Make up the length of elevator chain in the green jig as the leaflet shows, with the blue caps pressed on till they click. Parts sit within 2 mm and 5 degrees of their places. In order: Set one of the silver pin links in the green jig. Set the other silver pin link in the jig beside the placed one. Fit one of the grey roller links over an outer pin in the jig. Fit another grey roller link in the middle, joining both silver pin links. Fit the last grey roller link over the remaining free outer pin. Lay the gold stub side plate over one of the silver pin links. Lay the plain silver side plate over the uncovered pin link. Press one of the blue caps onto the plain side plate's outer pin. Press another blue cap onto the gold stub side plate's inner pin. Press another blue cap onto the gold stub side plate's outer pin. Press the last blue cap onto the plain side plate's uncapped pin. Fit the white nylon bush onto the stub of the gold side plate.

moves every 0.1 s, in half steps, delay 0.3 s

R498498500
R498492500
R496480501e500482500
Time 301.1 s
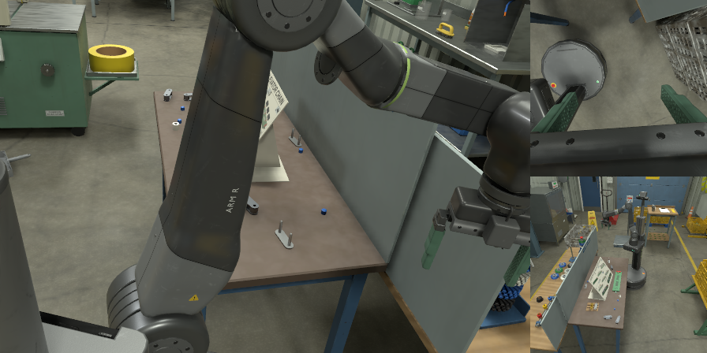C532 R591608373500600500598500481110e507514359

R496464501e500464500
R498456500e500456500
R498460500e502458500
R498472500e502466502
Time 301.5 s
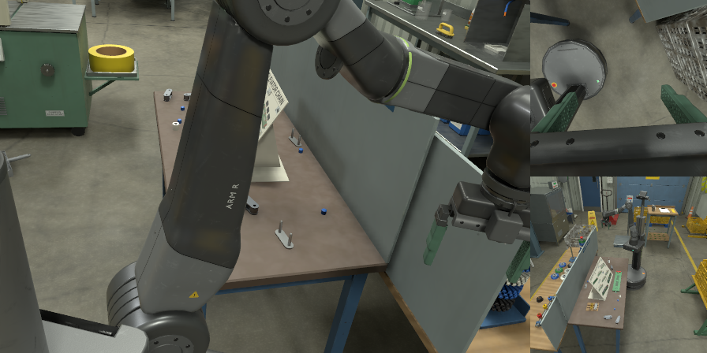C532 R591605373500600500598500481110e506513359

hold
hold
hold
hold
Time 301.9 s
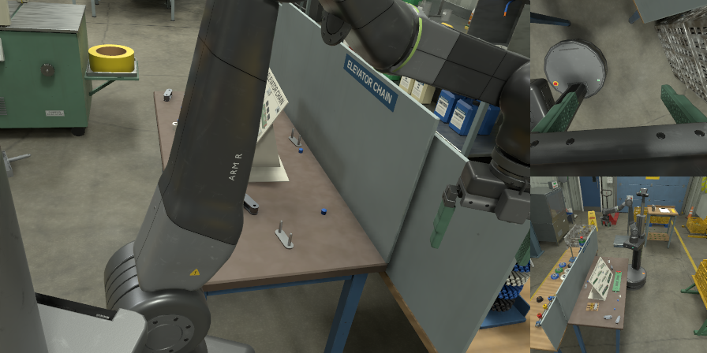C532 R592597373500600500598500481110e507504359

hold
hold
B500504495
B501511486
B501518477
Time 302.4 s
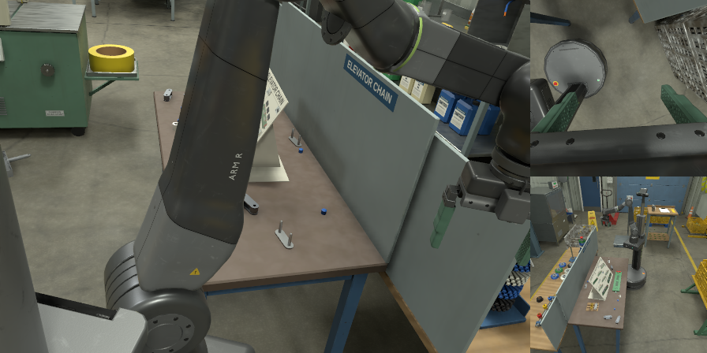C532 R592598373500600500598500481110e507503359

R494496501 B502525469
B502532461
B503538453
B504543446
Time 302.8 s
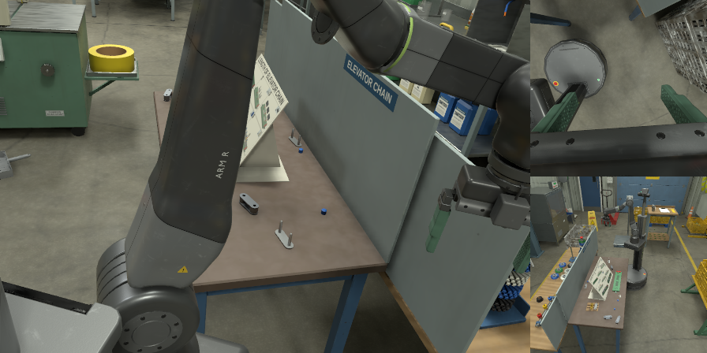C532 R588597369500600500597500477110e503503359

B505548439
B506552433
B506556429
B507559425
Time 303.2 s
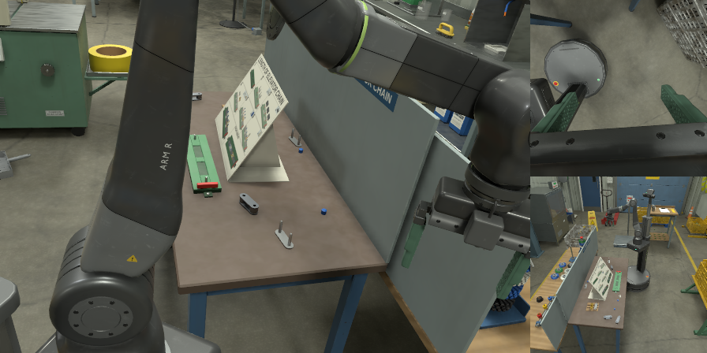C532 R575597357500600500593500462110e491503360

B507561422
B508562420
B508563420
B508563420
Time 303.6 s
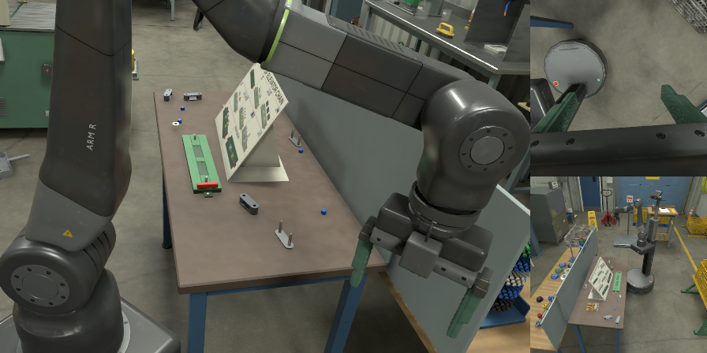C532 R554597343500600501582500443110e473503365

B507563420
B507561422
B506558426
B506555430
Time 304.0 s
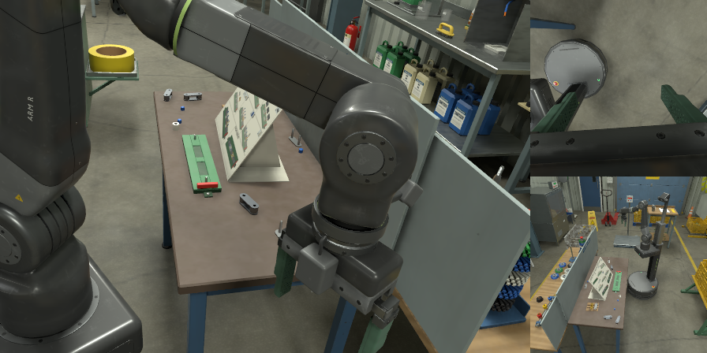C532 R527597334500600501565500424110e455503375

B506551435
B505547441
B504541447
B503536454
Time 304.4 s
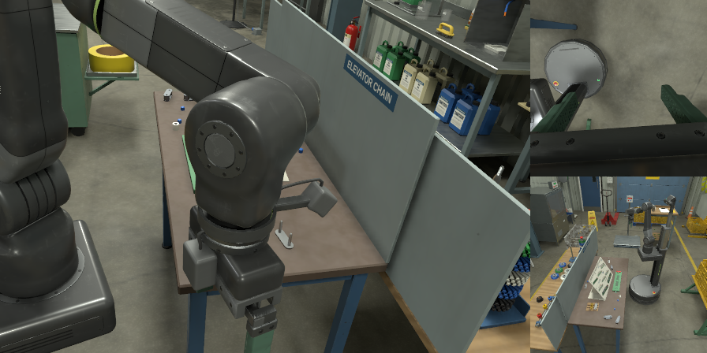C532 R502597332500600501547500412110e440503388

B502529462
B501523471
B501516480
B501509489
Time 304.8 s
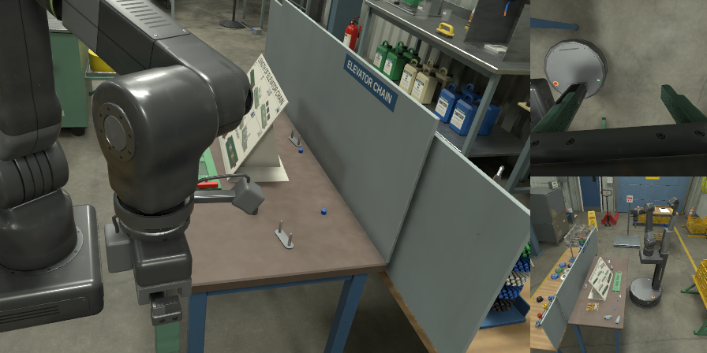C532 R484597334500600500533500405110e431503399

hold
hold
hold
hold
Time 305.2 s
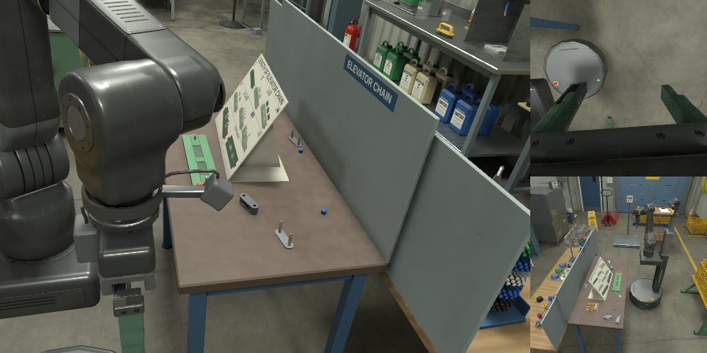C532 R479597335500600500528500404110e428503404

hold
B500501500
B501506500
B504514500
B506523499
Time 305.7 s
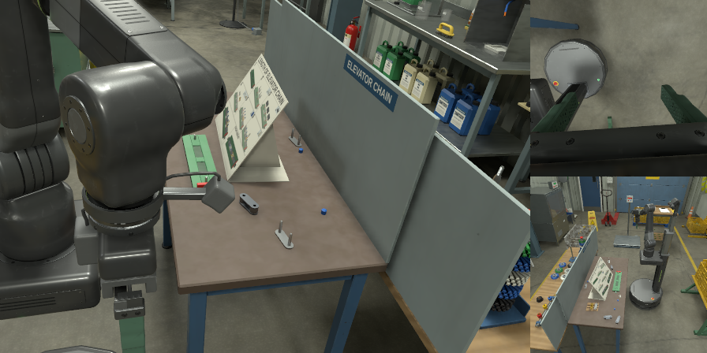C532 R479597335500600500528500404110e428503404

B508531499
B509538499
B511544500
B512550499
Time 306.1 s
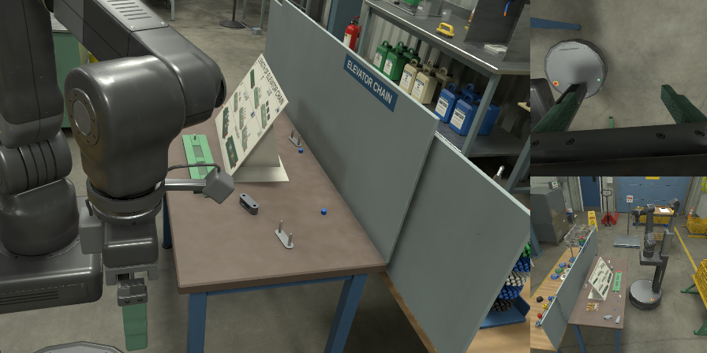C532 R478597340500600501528500404110e428503410

B513555499
B515559499
B516563499
B516566499
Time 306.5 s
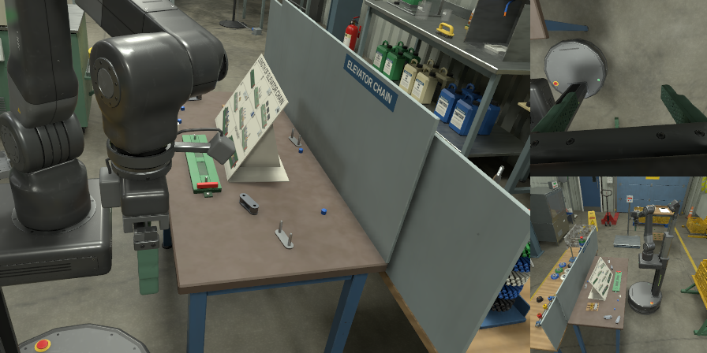C532 R477597359500600500527500404110e427503429

B516567499
B517568498
B517567498
B516566499
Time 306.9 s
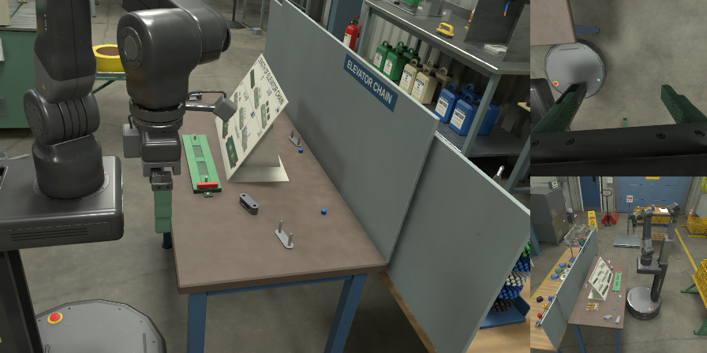C532 R476597388500600500527500404110e426503457

B515563499
B515559499
B514555499
B512550499
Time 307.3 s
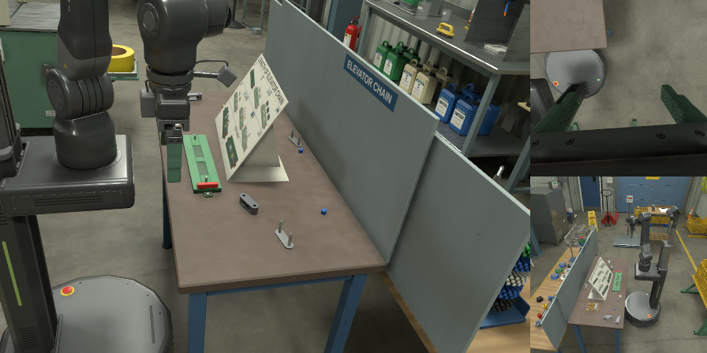C532 R475597418500600500527500404110e425503487

B511544499
B509537500
B507529500
B505522499
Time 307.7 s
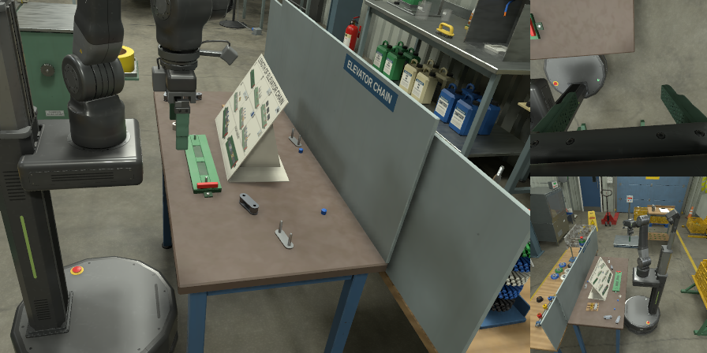C532 R473597443500600500526500404110e424503513

B504514499
hold
hold
hold
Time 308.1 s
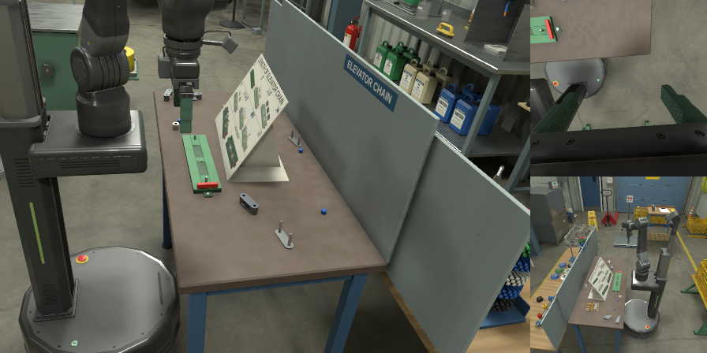C532 R473597457500600500526500403110e423503527

hold
hold
R513512506500500500469
R531526510
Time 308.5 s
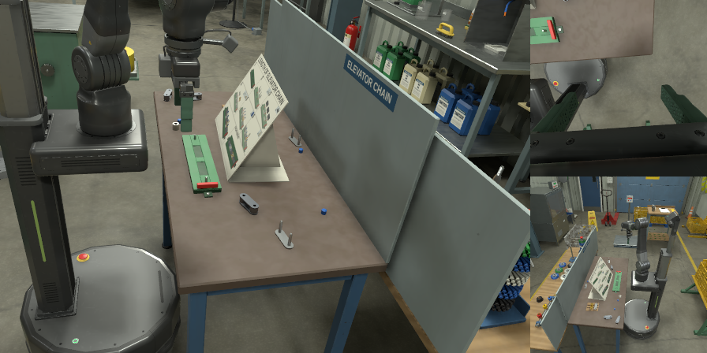C532 R473597458500600500526500403110e423503528

R553544513500498500500
R568558517500496500500
R578564518498494499500
R580562519498494499500
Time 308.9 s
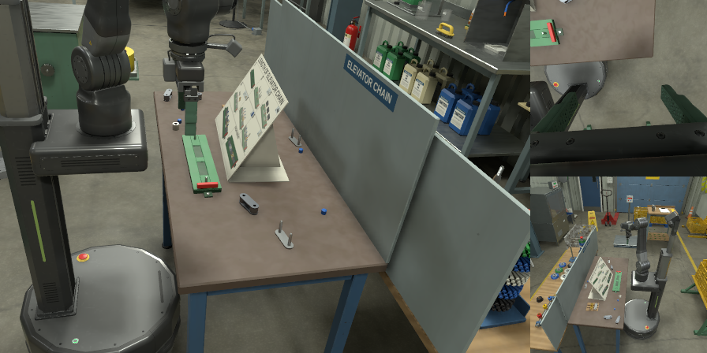C532 R476600459500600501526501403110e426504527

R577560520501494498500
R578560518501494498500
R578562518499494497500
R578564518498494499500
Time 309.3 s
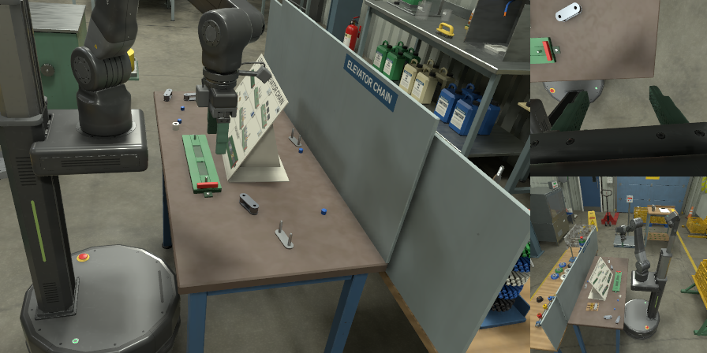C532 R492614462499600500530500405079e438509522

R576564518500494500500
R574566517501494498500
R570570518501494498500
R566574517501494498500
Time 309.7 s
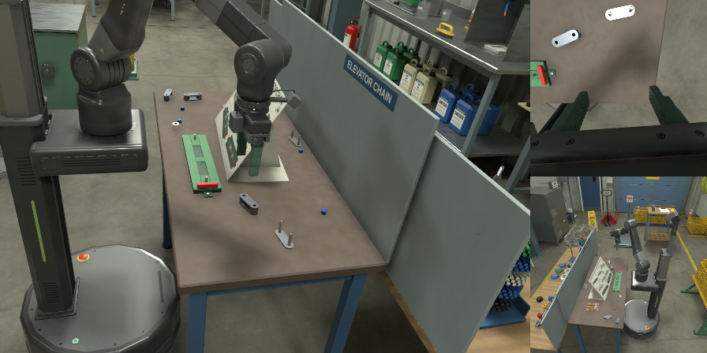C532 R510628466500600500534500406079e454517518

R560578515498494499500
R552582514498494499500
R541586511501494498500
R527582507501496498500
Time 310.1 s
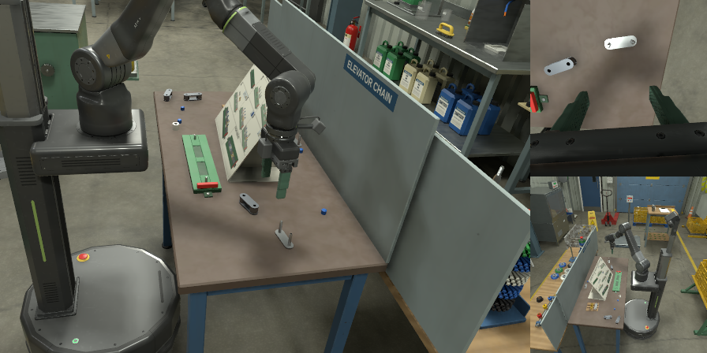C532 R526644469500600500538501408079e469528515

R513562504
R506538502
R499518502
hold
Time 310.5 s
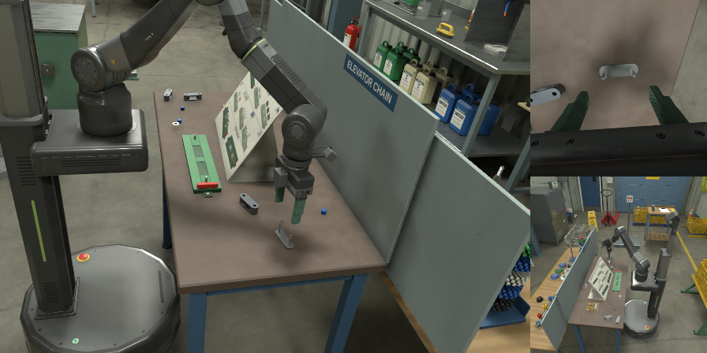C532 R536663472499600500542500409079e481541513

R497498501
hold
hold
hold
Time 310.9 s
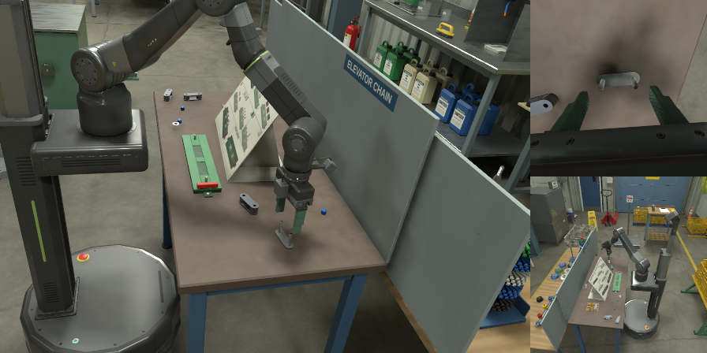C532 R537668472500600500542500409079e484544512

R497496501
R495496503
hold
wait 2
R499518502
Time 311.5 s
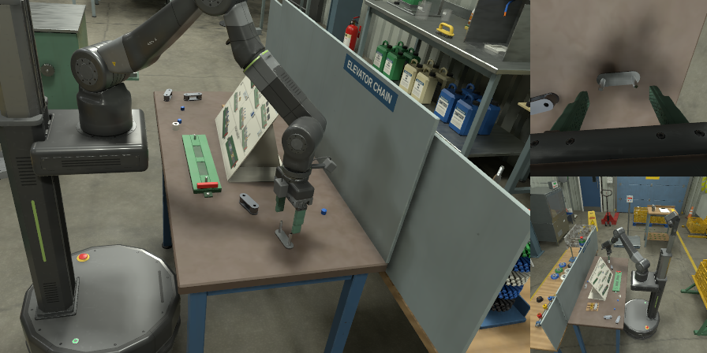C532 R536668472500600500542500409079e484544512

R499538502
R499544502
R500536500
R497526501
R497516501
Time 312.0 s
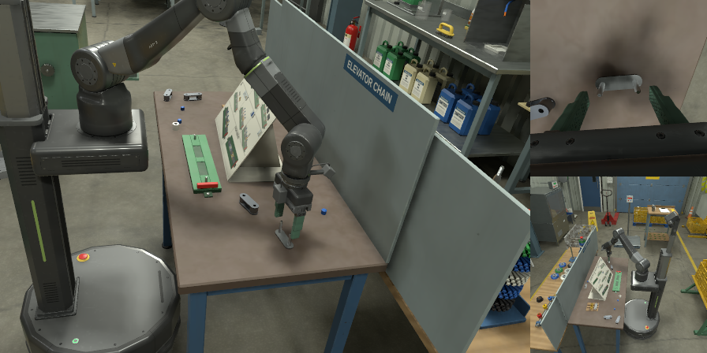C532 R537674472500600500542500409079e486547512

R497508501
hold
hold
R497498501500500500460
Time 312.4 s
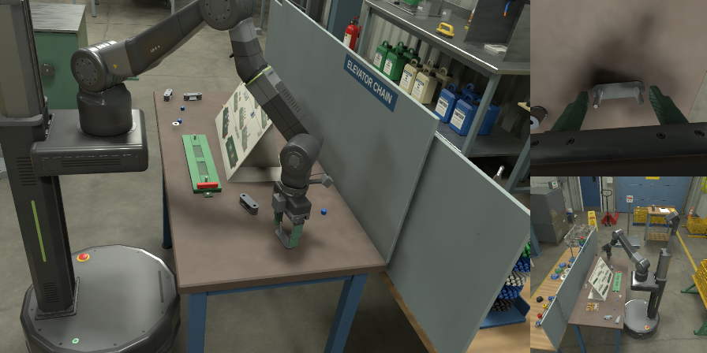C532 R537679472500600500542500409079e488551511

R497498501500500500460
R497498501500500500460
hold
R497498501500500500460
R499498502500500500490
R497494501500500500490
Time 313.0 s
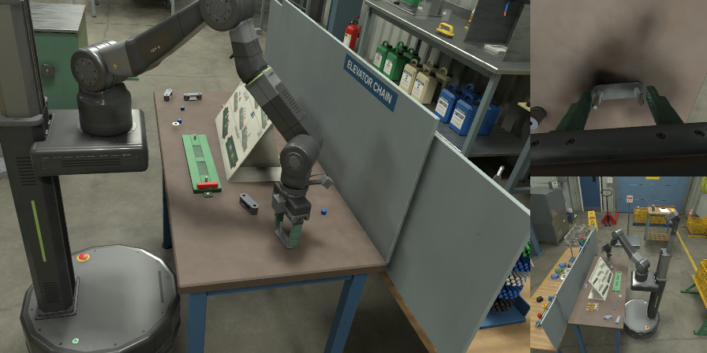C532 R537679472500600500542500409060e488551511

R497480503500500500490
R491462510
R473452531
R453450554499502497500
R440460571500506500500
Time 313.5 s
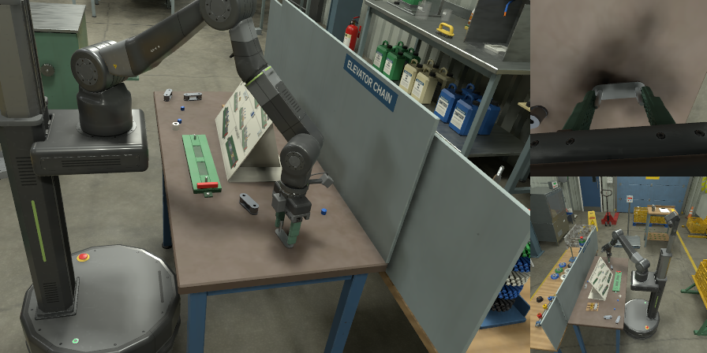C532 R536678472499600500542500409059e488550511

R432470577500506500500
R431480579500506500500
R428484580500506500500
R430488583502506501500
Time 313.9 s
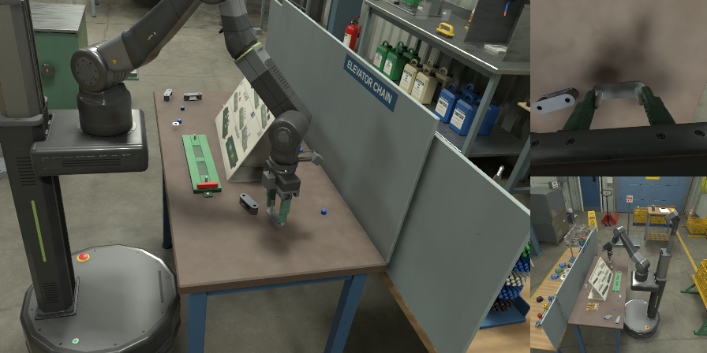C532 R528668482500600500540500408059e481538518

R430488583502508501500
R428490582500508500500
R428494582500506500500
R428496582502506501500
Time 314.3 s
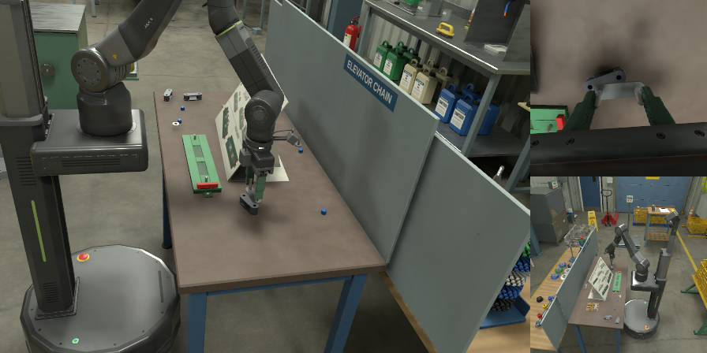C532 R513665500501600500536499407059e473527528

R430498583502506501500
R430500583500506500500
R430504581500506500500
R432512577502506501500
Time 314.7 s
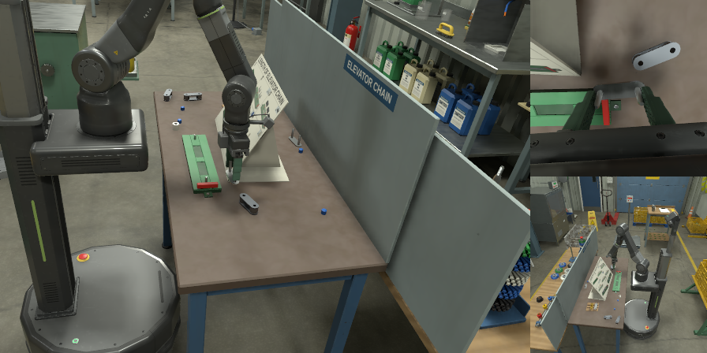C532 R497664518501600500531500405059e466520539

R438520569502504501500
R457524549
R476522528
R488514511
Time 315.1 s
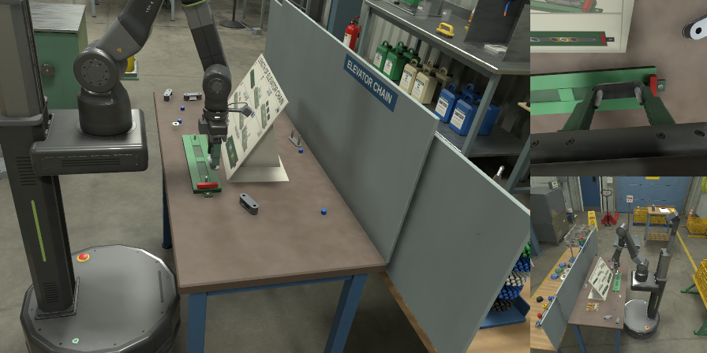C532 R482665535501600500526499403059e463517551

hold
hold
hold
hold
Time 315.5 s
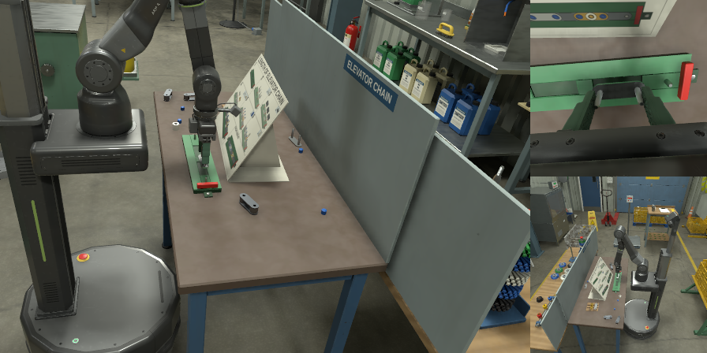C532 R476670543500600500525500403059e466520558

R500500500
R501500498
R501500498
hold
hold
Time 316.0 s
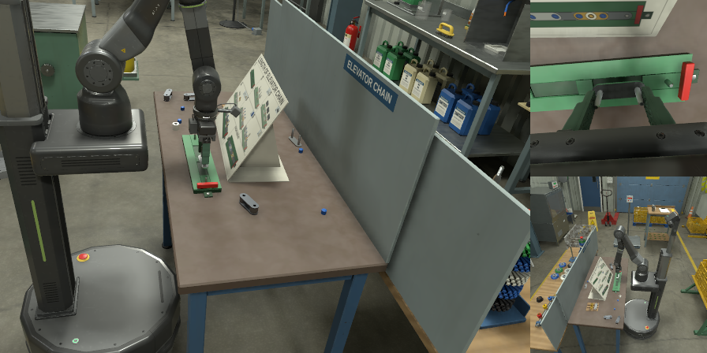C532 R476670543500600500526500403059e466520558

R497516503500502500500
R494530505499504502500
R494526505
R497516501
R498508499
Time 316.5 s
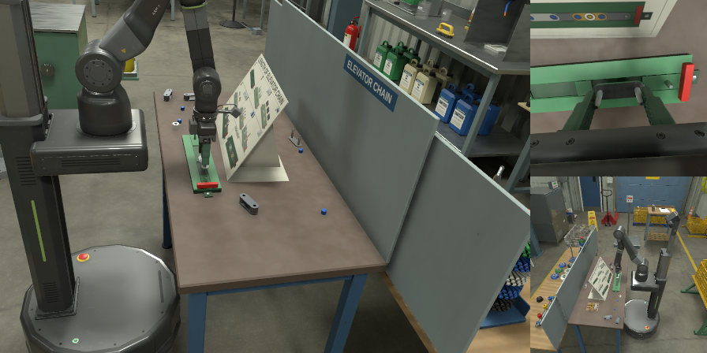C532 R476672543500600500525500403059e468522558

R498506499501500498510
hold
hold
hold
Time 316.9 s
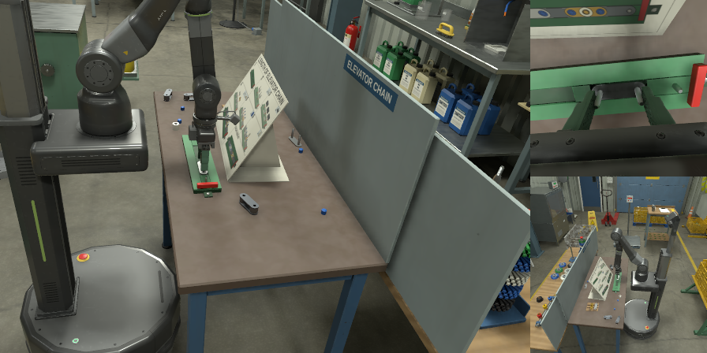C532 R475676543499600500524500403059e473526559

hold
hold
R498496499
R498478499
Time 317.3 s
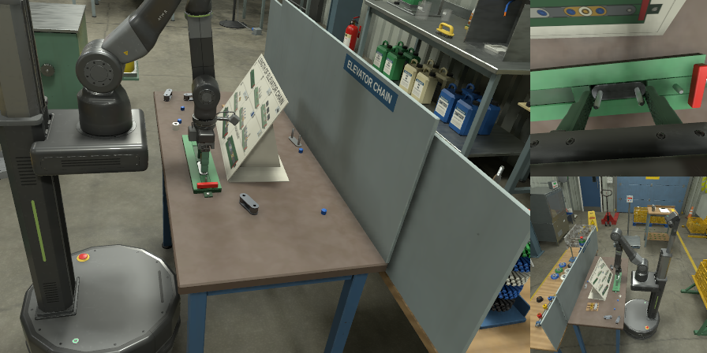C532 R475677543500600500524500403069e474527559

R499456502
R506428506499506502500
R513406512499514504500
R521400519499526504500
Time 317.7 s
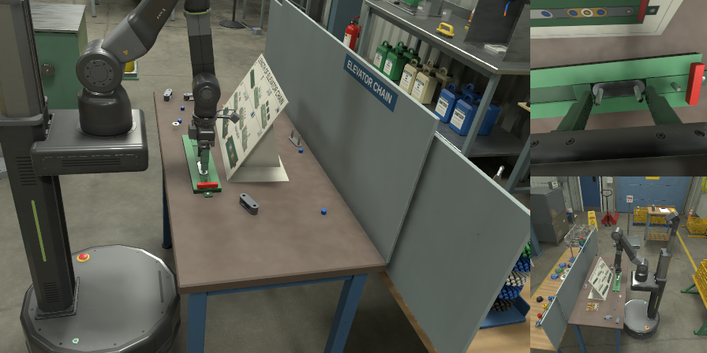C532 R476673543500600500524500403069e472525559

R530406524500534506500
R538410531500536506500
R542414534500536506500
R544418535500538506500
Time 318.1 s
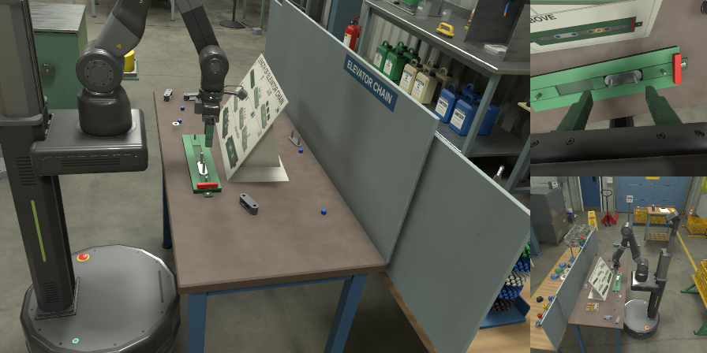C532 R479654546497600500510500400069e450511556

R549420539502538507500
R552424540502536507500
R556428543502536507500
R559432546502536507500
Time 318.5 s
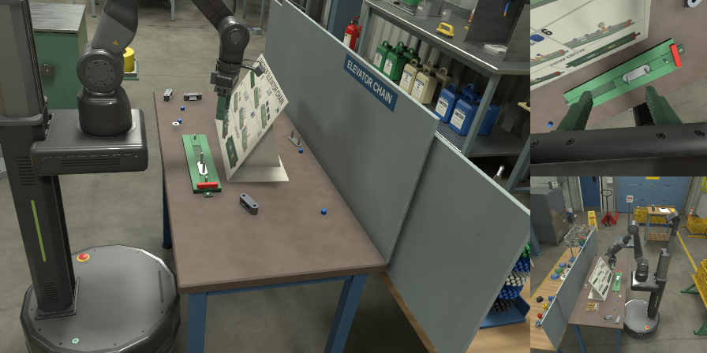C532 R489635554493600501482500402069e435505555

R563436547505536506500
R566442548505536506500
R570448551505538506500
R573456555505538506500
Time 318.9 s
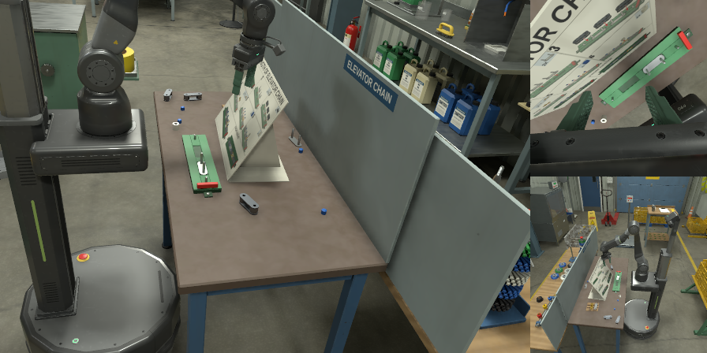C532 R501619564488599505455499410069e434505556

R574466557505536504500
R577478560505536504500
R578490565505536504500
R576510566506536502500
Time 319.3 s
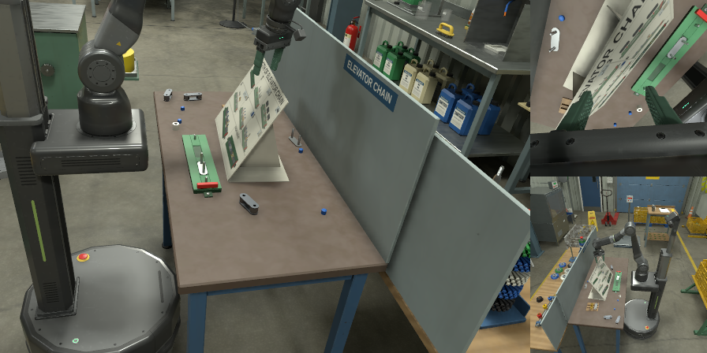C532 R517608575486598512432499427069e441507559

R567528565506536502500
R555550559506536502500
R542568553508538501515
R525584539508538501500
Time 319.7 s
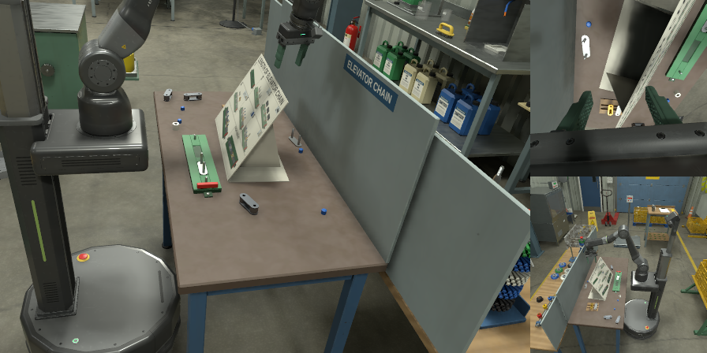C532 R534608590488597519415499448069e455514564

R509596524506534500500
R502602513504526499500
R500604506504518499500
R497608501503510499500
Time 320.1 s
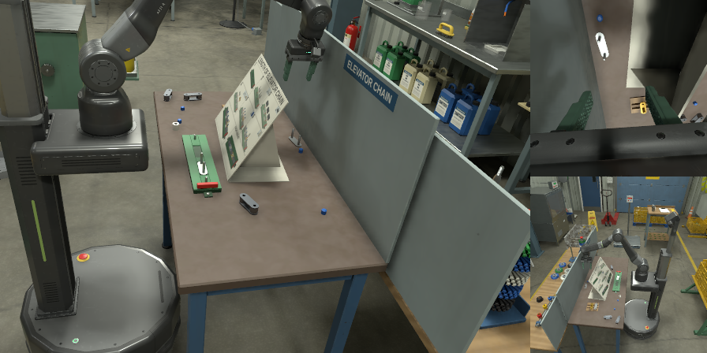C532 R543624600492596526403499474077e465522570

R499608497
R498602499
R498594499
R496570499
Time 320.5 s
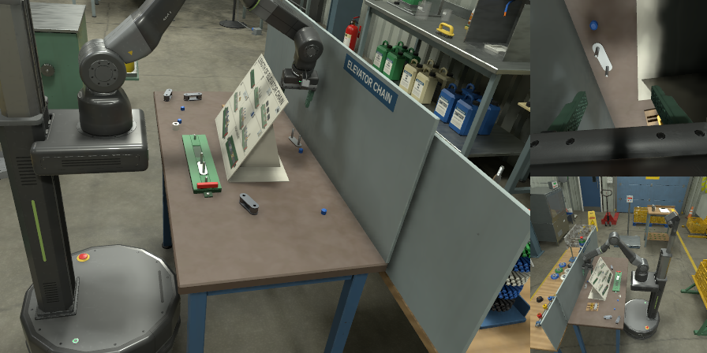C532 R543648602495596529401500486084e474530574

R497544497
R499520497
hold
hold
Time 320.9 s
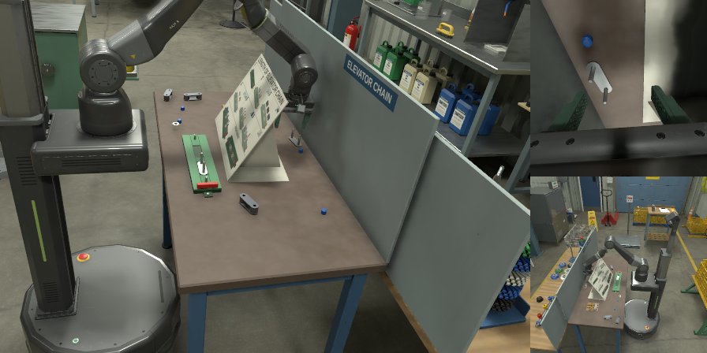C532 R543666602496596529401500485084e482540577

hold
hold
hold
R496498499
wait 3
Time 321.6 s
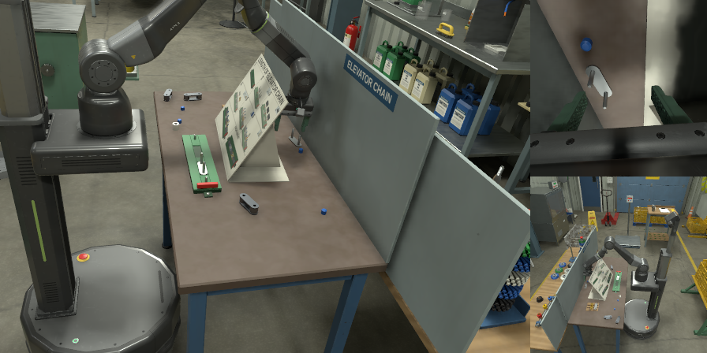C532 R543668601496596529401500485084e484542577

R501502503
R505508506
R506512506
R506512506
R503520503
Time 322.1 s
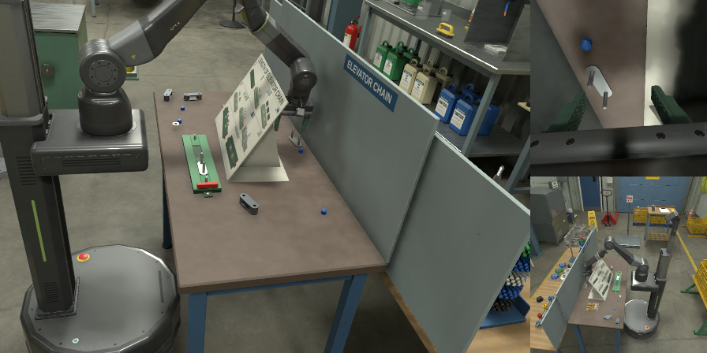C532 R543669602496596529401500485084e484542577

R499530502
R498532499
R498528499
R499522497
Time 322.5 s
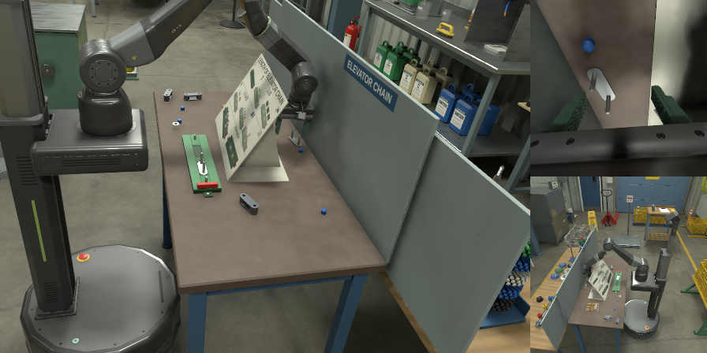C532 R545673603496596529401500485084e486545579

R499512497
R498504499
hold
R498500499500500500460
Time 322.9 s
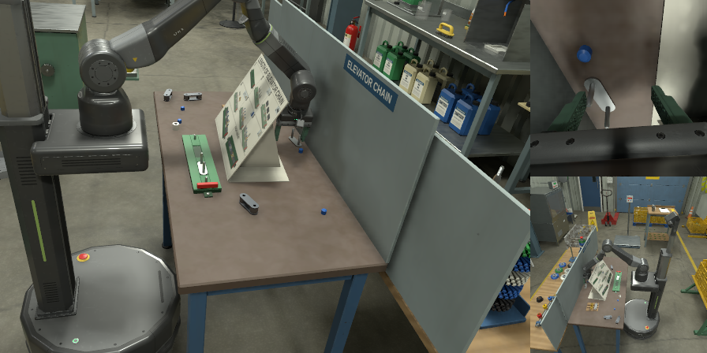C532 R545679603496596529401500485084e488549580

R499500497500500500460
R501498498500500500460
R500498500
R498498499500500500460
R498498499500500500460
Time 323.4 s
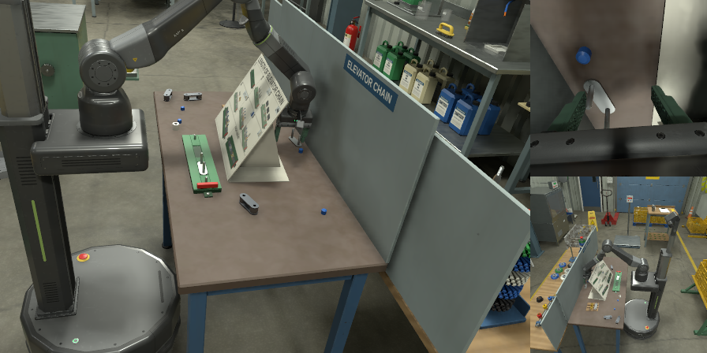C532 R545679603496596529401500485084e489550580

R498498499500500500460
R498498499500500500461
hold
hold
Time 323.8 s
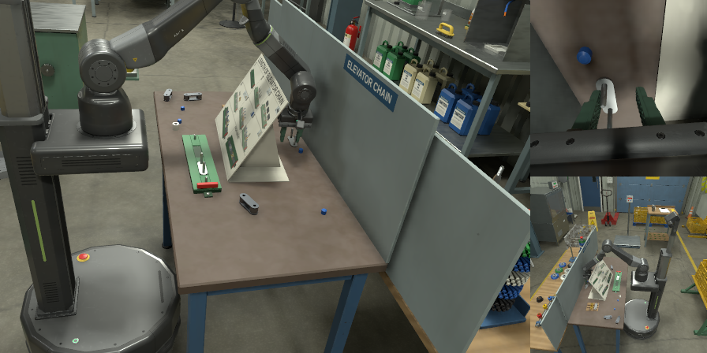C532 R545679603496596529401500485039e489550580

hold
R498492499
R496482499
R492470498
R490466497
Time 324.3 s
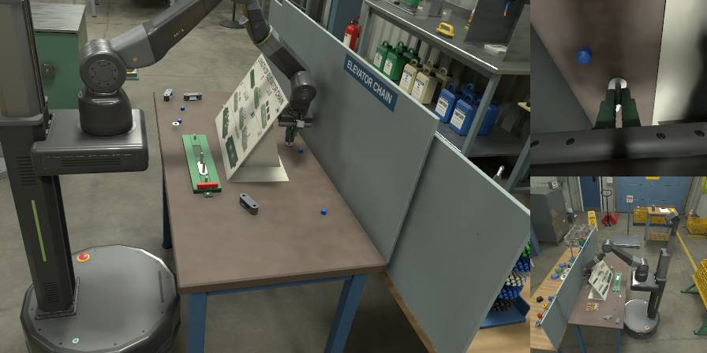C532 R545679603495596529401500485007e489550580

R492470498
R494478498
R496486499
hold
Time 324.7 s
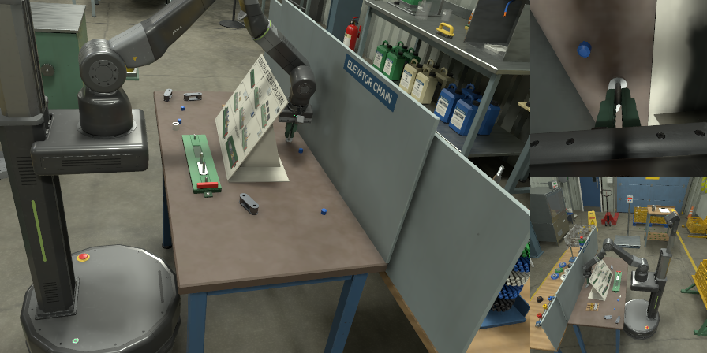C532 R544674603496596529401500486007e486546579

hold
R498478499
R498450499
R498418499
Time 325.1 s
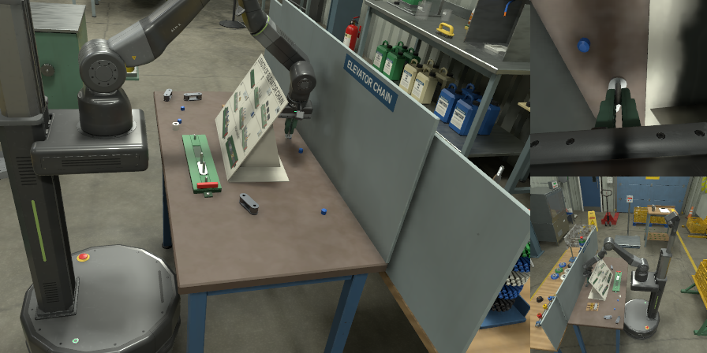C532 R543671602496596529401500485007e485544578

R498398499
R496388499500498500500
R494388498500496500500
R489388494500492500500
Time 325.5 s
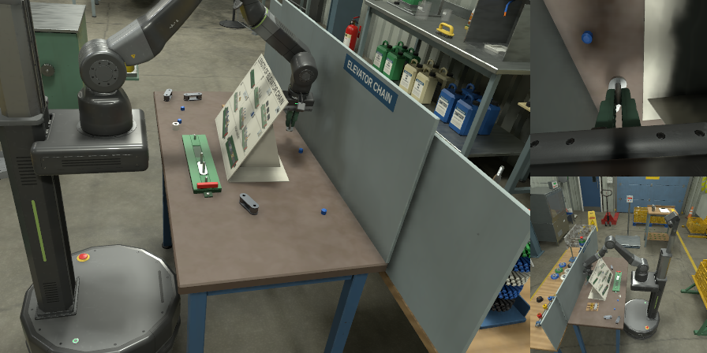C532 R543661603496596529401500486007e481538577

R484390491500492500500
R475392486500492500500
R466394481502490501500
R453402475502490501500
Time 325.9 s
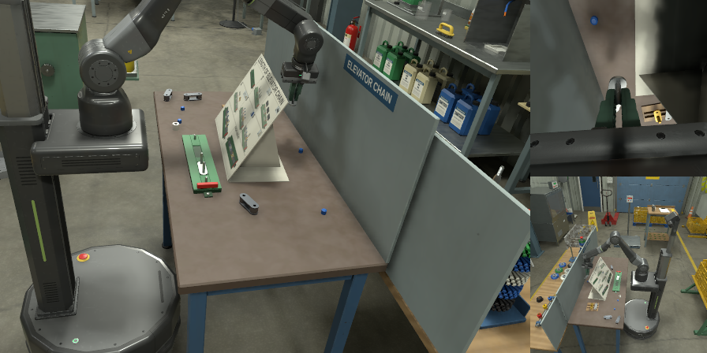C532 R542637602495596529402500482007e470526573

R439414468499492502500
R422440461499492502500
R410470453500490500500
R405502449500492500500
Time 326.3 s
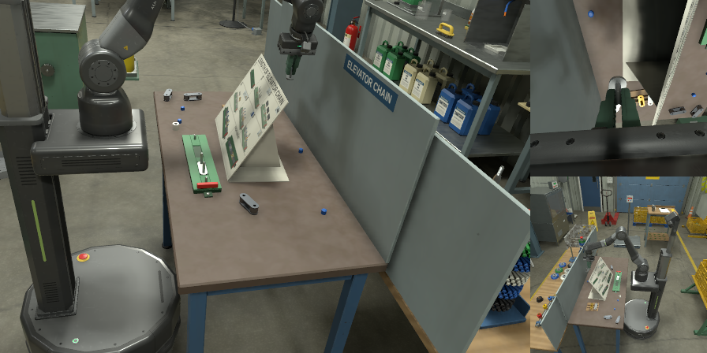C532 R535614598493595529403500476007e457516567

R406528451500492500500
R413550456499490502500
R419562458499490502500
R424570461498492499500
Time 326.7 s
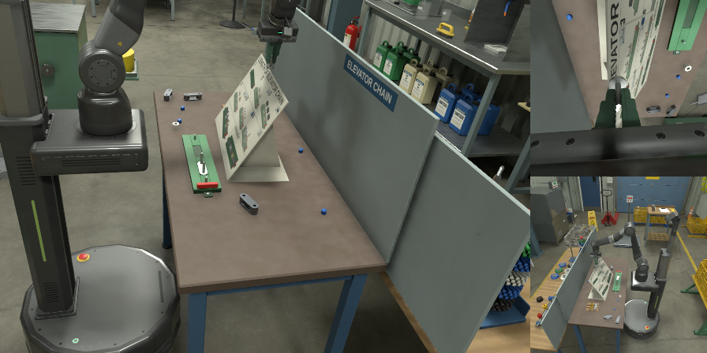C532 R516607588491596528405500470007e440507559

R428576462498492499500
R432580464500490500500
R436582465500490500500
R437584467500492500500
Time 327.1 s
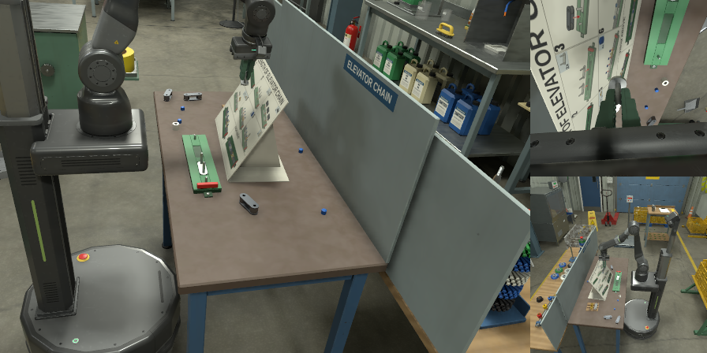C532 R499620579489596527407500463007e433504556

R438588470500492500500
R442590471500492500500
R446590472500492500500
R453592477500492500500
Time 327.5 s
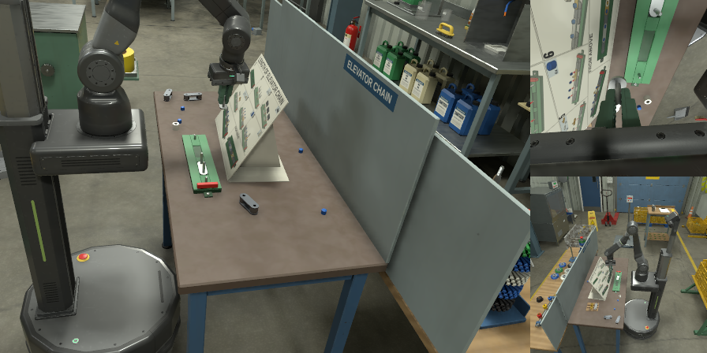C532 R484639571488596526410500457007e438506556

R462588480498492499500
R476568488
R487544494
R494520498
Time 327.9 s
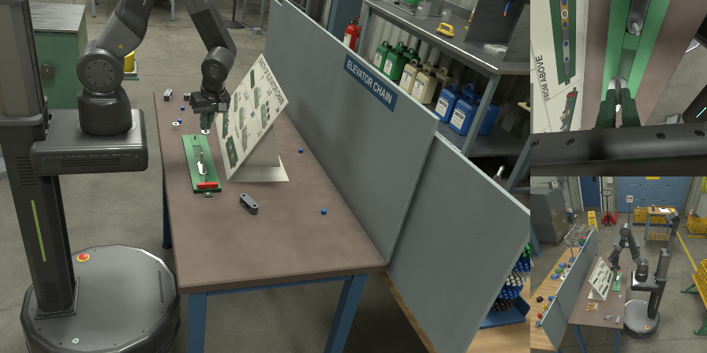C532 R473659565486596526413500451007e455514559

hold
hold
R498514499
R498528499502498501500
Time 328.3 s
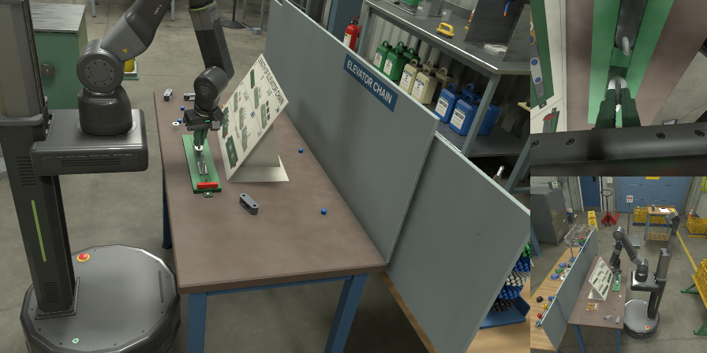C532 R469671564486596525414500450007e467522561

R500524500
R500514500
R498508499
R498506499500500500510
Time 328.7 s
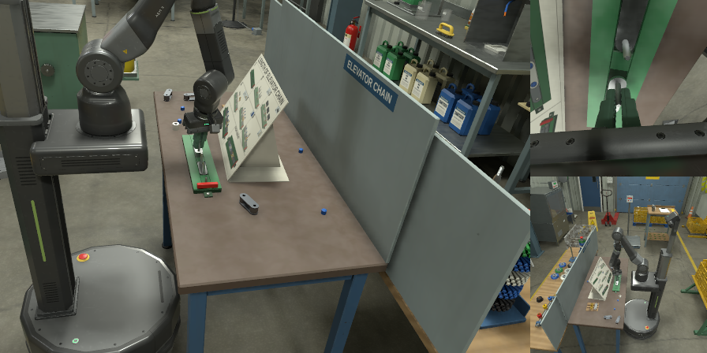C532 R469674564485596525414500449007e471525561

hold
hold
hold
R498496499
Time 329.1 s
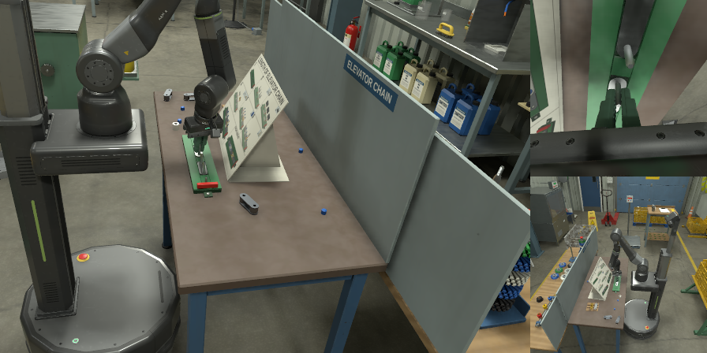C532 R469676564485596525414500449007e474527561

R498480499
R499460497500500500525
R503448490
R514448477498500499500
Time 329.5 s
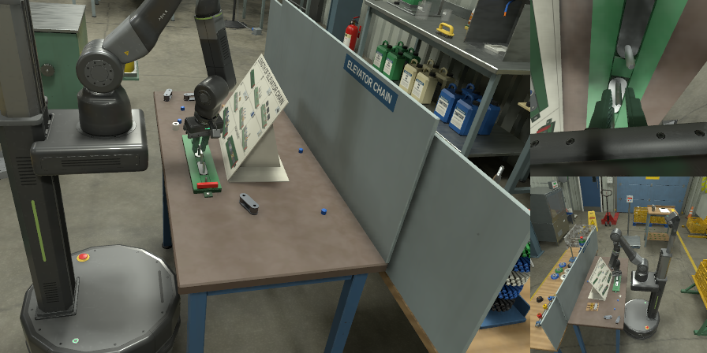C532 R470676564485596525414500449017e474527561

R532460451495500496500
R551474426491498495500
R559484414489496494500
R562492411488496492500
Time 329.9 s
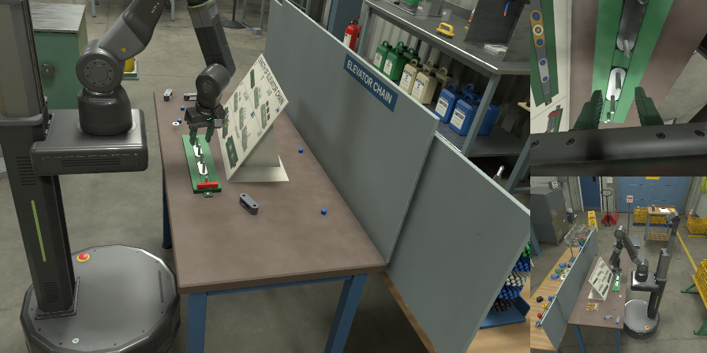C532 R471666561485596525414500449042e463518558

R562500411488496492500
R562504411488496492500
R562504411488496492500
R561506412488496492500
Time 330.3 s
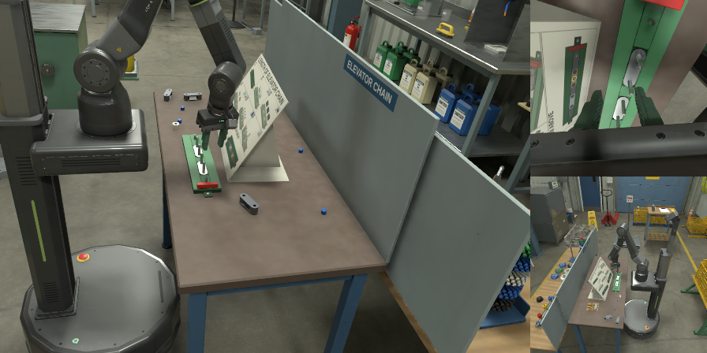C532 R483662544489598518415500447042e462517548

R561512412488496492500
R561518412488496492500
R558526418488496492500
R550532428490496493500
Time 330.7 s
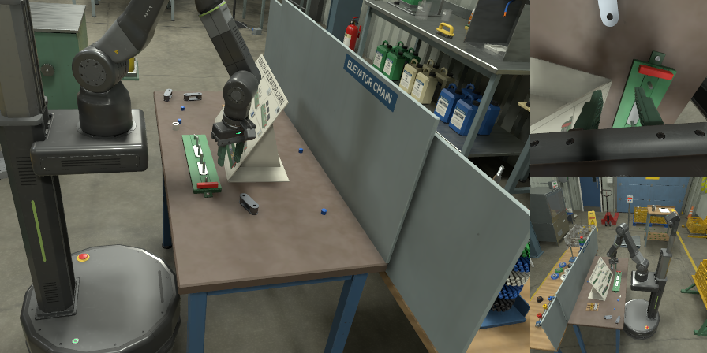C532 R497663524494599509417500445042e467520539

R534534452493498496500
R518530476
R507516492
hold
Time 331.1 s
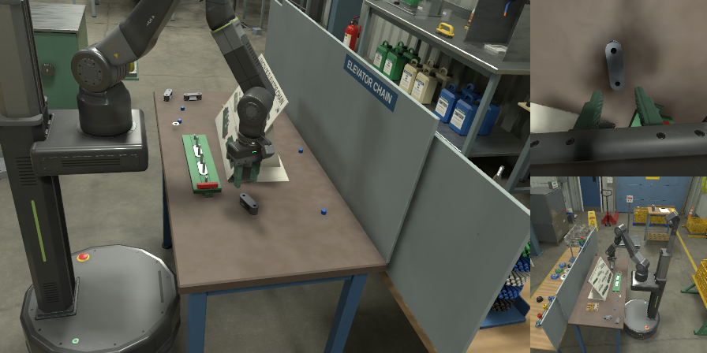C532 R510668506499600502418500442042e474528530

hold
hold
hold
hold
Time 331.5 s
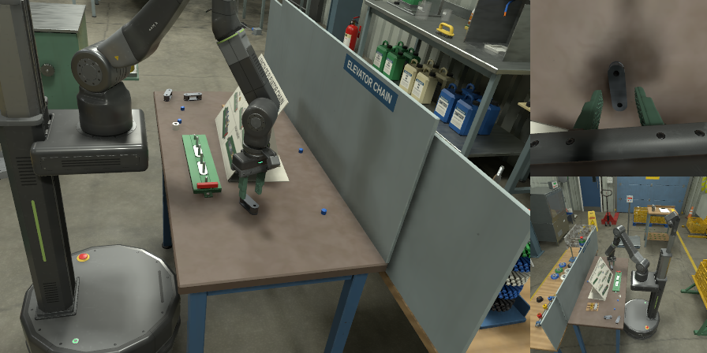C532 R513672503500600500418500442042e478531528

R497500503
hold
R497498503
hold
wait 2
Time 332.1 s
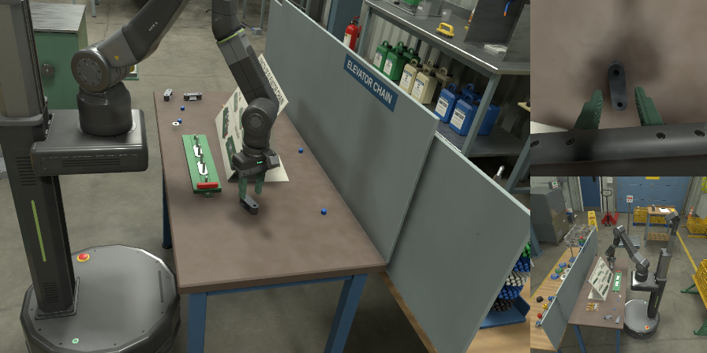C532 R512673503500600500418500442042e478532528

R497518501
R497536503501498498500
R499540504
R497532501
R497524501498500499500
R497516501
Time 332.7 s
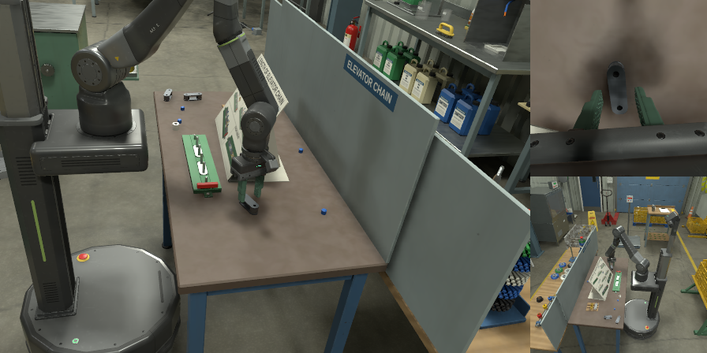C532 R512677503500600500419500442042e480534528

R497508501
hold
hold
R499498502500500500460
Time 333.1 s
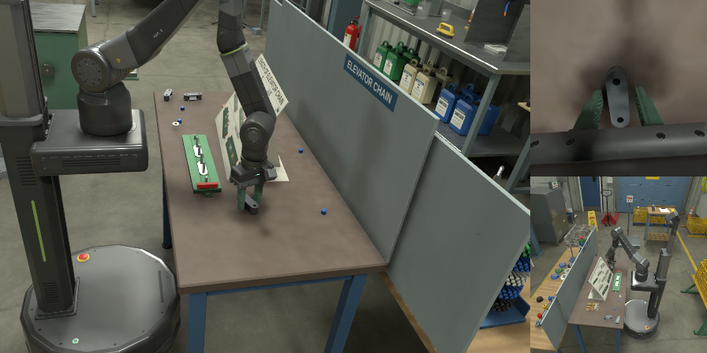C532 R512683503500600500419500442042e484538527

R499498502500500500460
R497498501500500500460
hold
R497498501500500500464
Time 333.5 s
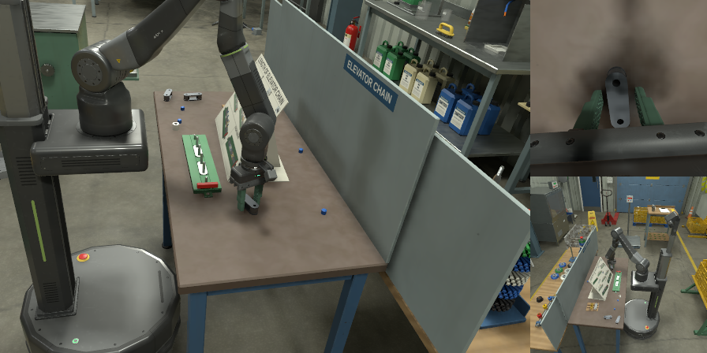C532 R512683503500600500419500442042e485539527

hold
R497494501
R497476501
R492454506500502500500
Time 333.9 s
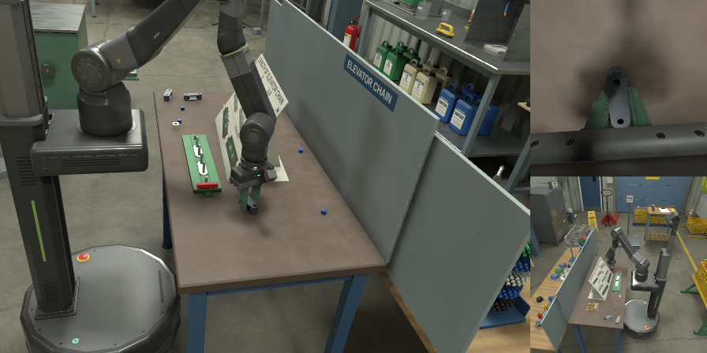C532 R512683503500600500419500442024e485539527

R472434521500512500500
R452424537500520500500
R436432551500522500500
R424450562500524500500
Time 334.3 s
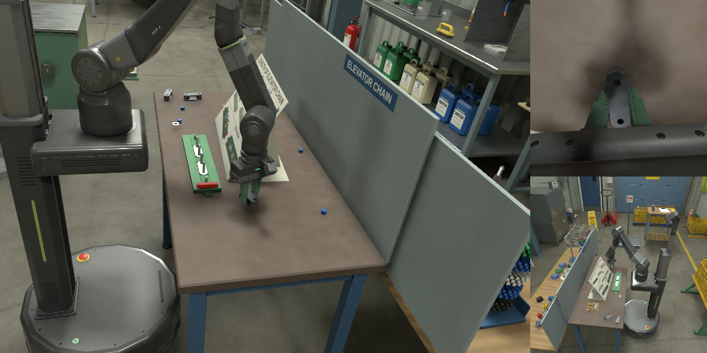C532 R511677504500600500418500443024e481535528

R418464566500526500500
R416474568500524500500
R418490566502522501500
R427504559502520501500
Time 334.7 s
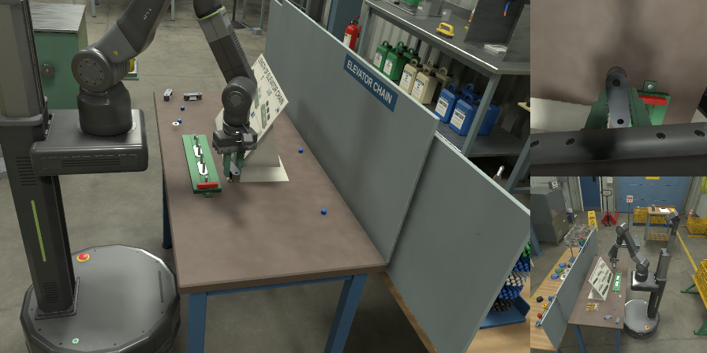C532 R497664516500600500409500459024e467521536

R450518539502514501500
R472524521
R491518508500502500500
hold
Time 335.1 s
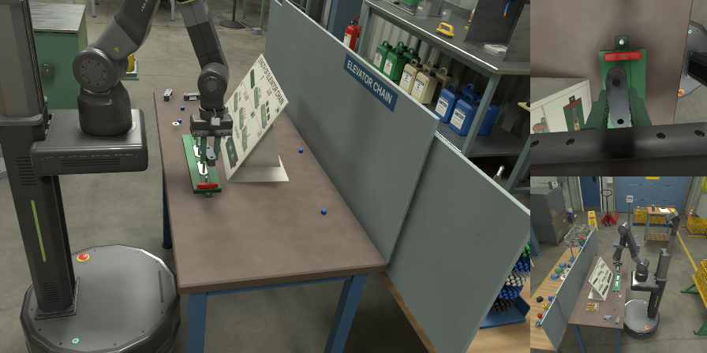C532 R480663529500600500403500474024e459515545

R498498499
hold
hold
hold
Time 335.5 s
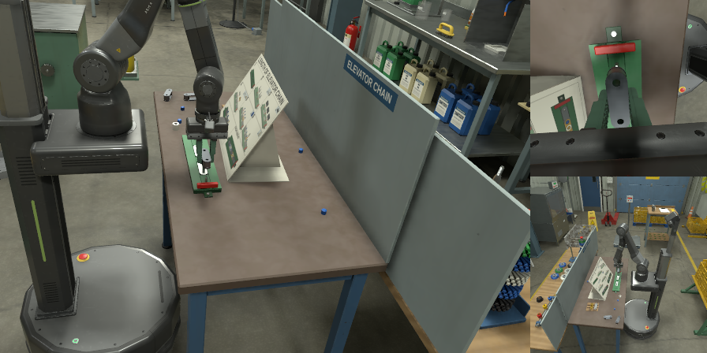C532 R478666531500600500403500476024e463517547

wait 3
R500510500
R500520500
R500520500
R500516500
R498520499
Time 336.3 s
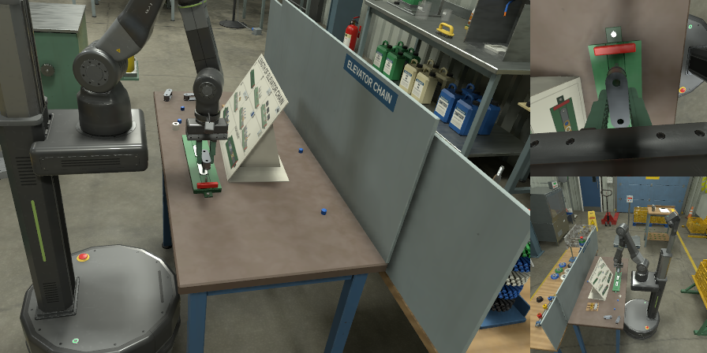C532 R479668530500600500403500476024e464518547

R497524501
R497524501
R497522501
R498520499
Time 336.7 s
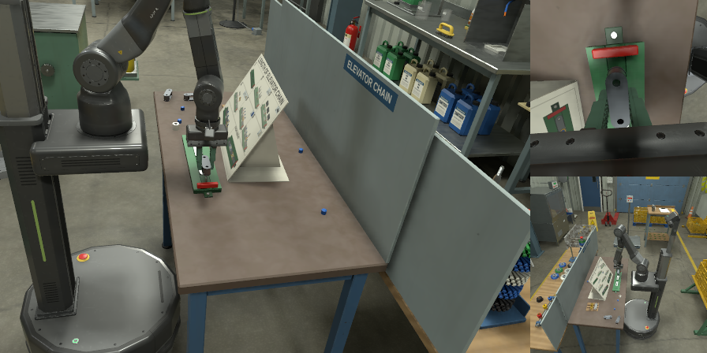C532 R479672530500600500403500476024e469522547

R497516501
R500510500
R500506500500500500510
R497504501
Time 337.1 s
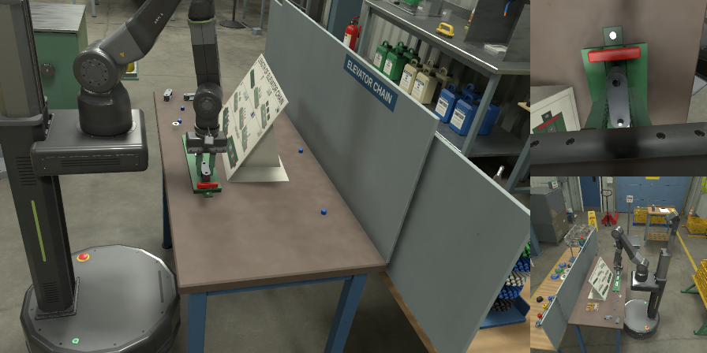C532 R479678530500600500403500476024e476527547

hold
hold
R498496499
R498478499
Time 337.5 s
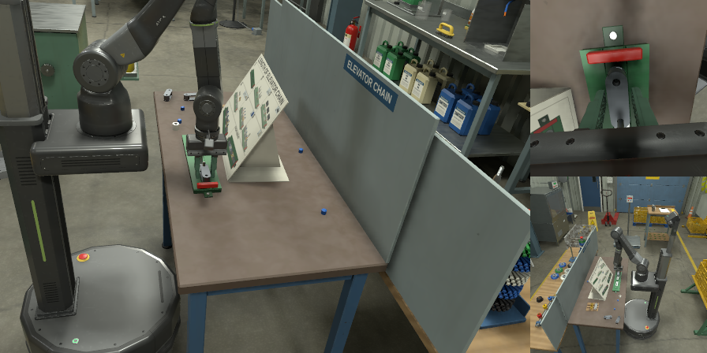C532 R479679530500600500403500476034e478529547

R497460501
R496450511500498500500
R493450527500496500508
R488460559500490500500
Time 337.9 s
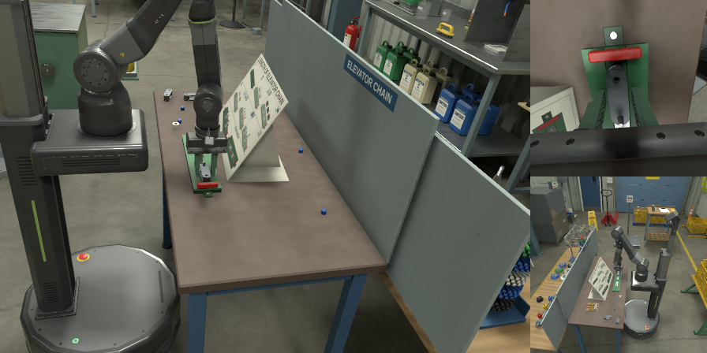C532 R479676530500600500403500476034e476527547

R480472588500482500500
R478482602500472500500
R478488602500466500500
R478492602500462500500
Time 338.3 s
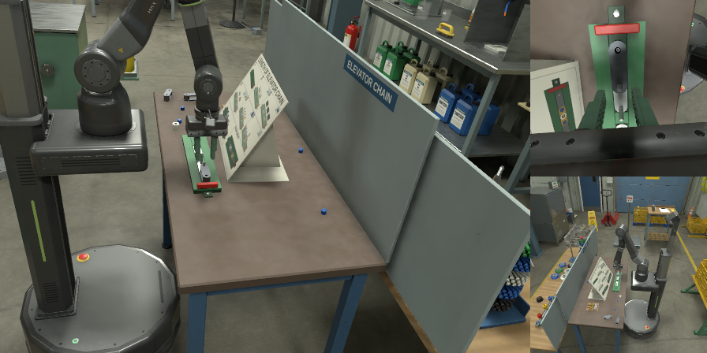C532 R477667540500600500405500470034e464518552

R480494603502462501500
R480496603502462501500
R481496601502462501500
R479498600502462501500
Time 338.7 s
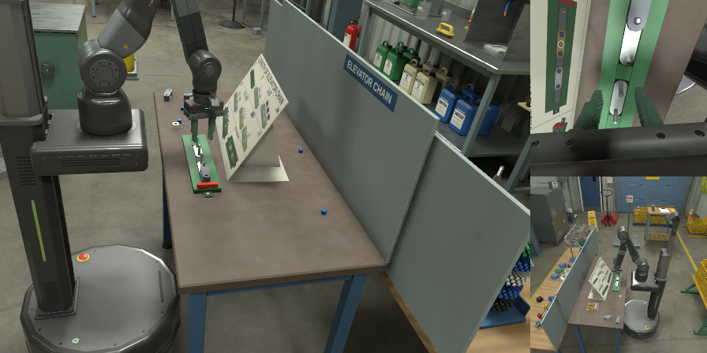C532 R472664562500600499416500446042e455515570

R479498600502462501500
R480500603502462501500
R480500603502462501500
R481500601502462501500
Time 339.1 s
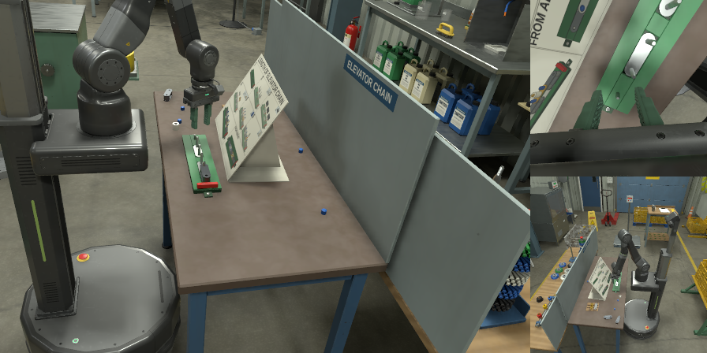C532 R468663584500600499434500425042e445515583

R481500601502462501500
R481502601500462500500
R479502600500462500500
R479502598502462501500
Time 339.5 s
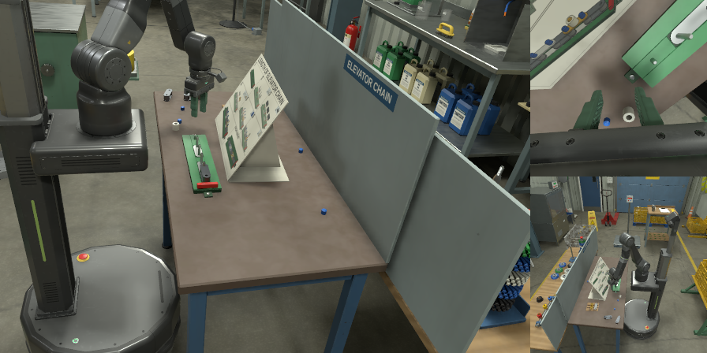C532 R464663607500600500458500409042e437517594

R481502599502462501500
R481502599502462501500
R479504598502462501500
R480504596500462500500
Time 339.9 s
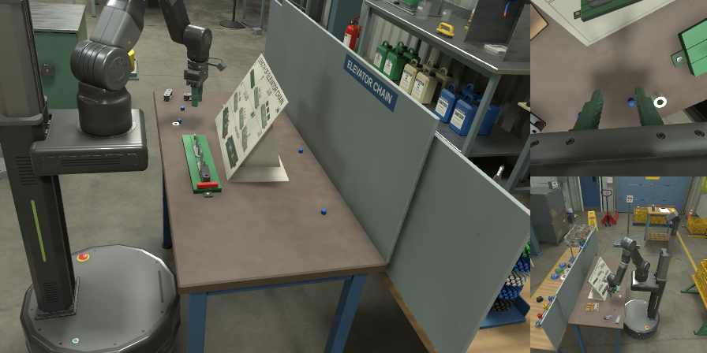C532 R459664629500600500486500401042e430520604

R482506597500462500500
R481508599502464501500
R479512598502466501500
R480516596502470501500
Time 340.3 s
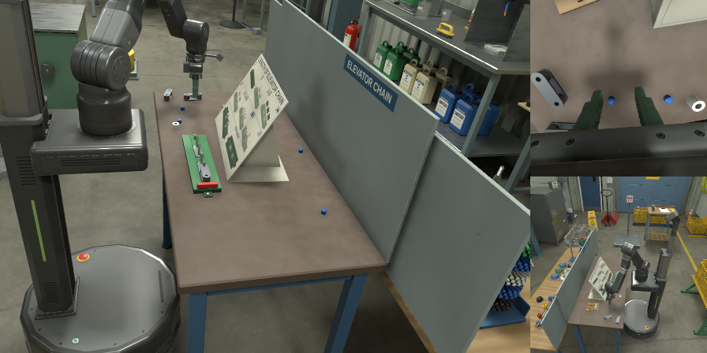C532 R455665651500600499516499401042e426526613

R482522591500478500500
R487524567500488500500
R492522537
R496512513502498501500
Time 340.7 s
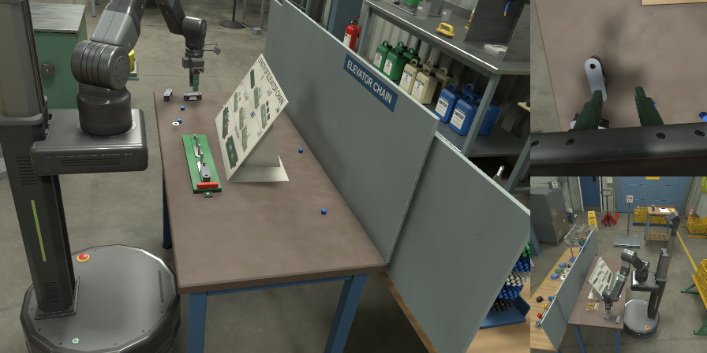C532 R450669673500600500539500408042e422534623

hold
hold
hold
hold
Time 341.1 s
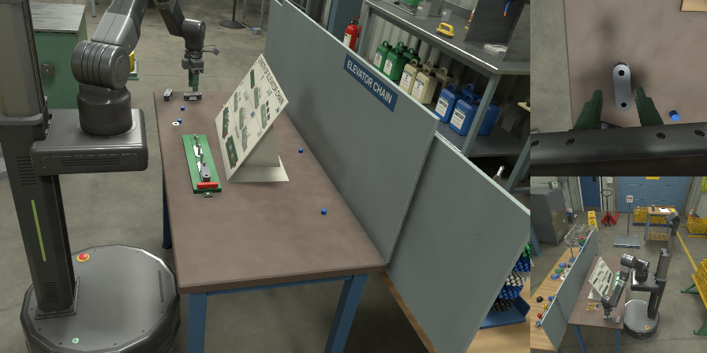C532 R449673681500600500543500410042e421541630

hold
R501496496
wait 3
R498516493500502500500
R499532489
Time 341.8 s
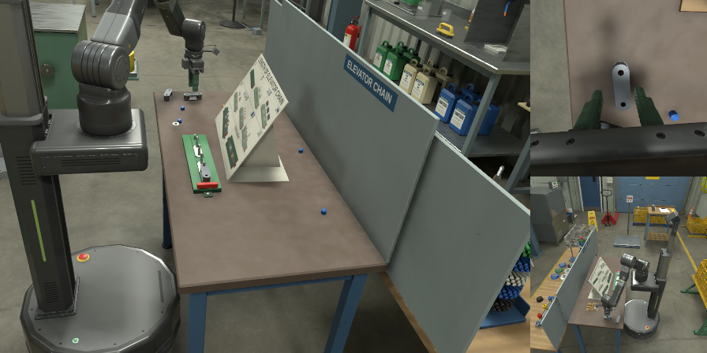C532 R449672681500600500543500410042e421541630

R501540492
R499536496
R499528496
R499520497
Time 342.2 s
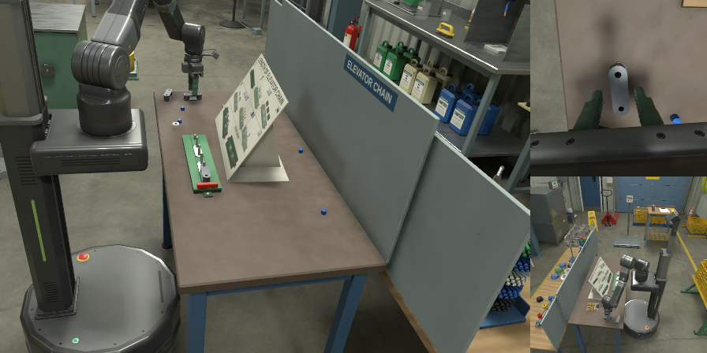C532 R449677679500600500542500409042e422543631

R501510498
hold
hold
R499498497502500501460
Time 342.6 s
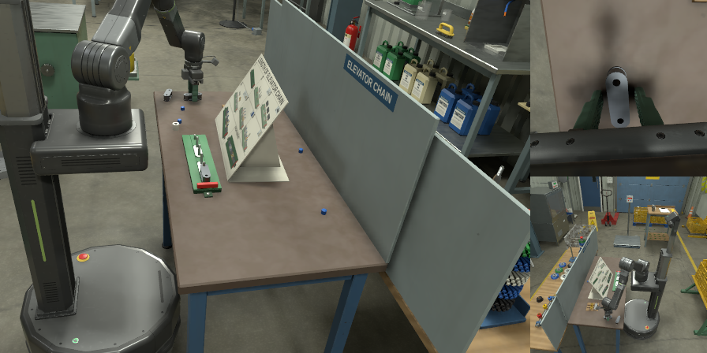C532 R449683679500600500542500409042e422547634

R499498497502500501460
R501498498500500500460
hold
hold
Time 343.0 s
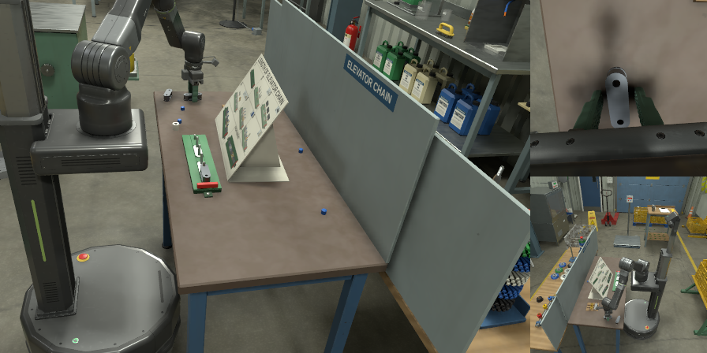C532 R449683679500600500542500409042e423547634

R498498499500500500473
R499496497
R499480496
R502462488
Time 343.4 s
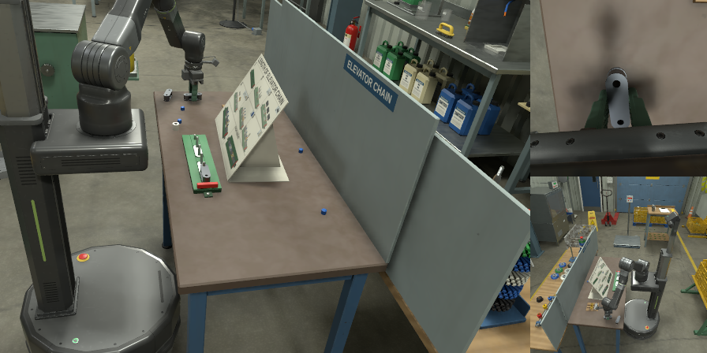C532 R449683679500600500542500409024e423547634

R506448462500492500500
R511444432500484500500
R515452412500476500500
R518464403500468500500
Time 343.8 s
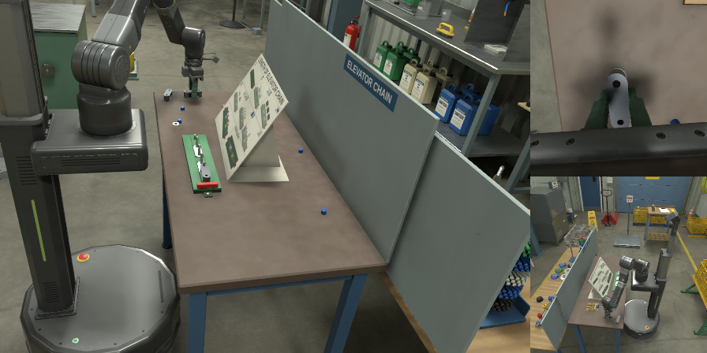C532 R449678677500600500543500410024e422544632

R518472399500464500500
R518476399500464500500
R518480397498464499500
R518482397498464499500
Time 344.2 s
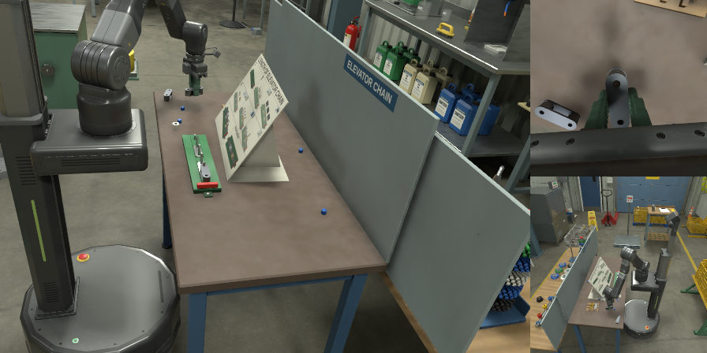C532 R453669658500600501560501420024e424532621

R518484397500464500500
R518486397500464500500
R519488395498464499500
R518488397499464497500
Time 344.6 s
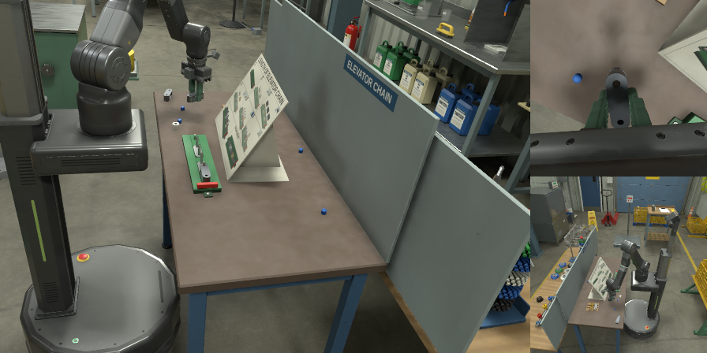C532 R457665636499600500580501440024e428523609

R518488397501464498500
R519490395500464500500
R519492395498464499500
R518492397498464499500
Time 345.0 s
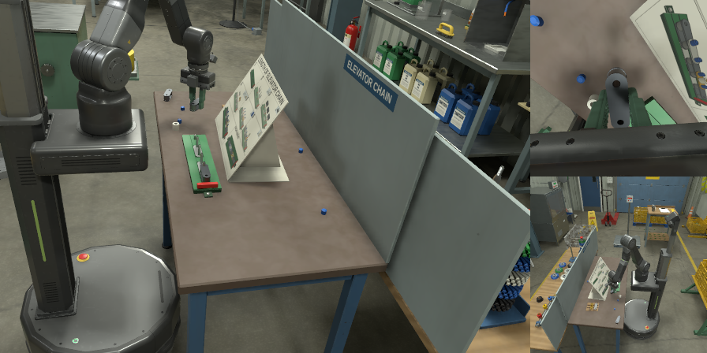C532 R461663613500600500593500464024e432518598

R518494397498464499500
R521496395500464500500
R521498395500464500500
R518502397498466499500
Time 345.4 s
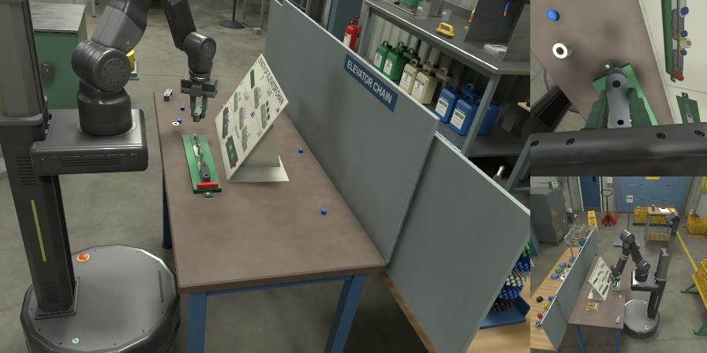C532 R466661591500600500600500491024e438514587

R519510401498472499500
R516516409498478499500
R512520435498486499500
R508520463
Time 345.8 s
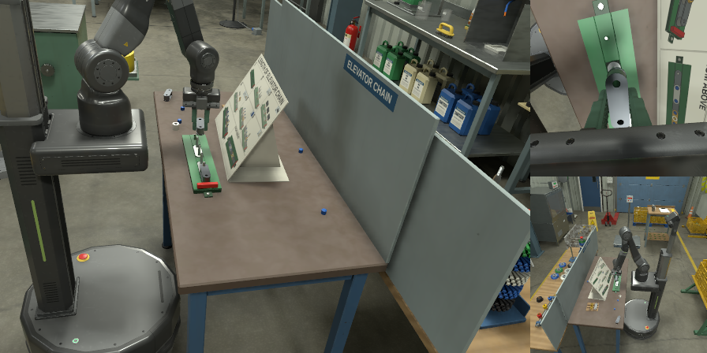C532 R470661568500600500599500517024e446513575

R503512484
hold
hold
hold
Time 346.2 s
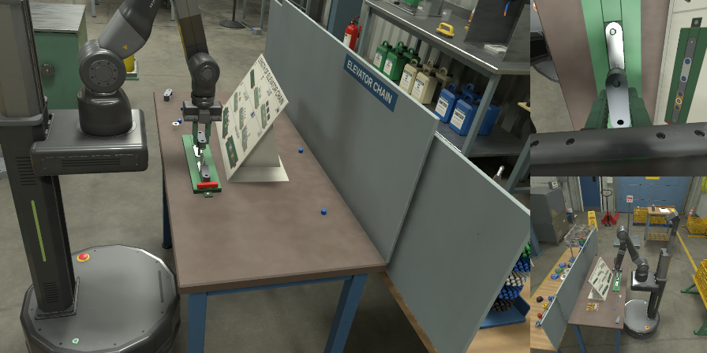C532 R472666556500600500597500525024e457516568

hold
R499500502
hold
hold
hold
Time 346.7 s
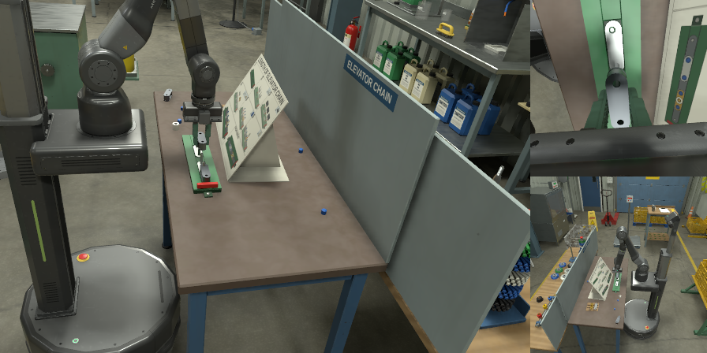C532 R472666556500600500597500525024e457516568

R498508499
R497518497
R499518497
R498516499
R498520499
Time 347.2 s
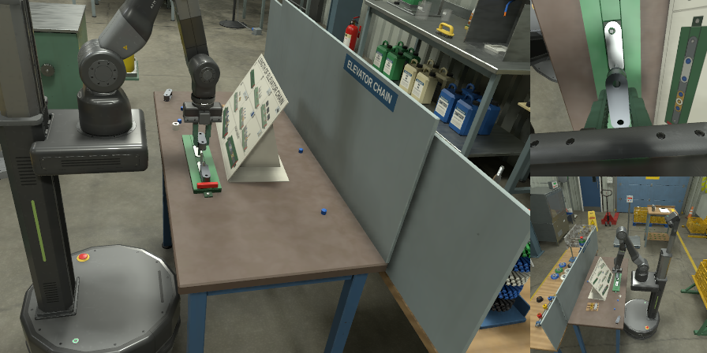C532 R472667556500600500597500525024e459517568

R498526499
R500526500
R498522499503498499500
R498518499
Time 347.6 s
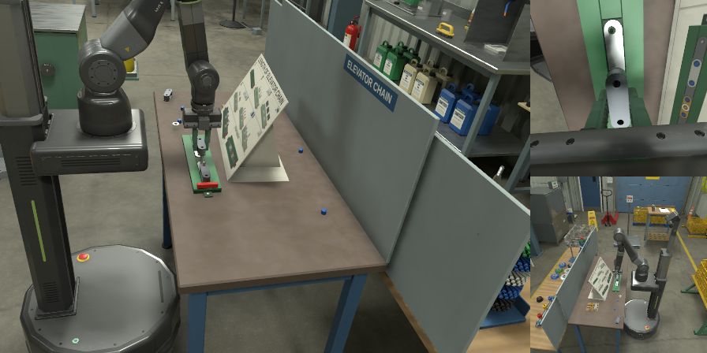C532 R472671556500600500597500525024e464522570

R498516499500500500500
R498512499
R500508500500500500510
hold
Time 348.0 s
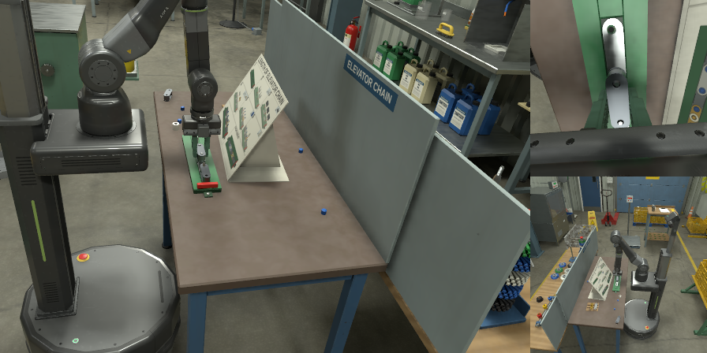C532 R472677556500600501597500526024e471527572

hold
R498498499
hold
hold
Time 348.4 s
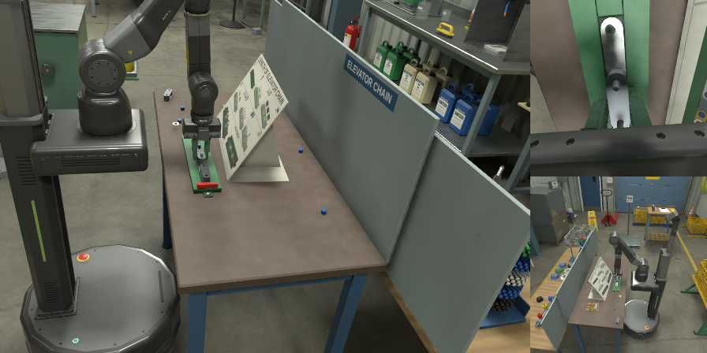C532 R472679556500600500597500525024e473529573

R498496499
R498480499
R497462501
R496452507
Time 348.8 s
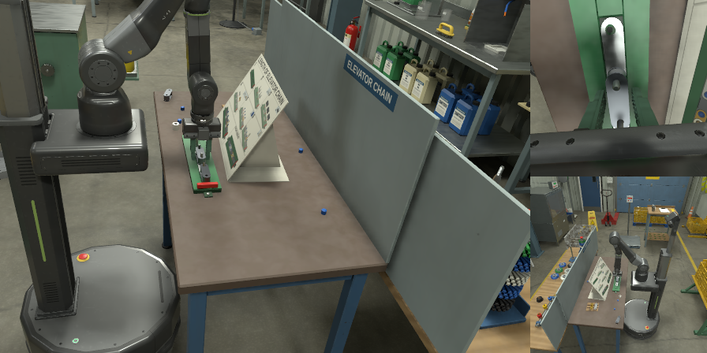C532 R472679556500600500597500525034e473529573

R490450518500500500508
R479458548500502500500
R469470578500504500500
R462482593500506500500
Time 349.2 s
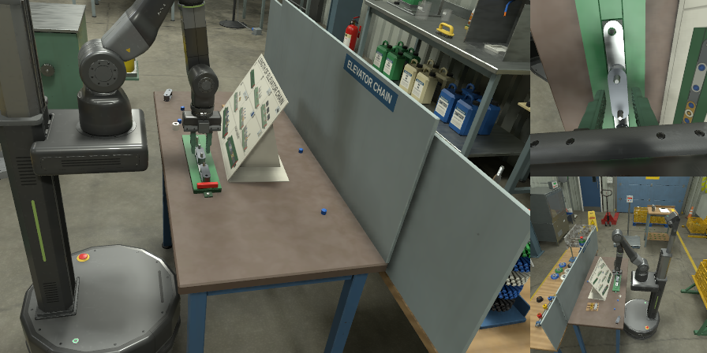C532 R472672556500600500597500525034e465522571

R461488597500508500500
R460492599500508500500
R460494599502506501500
R460498599502506501500
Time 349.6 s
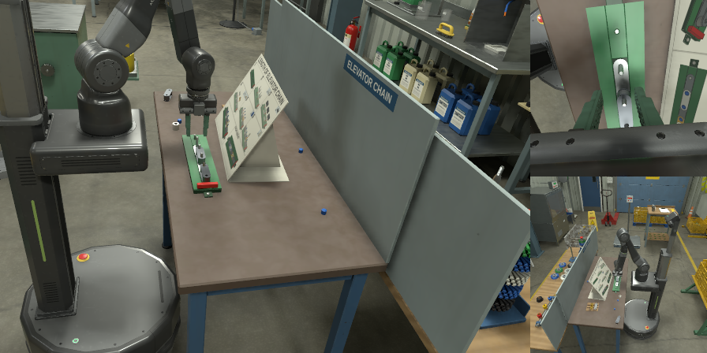C532 R466665571500600500597500523042e449516579

R460498599502508501500
R460500599502508501500
R460500599502508501500
R462502599502508501500
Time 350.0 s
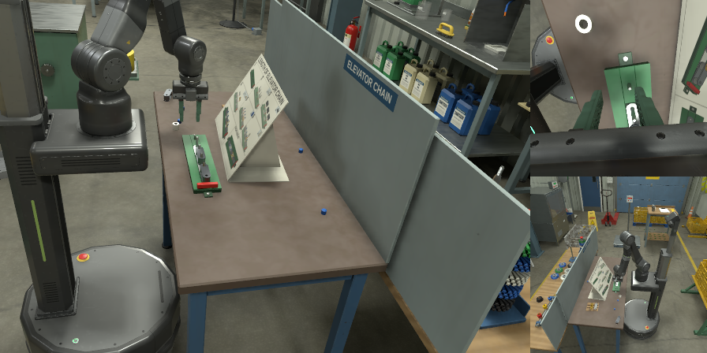C532 R457664593500600500598500518042e436515591

R462502599502508501500
R461502597499508502500
R461502597501506503500
R461504597502506501500
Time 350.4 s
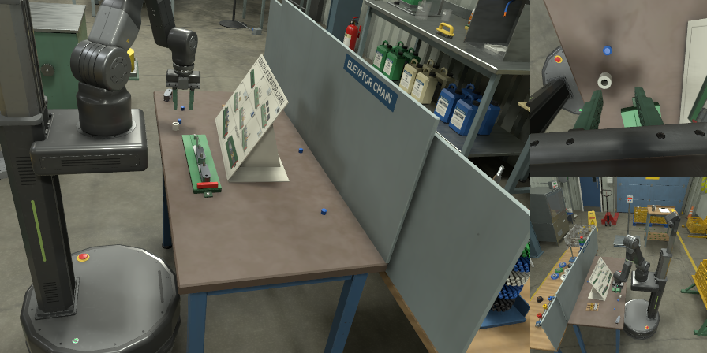C532 R449664615501600500599499512042e425517600

R461506597502508501500
R462506595502508501500
R463508595502508501500
R463510595500508500500
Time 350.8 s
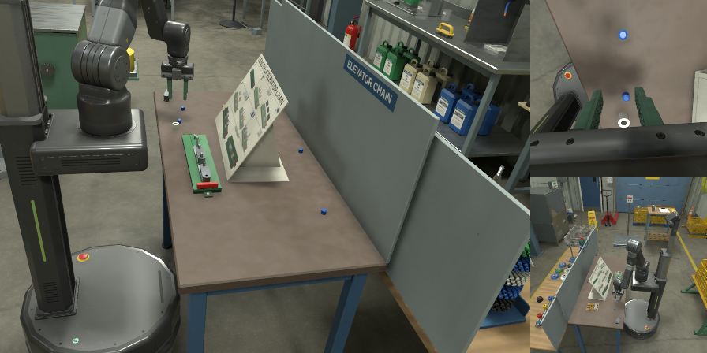C532 R440665636500600500600500506042e417520609

R463514595500506500500
R463520591502504501500
R468524582502504501500
R477524558
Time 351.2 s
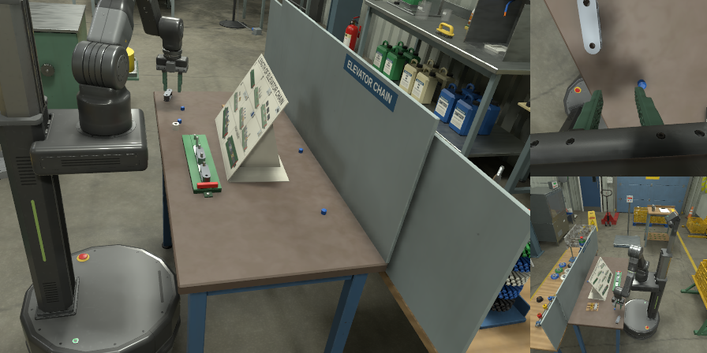C532 R431667658500600500600500500042e411527618

R488522532
R496512511
hold
hold
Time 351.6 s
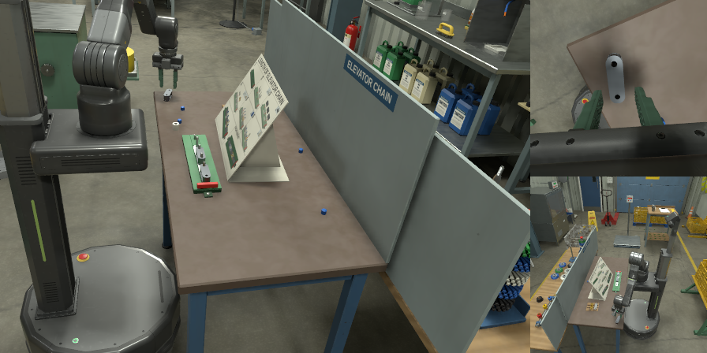C532 R424672675500600500600500497042e406536627

hold
hold
hold
R501498496
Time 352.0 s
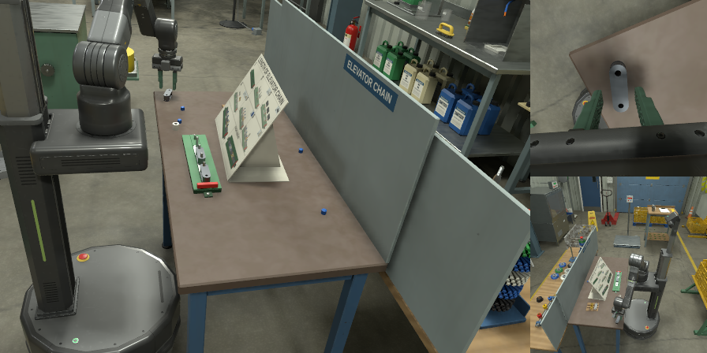C532 R424674677500600500600500497042e406537629

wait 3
R501516498500502500500
R501534498
R501538498
R501530498
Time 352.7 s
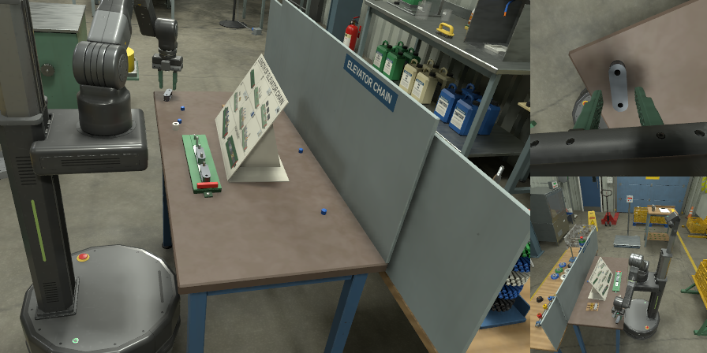C532 R424673677500600500600500497042e406537628

R501522498
R501516498
hold
hold
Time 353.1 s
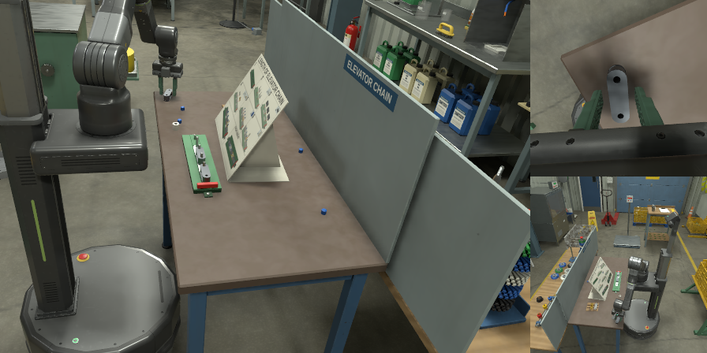C532 R424681677500600500600500496042e406542632

R501498498500500500460
R501500498500500500460
R499500497500500500460
R499498497500500500466
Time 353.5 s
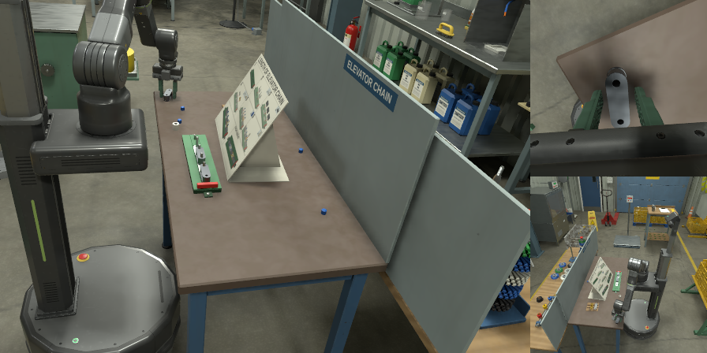C532 R424683677500600500600500496042e406544634

hold
hold
R501494498
R501480496
R506460489
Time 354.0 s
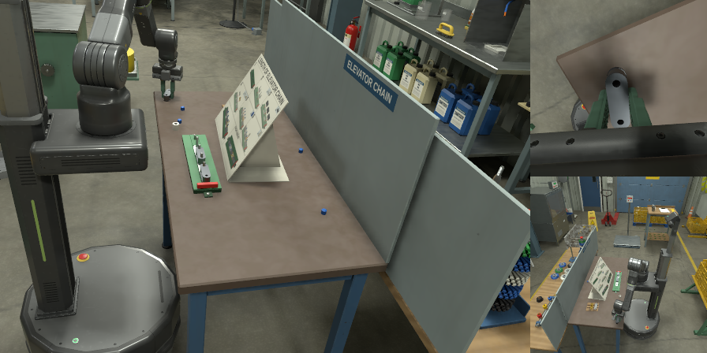C532 R424683677500600500600500496024e406544634

R515446465500498500500
R526442437500494500500
R534450419500492500500
R537460409500492500500
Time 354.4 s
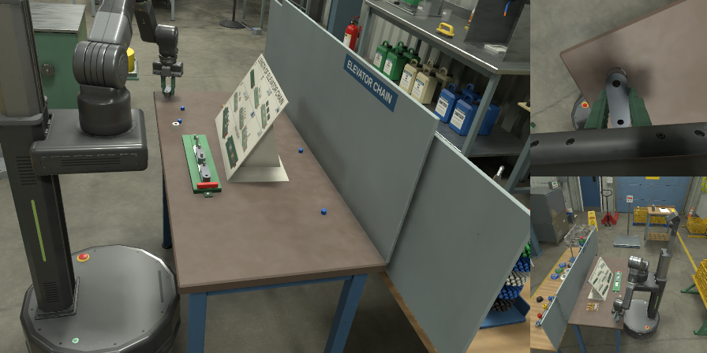C532 R425678675500600500600500497024e407541631

R539470403500492500500
R542476402500492500500
R542480402498492499500
R542482402498490499500
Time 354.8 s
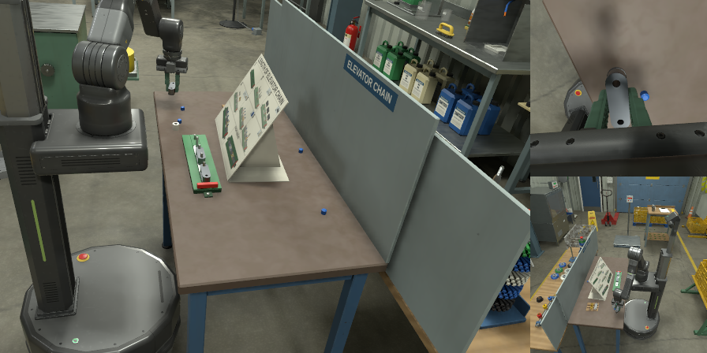C532 R433668657500600501600500502024e411528619

R542484402500490500500
R542486400500492500500
R542488400498492499500
R542488400498490499500
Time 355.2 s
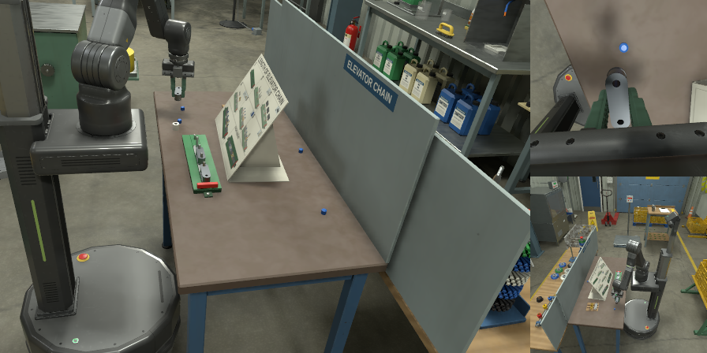C532 R442664636500600500600500509024e418521609

R542490402500490500500
R540492399501492498500
R542496400499492497500
R542500402498492499500
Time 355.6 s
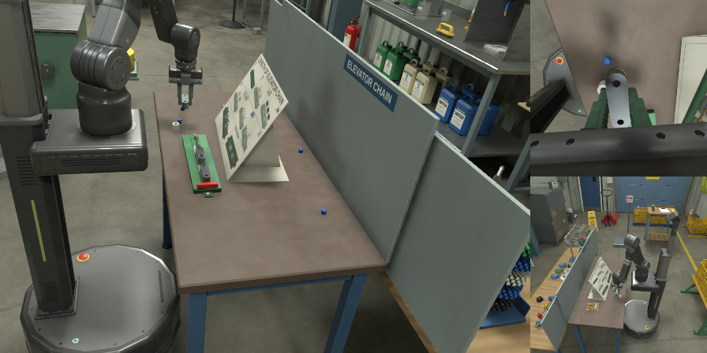C532 R451661614499600500599501516024e425516598

R540508406498492499500
R538514413500494500500
R526520437500496500500
R515520465
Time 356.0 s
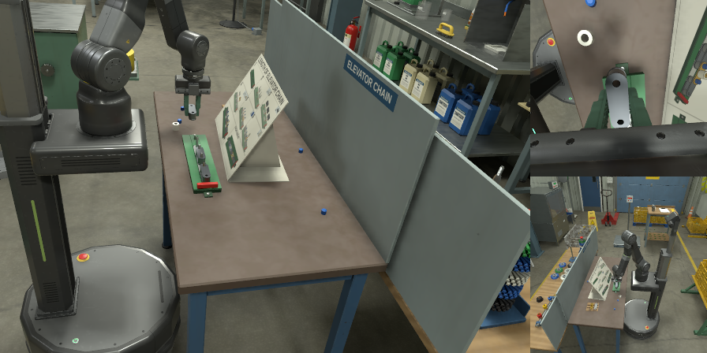C532 R460661593500600500597500522024e435513589

R507514485
hold
hold
hold
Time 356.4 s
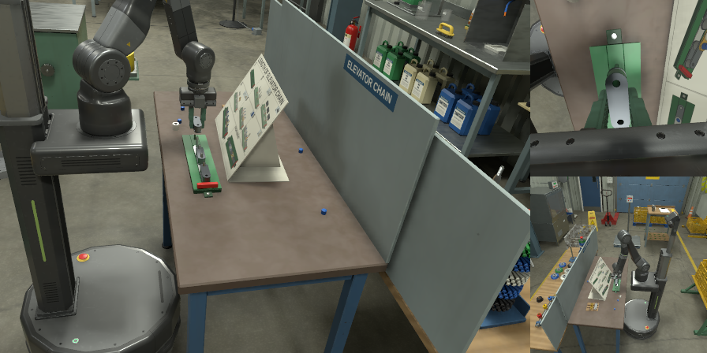C532 R466665581500600501597500525024e445516585

R498498499
hold
R497498501
hold
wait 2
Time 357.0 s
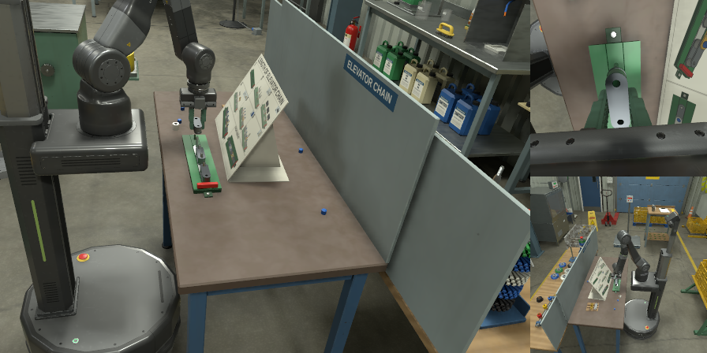C532 R466666581500600500597500525024e446516585

R497510497
R497520495
R497522497
R499518497
R499520497
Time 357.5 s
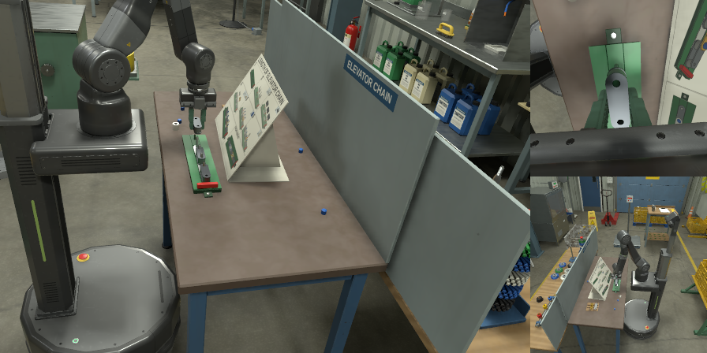C532 R465667581500600500597500525024e447517586

R500524500
R500526500
R499524497
R499518497
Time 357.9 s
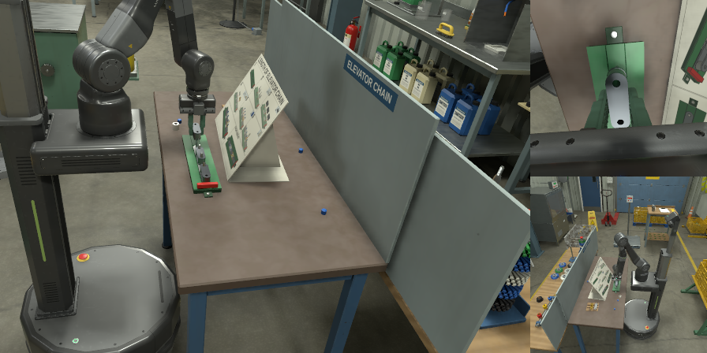C532 R465672581500600500597500525024e452522591

R499514497
R499512497
R499508497498500499510
hold
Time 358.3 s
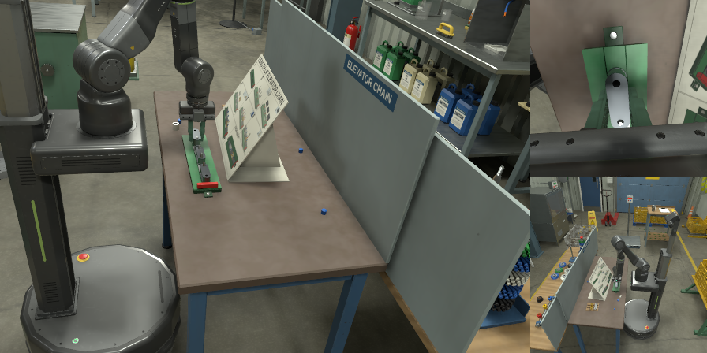C532 R465677581500600501597500525024e457527595

hold
hold
hold
hold
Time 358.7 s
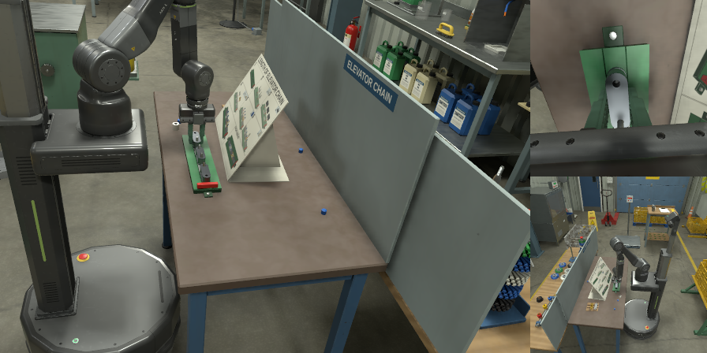C532 R465679581500600500597500525024e458529597

R500496500
R500480500
R498462499
R501452504
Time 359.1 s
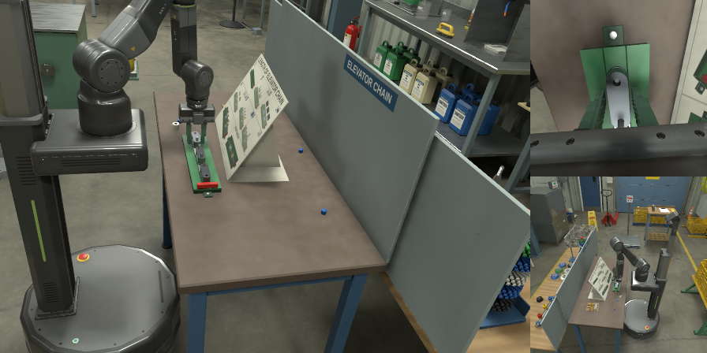C532 R465679581500600500597500525034e458529597

R507452519500502500504
R516462549500506500500
R523472581500512500500
R521482599500518500500
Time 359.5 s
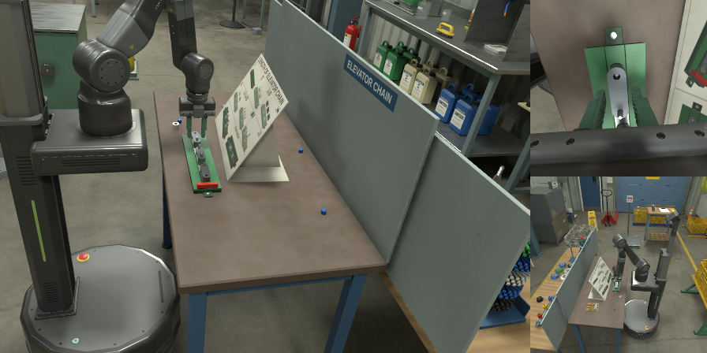C532 R465672581500600500597500525034e452522592

R517488604500520500500
R514490603502522501500
R511492604502522501500
R511492604500522500500
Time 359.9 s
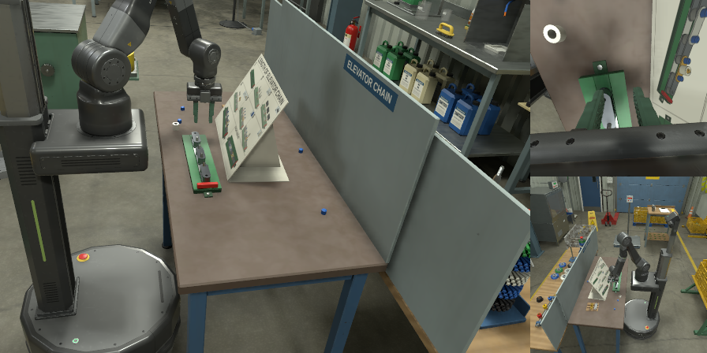C532 R470666597500600499599500516038e443518592

R511494604500522500500
R515494604503522499500
R520496603503522499492
R527498601502522501500
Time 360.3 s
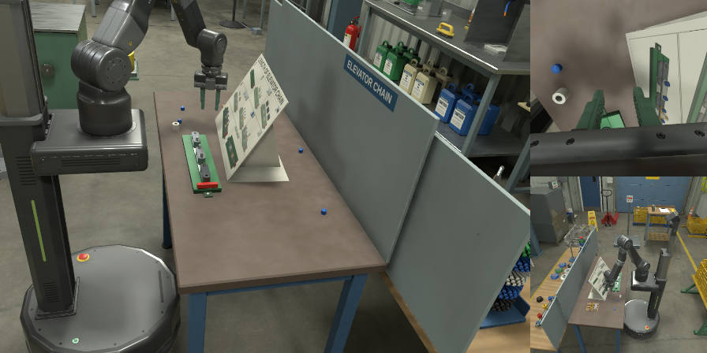C532 R472664621500600499600500499038e439521600

R537500596502522501500
R552502588502522501500
R565508579500520500500
R574516563500518500500
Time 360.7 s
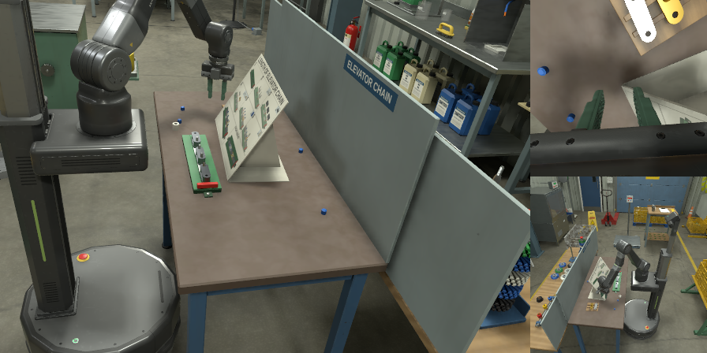C532 R477663644500600500598500482038e439527609

R575520547503516499500
R556522528503510499500
R531520514
R511510506
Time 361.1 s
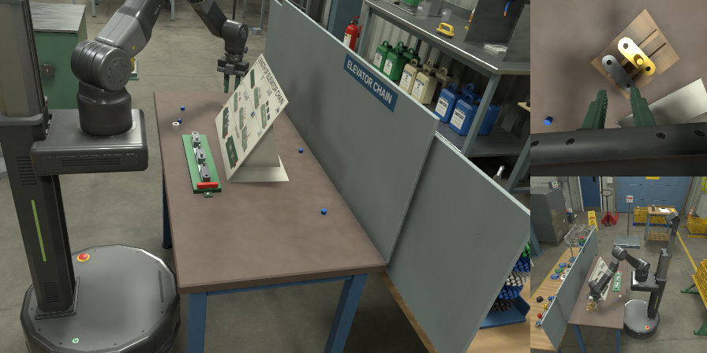C532 R490665662499600499595500468030e446538618

hold
R499498497
hold
hold
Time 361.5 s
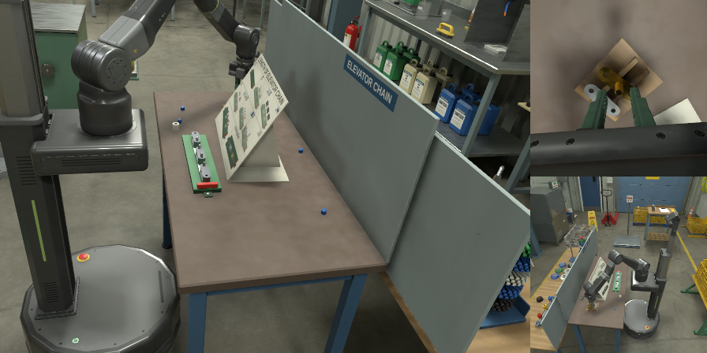C532 R499670666500600500593500463030e451545621

hold
hold
R499496496
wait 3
R499518497
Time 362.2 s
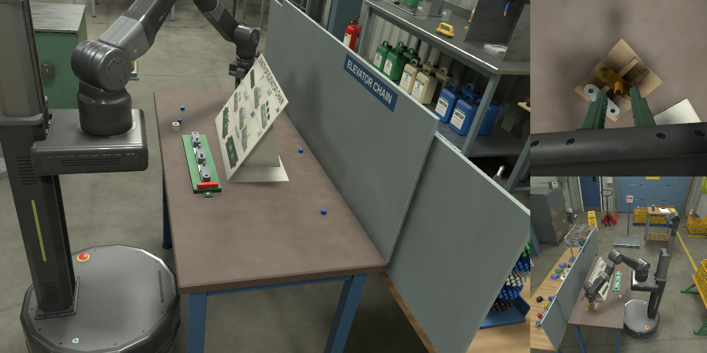C532 R499670666500600500593500463030e451545621

R497536497500502500500
R498536499
R498524499
R499512497
hold
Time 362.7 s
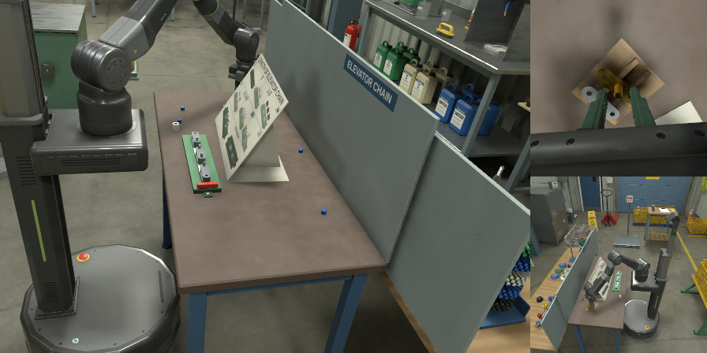C532 R499674666500600500593500463030e452547622

hold
R499498497500500500470
hold
hold
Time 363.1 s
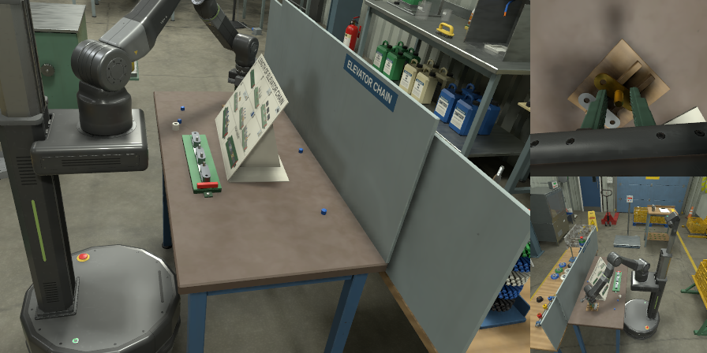C532 R499677666500600500593500463030e453550624

hold
hold
hold
R499494497
R494480498
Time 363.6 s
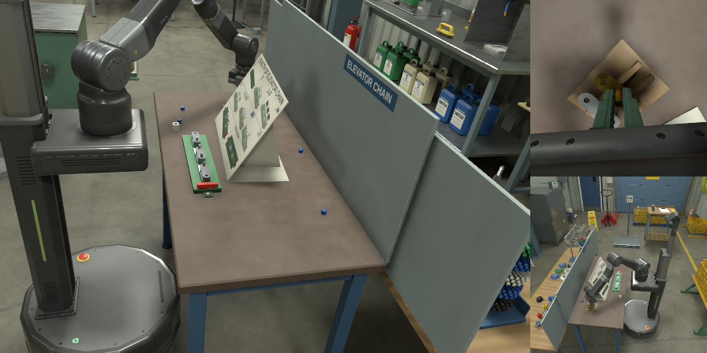C532 R499677666500600500593500463011e453550624

R485464495
R455456484
R426454470
R415458450500502500500
R419468430500504500500
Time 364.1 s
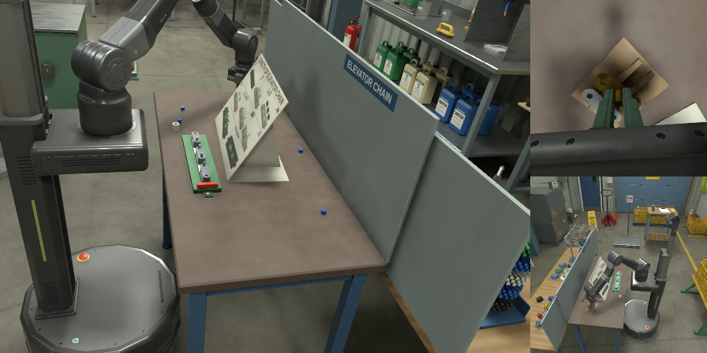C532 R497674666500600500593500463011e451547622

R433476414500504500500
R447480403500504500500
R460484395499504502500
R470486390499504502500
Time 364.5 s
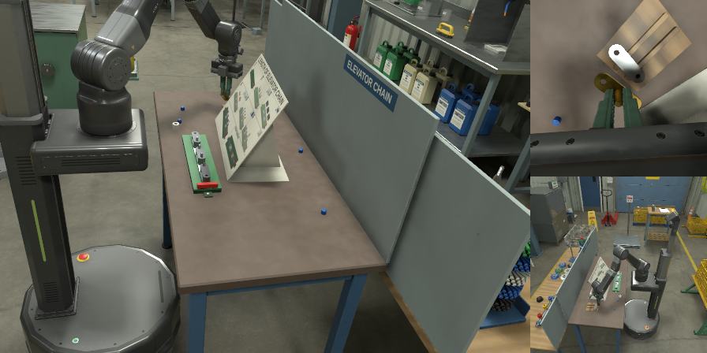C532 R481665656500600500592500461011e441533615

R479486388498504499500
R485488388498504499500
R491490388500504500500
R496492387500504500500
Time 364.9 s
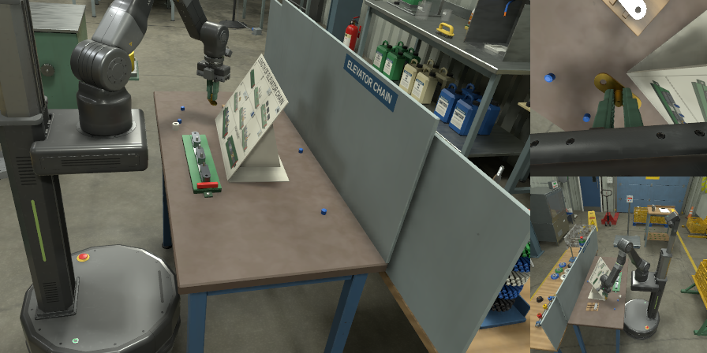C532 R472662633500600501591500458011e436522604

R500492387500504500500
R505494386498504499500
R507496387498504499500
R508496387498504499500
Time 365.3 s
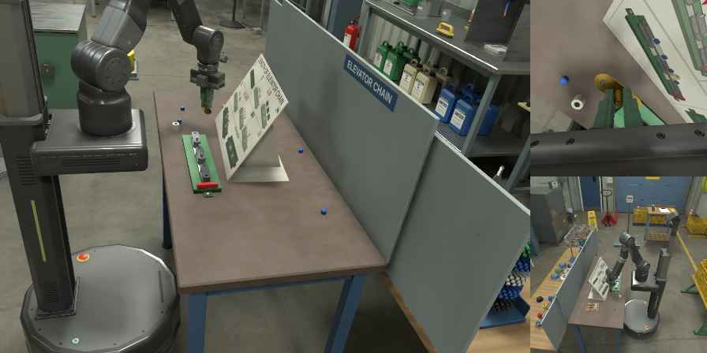C532 R470660609500600501590500456011e437516592

R510498388500504500500
R510500388500506500500
R512502388
R512504388497504501500
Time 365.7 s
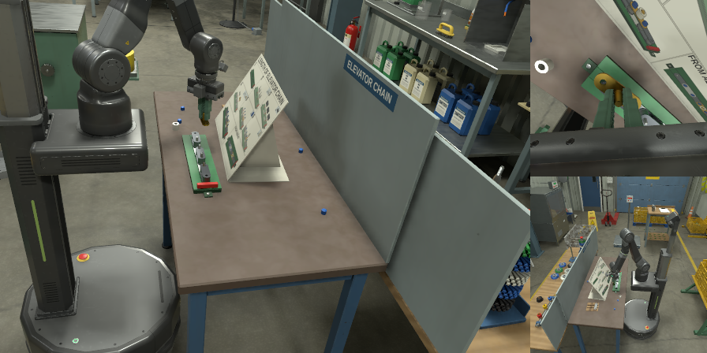C532 R471659584500600500588500453011e442512580

R512510390
R509516398498502499500
R507518427
R504518455
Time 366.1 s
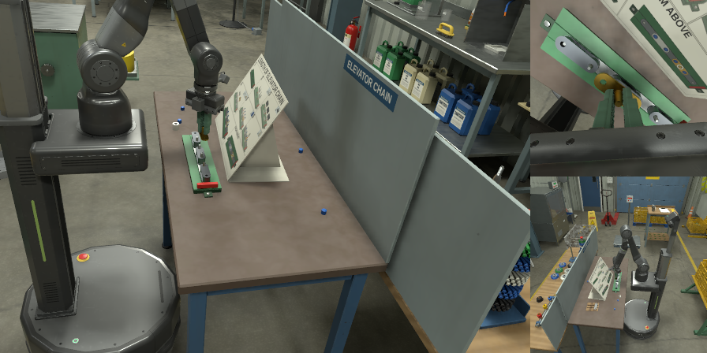C532 R473660560500600501586501450011e449512566

R502512480
hold
hold
hold
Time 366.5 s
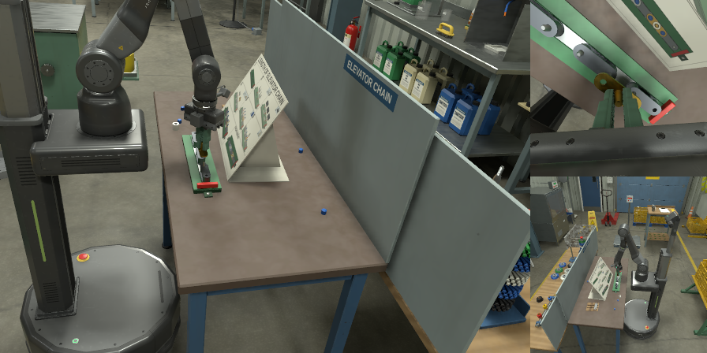C532 R475663543500600500586500449011e457515557

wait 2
R499498502
R499500502
R499500502
hold
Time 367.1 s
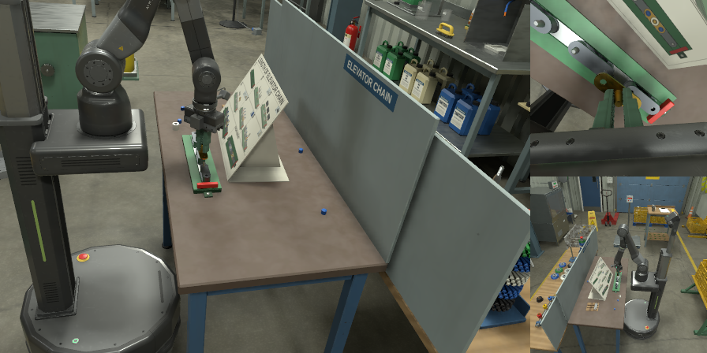C532 R475664543500600500586500449011e458515556

hold
R498508499500502500500
R501518498
R501518498
R500516500
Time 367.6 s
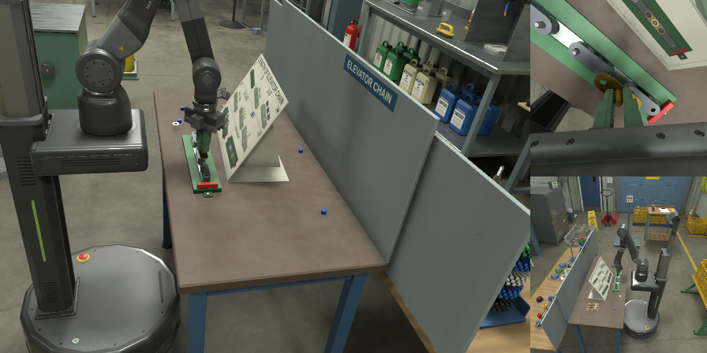C532 R475664543500600500586500449011e459515557

R497518501
R498520499500500500510
R498512499
hold
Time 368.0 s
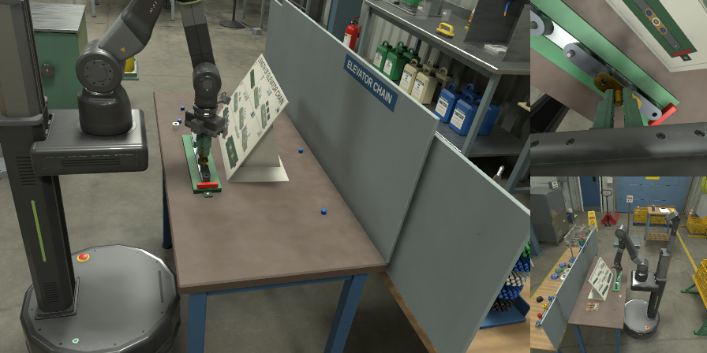C532 R476668543500600500586500448011e464519557

hold
R498496499
R500482500
R501464504501502498519
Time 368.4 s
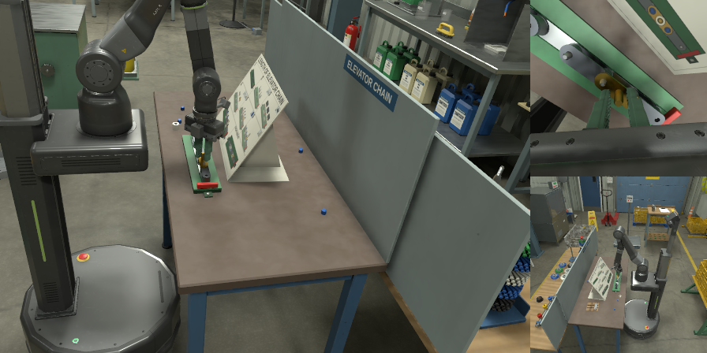C532 R475671543500600500586500448021e467521558

R504458527500506500500
R509460551500512500500
R510472566500522500500
R504482573500532500500
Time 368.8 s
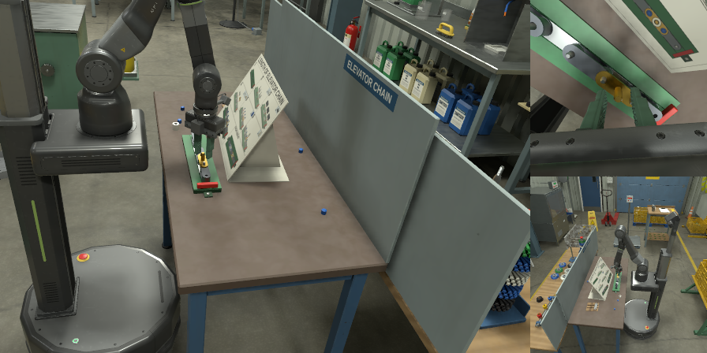C532 R476667543500600500585500448040e462518557

R500490571500538500500
R498494566500538500500
R495498563502538501500
R493498563502538501500
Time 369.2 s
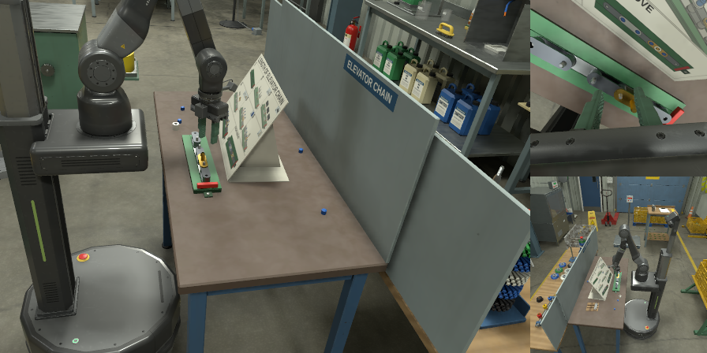C532 R478661556500600500576500435040e452513565

R491498562500538500500
R488498563500538500500
R488500563502538501500
R488502563503538499500
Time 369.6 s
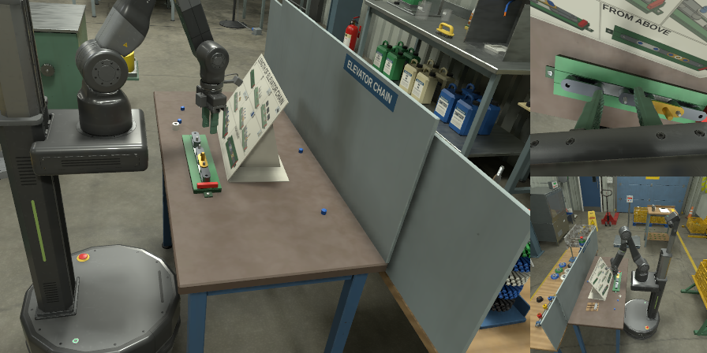C532 R477660571500600500554500416040e448513573

R489502562501538498500
R489500562502536501500
R486500563502536501500
R487502561500538500500
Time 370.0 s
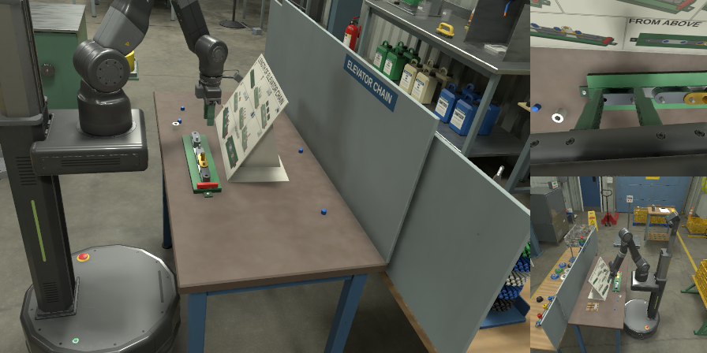C532 R474660585500600500528500404040e444514581

R489504562500538500500
R491504562502538501500
R491504562502538501500
R491504562502538501500
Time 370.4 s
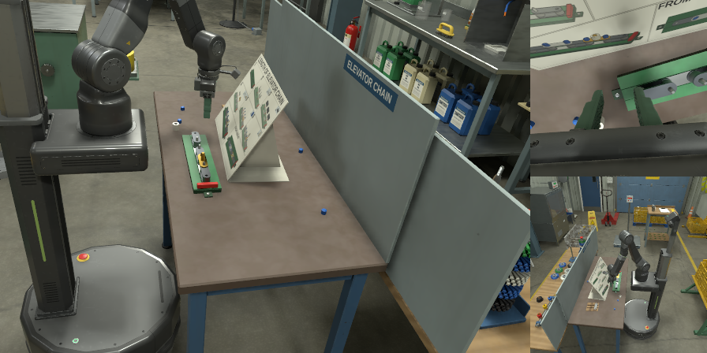C532 R472660599500600499499499400040e440515588

R493504563502538501500
R497504562500536500500
R500506561500536500500
R502508561502538501500
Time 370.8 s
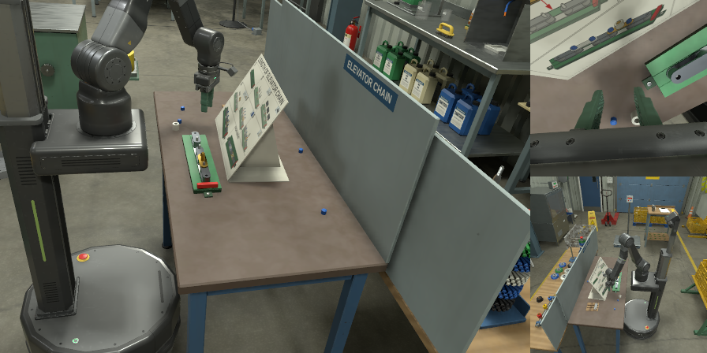C532 R470662613500600500471500404040e438518596

R506508561502538501500
R510508560501538498500
R515508559501538498500
R519508559502536501500
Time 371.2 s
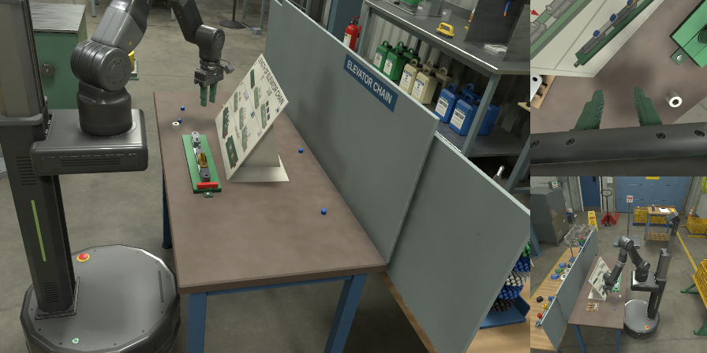C532 R470663627500600500445500416040e436521603

R524510556502536501500
R529512553500538500500
R532514552500538500500
R537516549500536500500
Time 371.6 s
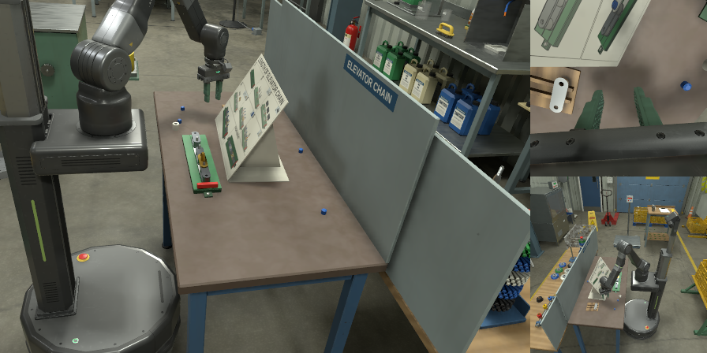C532 R473665641500600500424500435040e437527609

R546520552501534498500
R553526552503530499500
R540528540502518501500
R524522524500508500500
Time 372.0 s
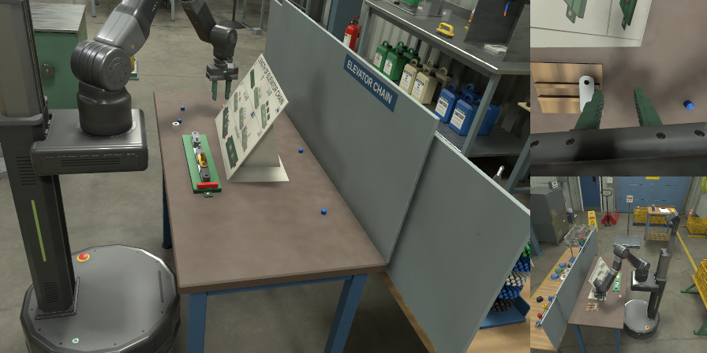C532 R480669653499600499408499460040e441534616

R510512509
R502502501
hold
hold
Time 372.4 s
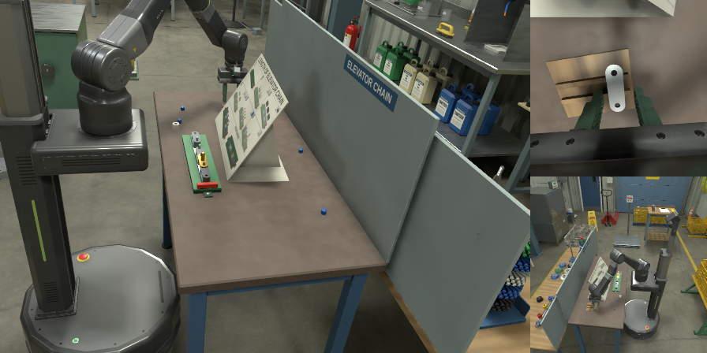C532 R489675662499600499403499474040e447543622

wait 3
R497496495
hold
R499498497
hold
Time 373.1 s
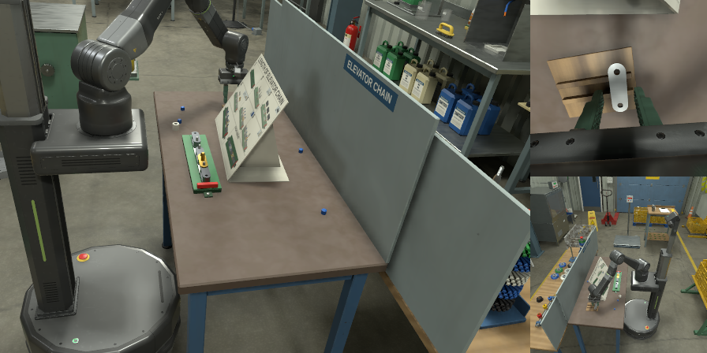C532 R489675663500600500403500474040e447544622

hold
R499510497
R501520498
R501520498
R499514497503500499500
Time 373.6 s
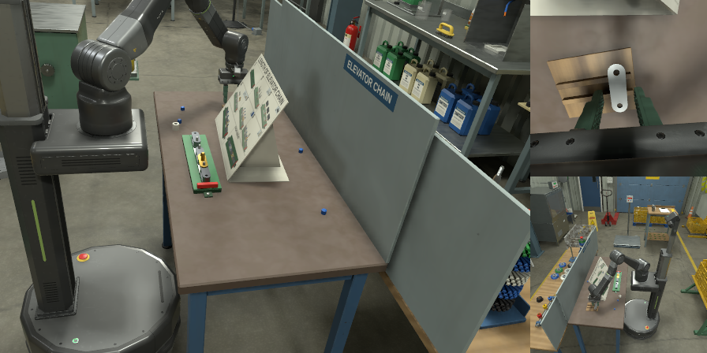C532 R489675662500600500403500474040e447544622

R499506497
R499500497500500500500
hold
R499498497500500500460
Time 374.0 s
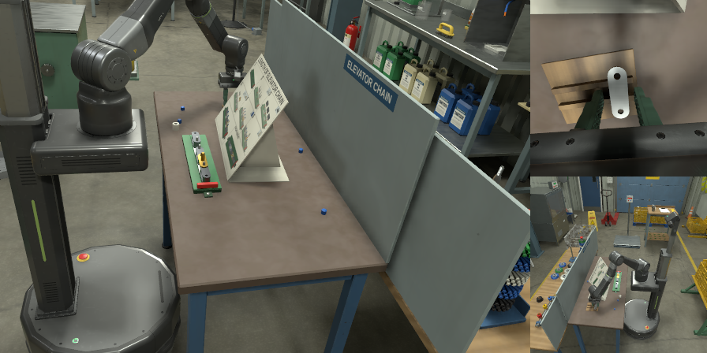C532 R489679662500600500403500474040e448546624

hold
hold
hold
hold
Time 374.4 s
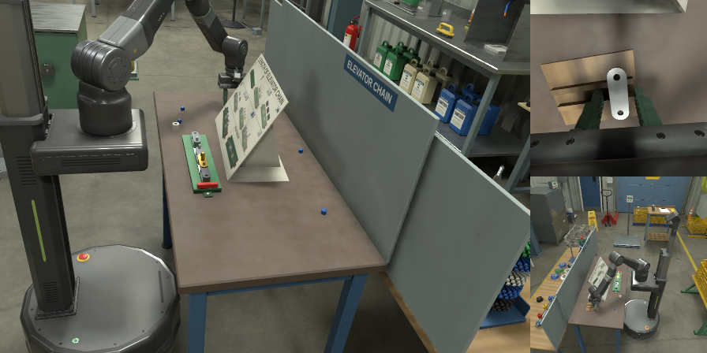C532 R489679662500600500403500474040e448547624

hold
R498496499
R496482499
R491462495
R468450481
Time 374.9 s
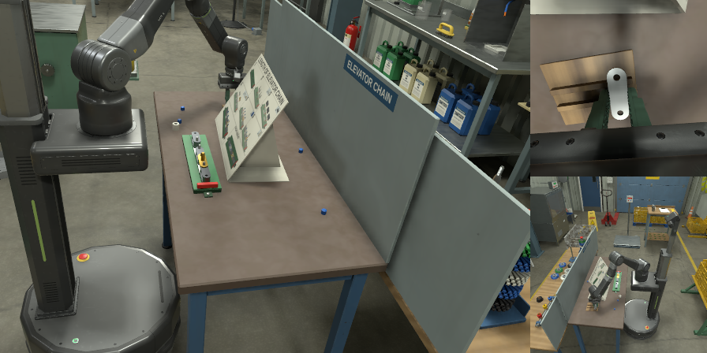C532 R489679662500600500403500474023e448547624

R446446464
R437456442
R441468422
R451478411
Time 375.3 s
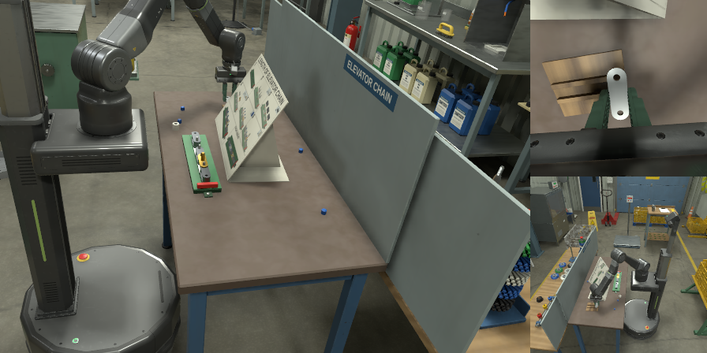C532 R485672660500600500403500474023e445541621

R459482405
R467486399
R474490397
R483492396
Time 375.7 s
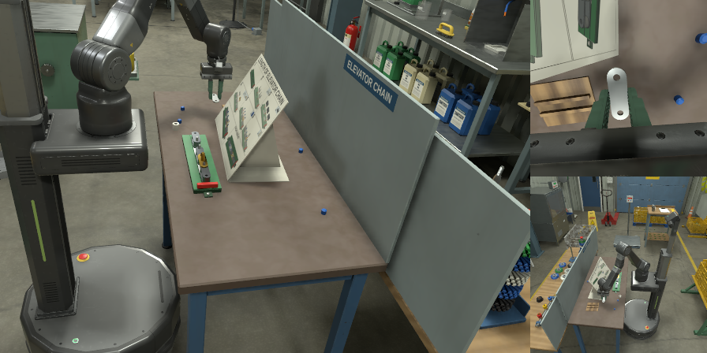C532 R473665643500600501403500474023e438528611

R487492395
R492494394
R494494393
R498496394
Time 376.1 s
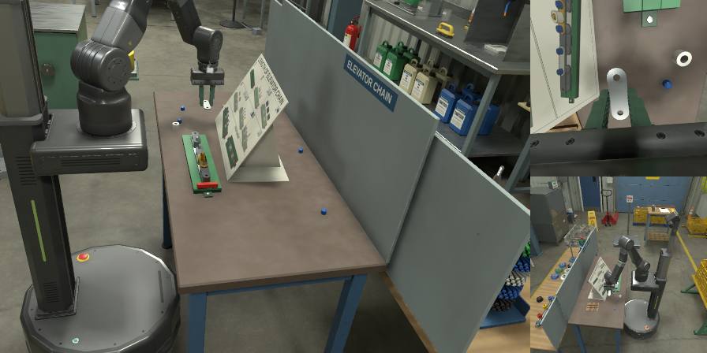C532 R468663621500600501403500474023e436520601

R500498395
R502500394
R504502394
R507506399
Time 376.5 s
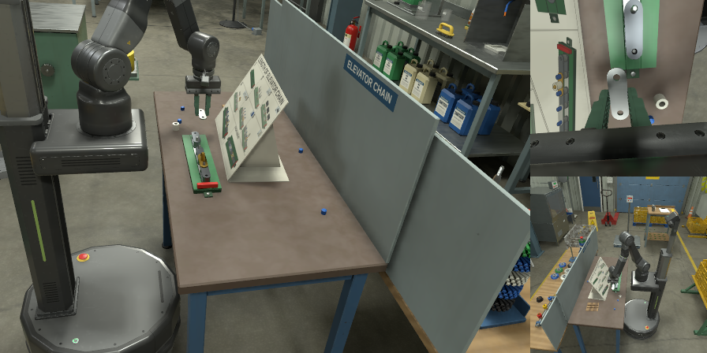C532 R467662598500600501403500474023e439516591

R508512410
R504516434
R502516461
R501510484
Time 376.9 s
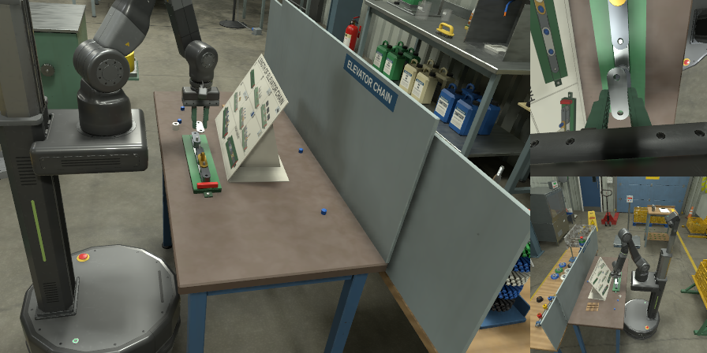C532 R468663575500600501403500474023e446514580

hold
hold
hold
hold
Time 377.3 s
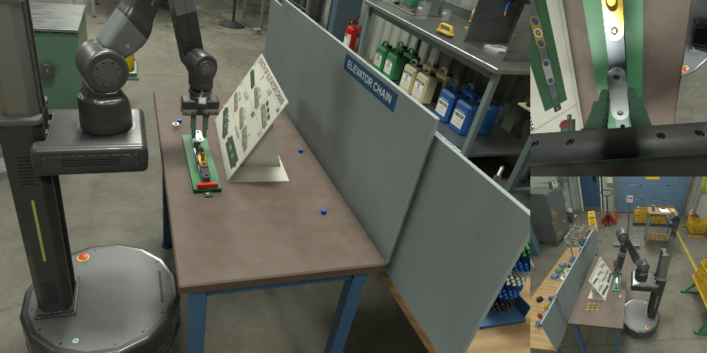C532 R469666568500600500403500474023e453517577

hold
R500500500
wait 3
R497510501499502502500
R496518501
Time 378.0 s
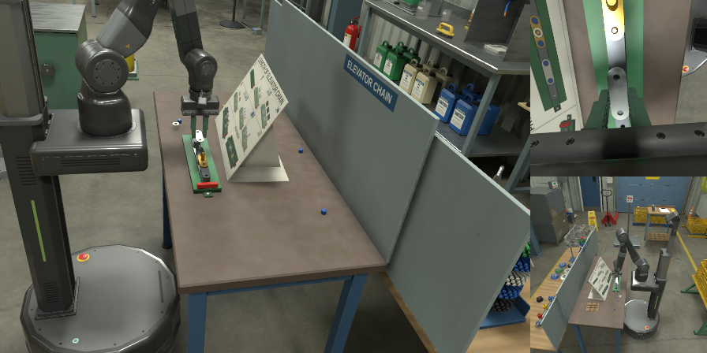C532 R469666568500600500403500474023e453517577

R497518501
R498516499
R501518498
R499520497500500500510
R498514499
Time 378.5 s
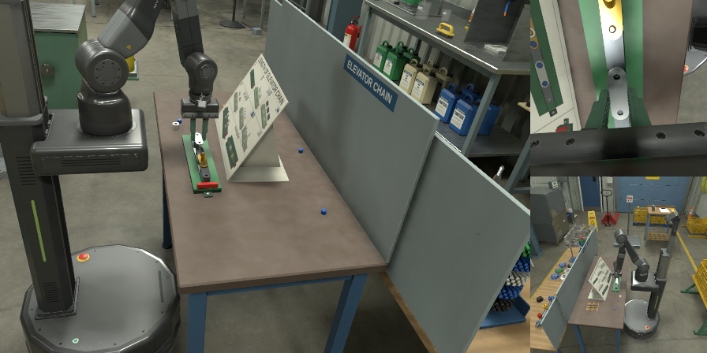C532 R469669568499600500403499475023e457520580

hold
hold
hold
hold
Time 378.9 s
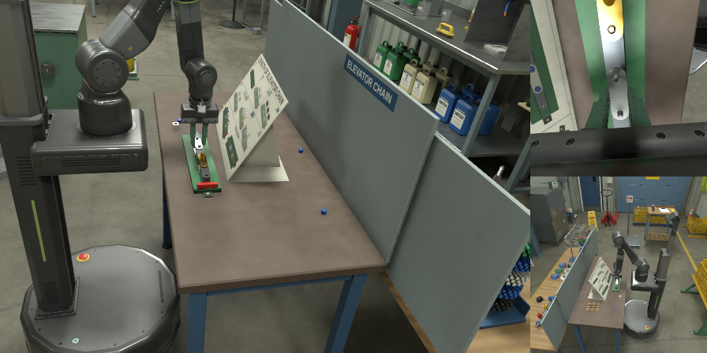C532 R469673568499600500403499475023e461523582

R500496500
R498482506
R493468517500498500500
R483466547500490500500
R475470580500482500500
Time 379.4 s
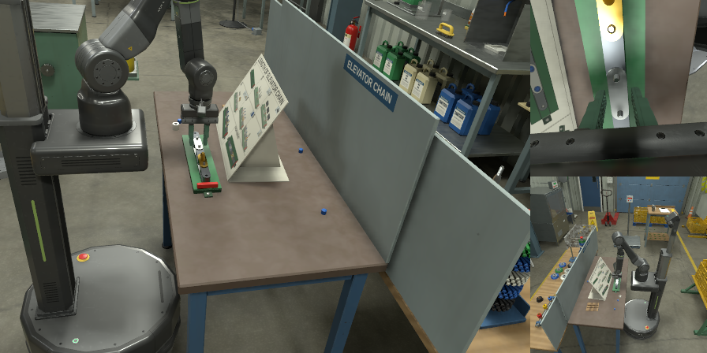C532 R469673568499600500403499475033e461523582

R469480599500474500500
R465490604500470500500
R465496604500470500500
R466500607502470501500
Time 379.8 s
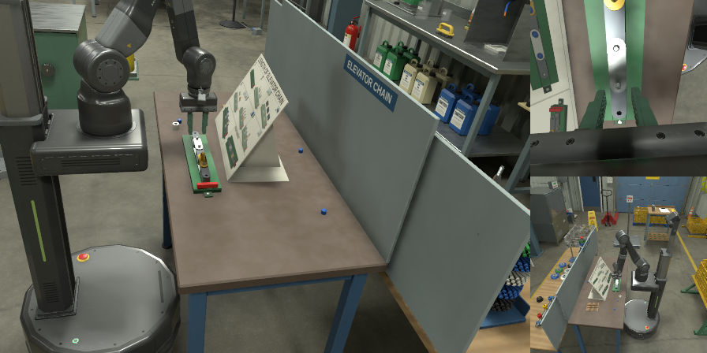C532 R466667579499600500405499468033e448517585

R466502607502468501500
R467504605502468501500
R467506605502468501500
R467510605502468501500
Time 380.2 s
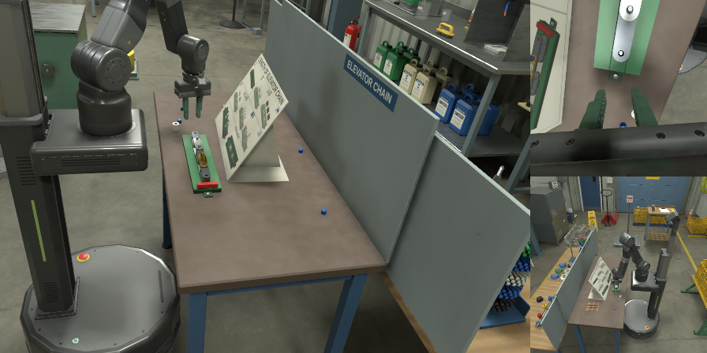C532 R458665602500600499415499448033e435517596

R467512605502470501500
R467516603502470501500
R470524600502472501500
R474532588502476501500
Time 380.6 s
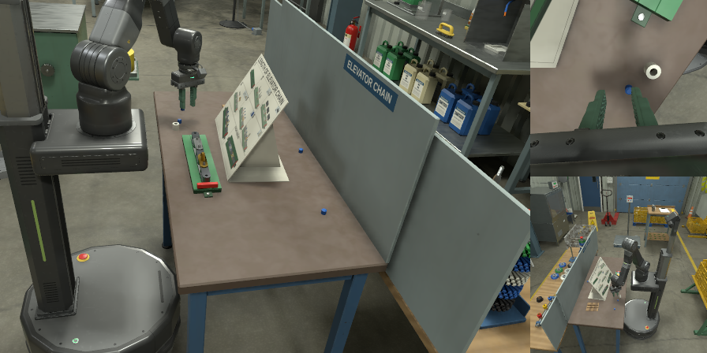C532 R451667625500600500430500428033e426521606

R481532561502486501500
R490528532502494501500
R496516511
hold
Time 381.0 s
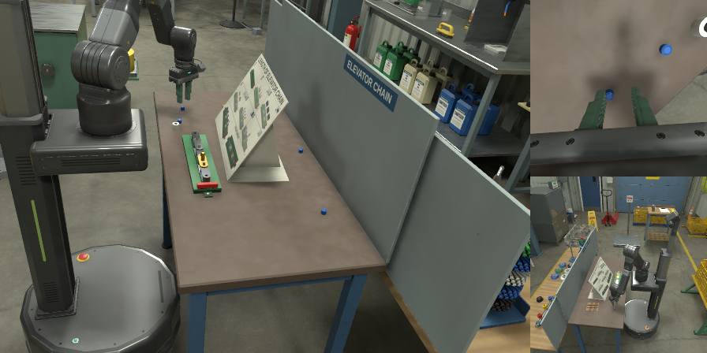C532 R444672647500600500447500415033e420529618

hold
hold
hold
hold
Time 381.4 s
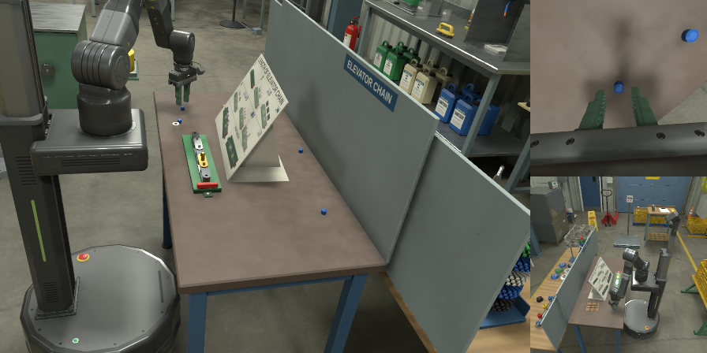C532 R443676652500600500449500414033e420532622

R501498496
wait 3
R499516497498500499500
R499532497
R501532498
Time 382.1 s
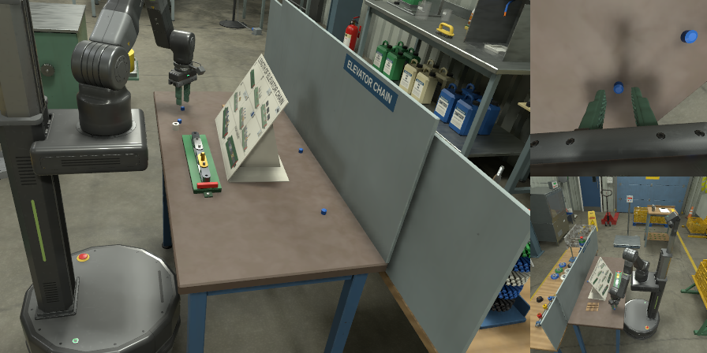C532 R443676652500600500449500414033e420532622

R501520498
R501510498
hold
hold
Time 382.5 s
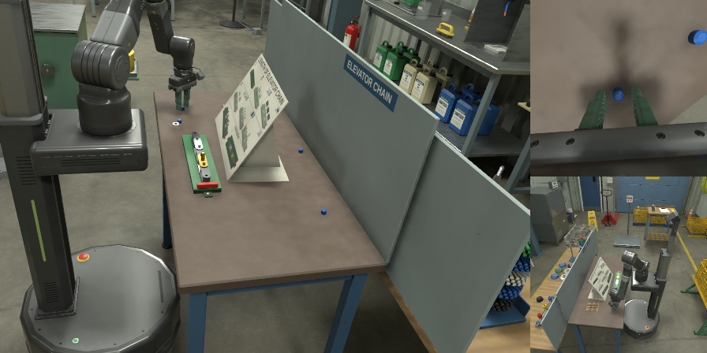C532 R443682651500600499449500414033e421536626

R499498497500500500467
hold
hold
hold
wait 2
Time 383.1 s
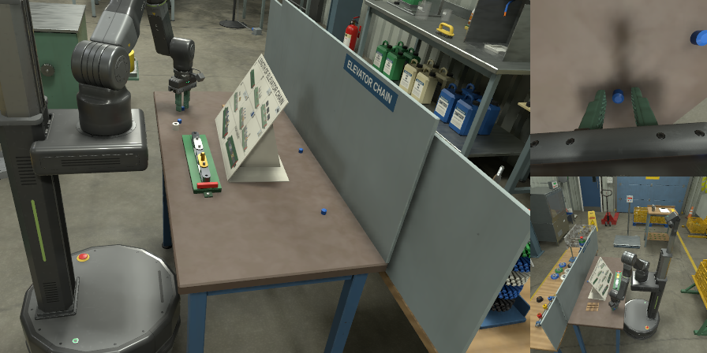C532 R443683651500600499449499414033e421537627

R501496498
R501478496
R503460490
R509444465
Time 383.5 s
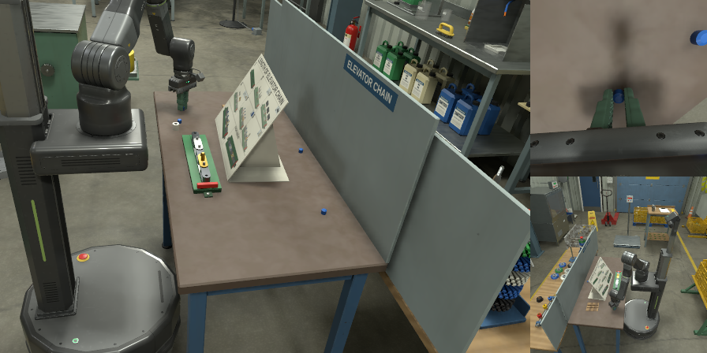C532 R443683651500600499449499414014e421537627

R518438436
R527446416
R530460405
R530472400
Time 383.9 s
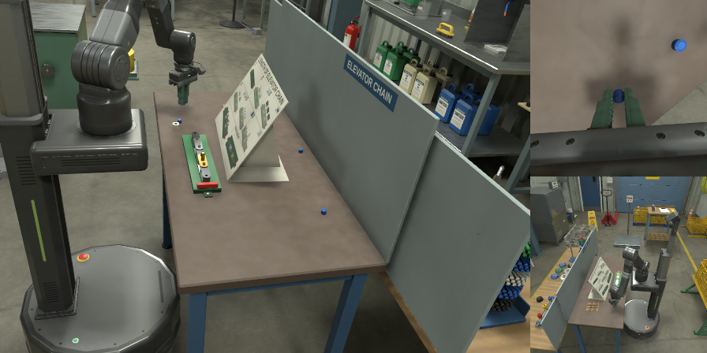C532 R444673646500600500449500414014e421531621

R530476398500500500500
R531480396
R533482397
R531486396
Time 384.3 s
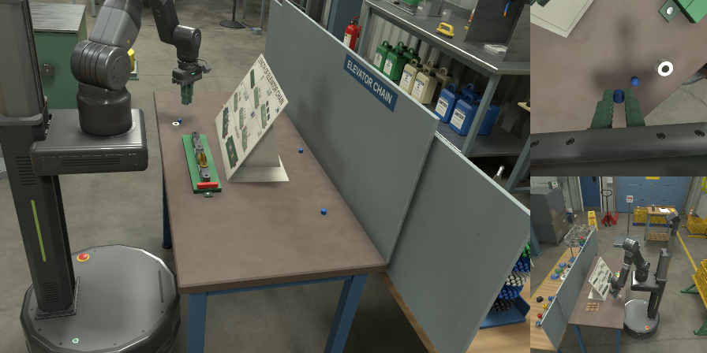C532 R451665626500600500449500414014e425520606

R531488396
R531492396
R533496397
R532506399
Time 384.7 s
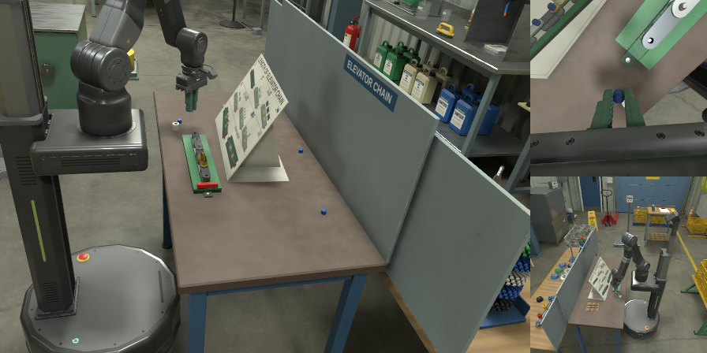C532 R458661603500600500449500414014e432515594

R529514408
R521522435
R511524464
R504516487
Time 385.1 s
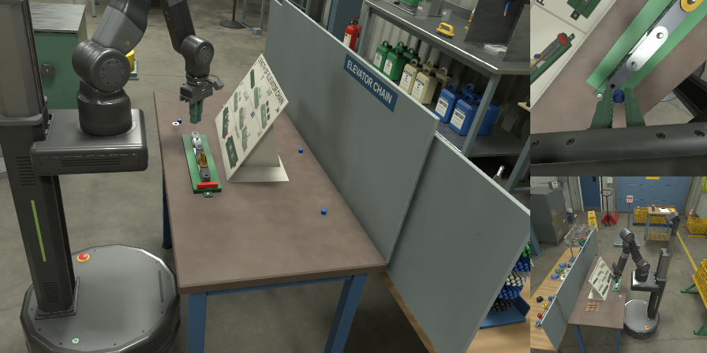C532 R465662581500600500449500414014e440513583

R501504496500500500500
R498500499
hold
hold
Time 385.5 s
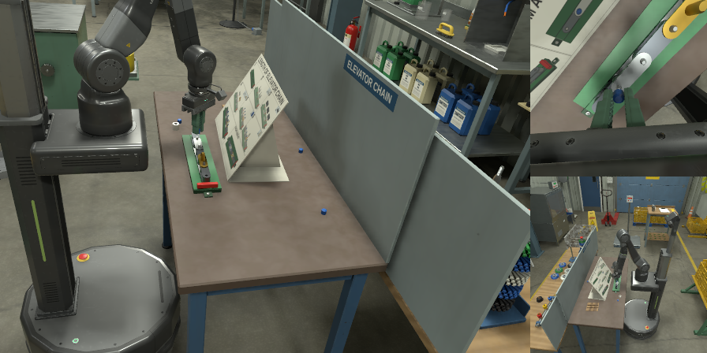C532 R467666574500600500449500414014e449516581

hold
hold
R499500502
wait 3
R497508497
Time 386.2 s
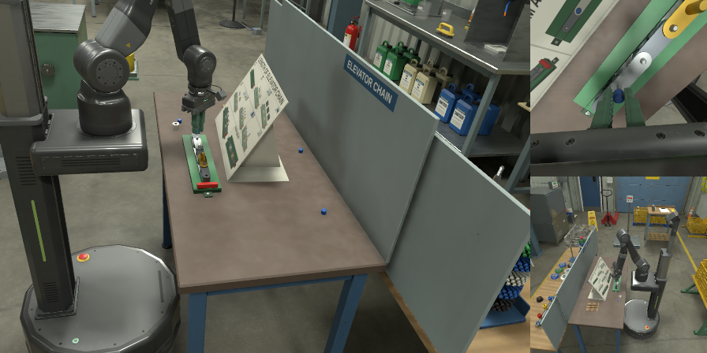C532 R467666575500600500449500414014e449516581

R495516496
R497518497
R498516499
R500516500
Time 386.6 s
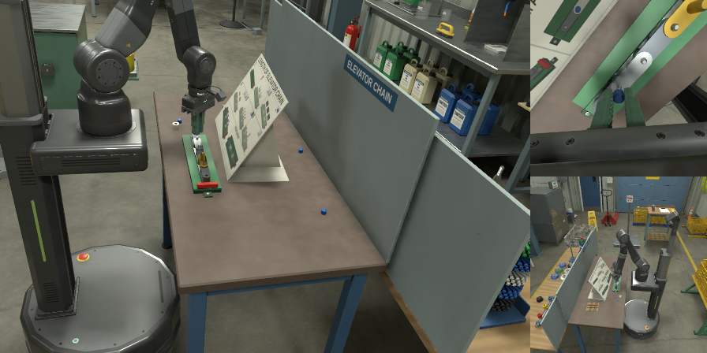C532 R467667575499600500449500414014e450517582

R500516500
R498516499
R498514499
R498516499
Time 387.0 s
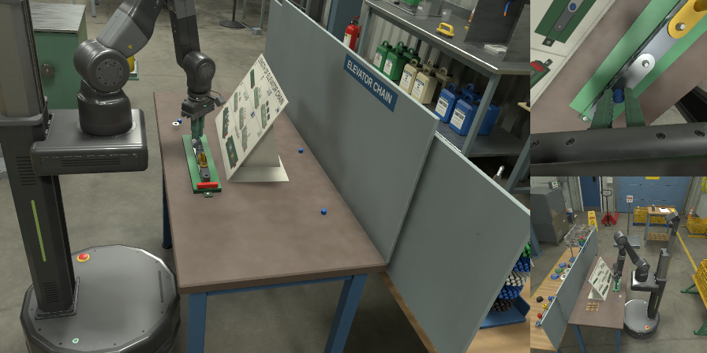C532 R467671575500600500449500414014e454521585

R499520497
R499520497
hold
R498508499
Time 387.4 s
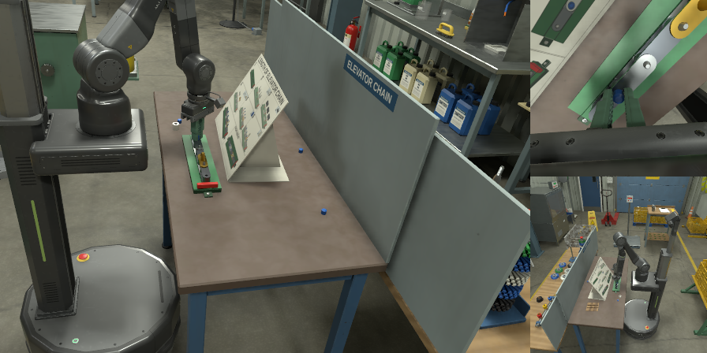C532 R467672575500600500449500414015e456522587

R498498499
R499492497
R499486497
R498486499
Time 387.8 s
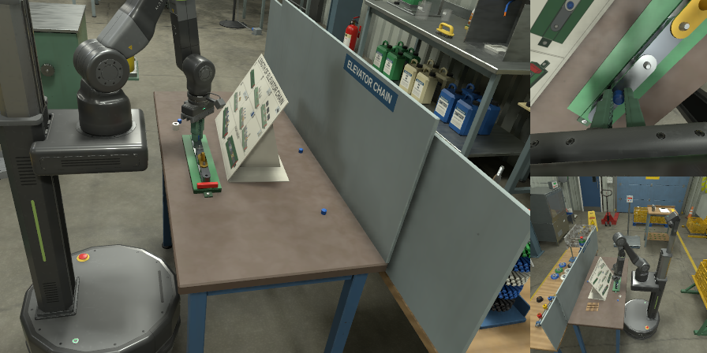C532 R467672575500600500449500414014e456523587

hold
hold
hold
R499502497
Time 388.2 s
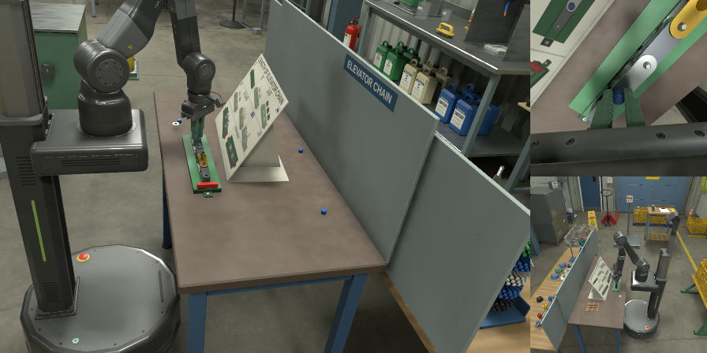C532 R467671575500600500449500414014e455521586

R499508497500500500510
hold
R498500499
hold
hold
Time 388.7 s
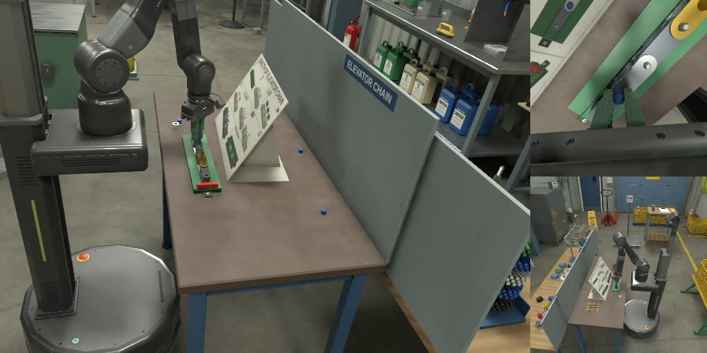C532 R467672575500600501449500414014e456522586

hold
R499496497
R498480499
R497464503500500500509
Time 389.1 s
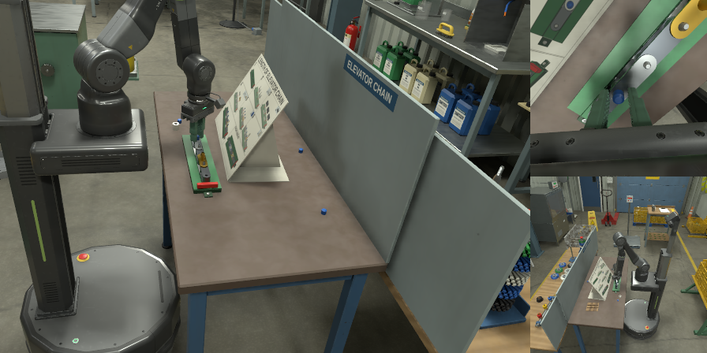C532 R467672575499600500449500414024e456522587

R488458524
R476462549
R466476575
R458492592
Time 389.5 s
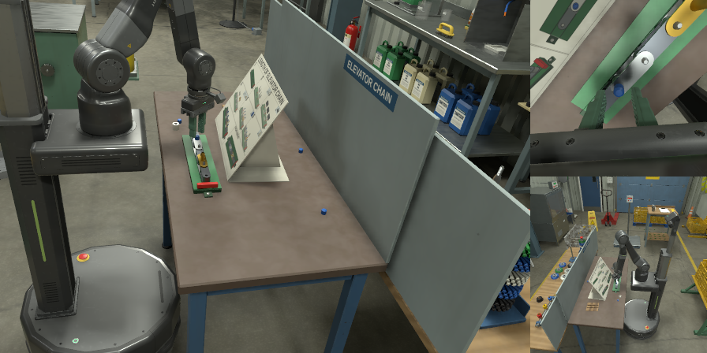C532 R466667576499600500449500414033e452518584

R454504599
R453510596500500500500
R455518597
R457524596
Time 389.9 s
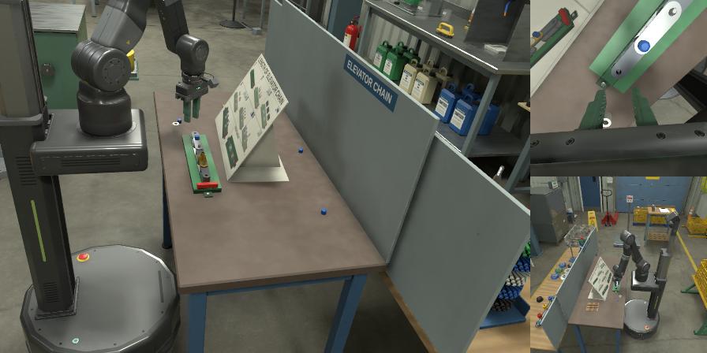C532 R458663593500600500449500414033e437514588

R460536588
R466546575
R479544548
R489534522
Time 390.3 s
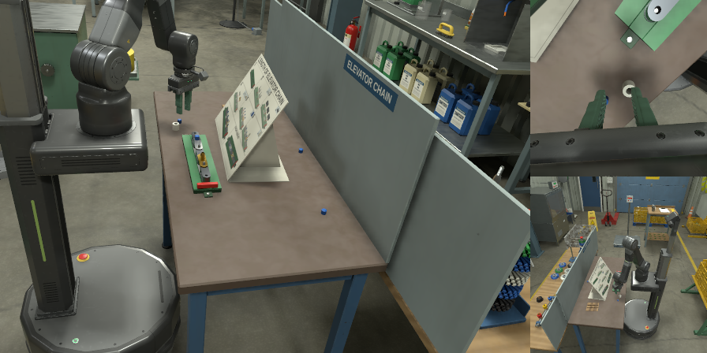C532 R449667614500600499449500414033e428518602

R496518505
hold
hold
R501500498
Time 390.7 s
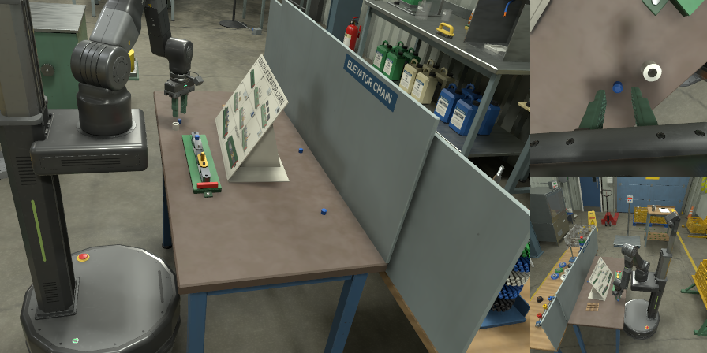C532 R444676623500600499449499414033e425526614

R501504498
R501516498
R501530498
R501530498
R501522498
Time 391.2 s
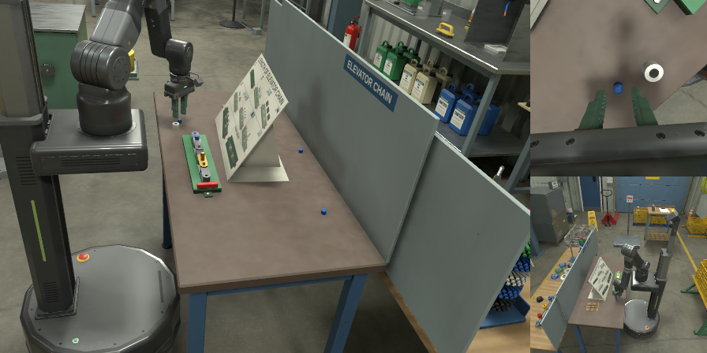C532 R444676623500600500449500414033e425528616

R501510498
hold
hold
R499498497500500500467
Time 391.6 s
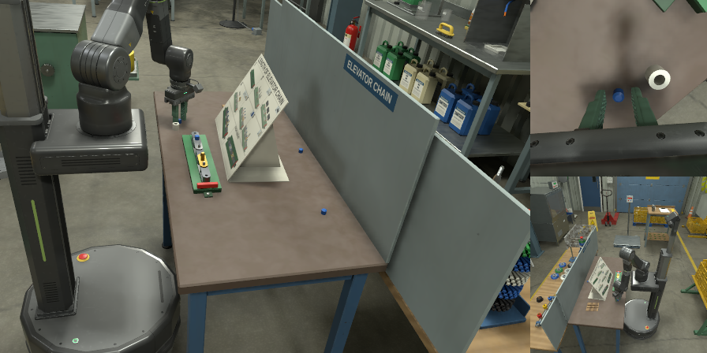C532 R445682623500600500449500414033e427533621

hold
hold
hold
hold
hold
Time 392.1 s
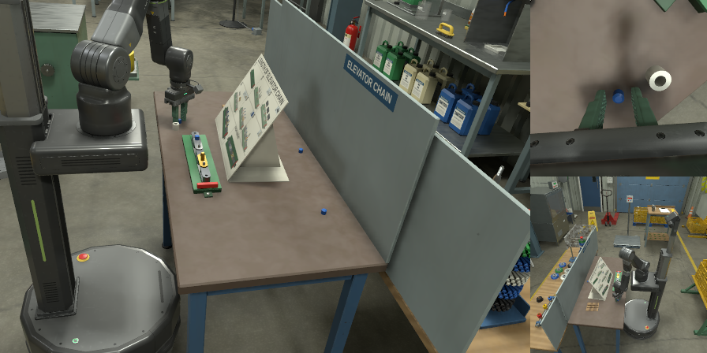C532 R445683623500600500449500414027e427533621

R501490498
R501470496
R507452479501504498500
R518440451500510500500
R527442429502516501500
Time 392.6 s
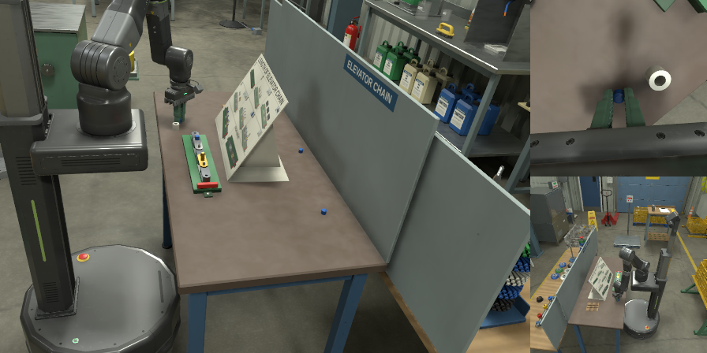C532 R445682623500600500449500414014e427532620

R532454414500518500500
R536466406498520499500
R537474403498520499500
R538478401500520500500
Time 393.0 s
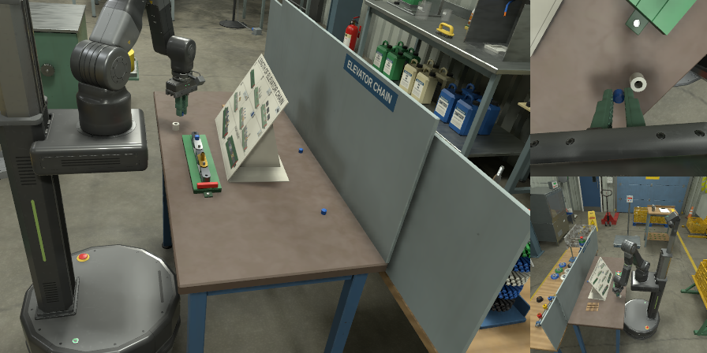C532 R448670614500600501443500418014e428521607

R538482399500522500500
R538484399498522499500
R538486399498520499500
R536490398498520499500
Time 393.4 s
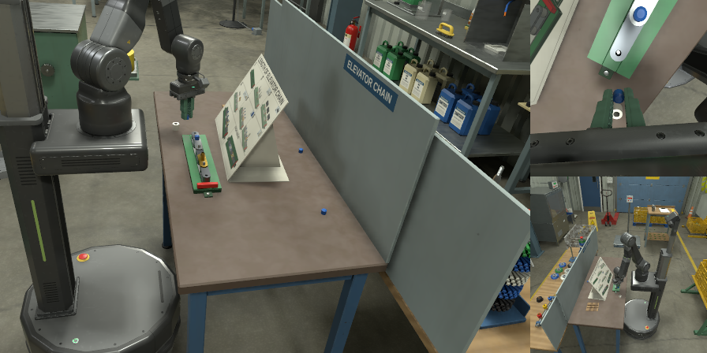C532 R456664594500600501431500427014e436515592

R538494399498522499500
R540502401498520499500
R537512405498518499500
R529520423498512499500
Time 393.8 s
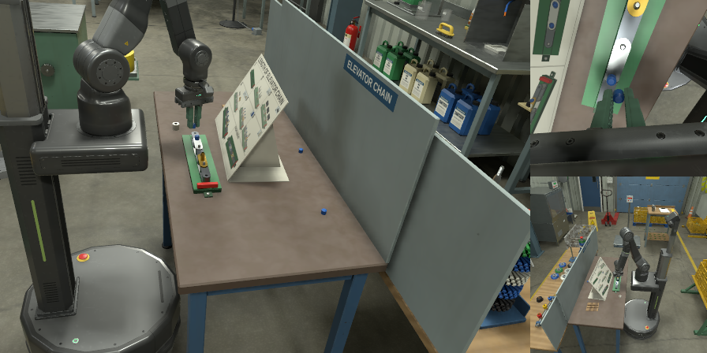C532 R465661572499600501421500439014e444512576

R519524454498506499500
R510520480
R502510492
hold
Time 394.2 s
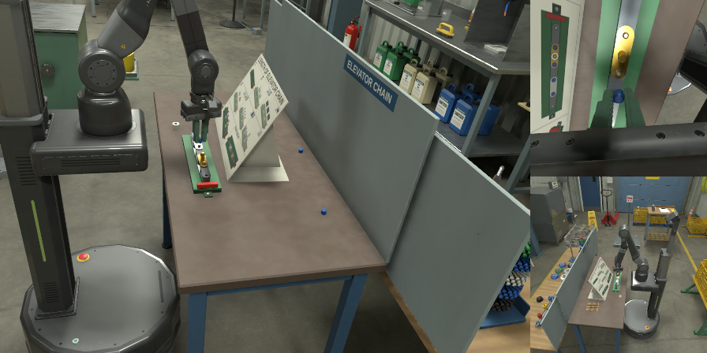C532 R472663552499600501413500450014e455514563

hold
hold
R499508502
R499518502
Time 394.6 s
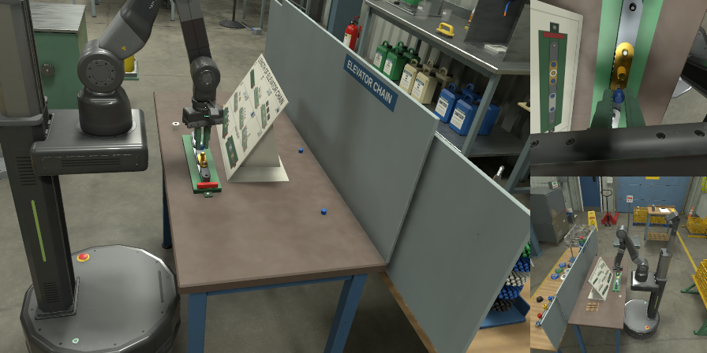C532 R473666549500600500413500451014e459517562

R499518502
R497516501
R498516499
R498516499
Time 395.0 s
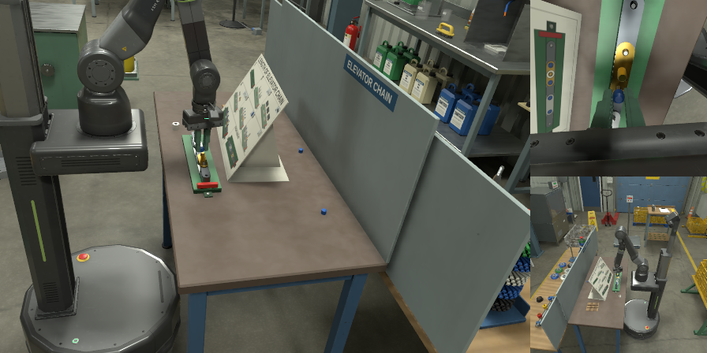C532 R474668549499600500413499451014e462518563

R497516501503502499500
R499514502
R497516501500500500500
R497520501
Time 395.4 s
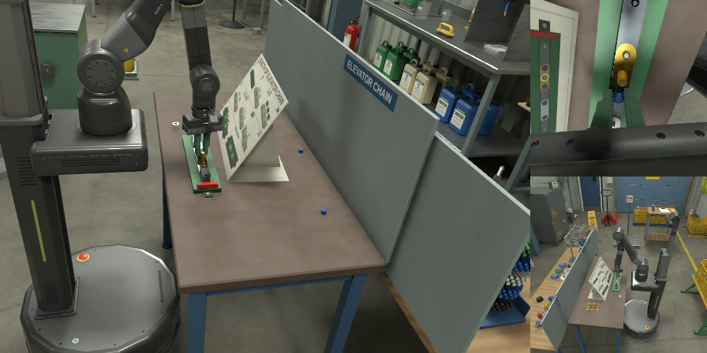C532 R473672549500600500413500451014e466522565

R497520501
hold
R500508500
R500500500
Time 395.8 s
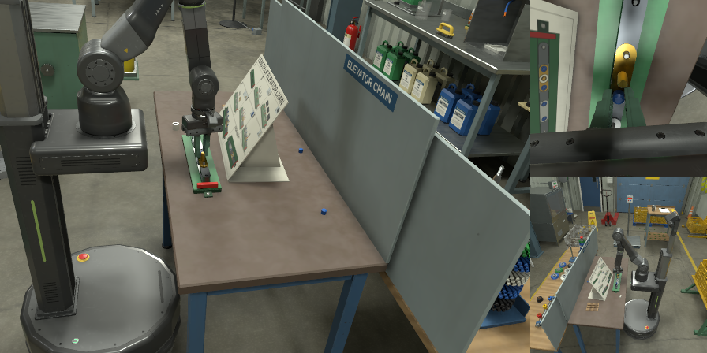C532 R473672549500600500413500451015e468523565

R498494499
R497488501
hold
hold
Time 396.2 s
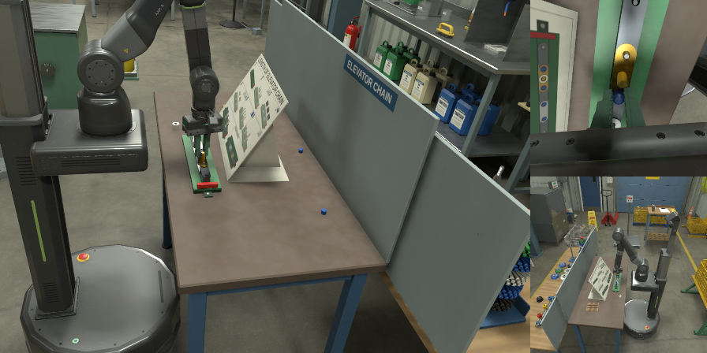C532 R474672549500600500413500451014e467523565

hold
hold
R500500500
R500504500500500500510
hold
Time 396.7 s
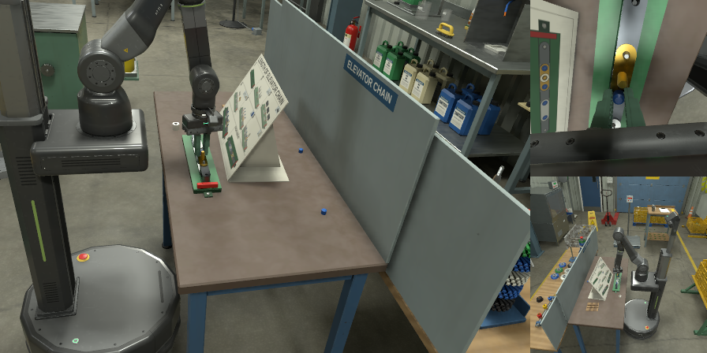C532 R473672549500600500413500451014e466522564

R497498501
hold
R498496499
R498480499
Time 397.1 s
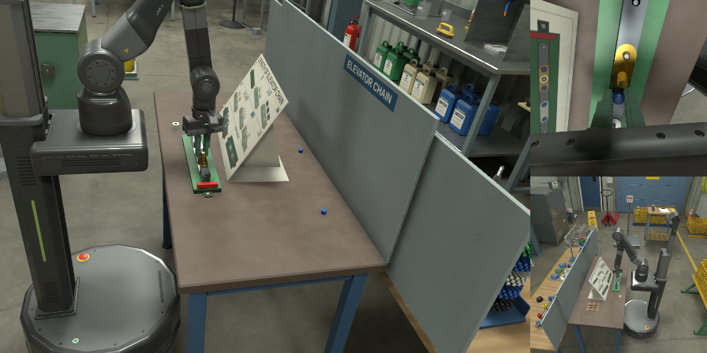C532 R474672549500600500413500451017e467522565

R501462496500500500509
R514448483
R532442466
R550454447
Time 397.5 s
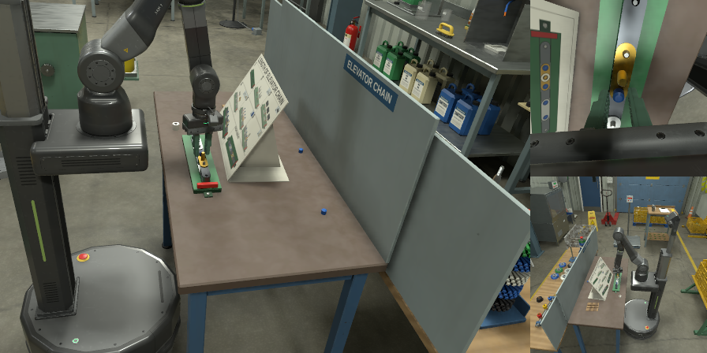C532 R474670550500600500413500451024e465521564

R565472433
R572488426
R572496426
R573502429
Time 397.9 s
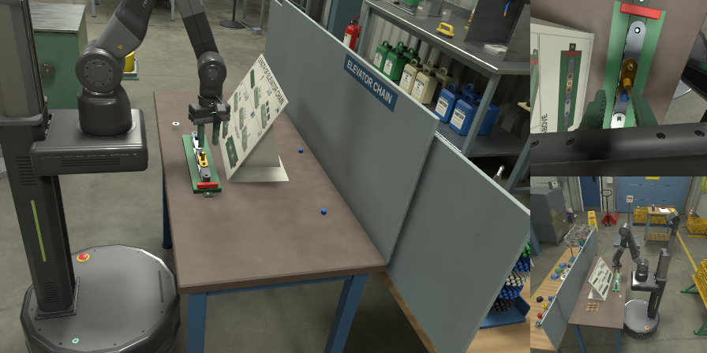C532 R480659543500600500413500451033e454513555

R575506429
R578510432
R579510435
R582512440
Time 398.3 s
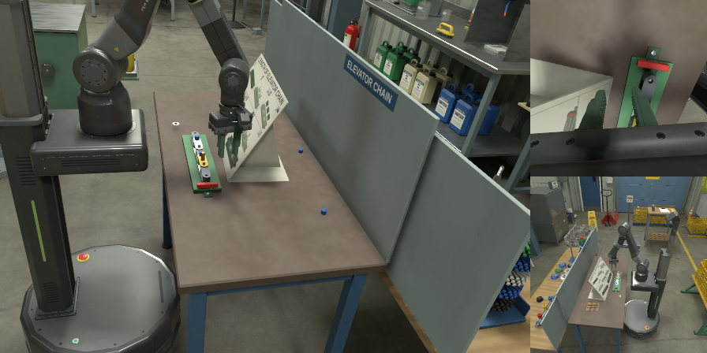C532 R497658527500600501413500451033e460516544

R584514447
R588516454
R592516460
R594518469
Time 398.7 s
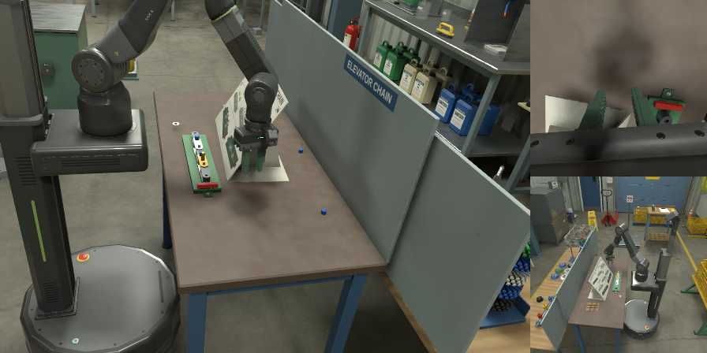C532 R515661512499600501413500451033e471524536

R595520478
R597522487
R598524495
R593528504
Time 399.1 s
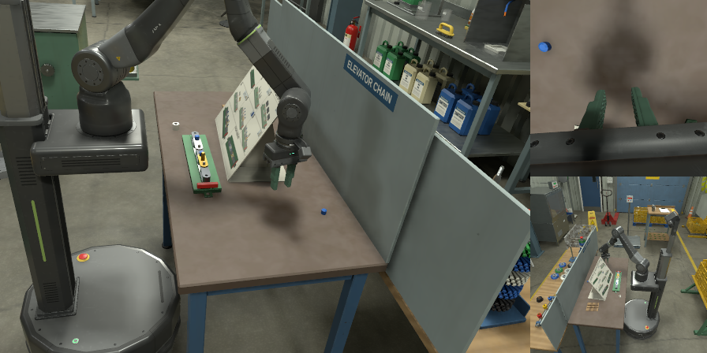C532 R535665503499600501413500451033e482535531

R583530510
R558528508
R532524504
R510512501
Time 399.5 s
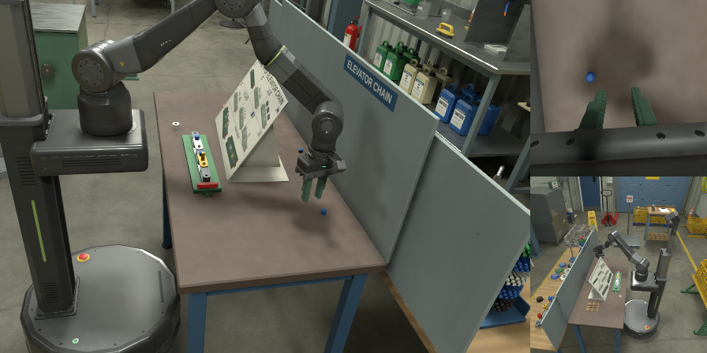C532 R557671502499600500413499451033e494550530

R499502502
hold
hold
hold
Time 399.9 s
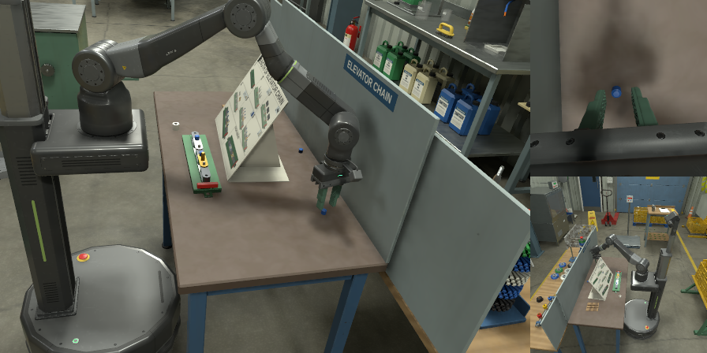C532 R566676502499600500413500451033e499559530

hold
R497496501
R497496503
hold
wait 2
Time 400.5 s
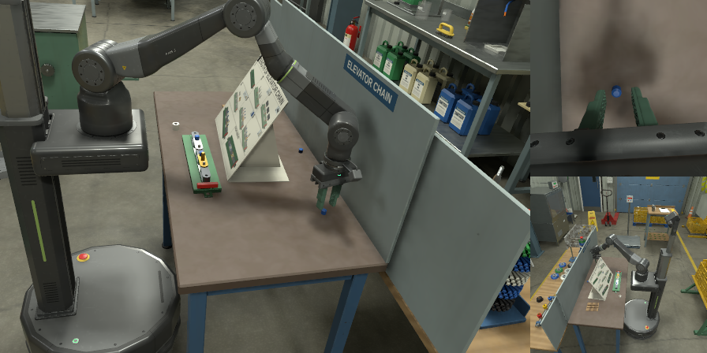C532 R566676502500600500413500451033e499559531

R498510506
R498522512
R499526510
R499522504
R497516501
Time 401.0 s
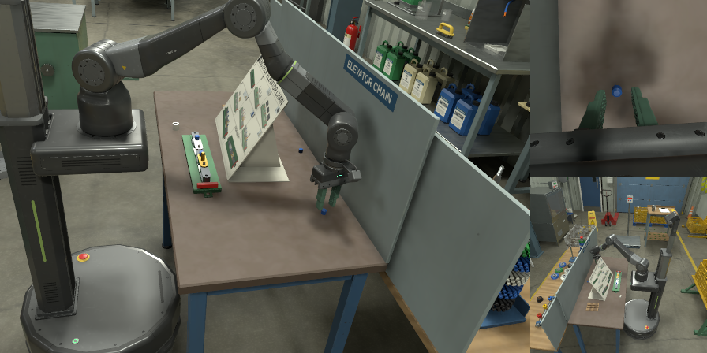C532 R566677503500600500413500451033e499559531

R497510501
R497504501
hold
hold
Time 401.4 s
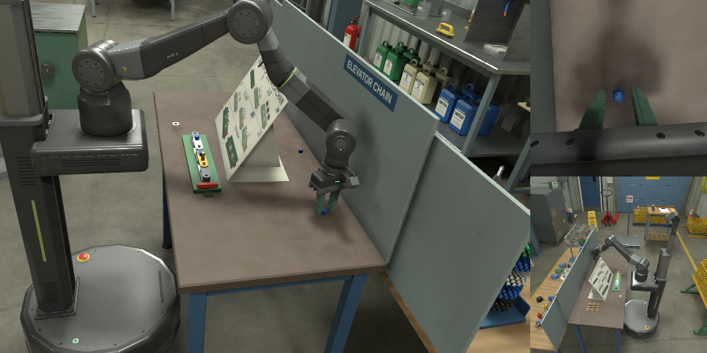C532 R566682504500600500413500451033e501562531

R498498499498500499467
hold
hold
R497496501
hold
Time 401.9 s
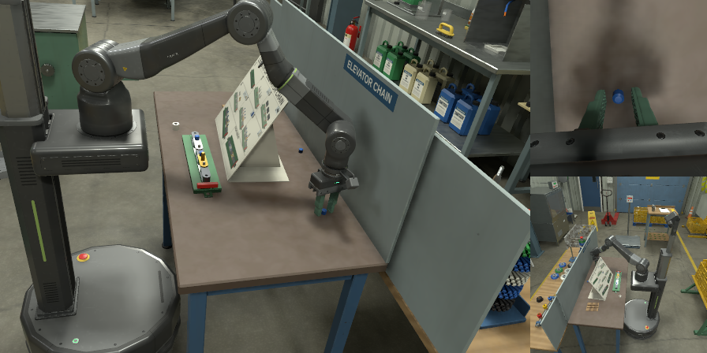C532 R566683504500600500413500451033e501563531

hold
R497496501
R496480501
R490462499
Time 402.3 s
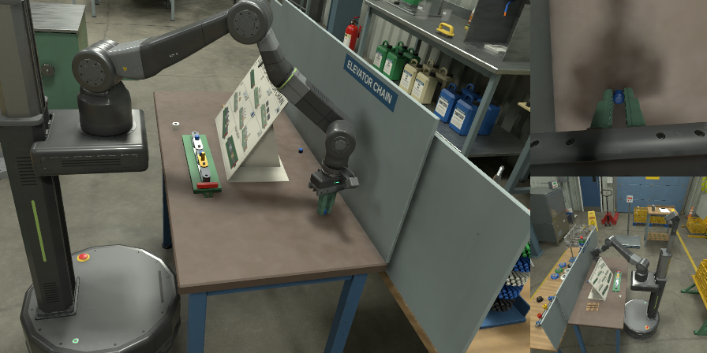C532 R566683504500600500413500451014e501563531

R463450492
R435444486
R414450485
R404462491
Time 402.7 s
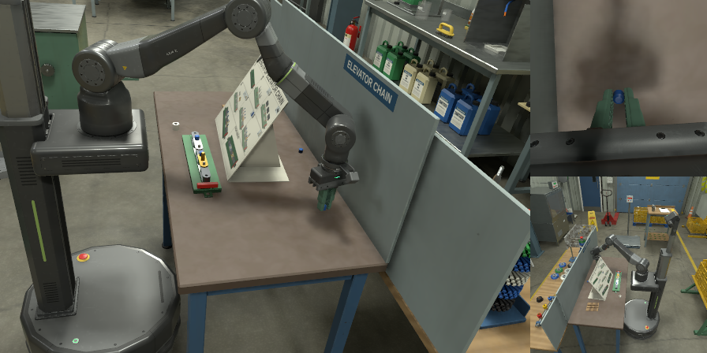C532 R564677504500600500413500451014e499560532

R398470497
R396474505
R397478514
R398482518502500501500
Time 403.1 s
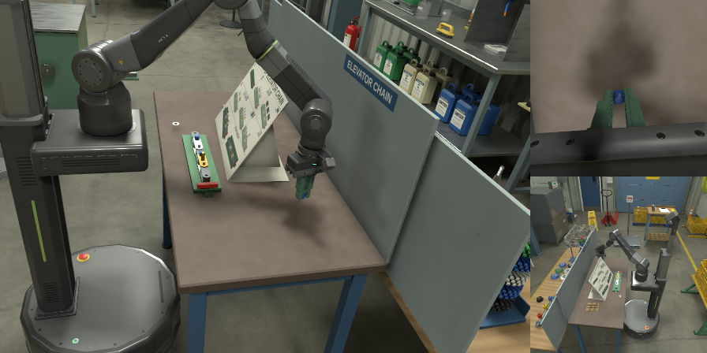C532 R545668501500600500413500451014e489544530

R399484527
R399484533
R403486543
R405490548
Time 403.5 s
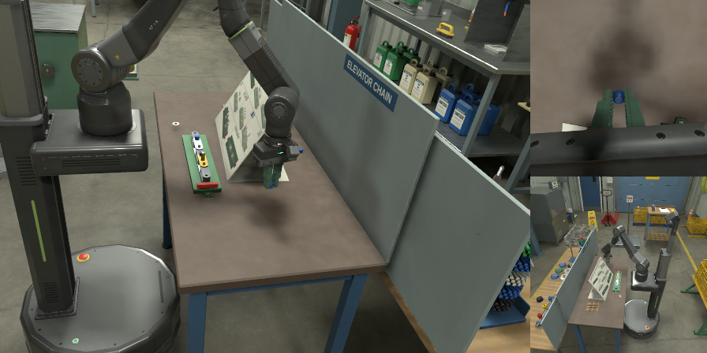C532 R523664504500600500413501451014e477531530

R409492555
R414492561
R418496566
R423502572
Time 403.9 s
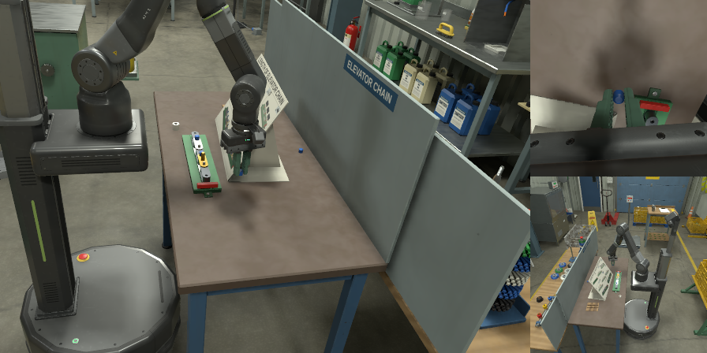C532 R502661513500600500413500451014e467521535

R431508572
R441514567
R457520549
R474522528
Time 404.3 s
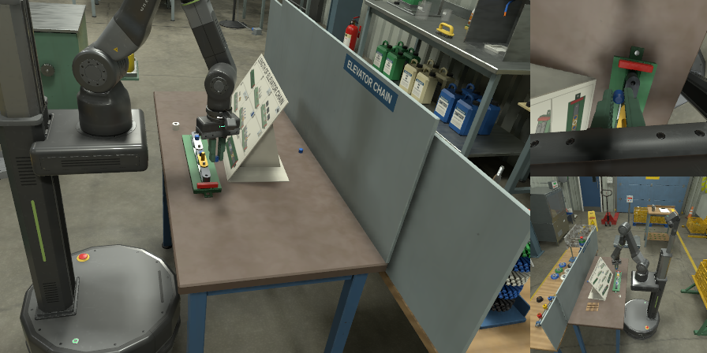C532 R485661528500600500413500451014e459515544

R491514510
hold
R498500499
hold
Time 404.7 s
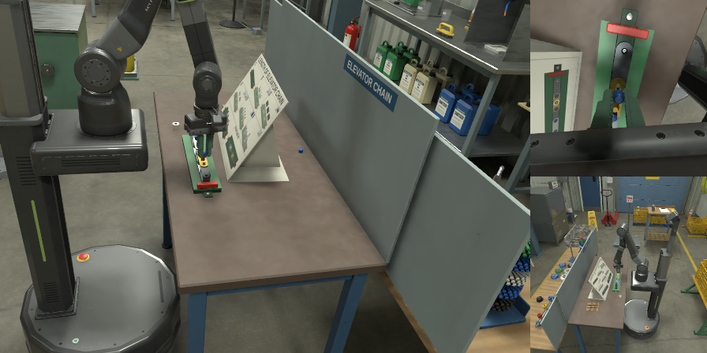C532 R477665537500600500413500451014e461516552

hold
hold
hold
R500500500
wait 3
R500508500
R500518500
R500518500
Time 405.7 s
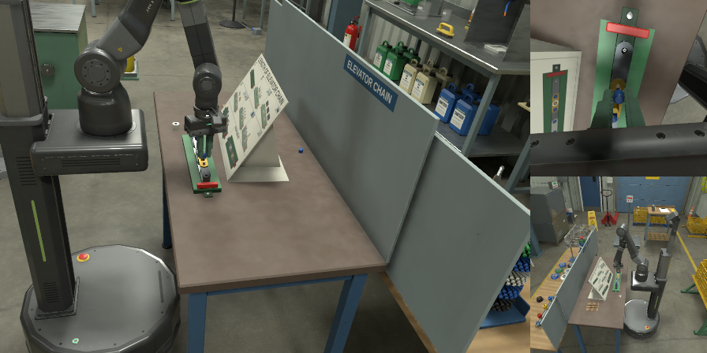C532 R477666537500600500413500451014e462517552

R498516499
R498516499
R497516501
R499514502
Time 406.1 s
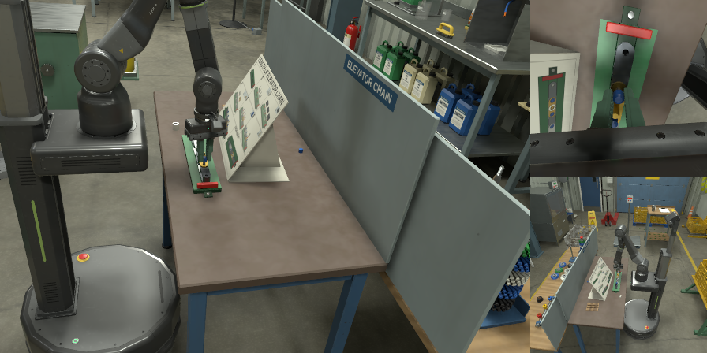C532 R477669537500600500413500451014e465519552

R498514499
R498518499
R498522499499500502500
R497520501
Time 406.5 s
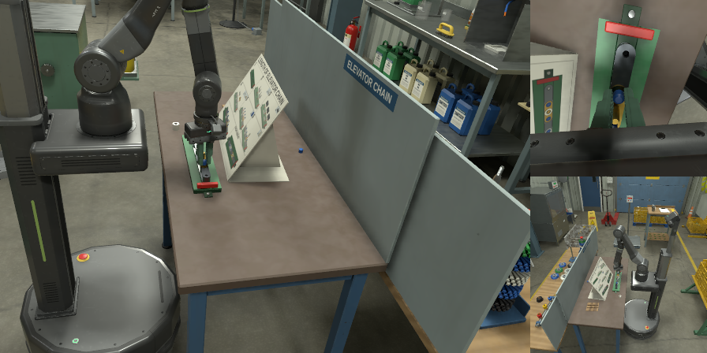C532 R477671537500600500413500451014e469522552

R497514501
R497508501
R497500501
R497494501
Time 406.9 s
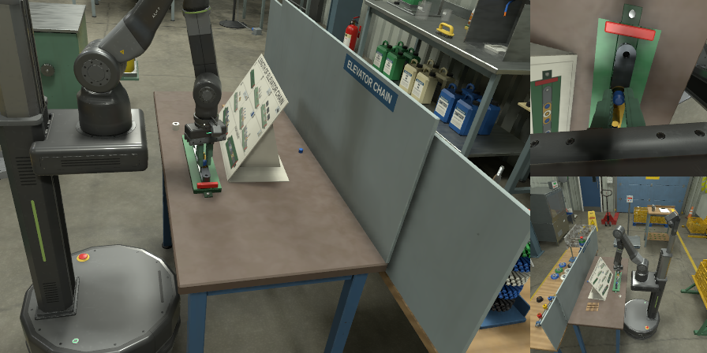C532 R477672537500600500413500451014e470523552

R497488501
hold
hold
R498496499
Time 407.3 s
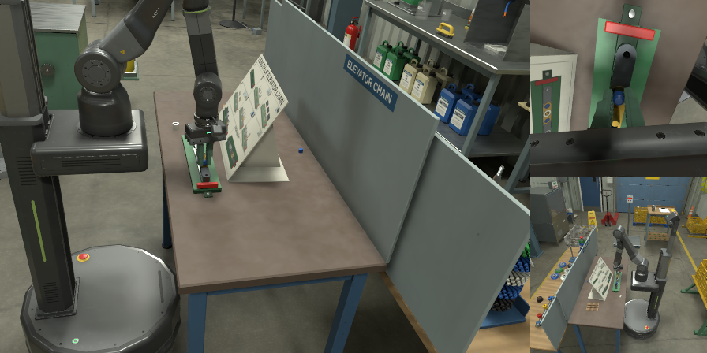C532 R477672537499600500413499451014e470523553

hold
hold
R497500501
R497504501500500500510
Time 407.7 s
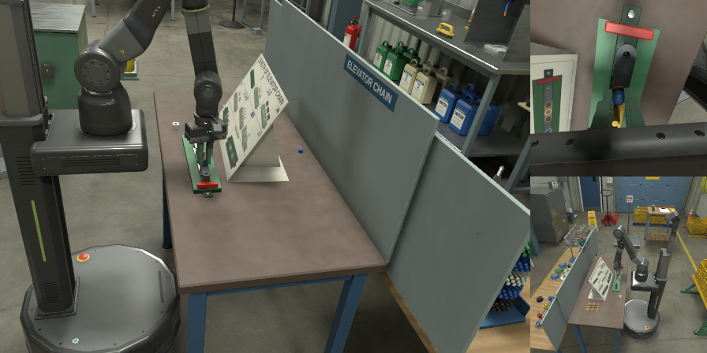C532 R477671537499600500413499451014e469522553

R498504499
hold
hold
hold
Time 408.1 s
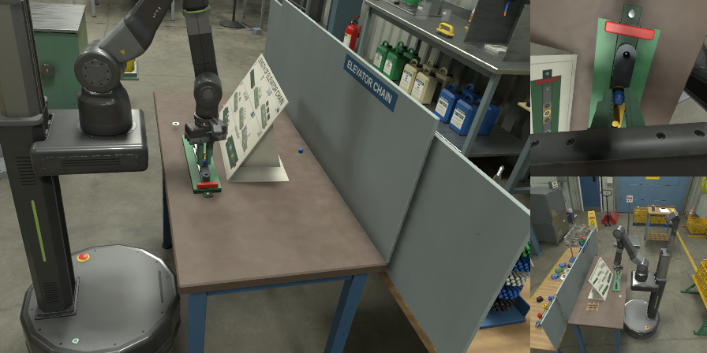C532 R477672537499600499413499451014e470523553

hold
R499496502
R499478502
R501454503
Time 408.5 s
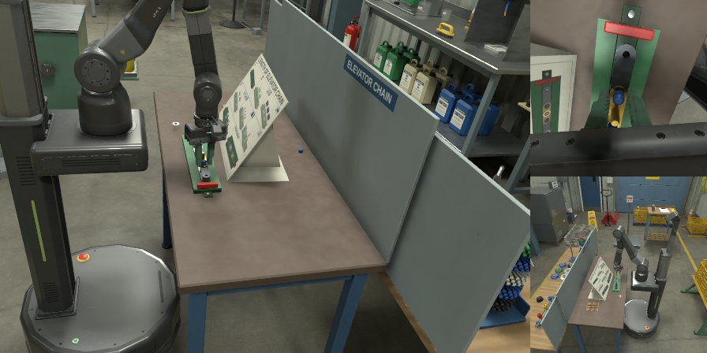C532 R477672536499600500413499451024e470523553

R510426509502502501500
R521406519
R532402531502504501500
R538406537504506501500
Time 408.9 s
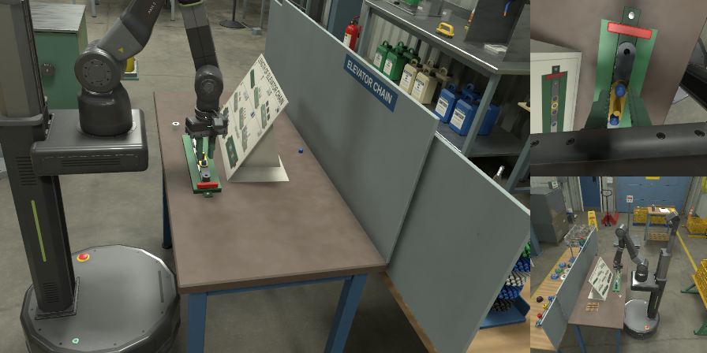C532 R478665537499600500413499451024e464518552

R546408542504506501500
R551410544503506503500
R553414546503506503500
R554418547506506502500
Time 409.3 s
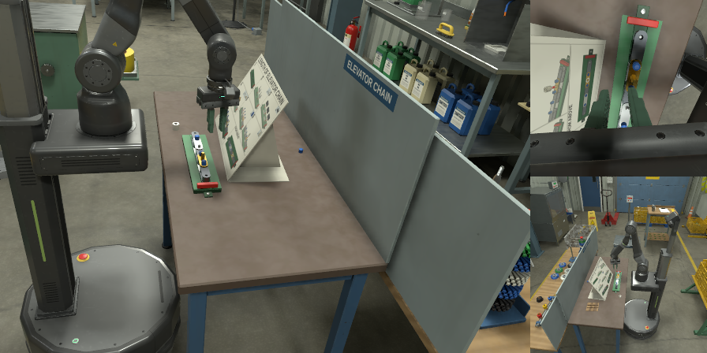C532 R485644544499600502411500454024e441507552

R558420548506506502500
R562424549504506501500
R568432551504506501500
R574440553504506501500
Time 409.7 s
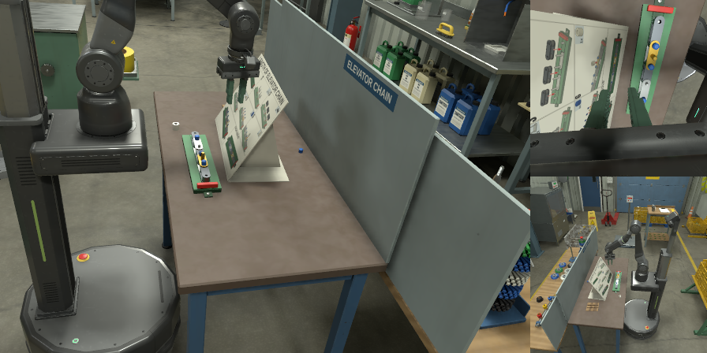C532 R497625554497600505409500458024e431504553

R581452555504506501500
R586466559504506501500
R589482558506506502500
R591496558
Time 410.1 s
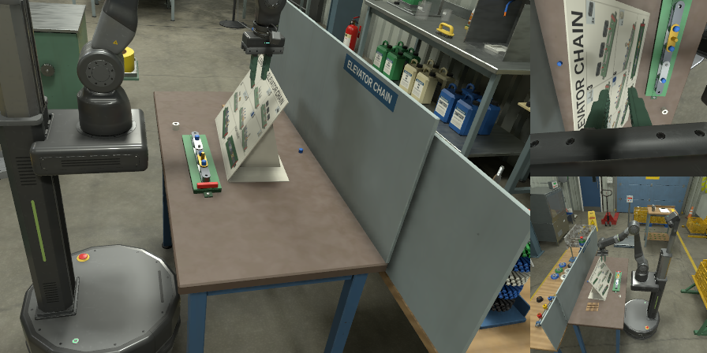C532 R513611566496600508407499463024e434505555

R589514558504504499500
R581536557504506499540
R561562547504506499540
R541586536504506499540
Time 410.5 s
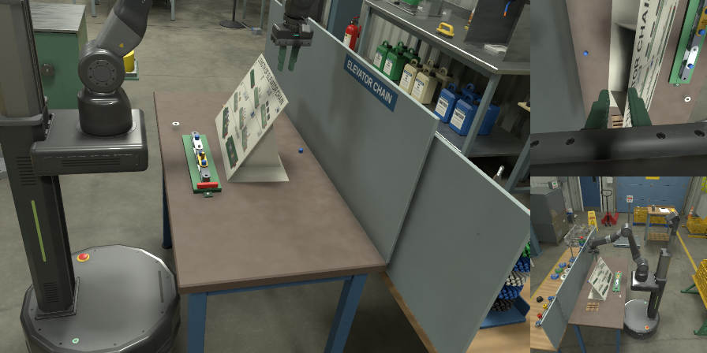C532 R533608579495599511406499466024e449511561

R522600522506506500540
R511608512506506500540
R503610505504506499534
R499608502503506499500
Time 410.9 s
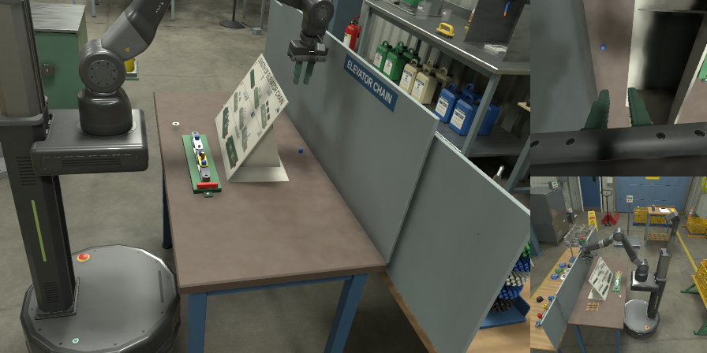C532 R545623589495599514405499470032e464521568

R497608501502504501500
R496608499
R498606499
R498598499501500498500
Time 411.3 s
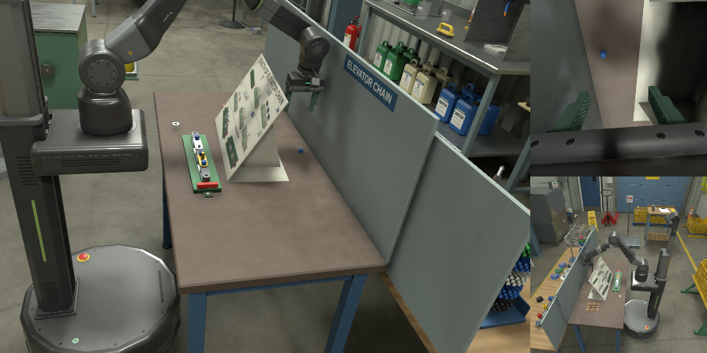C532 R547647590495598517403500475076e475531571

R498574499
R498546499
R498520499
hold
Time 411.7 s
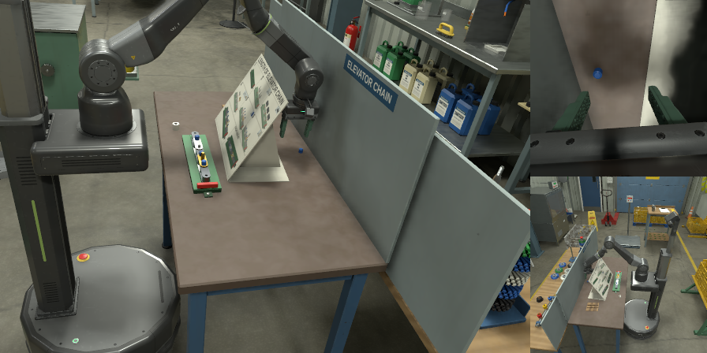C532 R546670590495598517403499475076e485542575

hold
hold
hold
hold
R499496497
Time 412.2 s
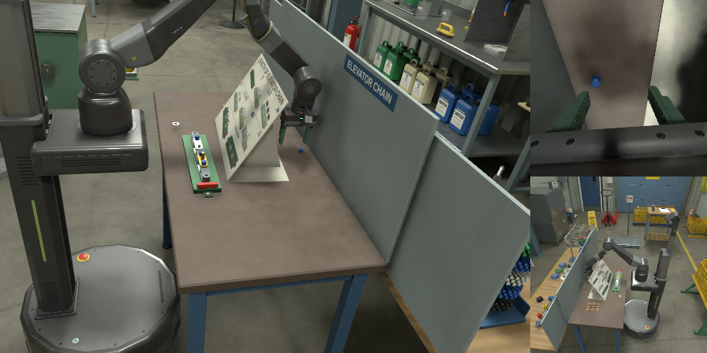C532 R546674590495598517403500475076e488546576

hold
R498498499
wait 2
R504510499
R509520499
R507528498
R501528498
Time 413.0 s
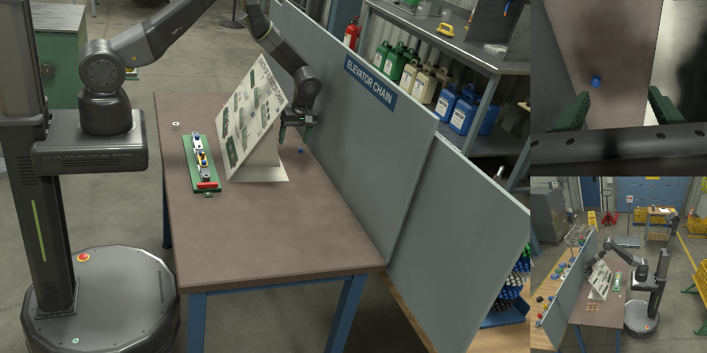C532 R547674590495598517403500475076e488546575

R498524499
R498516499
R500506500
hold
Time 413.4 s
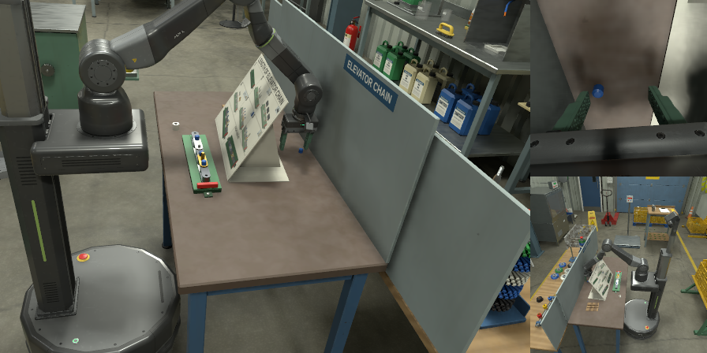C532 R548681590495598517403500475076e491550576

hold
R498500499500500500460
R498500499500500500460
R498498499500500500460
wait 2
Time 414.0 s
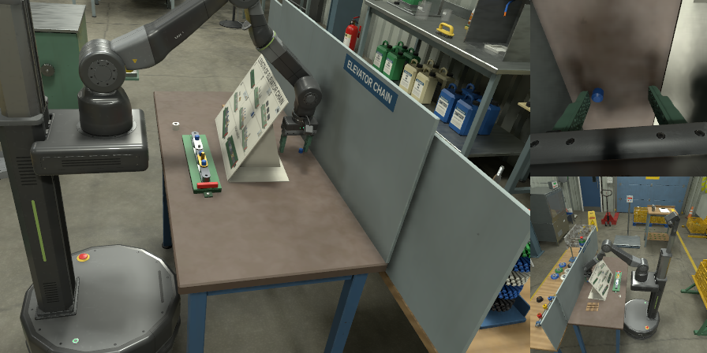C532 R548682590495598517403500475076e492552576

R498498499500500500460
R498498499501500498462
hold
R498498499500500500500
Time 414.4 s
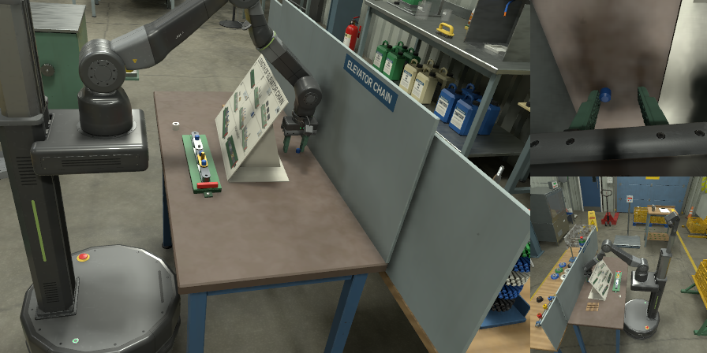C532 R548682590495598517403500475038e491552576

hold
R498500499
hold
R498498499
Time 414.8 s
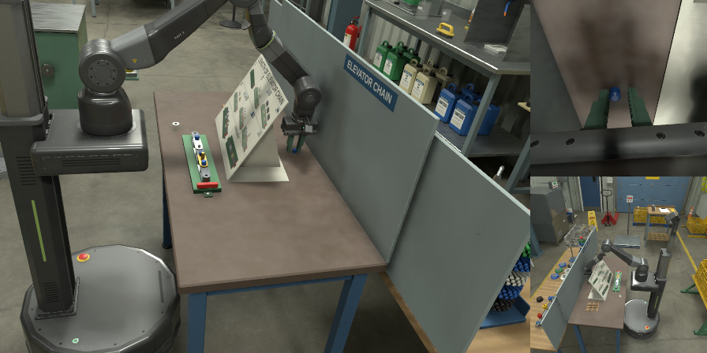C532 R548682590496598517403500475014e491552576

R498492499
R496482499
R492470498
R490462499
R490468499
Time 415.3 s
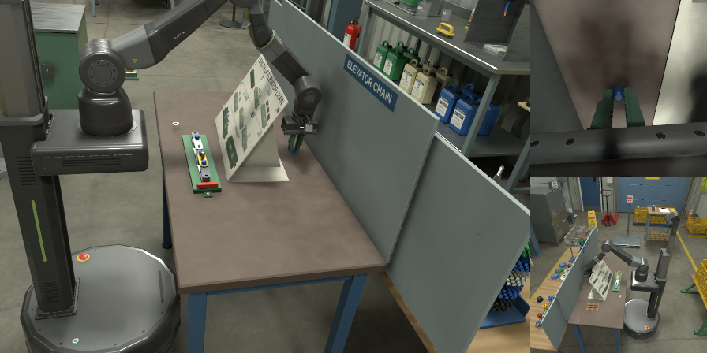C532 R548681590495598517403500475014e491552576

R494476498
R496488499
R498494499
hold
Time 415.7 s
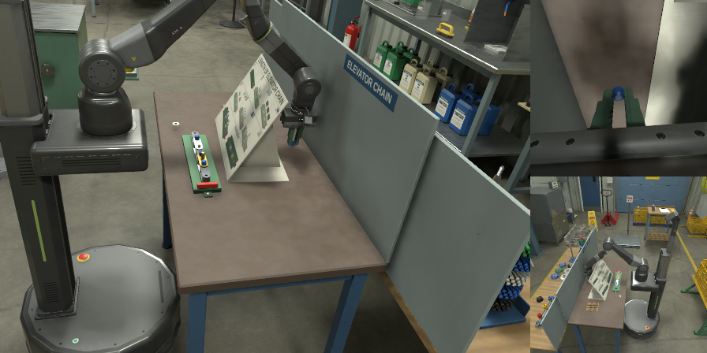C532 R546674589496598517403500475014e488546575

hold
R498478499
R498454499
R498426499
R498406499
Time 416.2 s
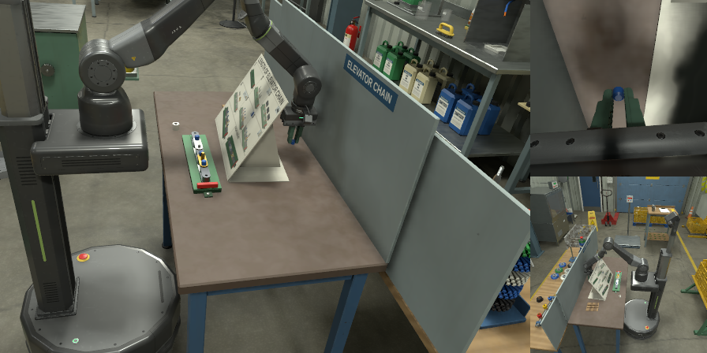C532 R546673589495598517403500475014e487545575

R498394499
R496394499
R492394498
R487394496500498500500
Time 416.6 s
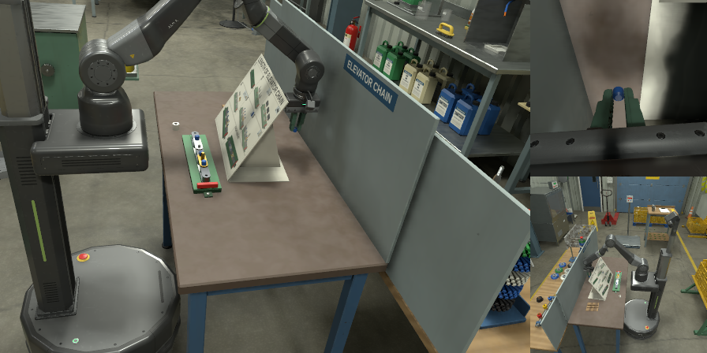C532 R546659589496598517403500475014e481537573

R477396493500492500500
R468400490499488502500
R457406484499488502500
R445414481500488500500
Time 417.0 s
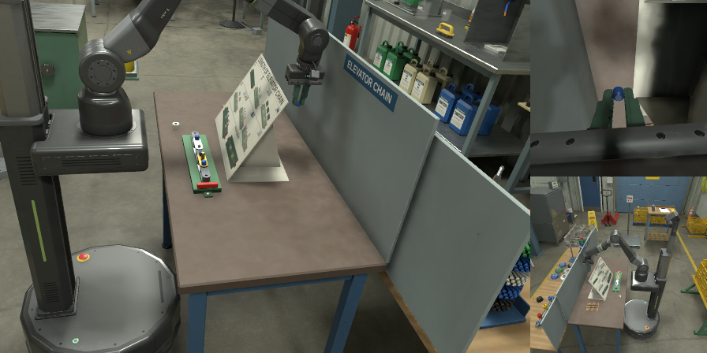C532 R545635589496598517403500474014e470526569

R428432475500486500500
R413456470499486502500
R405486468499486502500
R402514465500486500500
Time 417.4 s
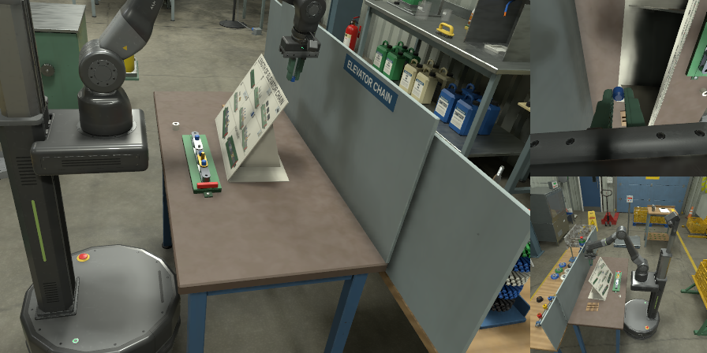C532 R536615586494598517406500466014e456515565

R406536466500486500500
R411550470499486502500
R417560471499486502500
R421564473500486500500
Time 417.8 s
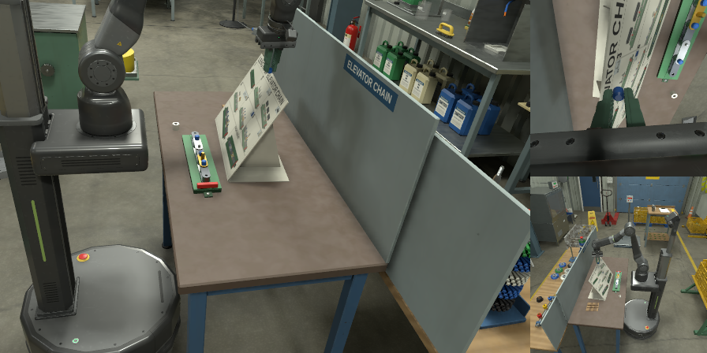C532 R516611579492598516410500456014e440507559

R424570474500486500500
R428574475500486500500
R430576476500486500500
R432578476500486500500
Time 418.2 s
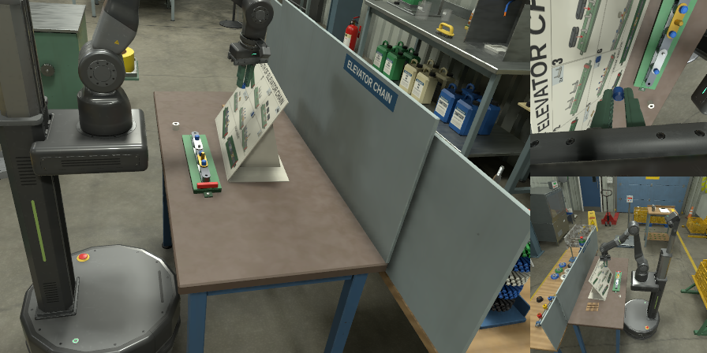C532 R498624572490598515416500446014e434505557

R436580478500486500500
R441582481500488500500
R449584484500488500500
R460582487500490500500
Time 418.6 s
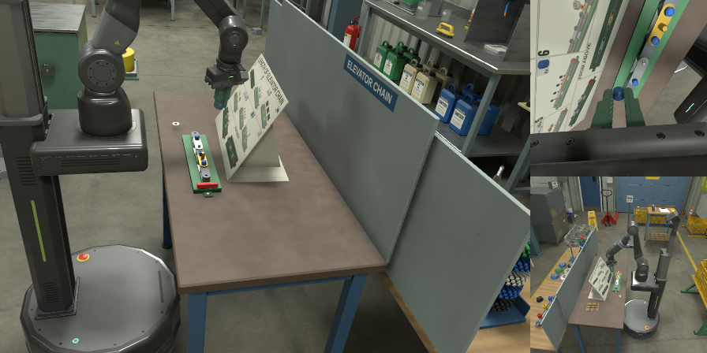C532 R482641567489598514422500437014e437506558

R475564492500494500500
R489540496
R494518498
hold
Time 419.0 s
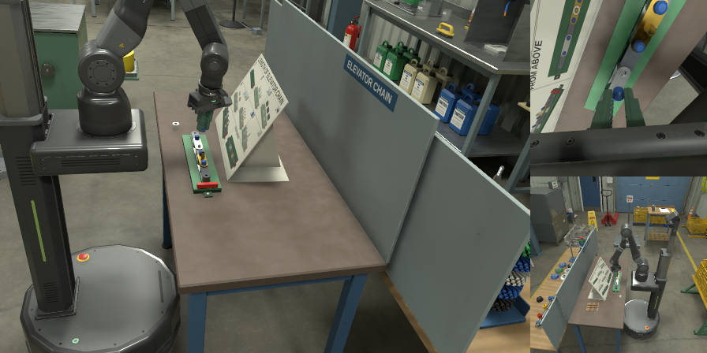C532 R471659563488598513428500431014e452512563

R498500499
hold
hold
hold
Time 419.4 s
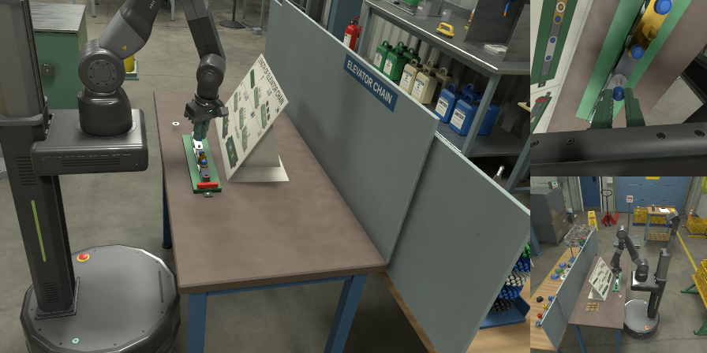C532 R470665563487598513429500430014e458516565

R499508497
R497518497500498500500
R498520499
R500516500
R498516499
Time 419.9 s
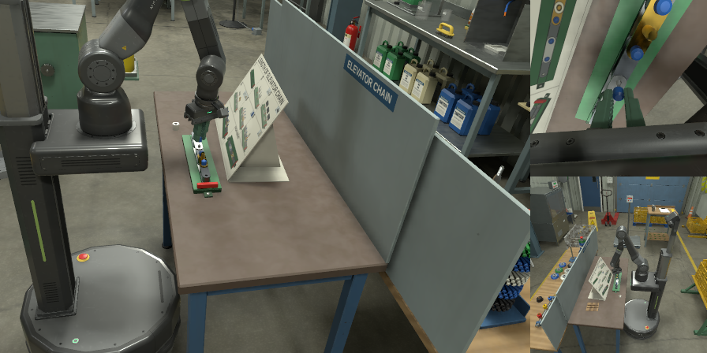C532 R470666562487598513429500430014e459517565

R498516499
R498514499
R500512500
R498516499
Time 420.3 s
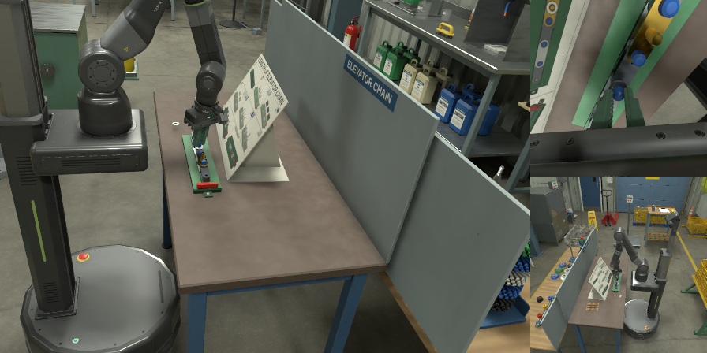C532 R470670562487598513429500429014e464520566

R498520499
R498520499
hold
R498506499
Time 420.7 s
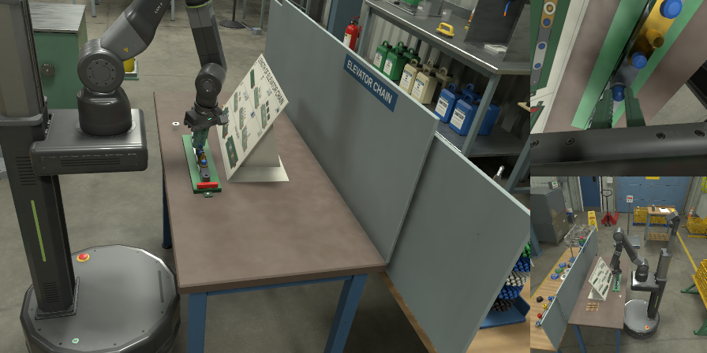C532 R470671562488598513429501429015e466522567

R498498499
R498492499
R498488499
R498488499
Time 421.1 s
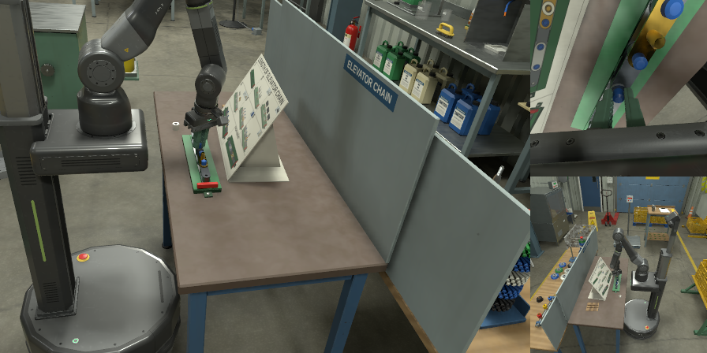C532 R470672562487598513429500429014e466522567

hold
hold
hold
R500500500
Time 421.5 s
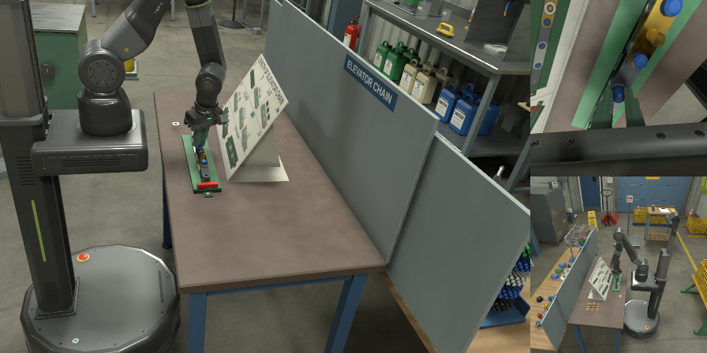C532 R470671562487598513429500429014e465521567

R500504500500500500510
R498502499
hold
hold
R498496499
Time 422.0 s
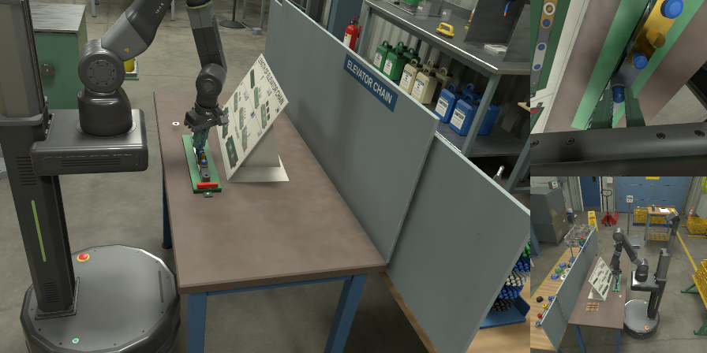C532 R470672562487598513429500429014e466522567

R497480501
R496464505500500500518
R484458524499498497500
R470460549495492496500
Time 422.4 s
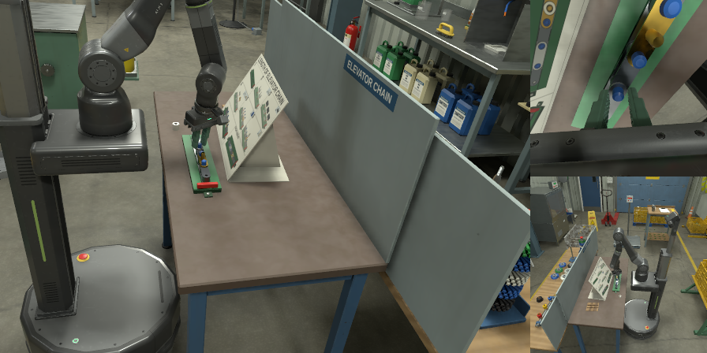C532 R470671562487598513429500429024e465521567

R457474575494488494500
R449490589494486492500
R448502592494486492500
R448508592496486492500
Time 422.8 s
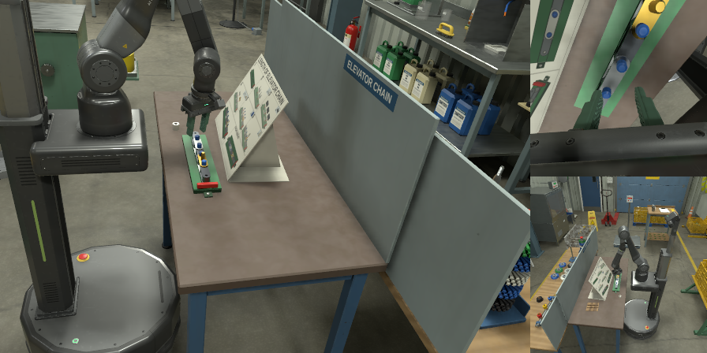C532 R466662570489599510432500427042e453514569

R448514592496486492500
R448520591496486492500
R452532585496486492500
R459542575495488494500
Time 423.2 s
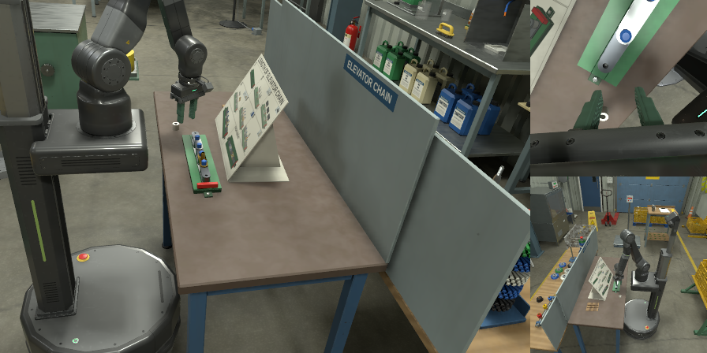C532 R454663591494600504440500420042e438513585

R474542550497492495500
R486536525501496498500
R496520507
R500506500
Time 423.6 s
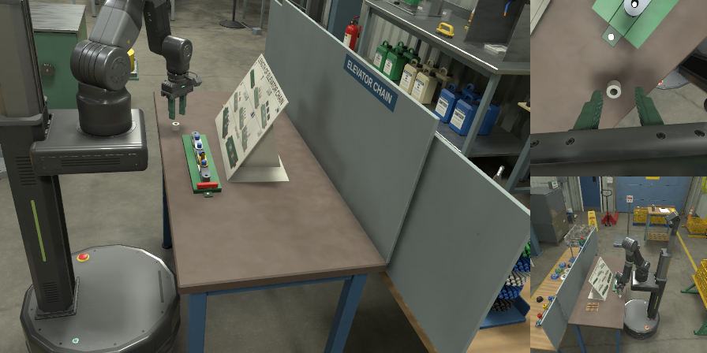C532 R444670608500600500448500414042e427520604

hold
hold
hold
hold
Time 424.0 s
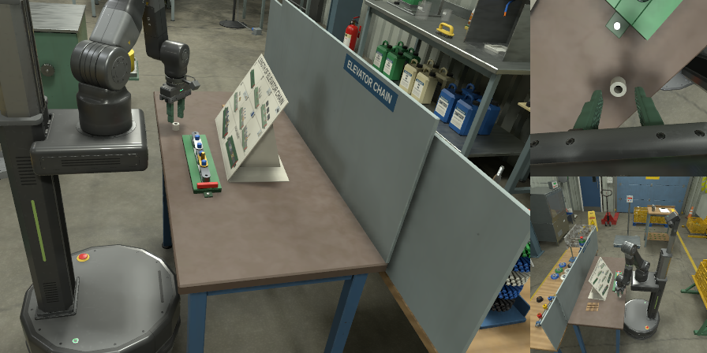C532 R443674610500600500449500414042e427524611

hold
R503500497
hold
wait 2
R499520497
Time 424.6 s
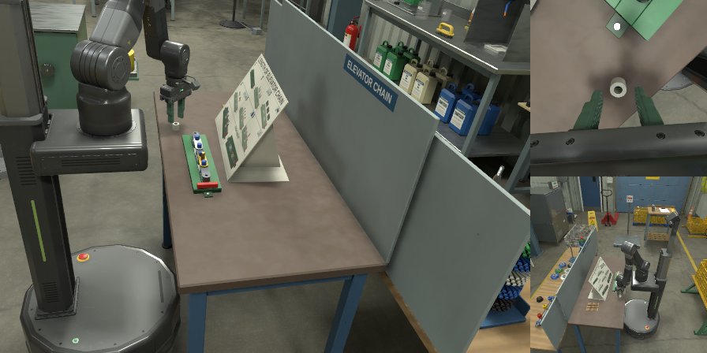C532 R444674610500600500449500414042e427524611

R498538499
R500538500
R500526500
R501512498
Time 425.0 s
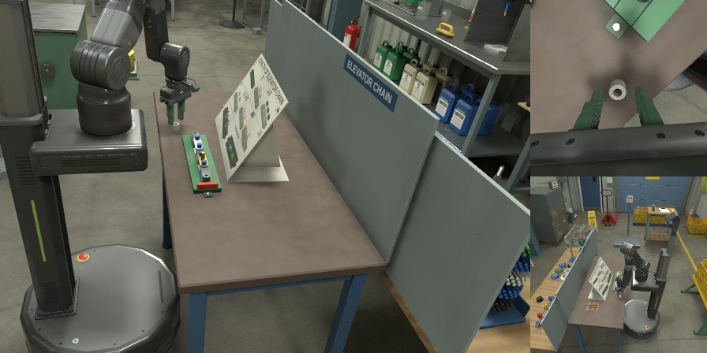C532 R443677610500600500449500414042e428526613

hold
hold
R499498497500500500477
hold
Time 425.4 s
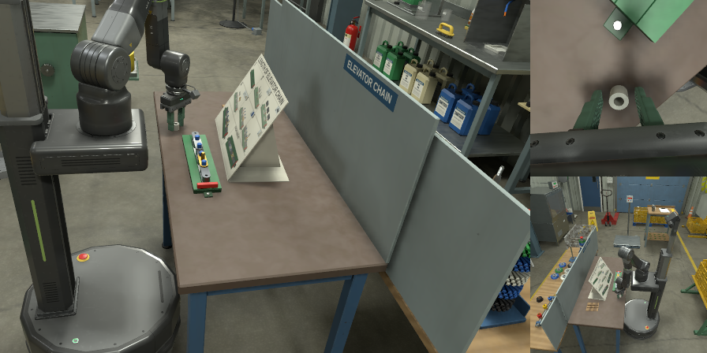C532 R444682610500600500449500414042e430532619

hold
hold
R501496498
R503480499
R508460494500502500496
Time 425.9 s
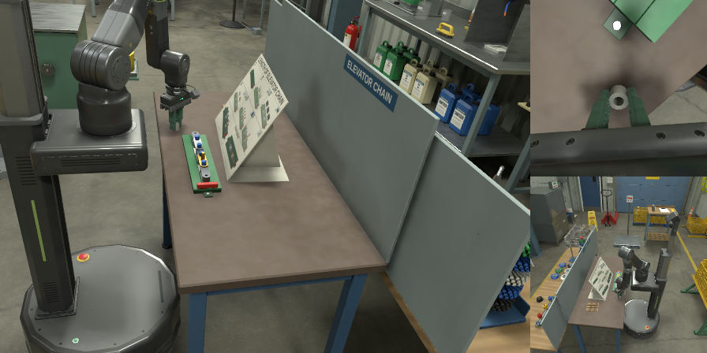C532 R444682610500600500449500414022e430532619

R529444482500508500500
R552436468500514500500
R566442452500518500500
R569452436500520500500
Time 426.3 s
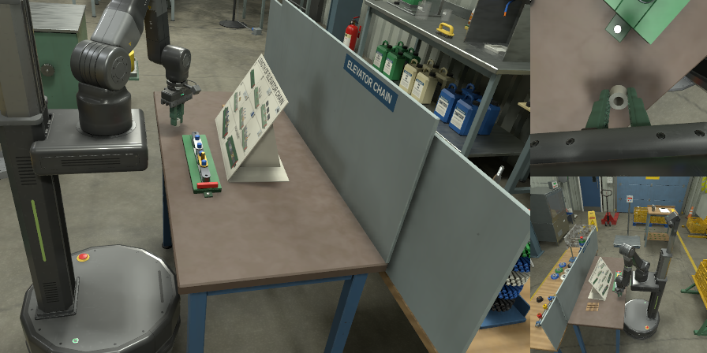C532 R445676609500600500448500415022e429528615

R564462424498520499500
R556468415498520499500
R548474408499520497500
R539478403499522497500
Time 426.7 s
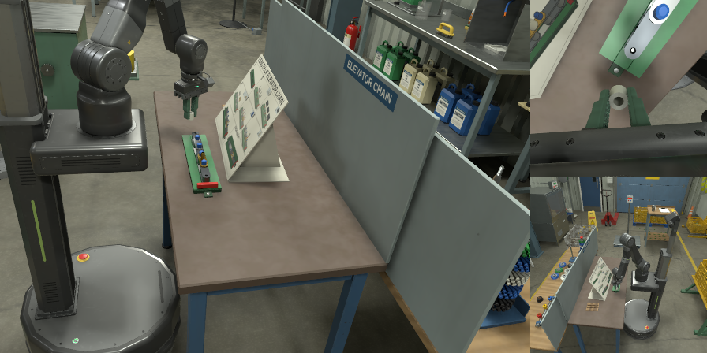C532 R459664598499600501437500423022e435517595

R530480398498522499500
R525482395498520499500
R521488395500520500500
R516494396500520500500
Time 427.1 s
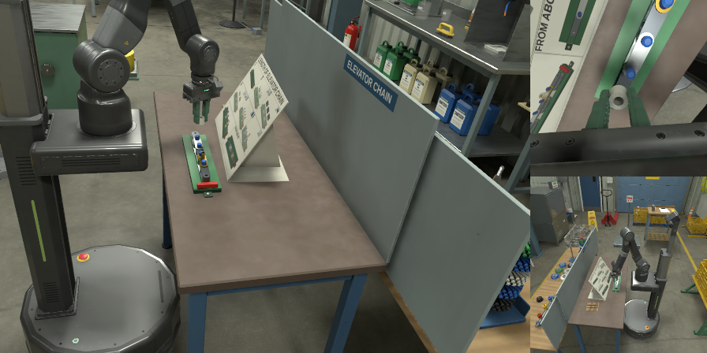C532 R469659578500600501425500434022e441512579

R512502397498518499500
R509512406498516499500
R506520435498510499500
R505524466
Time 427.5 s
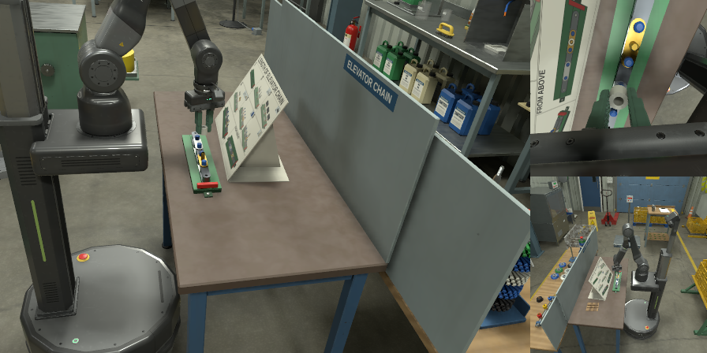C532 R474656555500600501416500446022e445510563

R502516488
R501506496
hold
hold
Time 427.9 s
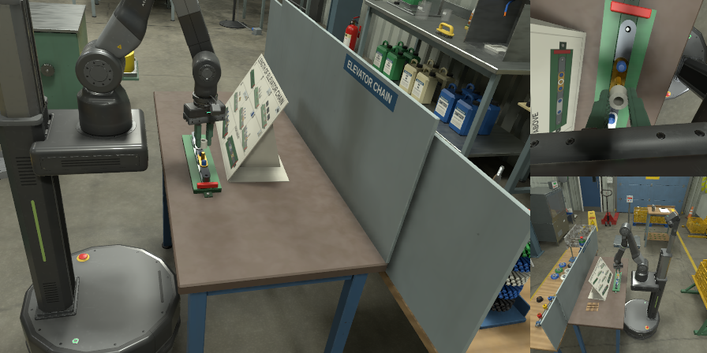C532 R475660543500600501413500451022e453512556

hold
hold
R497500501
R497500503
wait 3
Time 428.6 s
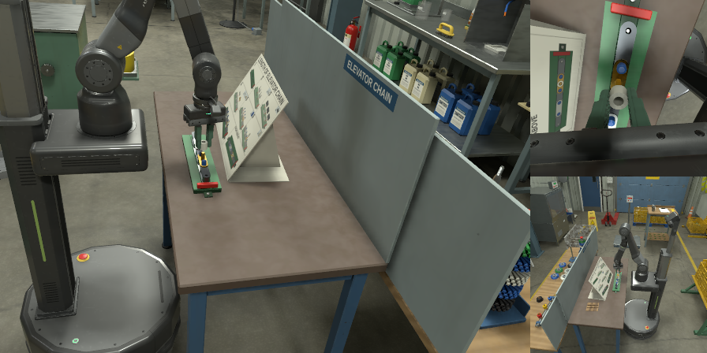C532 R475661543500600500413500451022e454513556

R498508499500502500500
R500518500
R500520500
R500516500498500499500
R498518499
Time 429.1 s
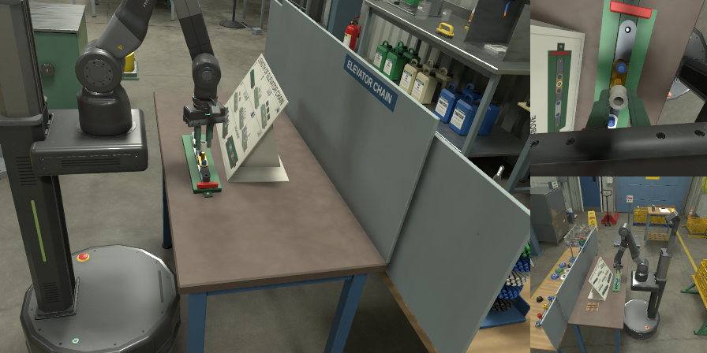C532 R475662543500600500413500451022e455513556

R498522499500500500500
R498522499
R498518499
R500514500
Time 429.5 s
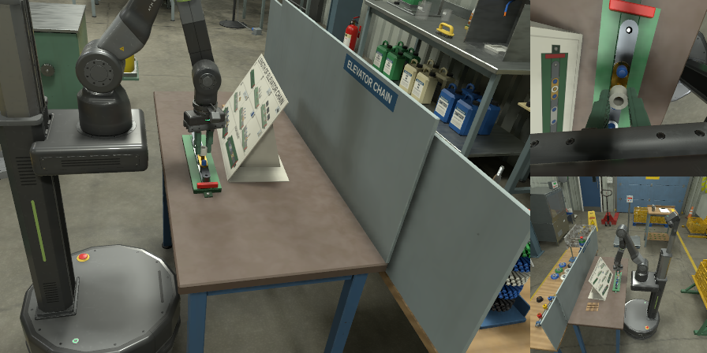C532 R475667543500600500413500451022e461517557

R498510499500500500511
hold
hold
hold
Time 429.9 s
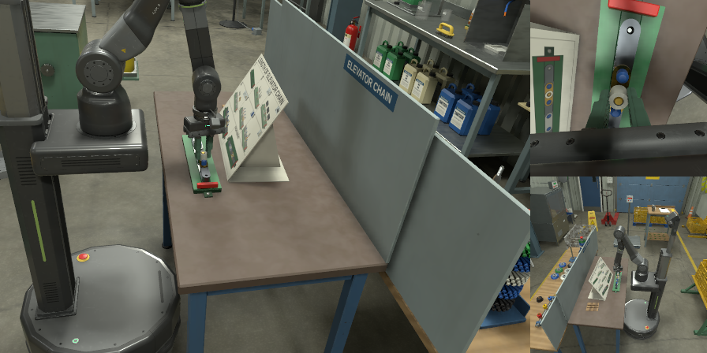C532 R475670543500600500413500451022e466521558

hold
hold
R500496500
R500484500
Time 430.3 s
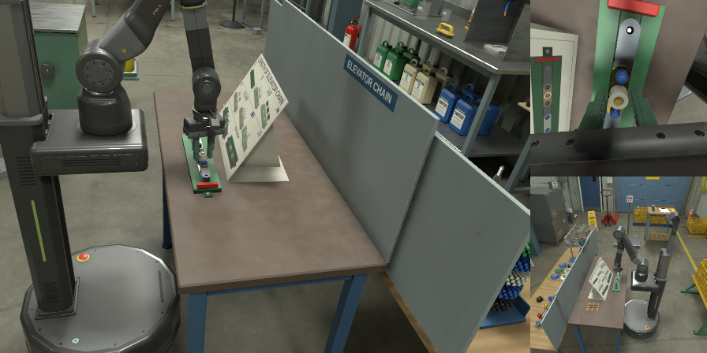C532 R475671543500600500413500451033e467521558

R497466501500500500540
R497442501500500500540
R498422499500500500540
R498414499500500500537
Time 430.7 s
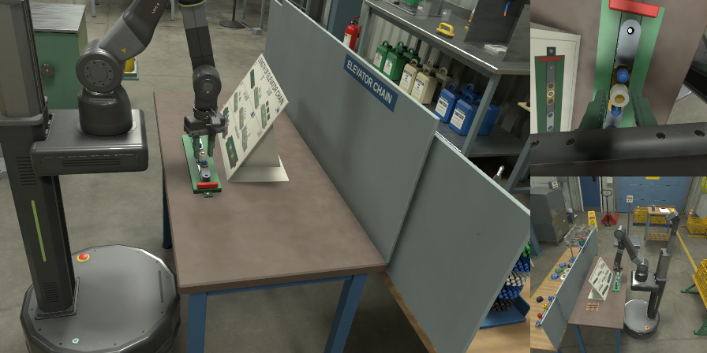C532 R475668543500600500413500451043e465520558

R498420499
R498442499
R498466499
R500486500
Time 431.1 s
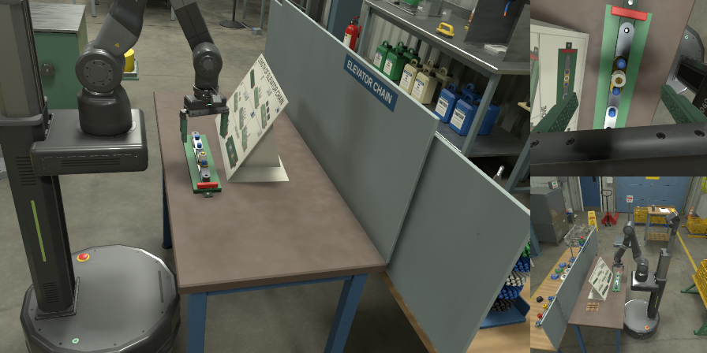C532 R475652543500600500413500451110e445508554

hold
hold
hold
hold
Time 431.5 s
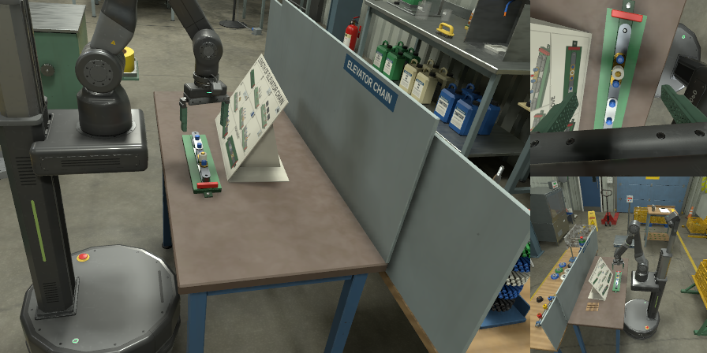C532 R475645543500600500413500451110e434504552

hold
hold
hold
hold
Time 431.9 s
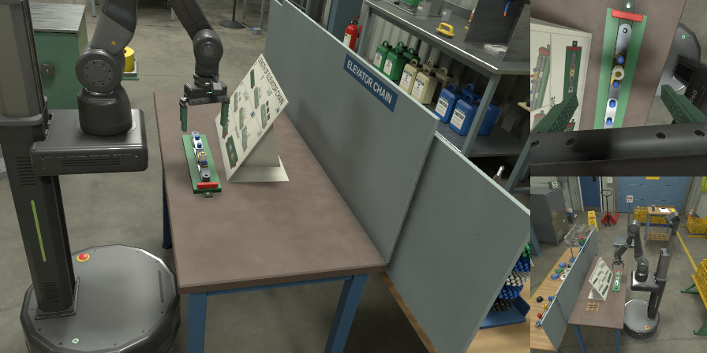C532 R475645543500600500413500451110e434504552

hold
hold
hold
R500498500
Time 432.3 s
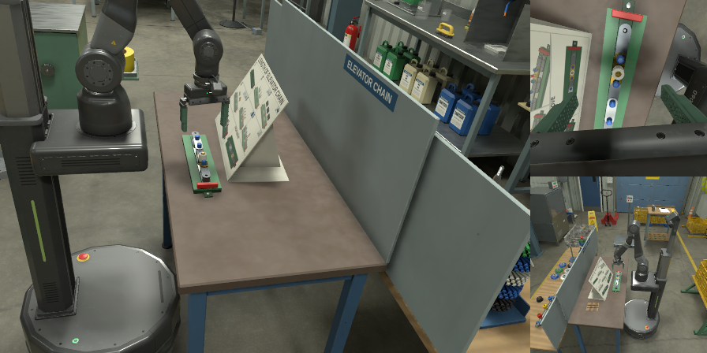C532 R475645543500600500413500451110e434504552

done
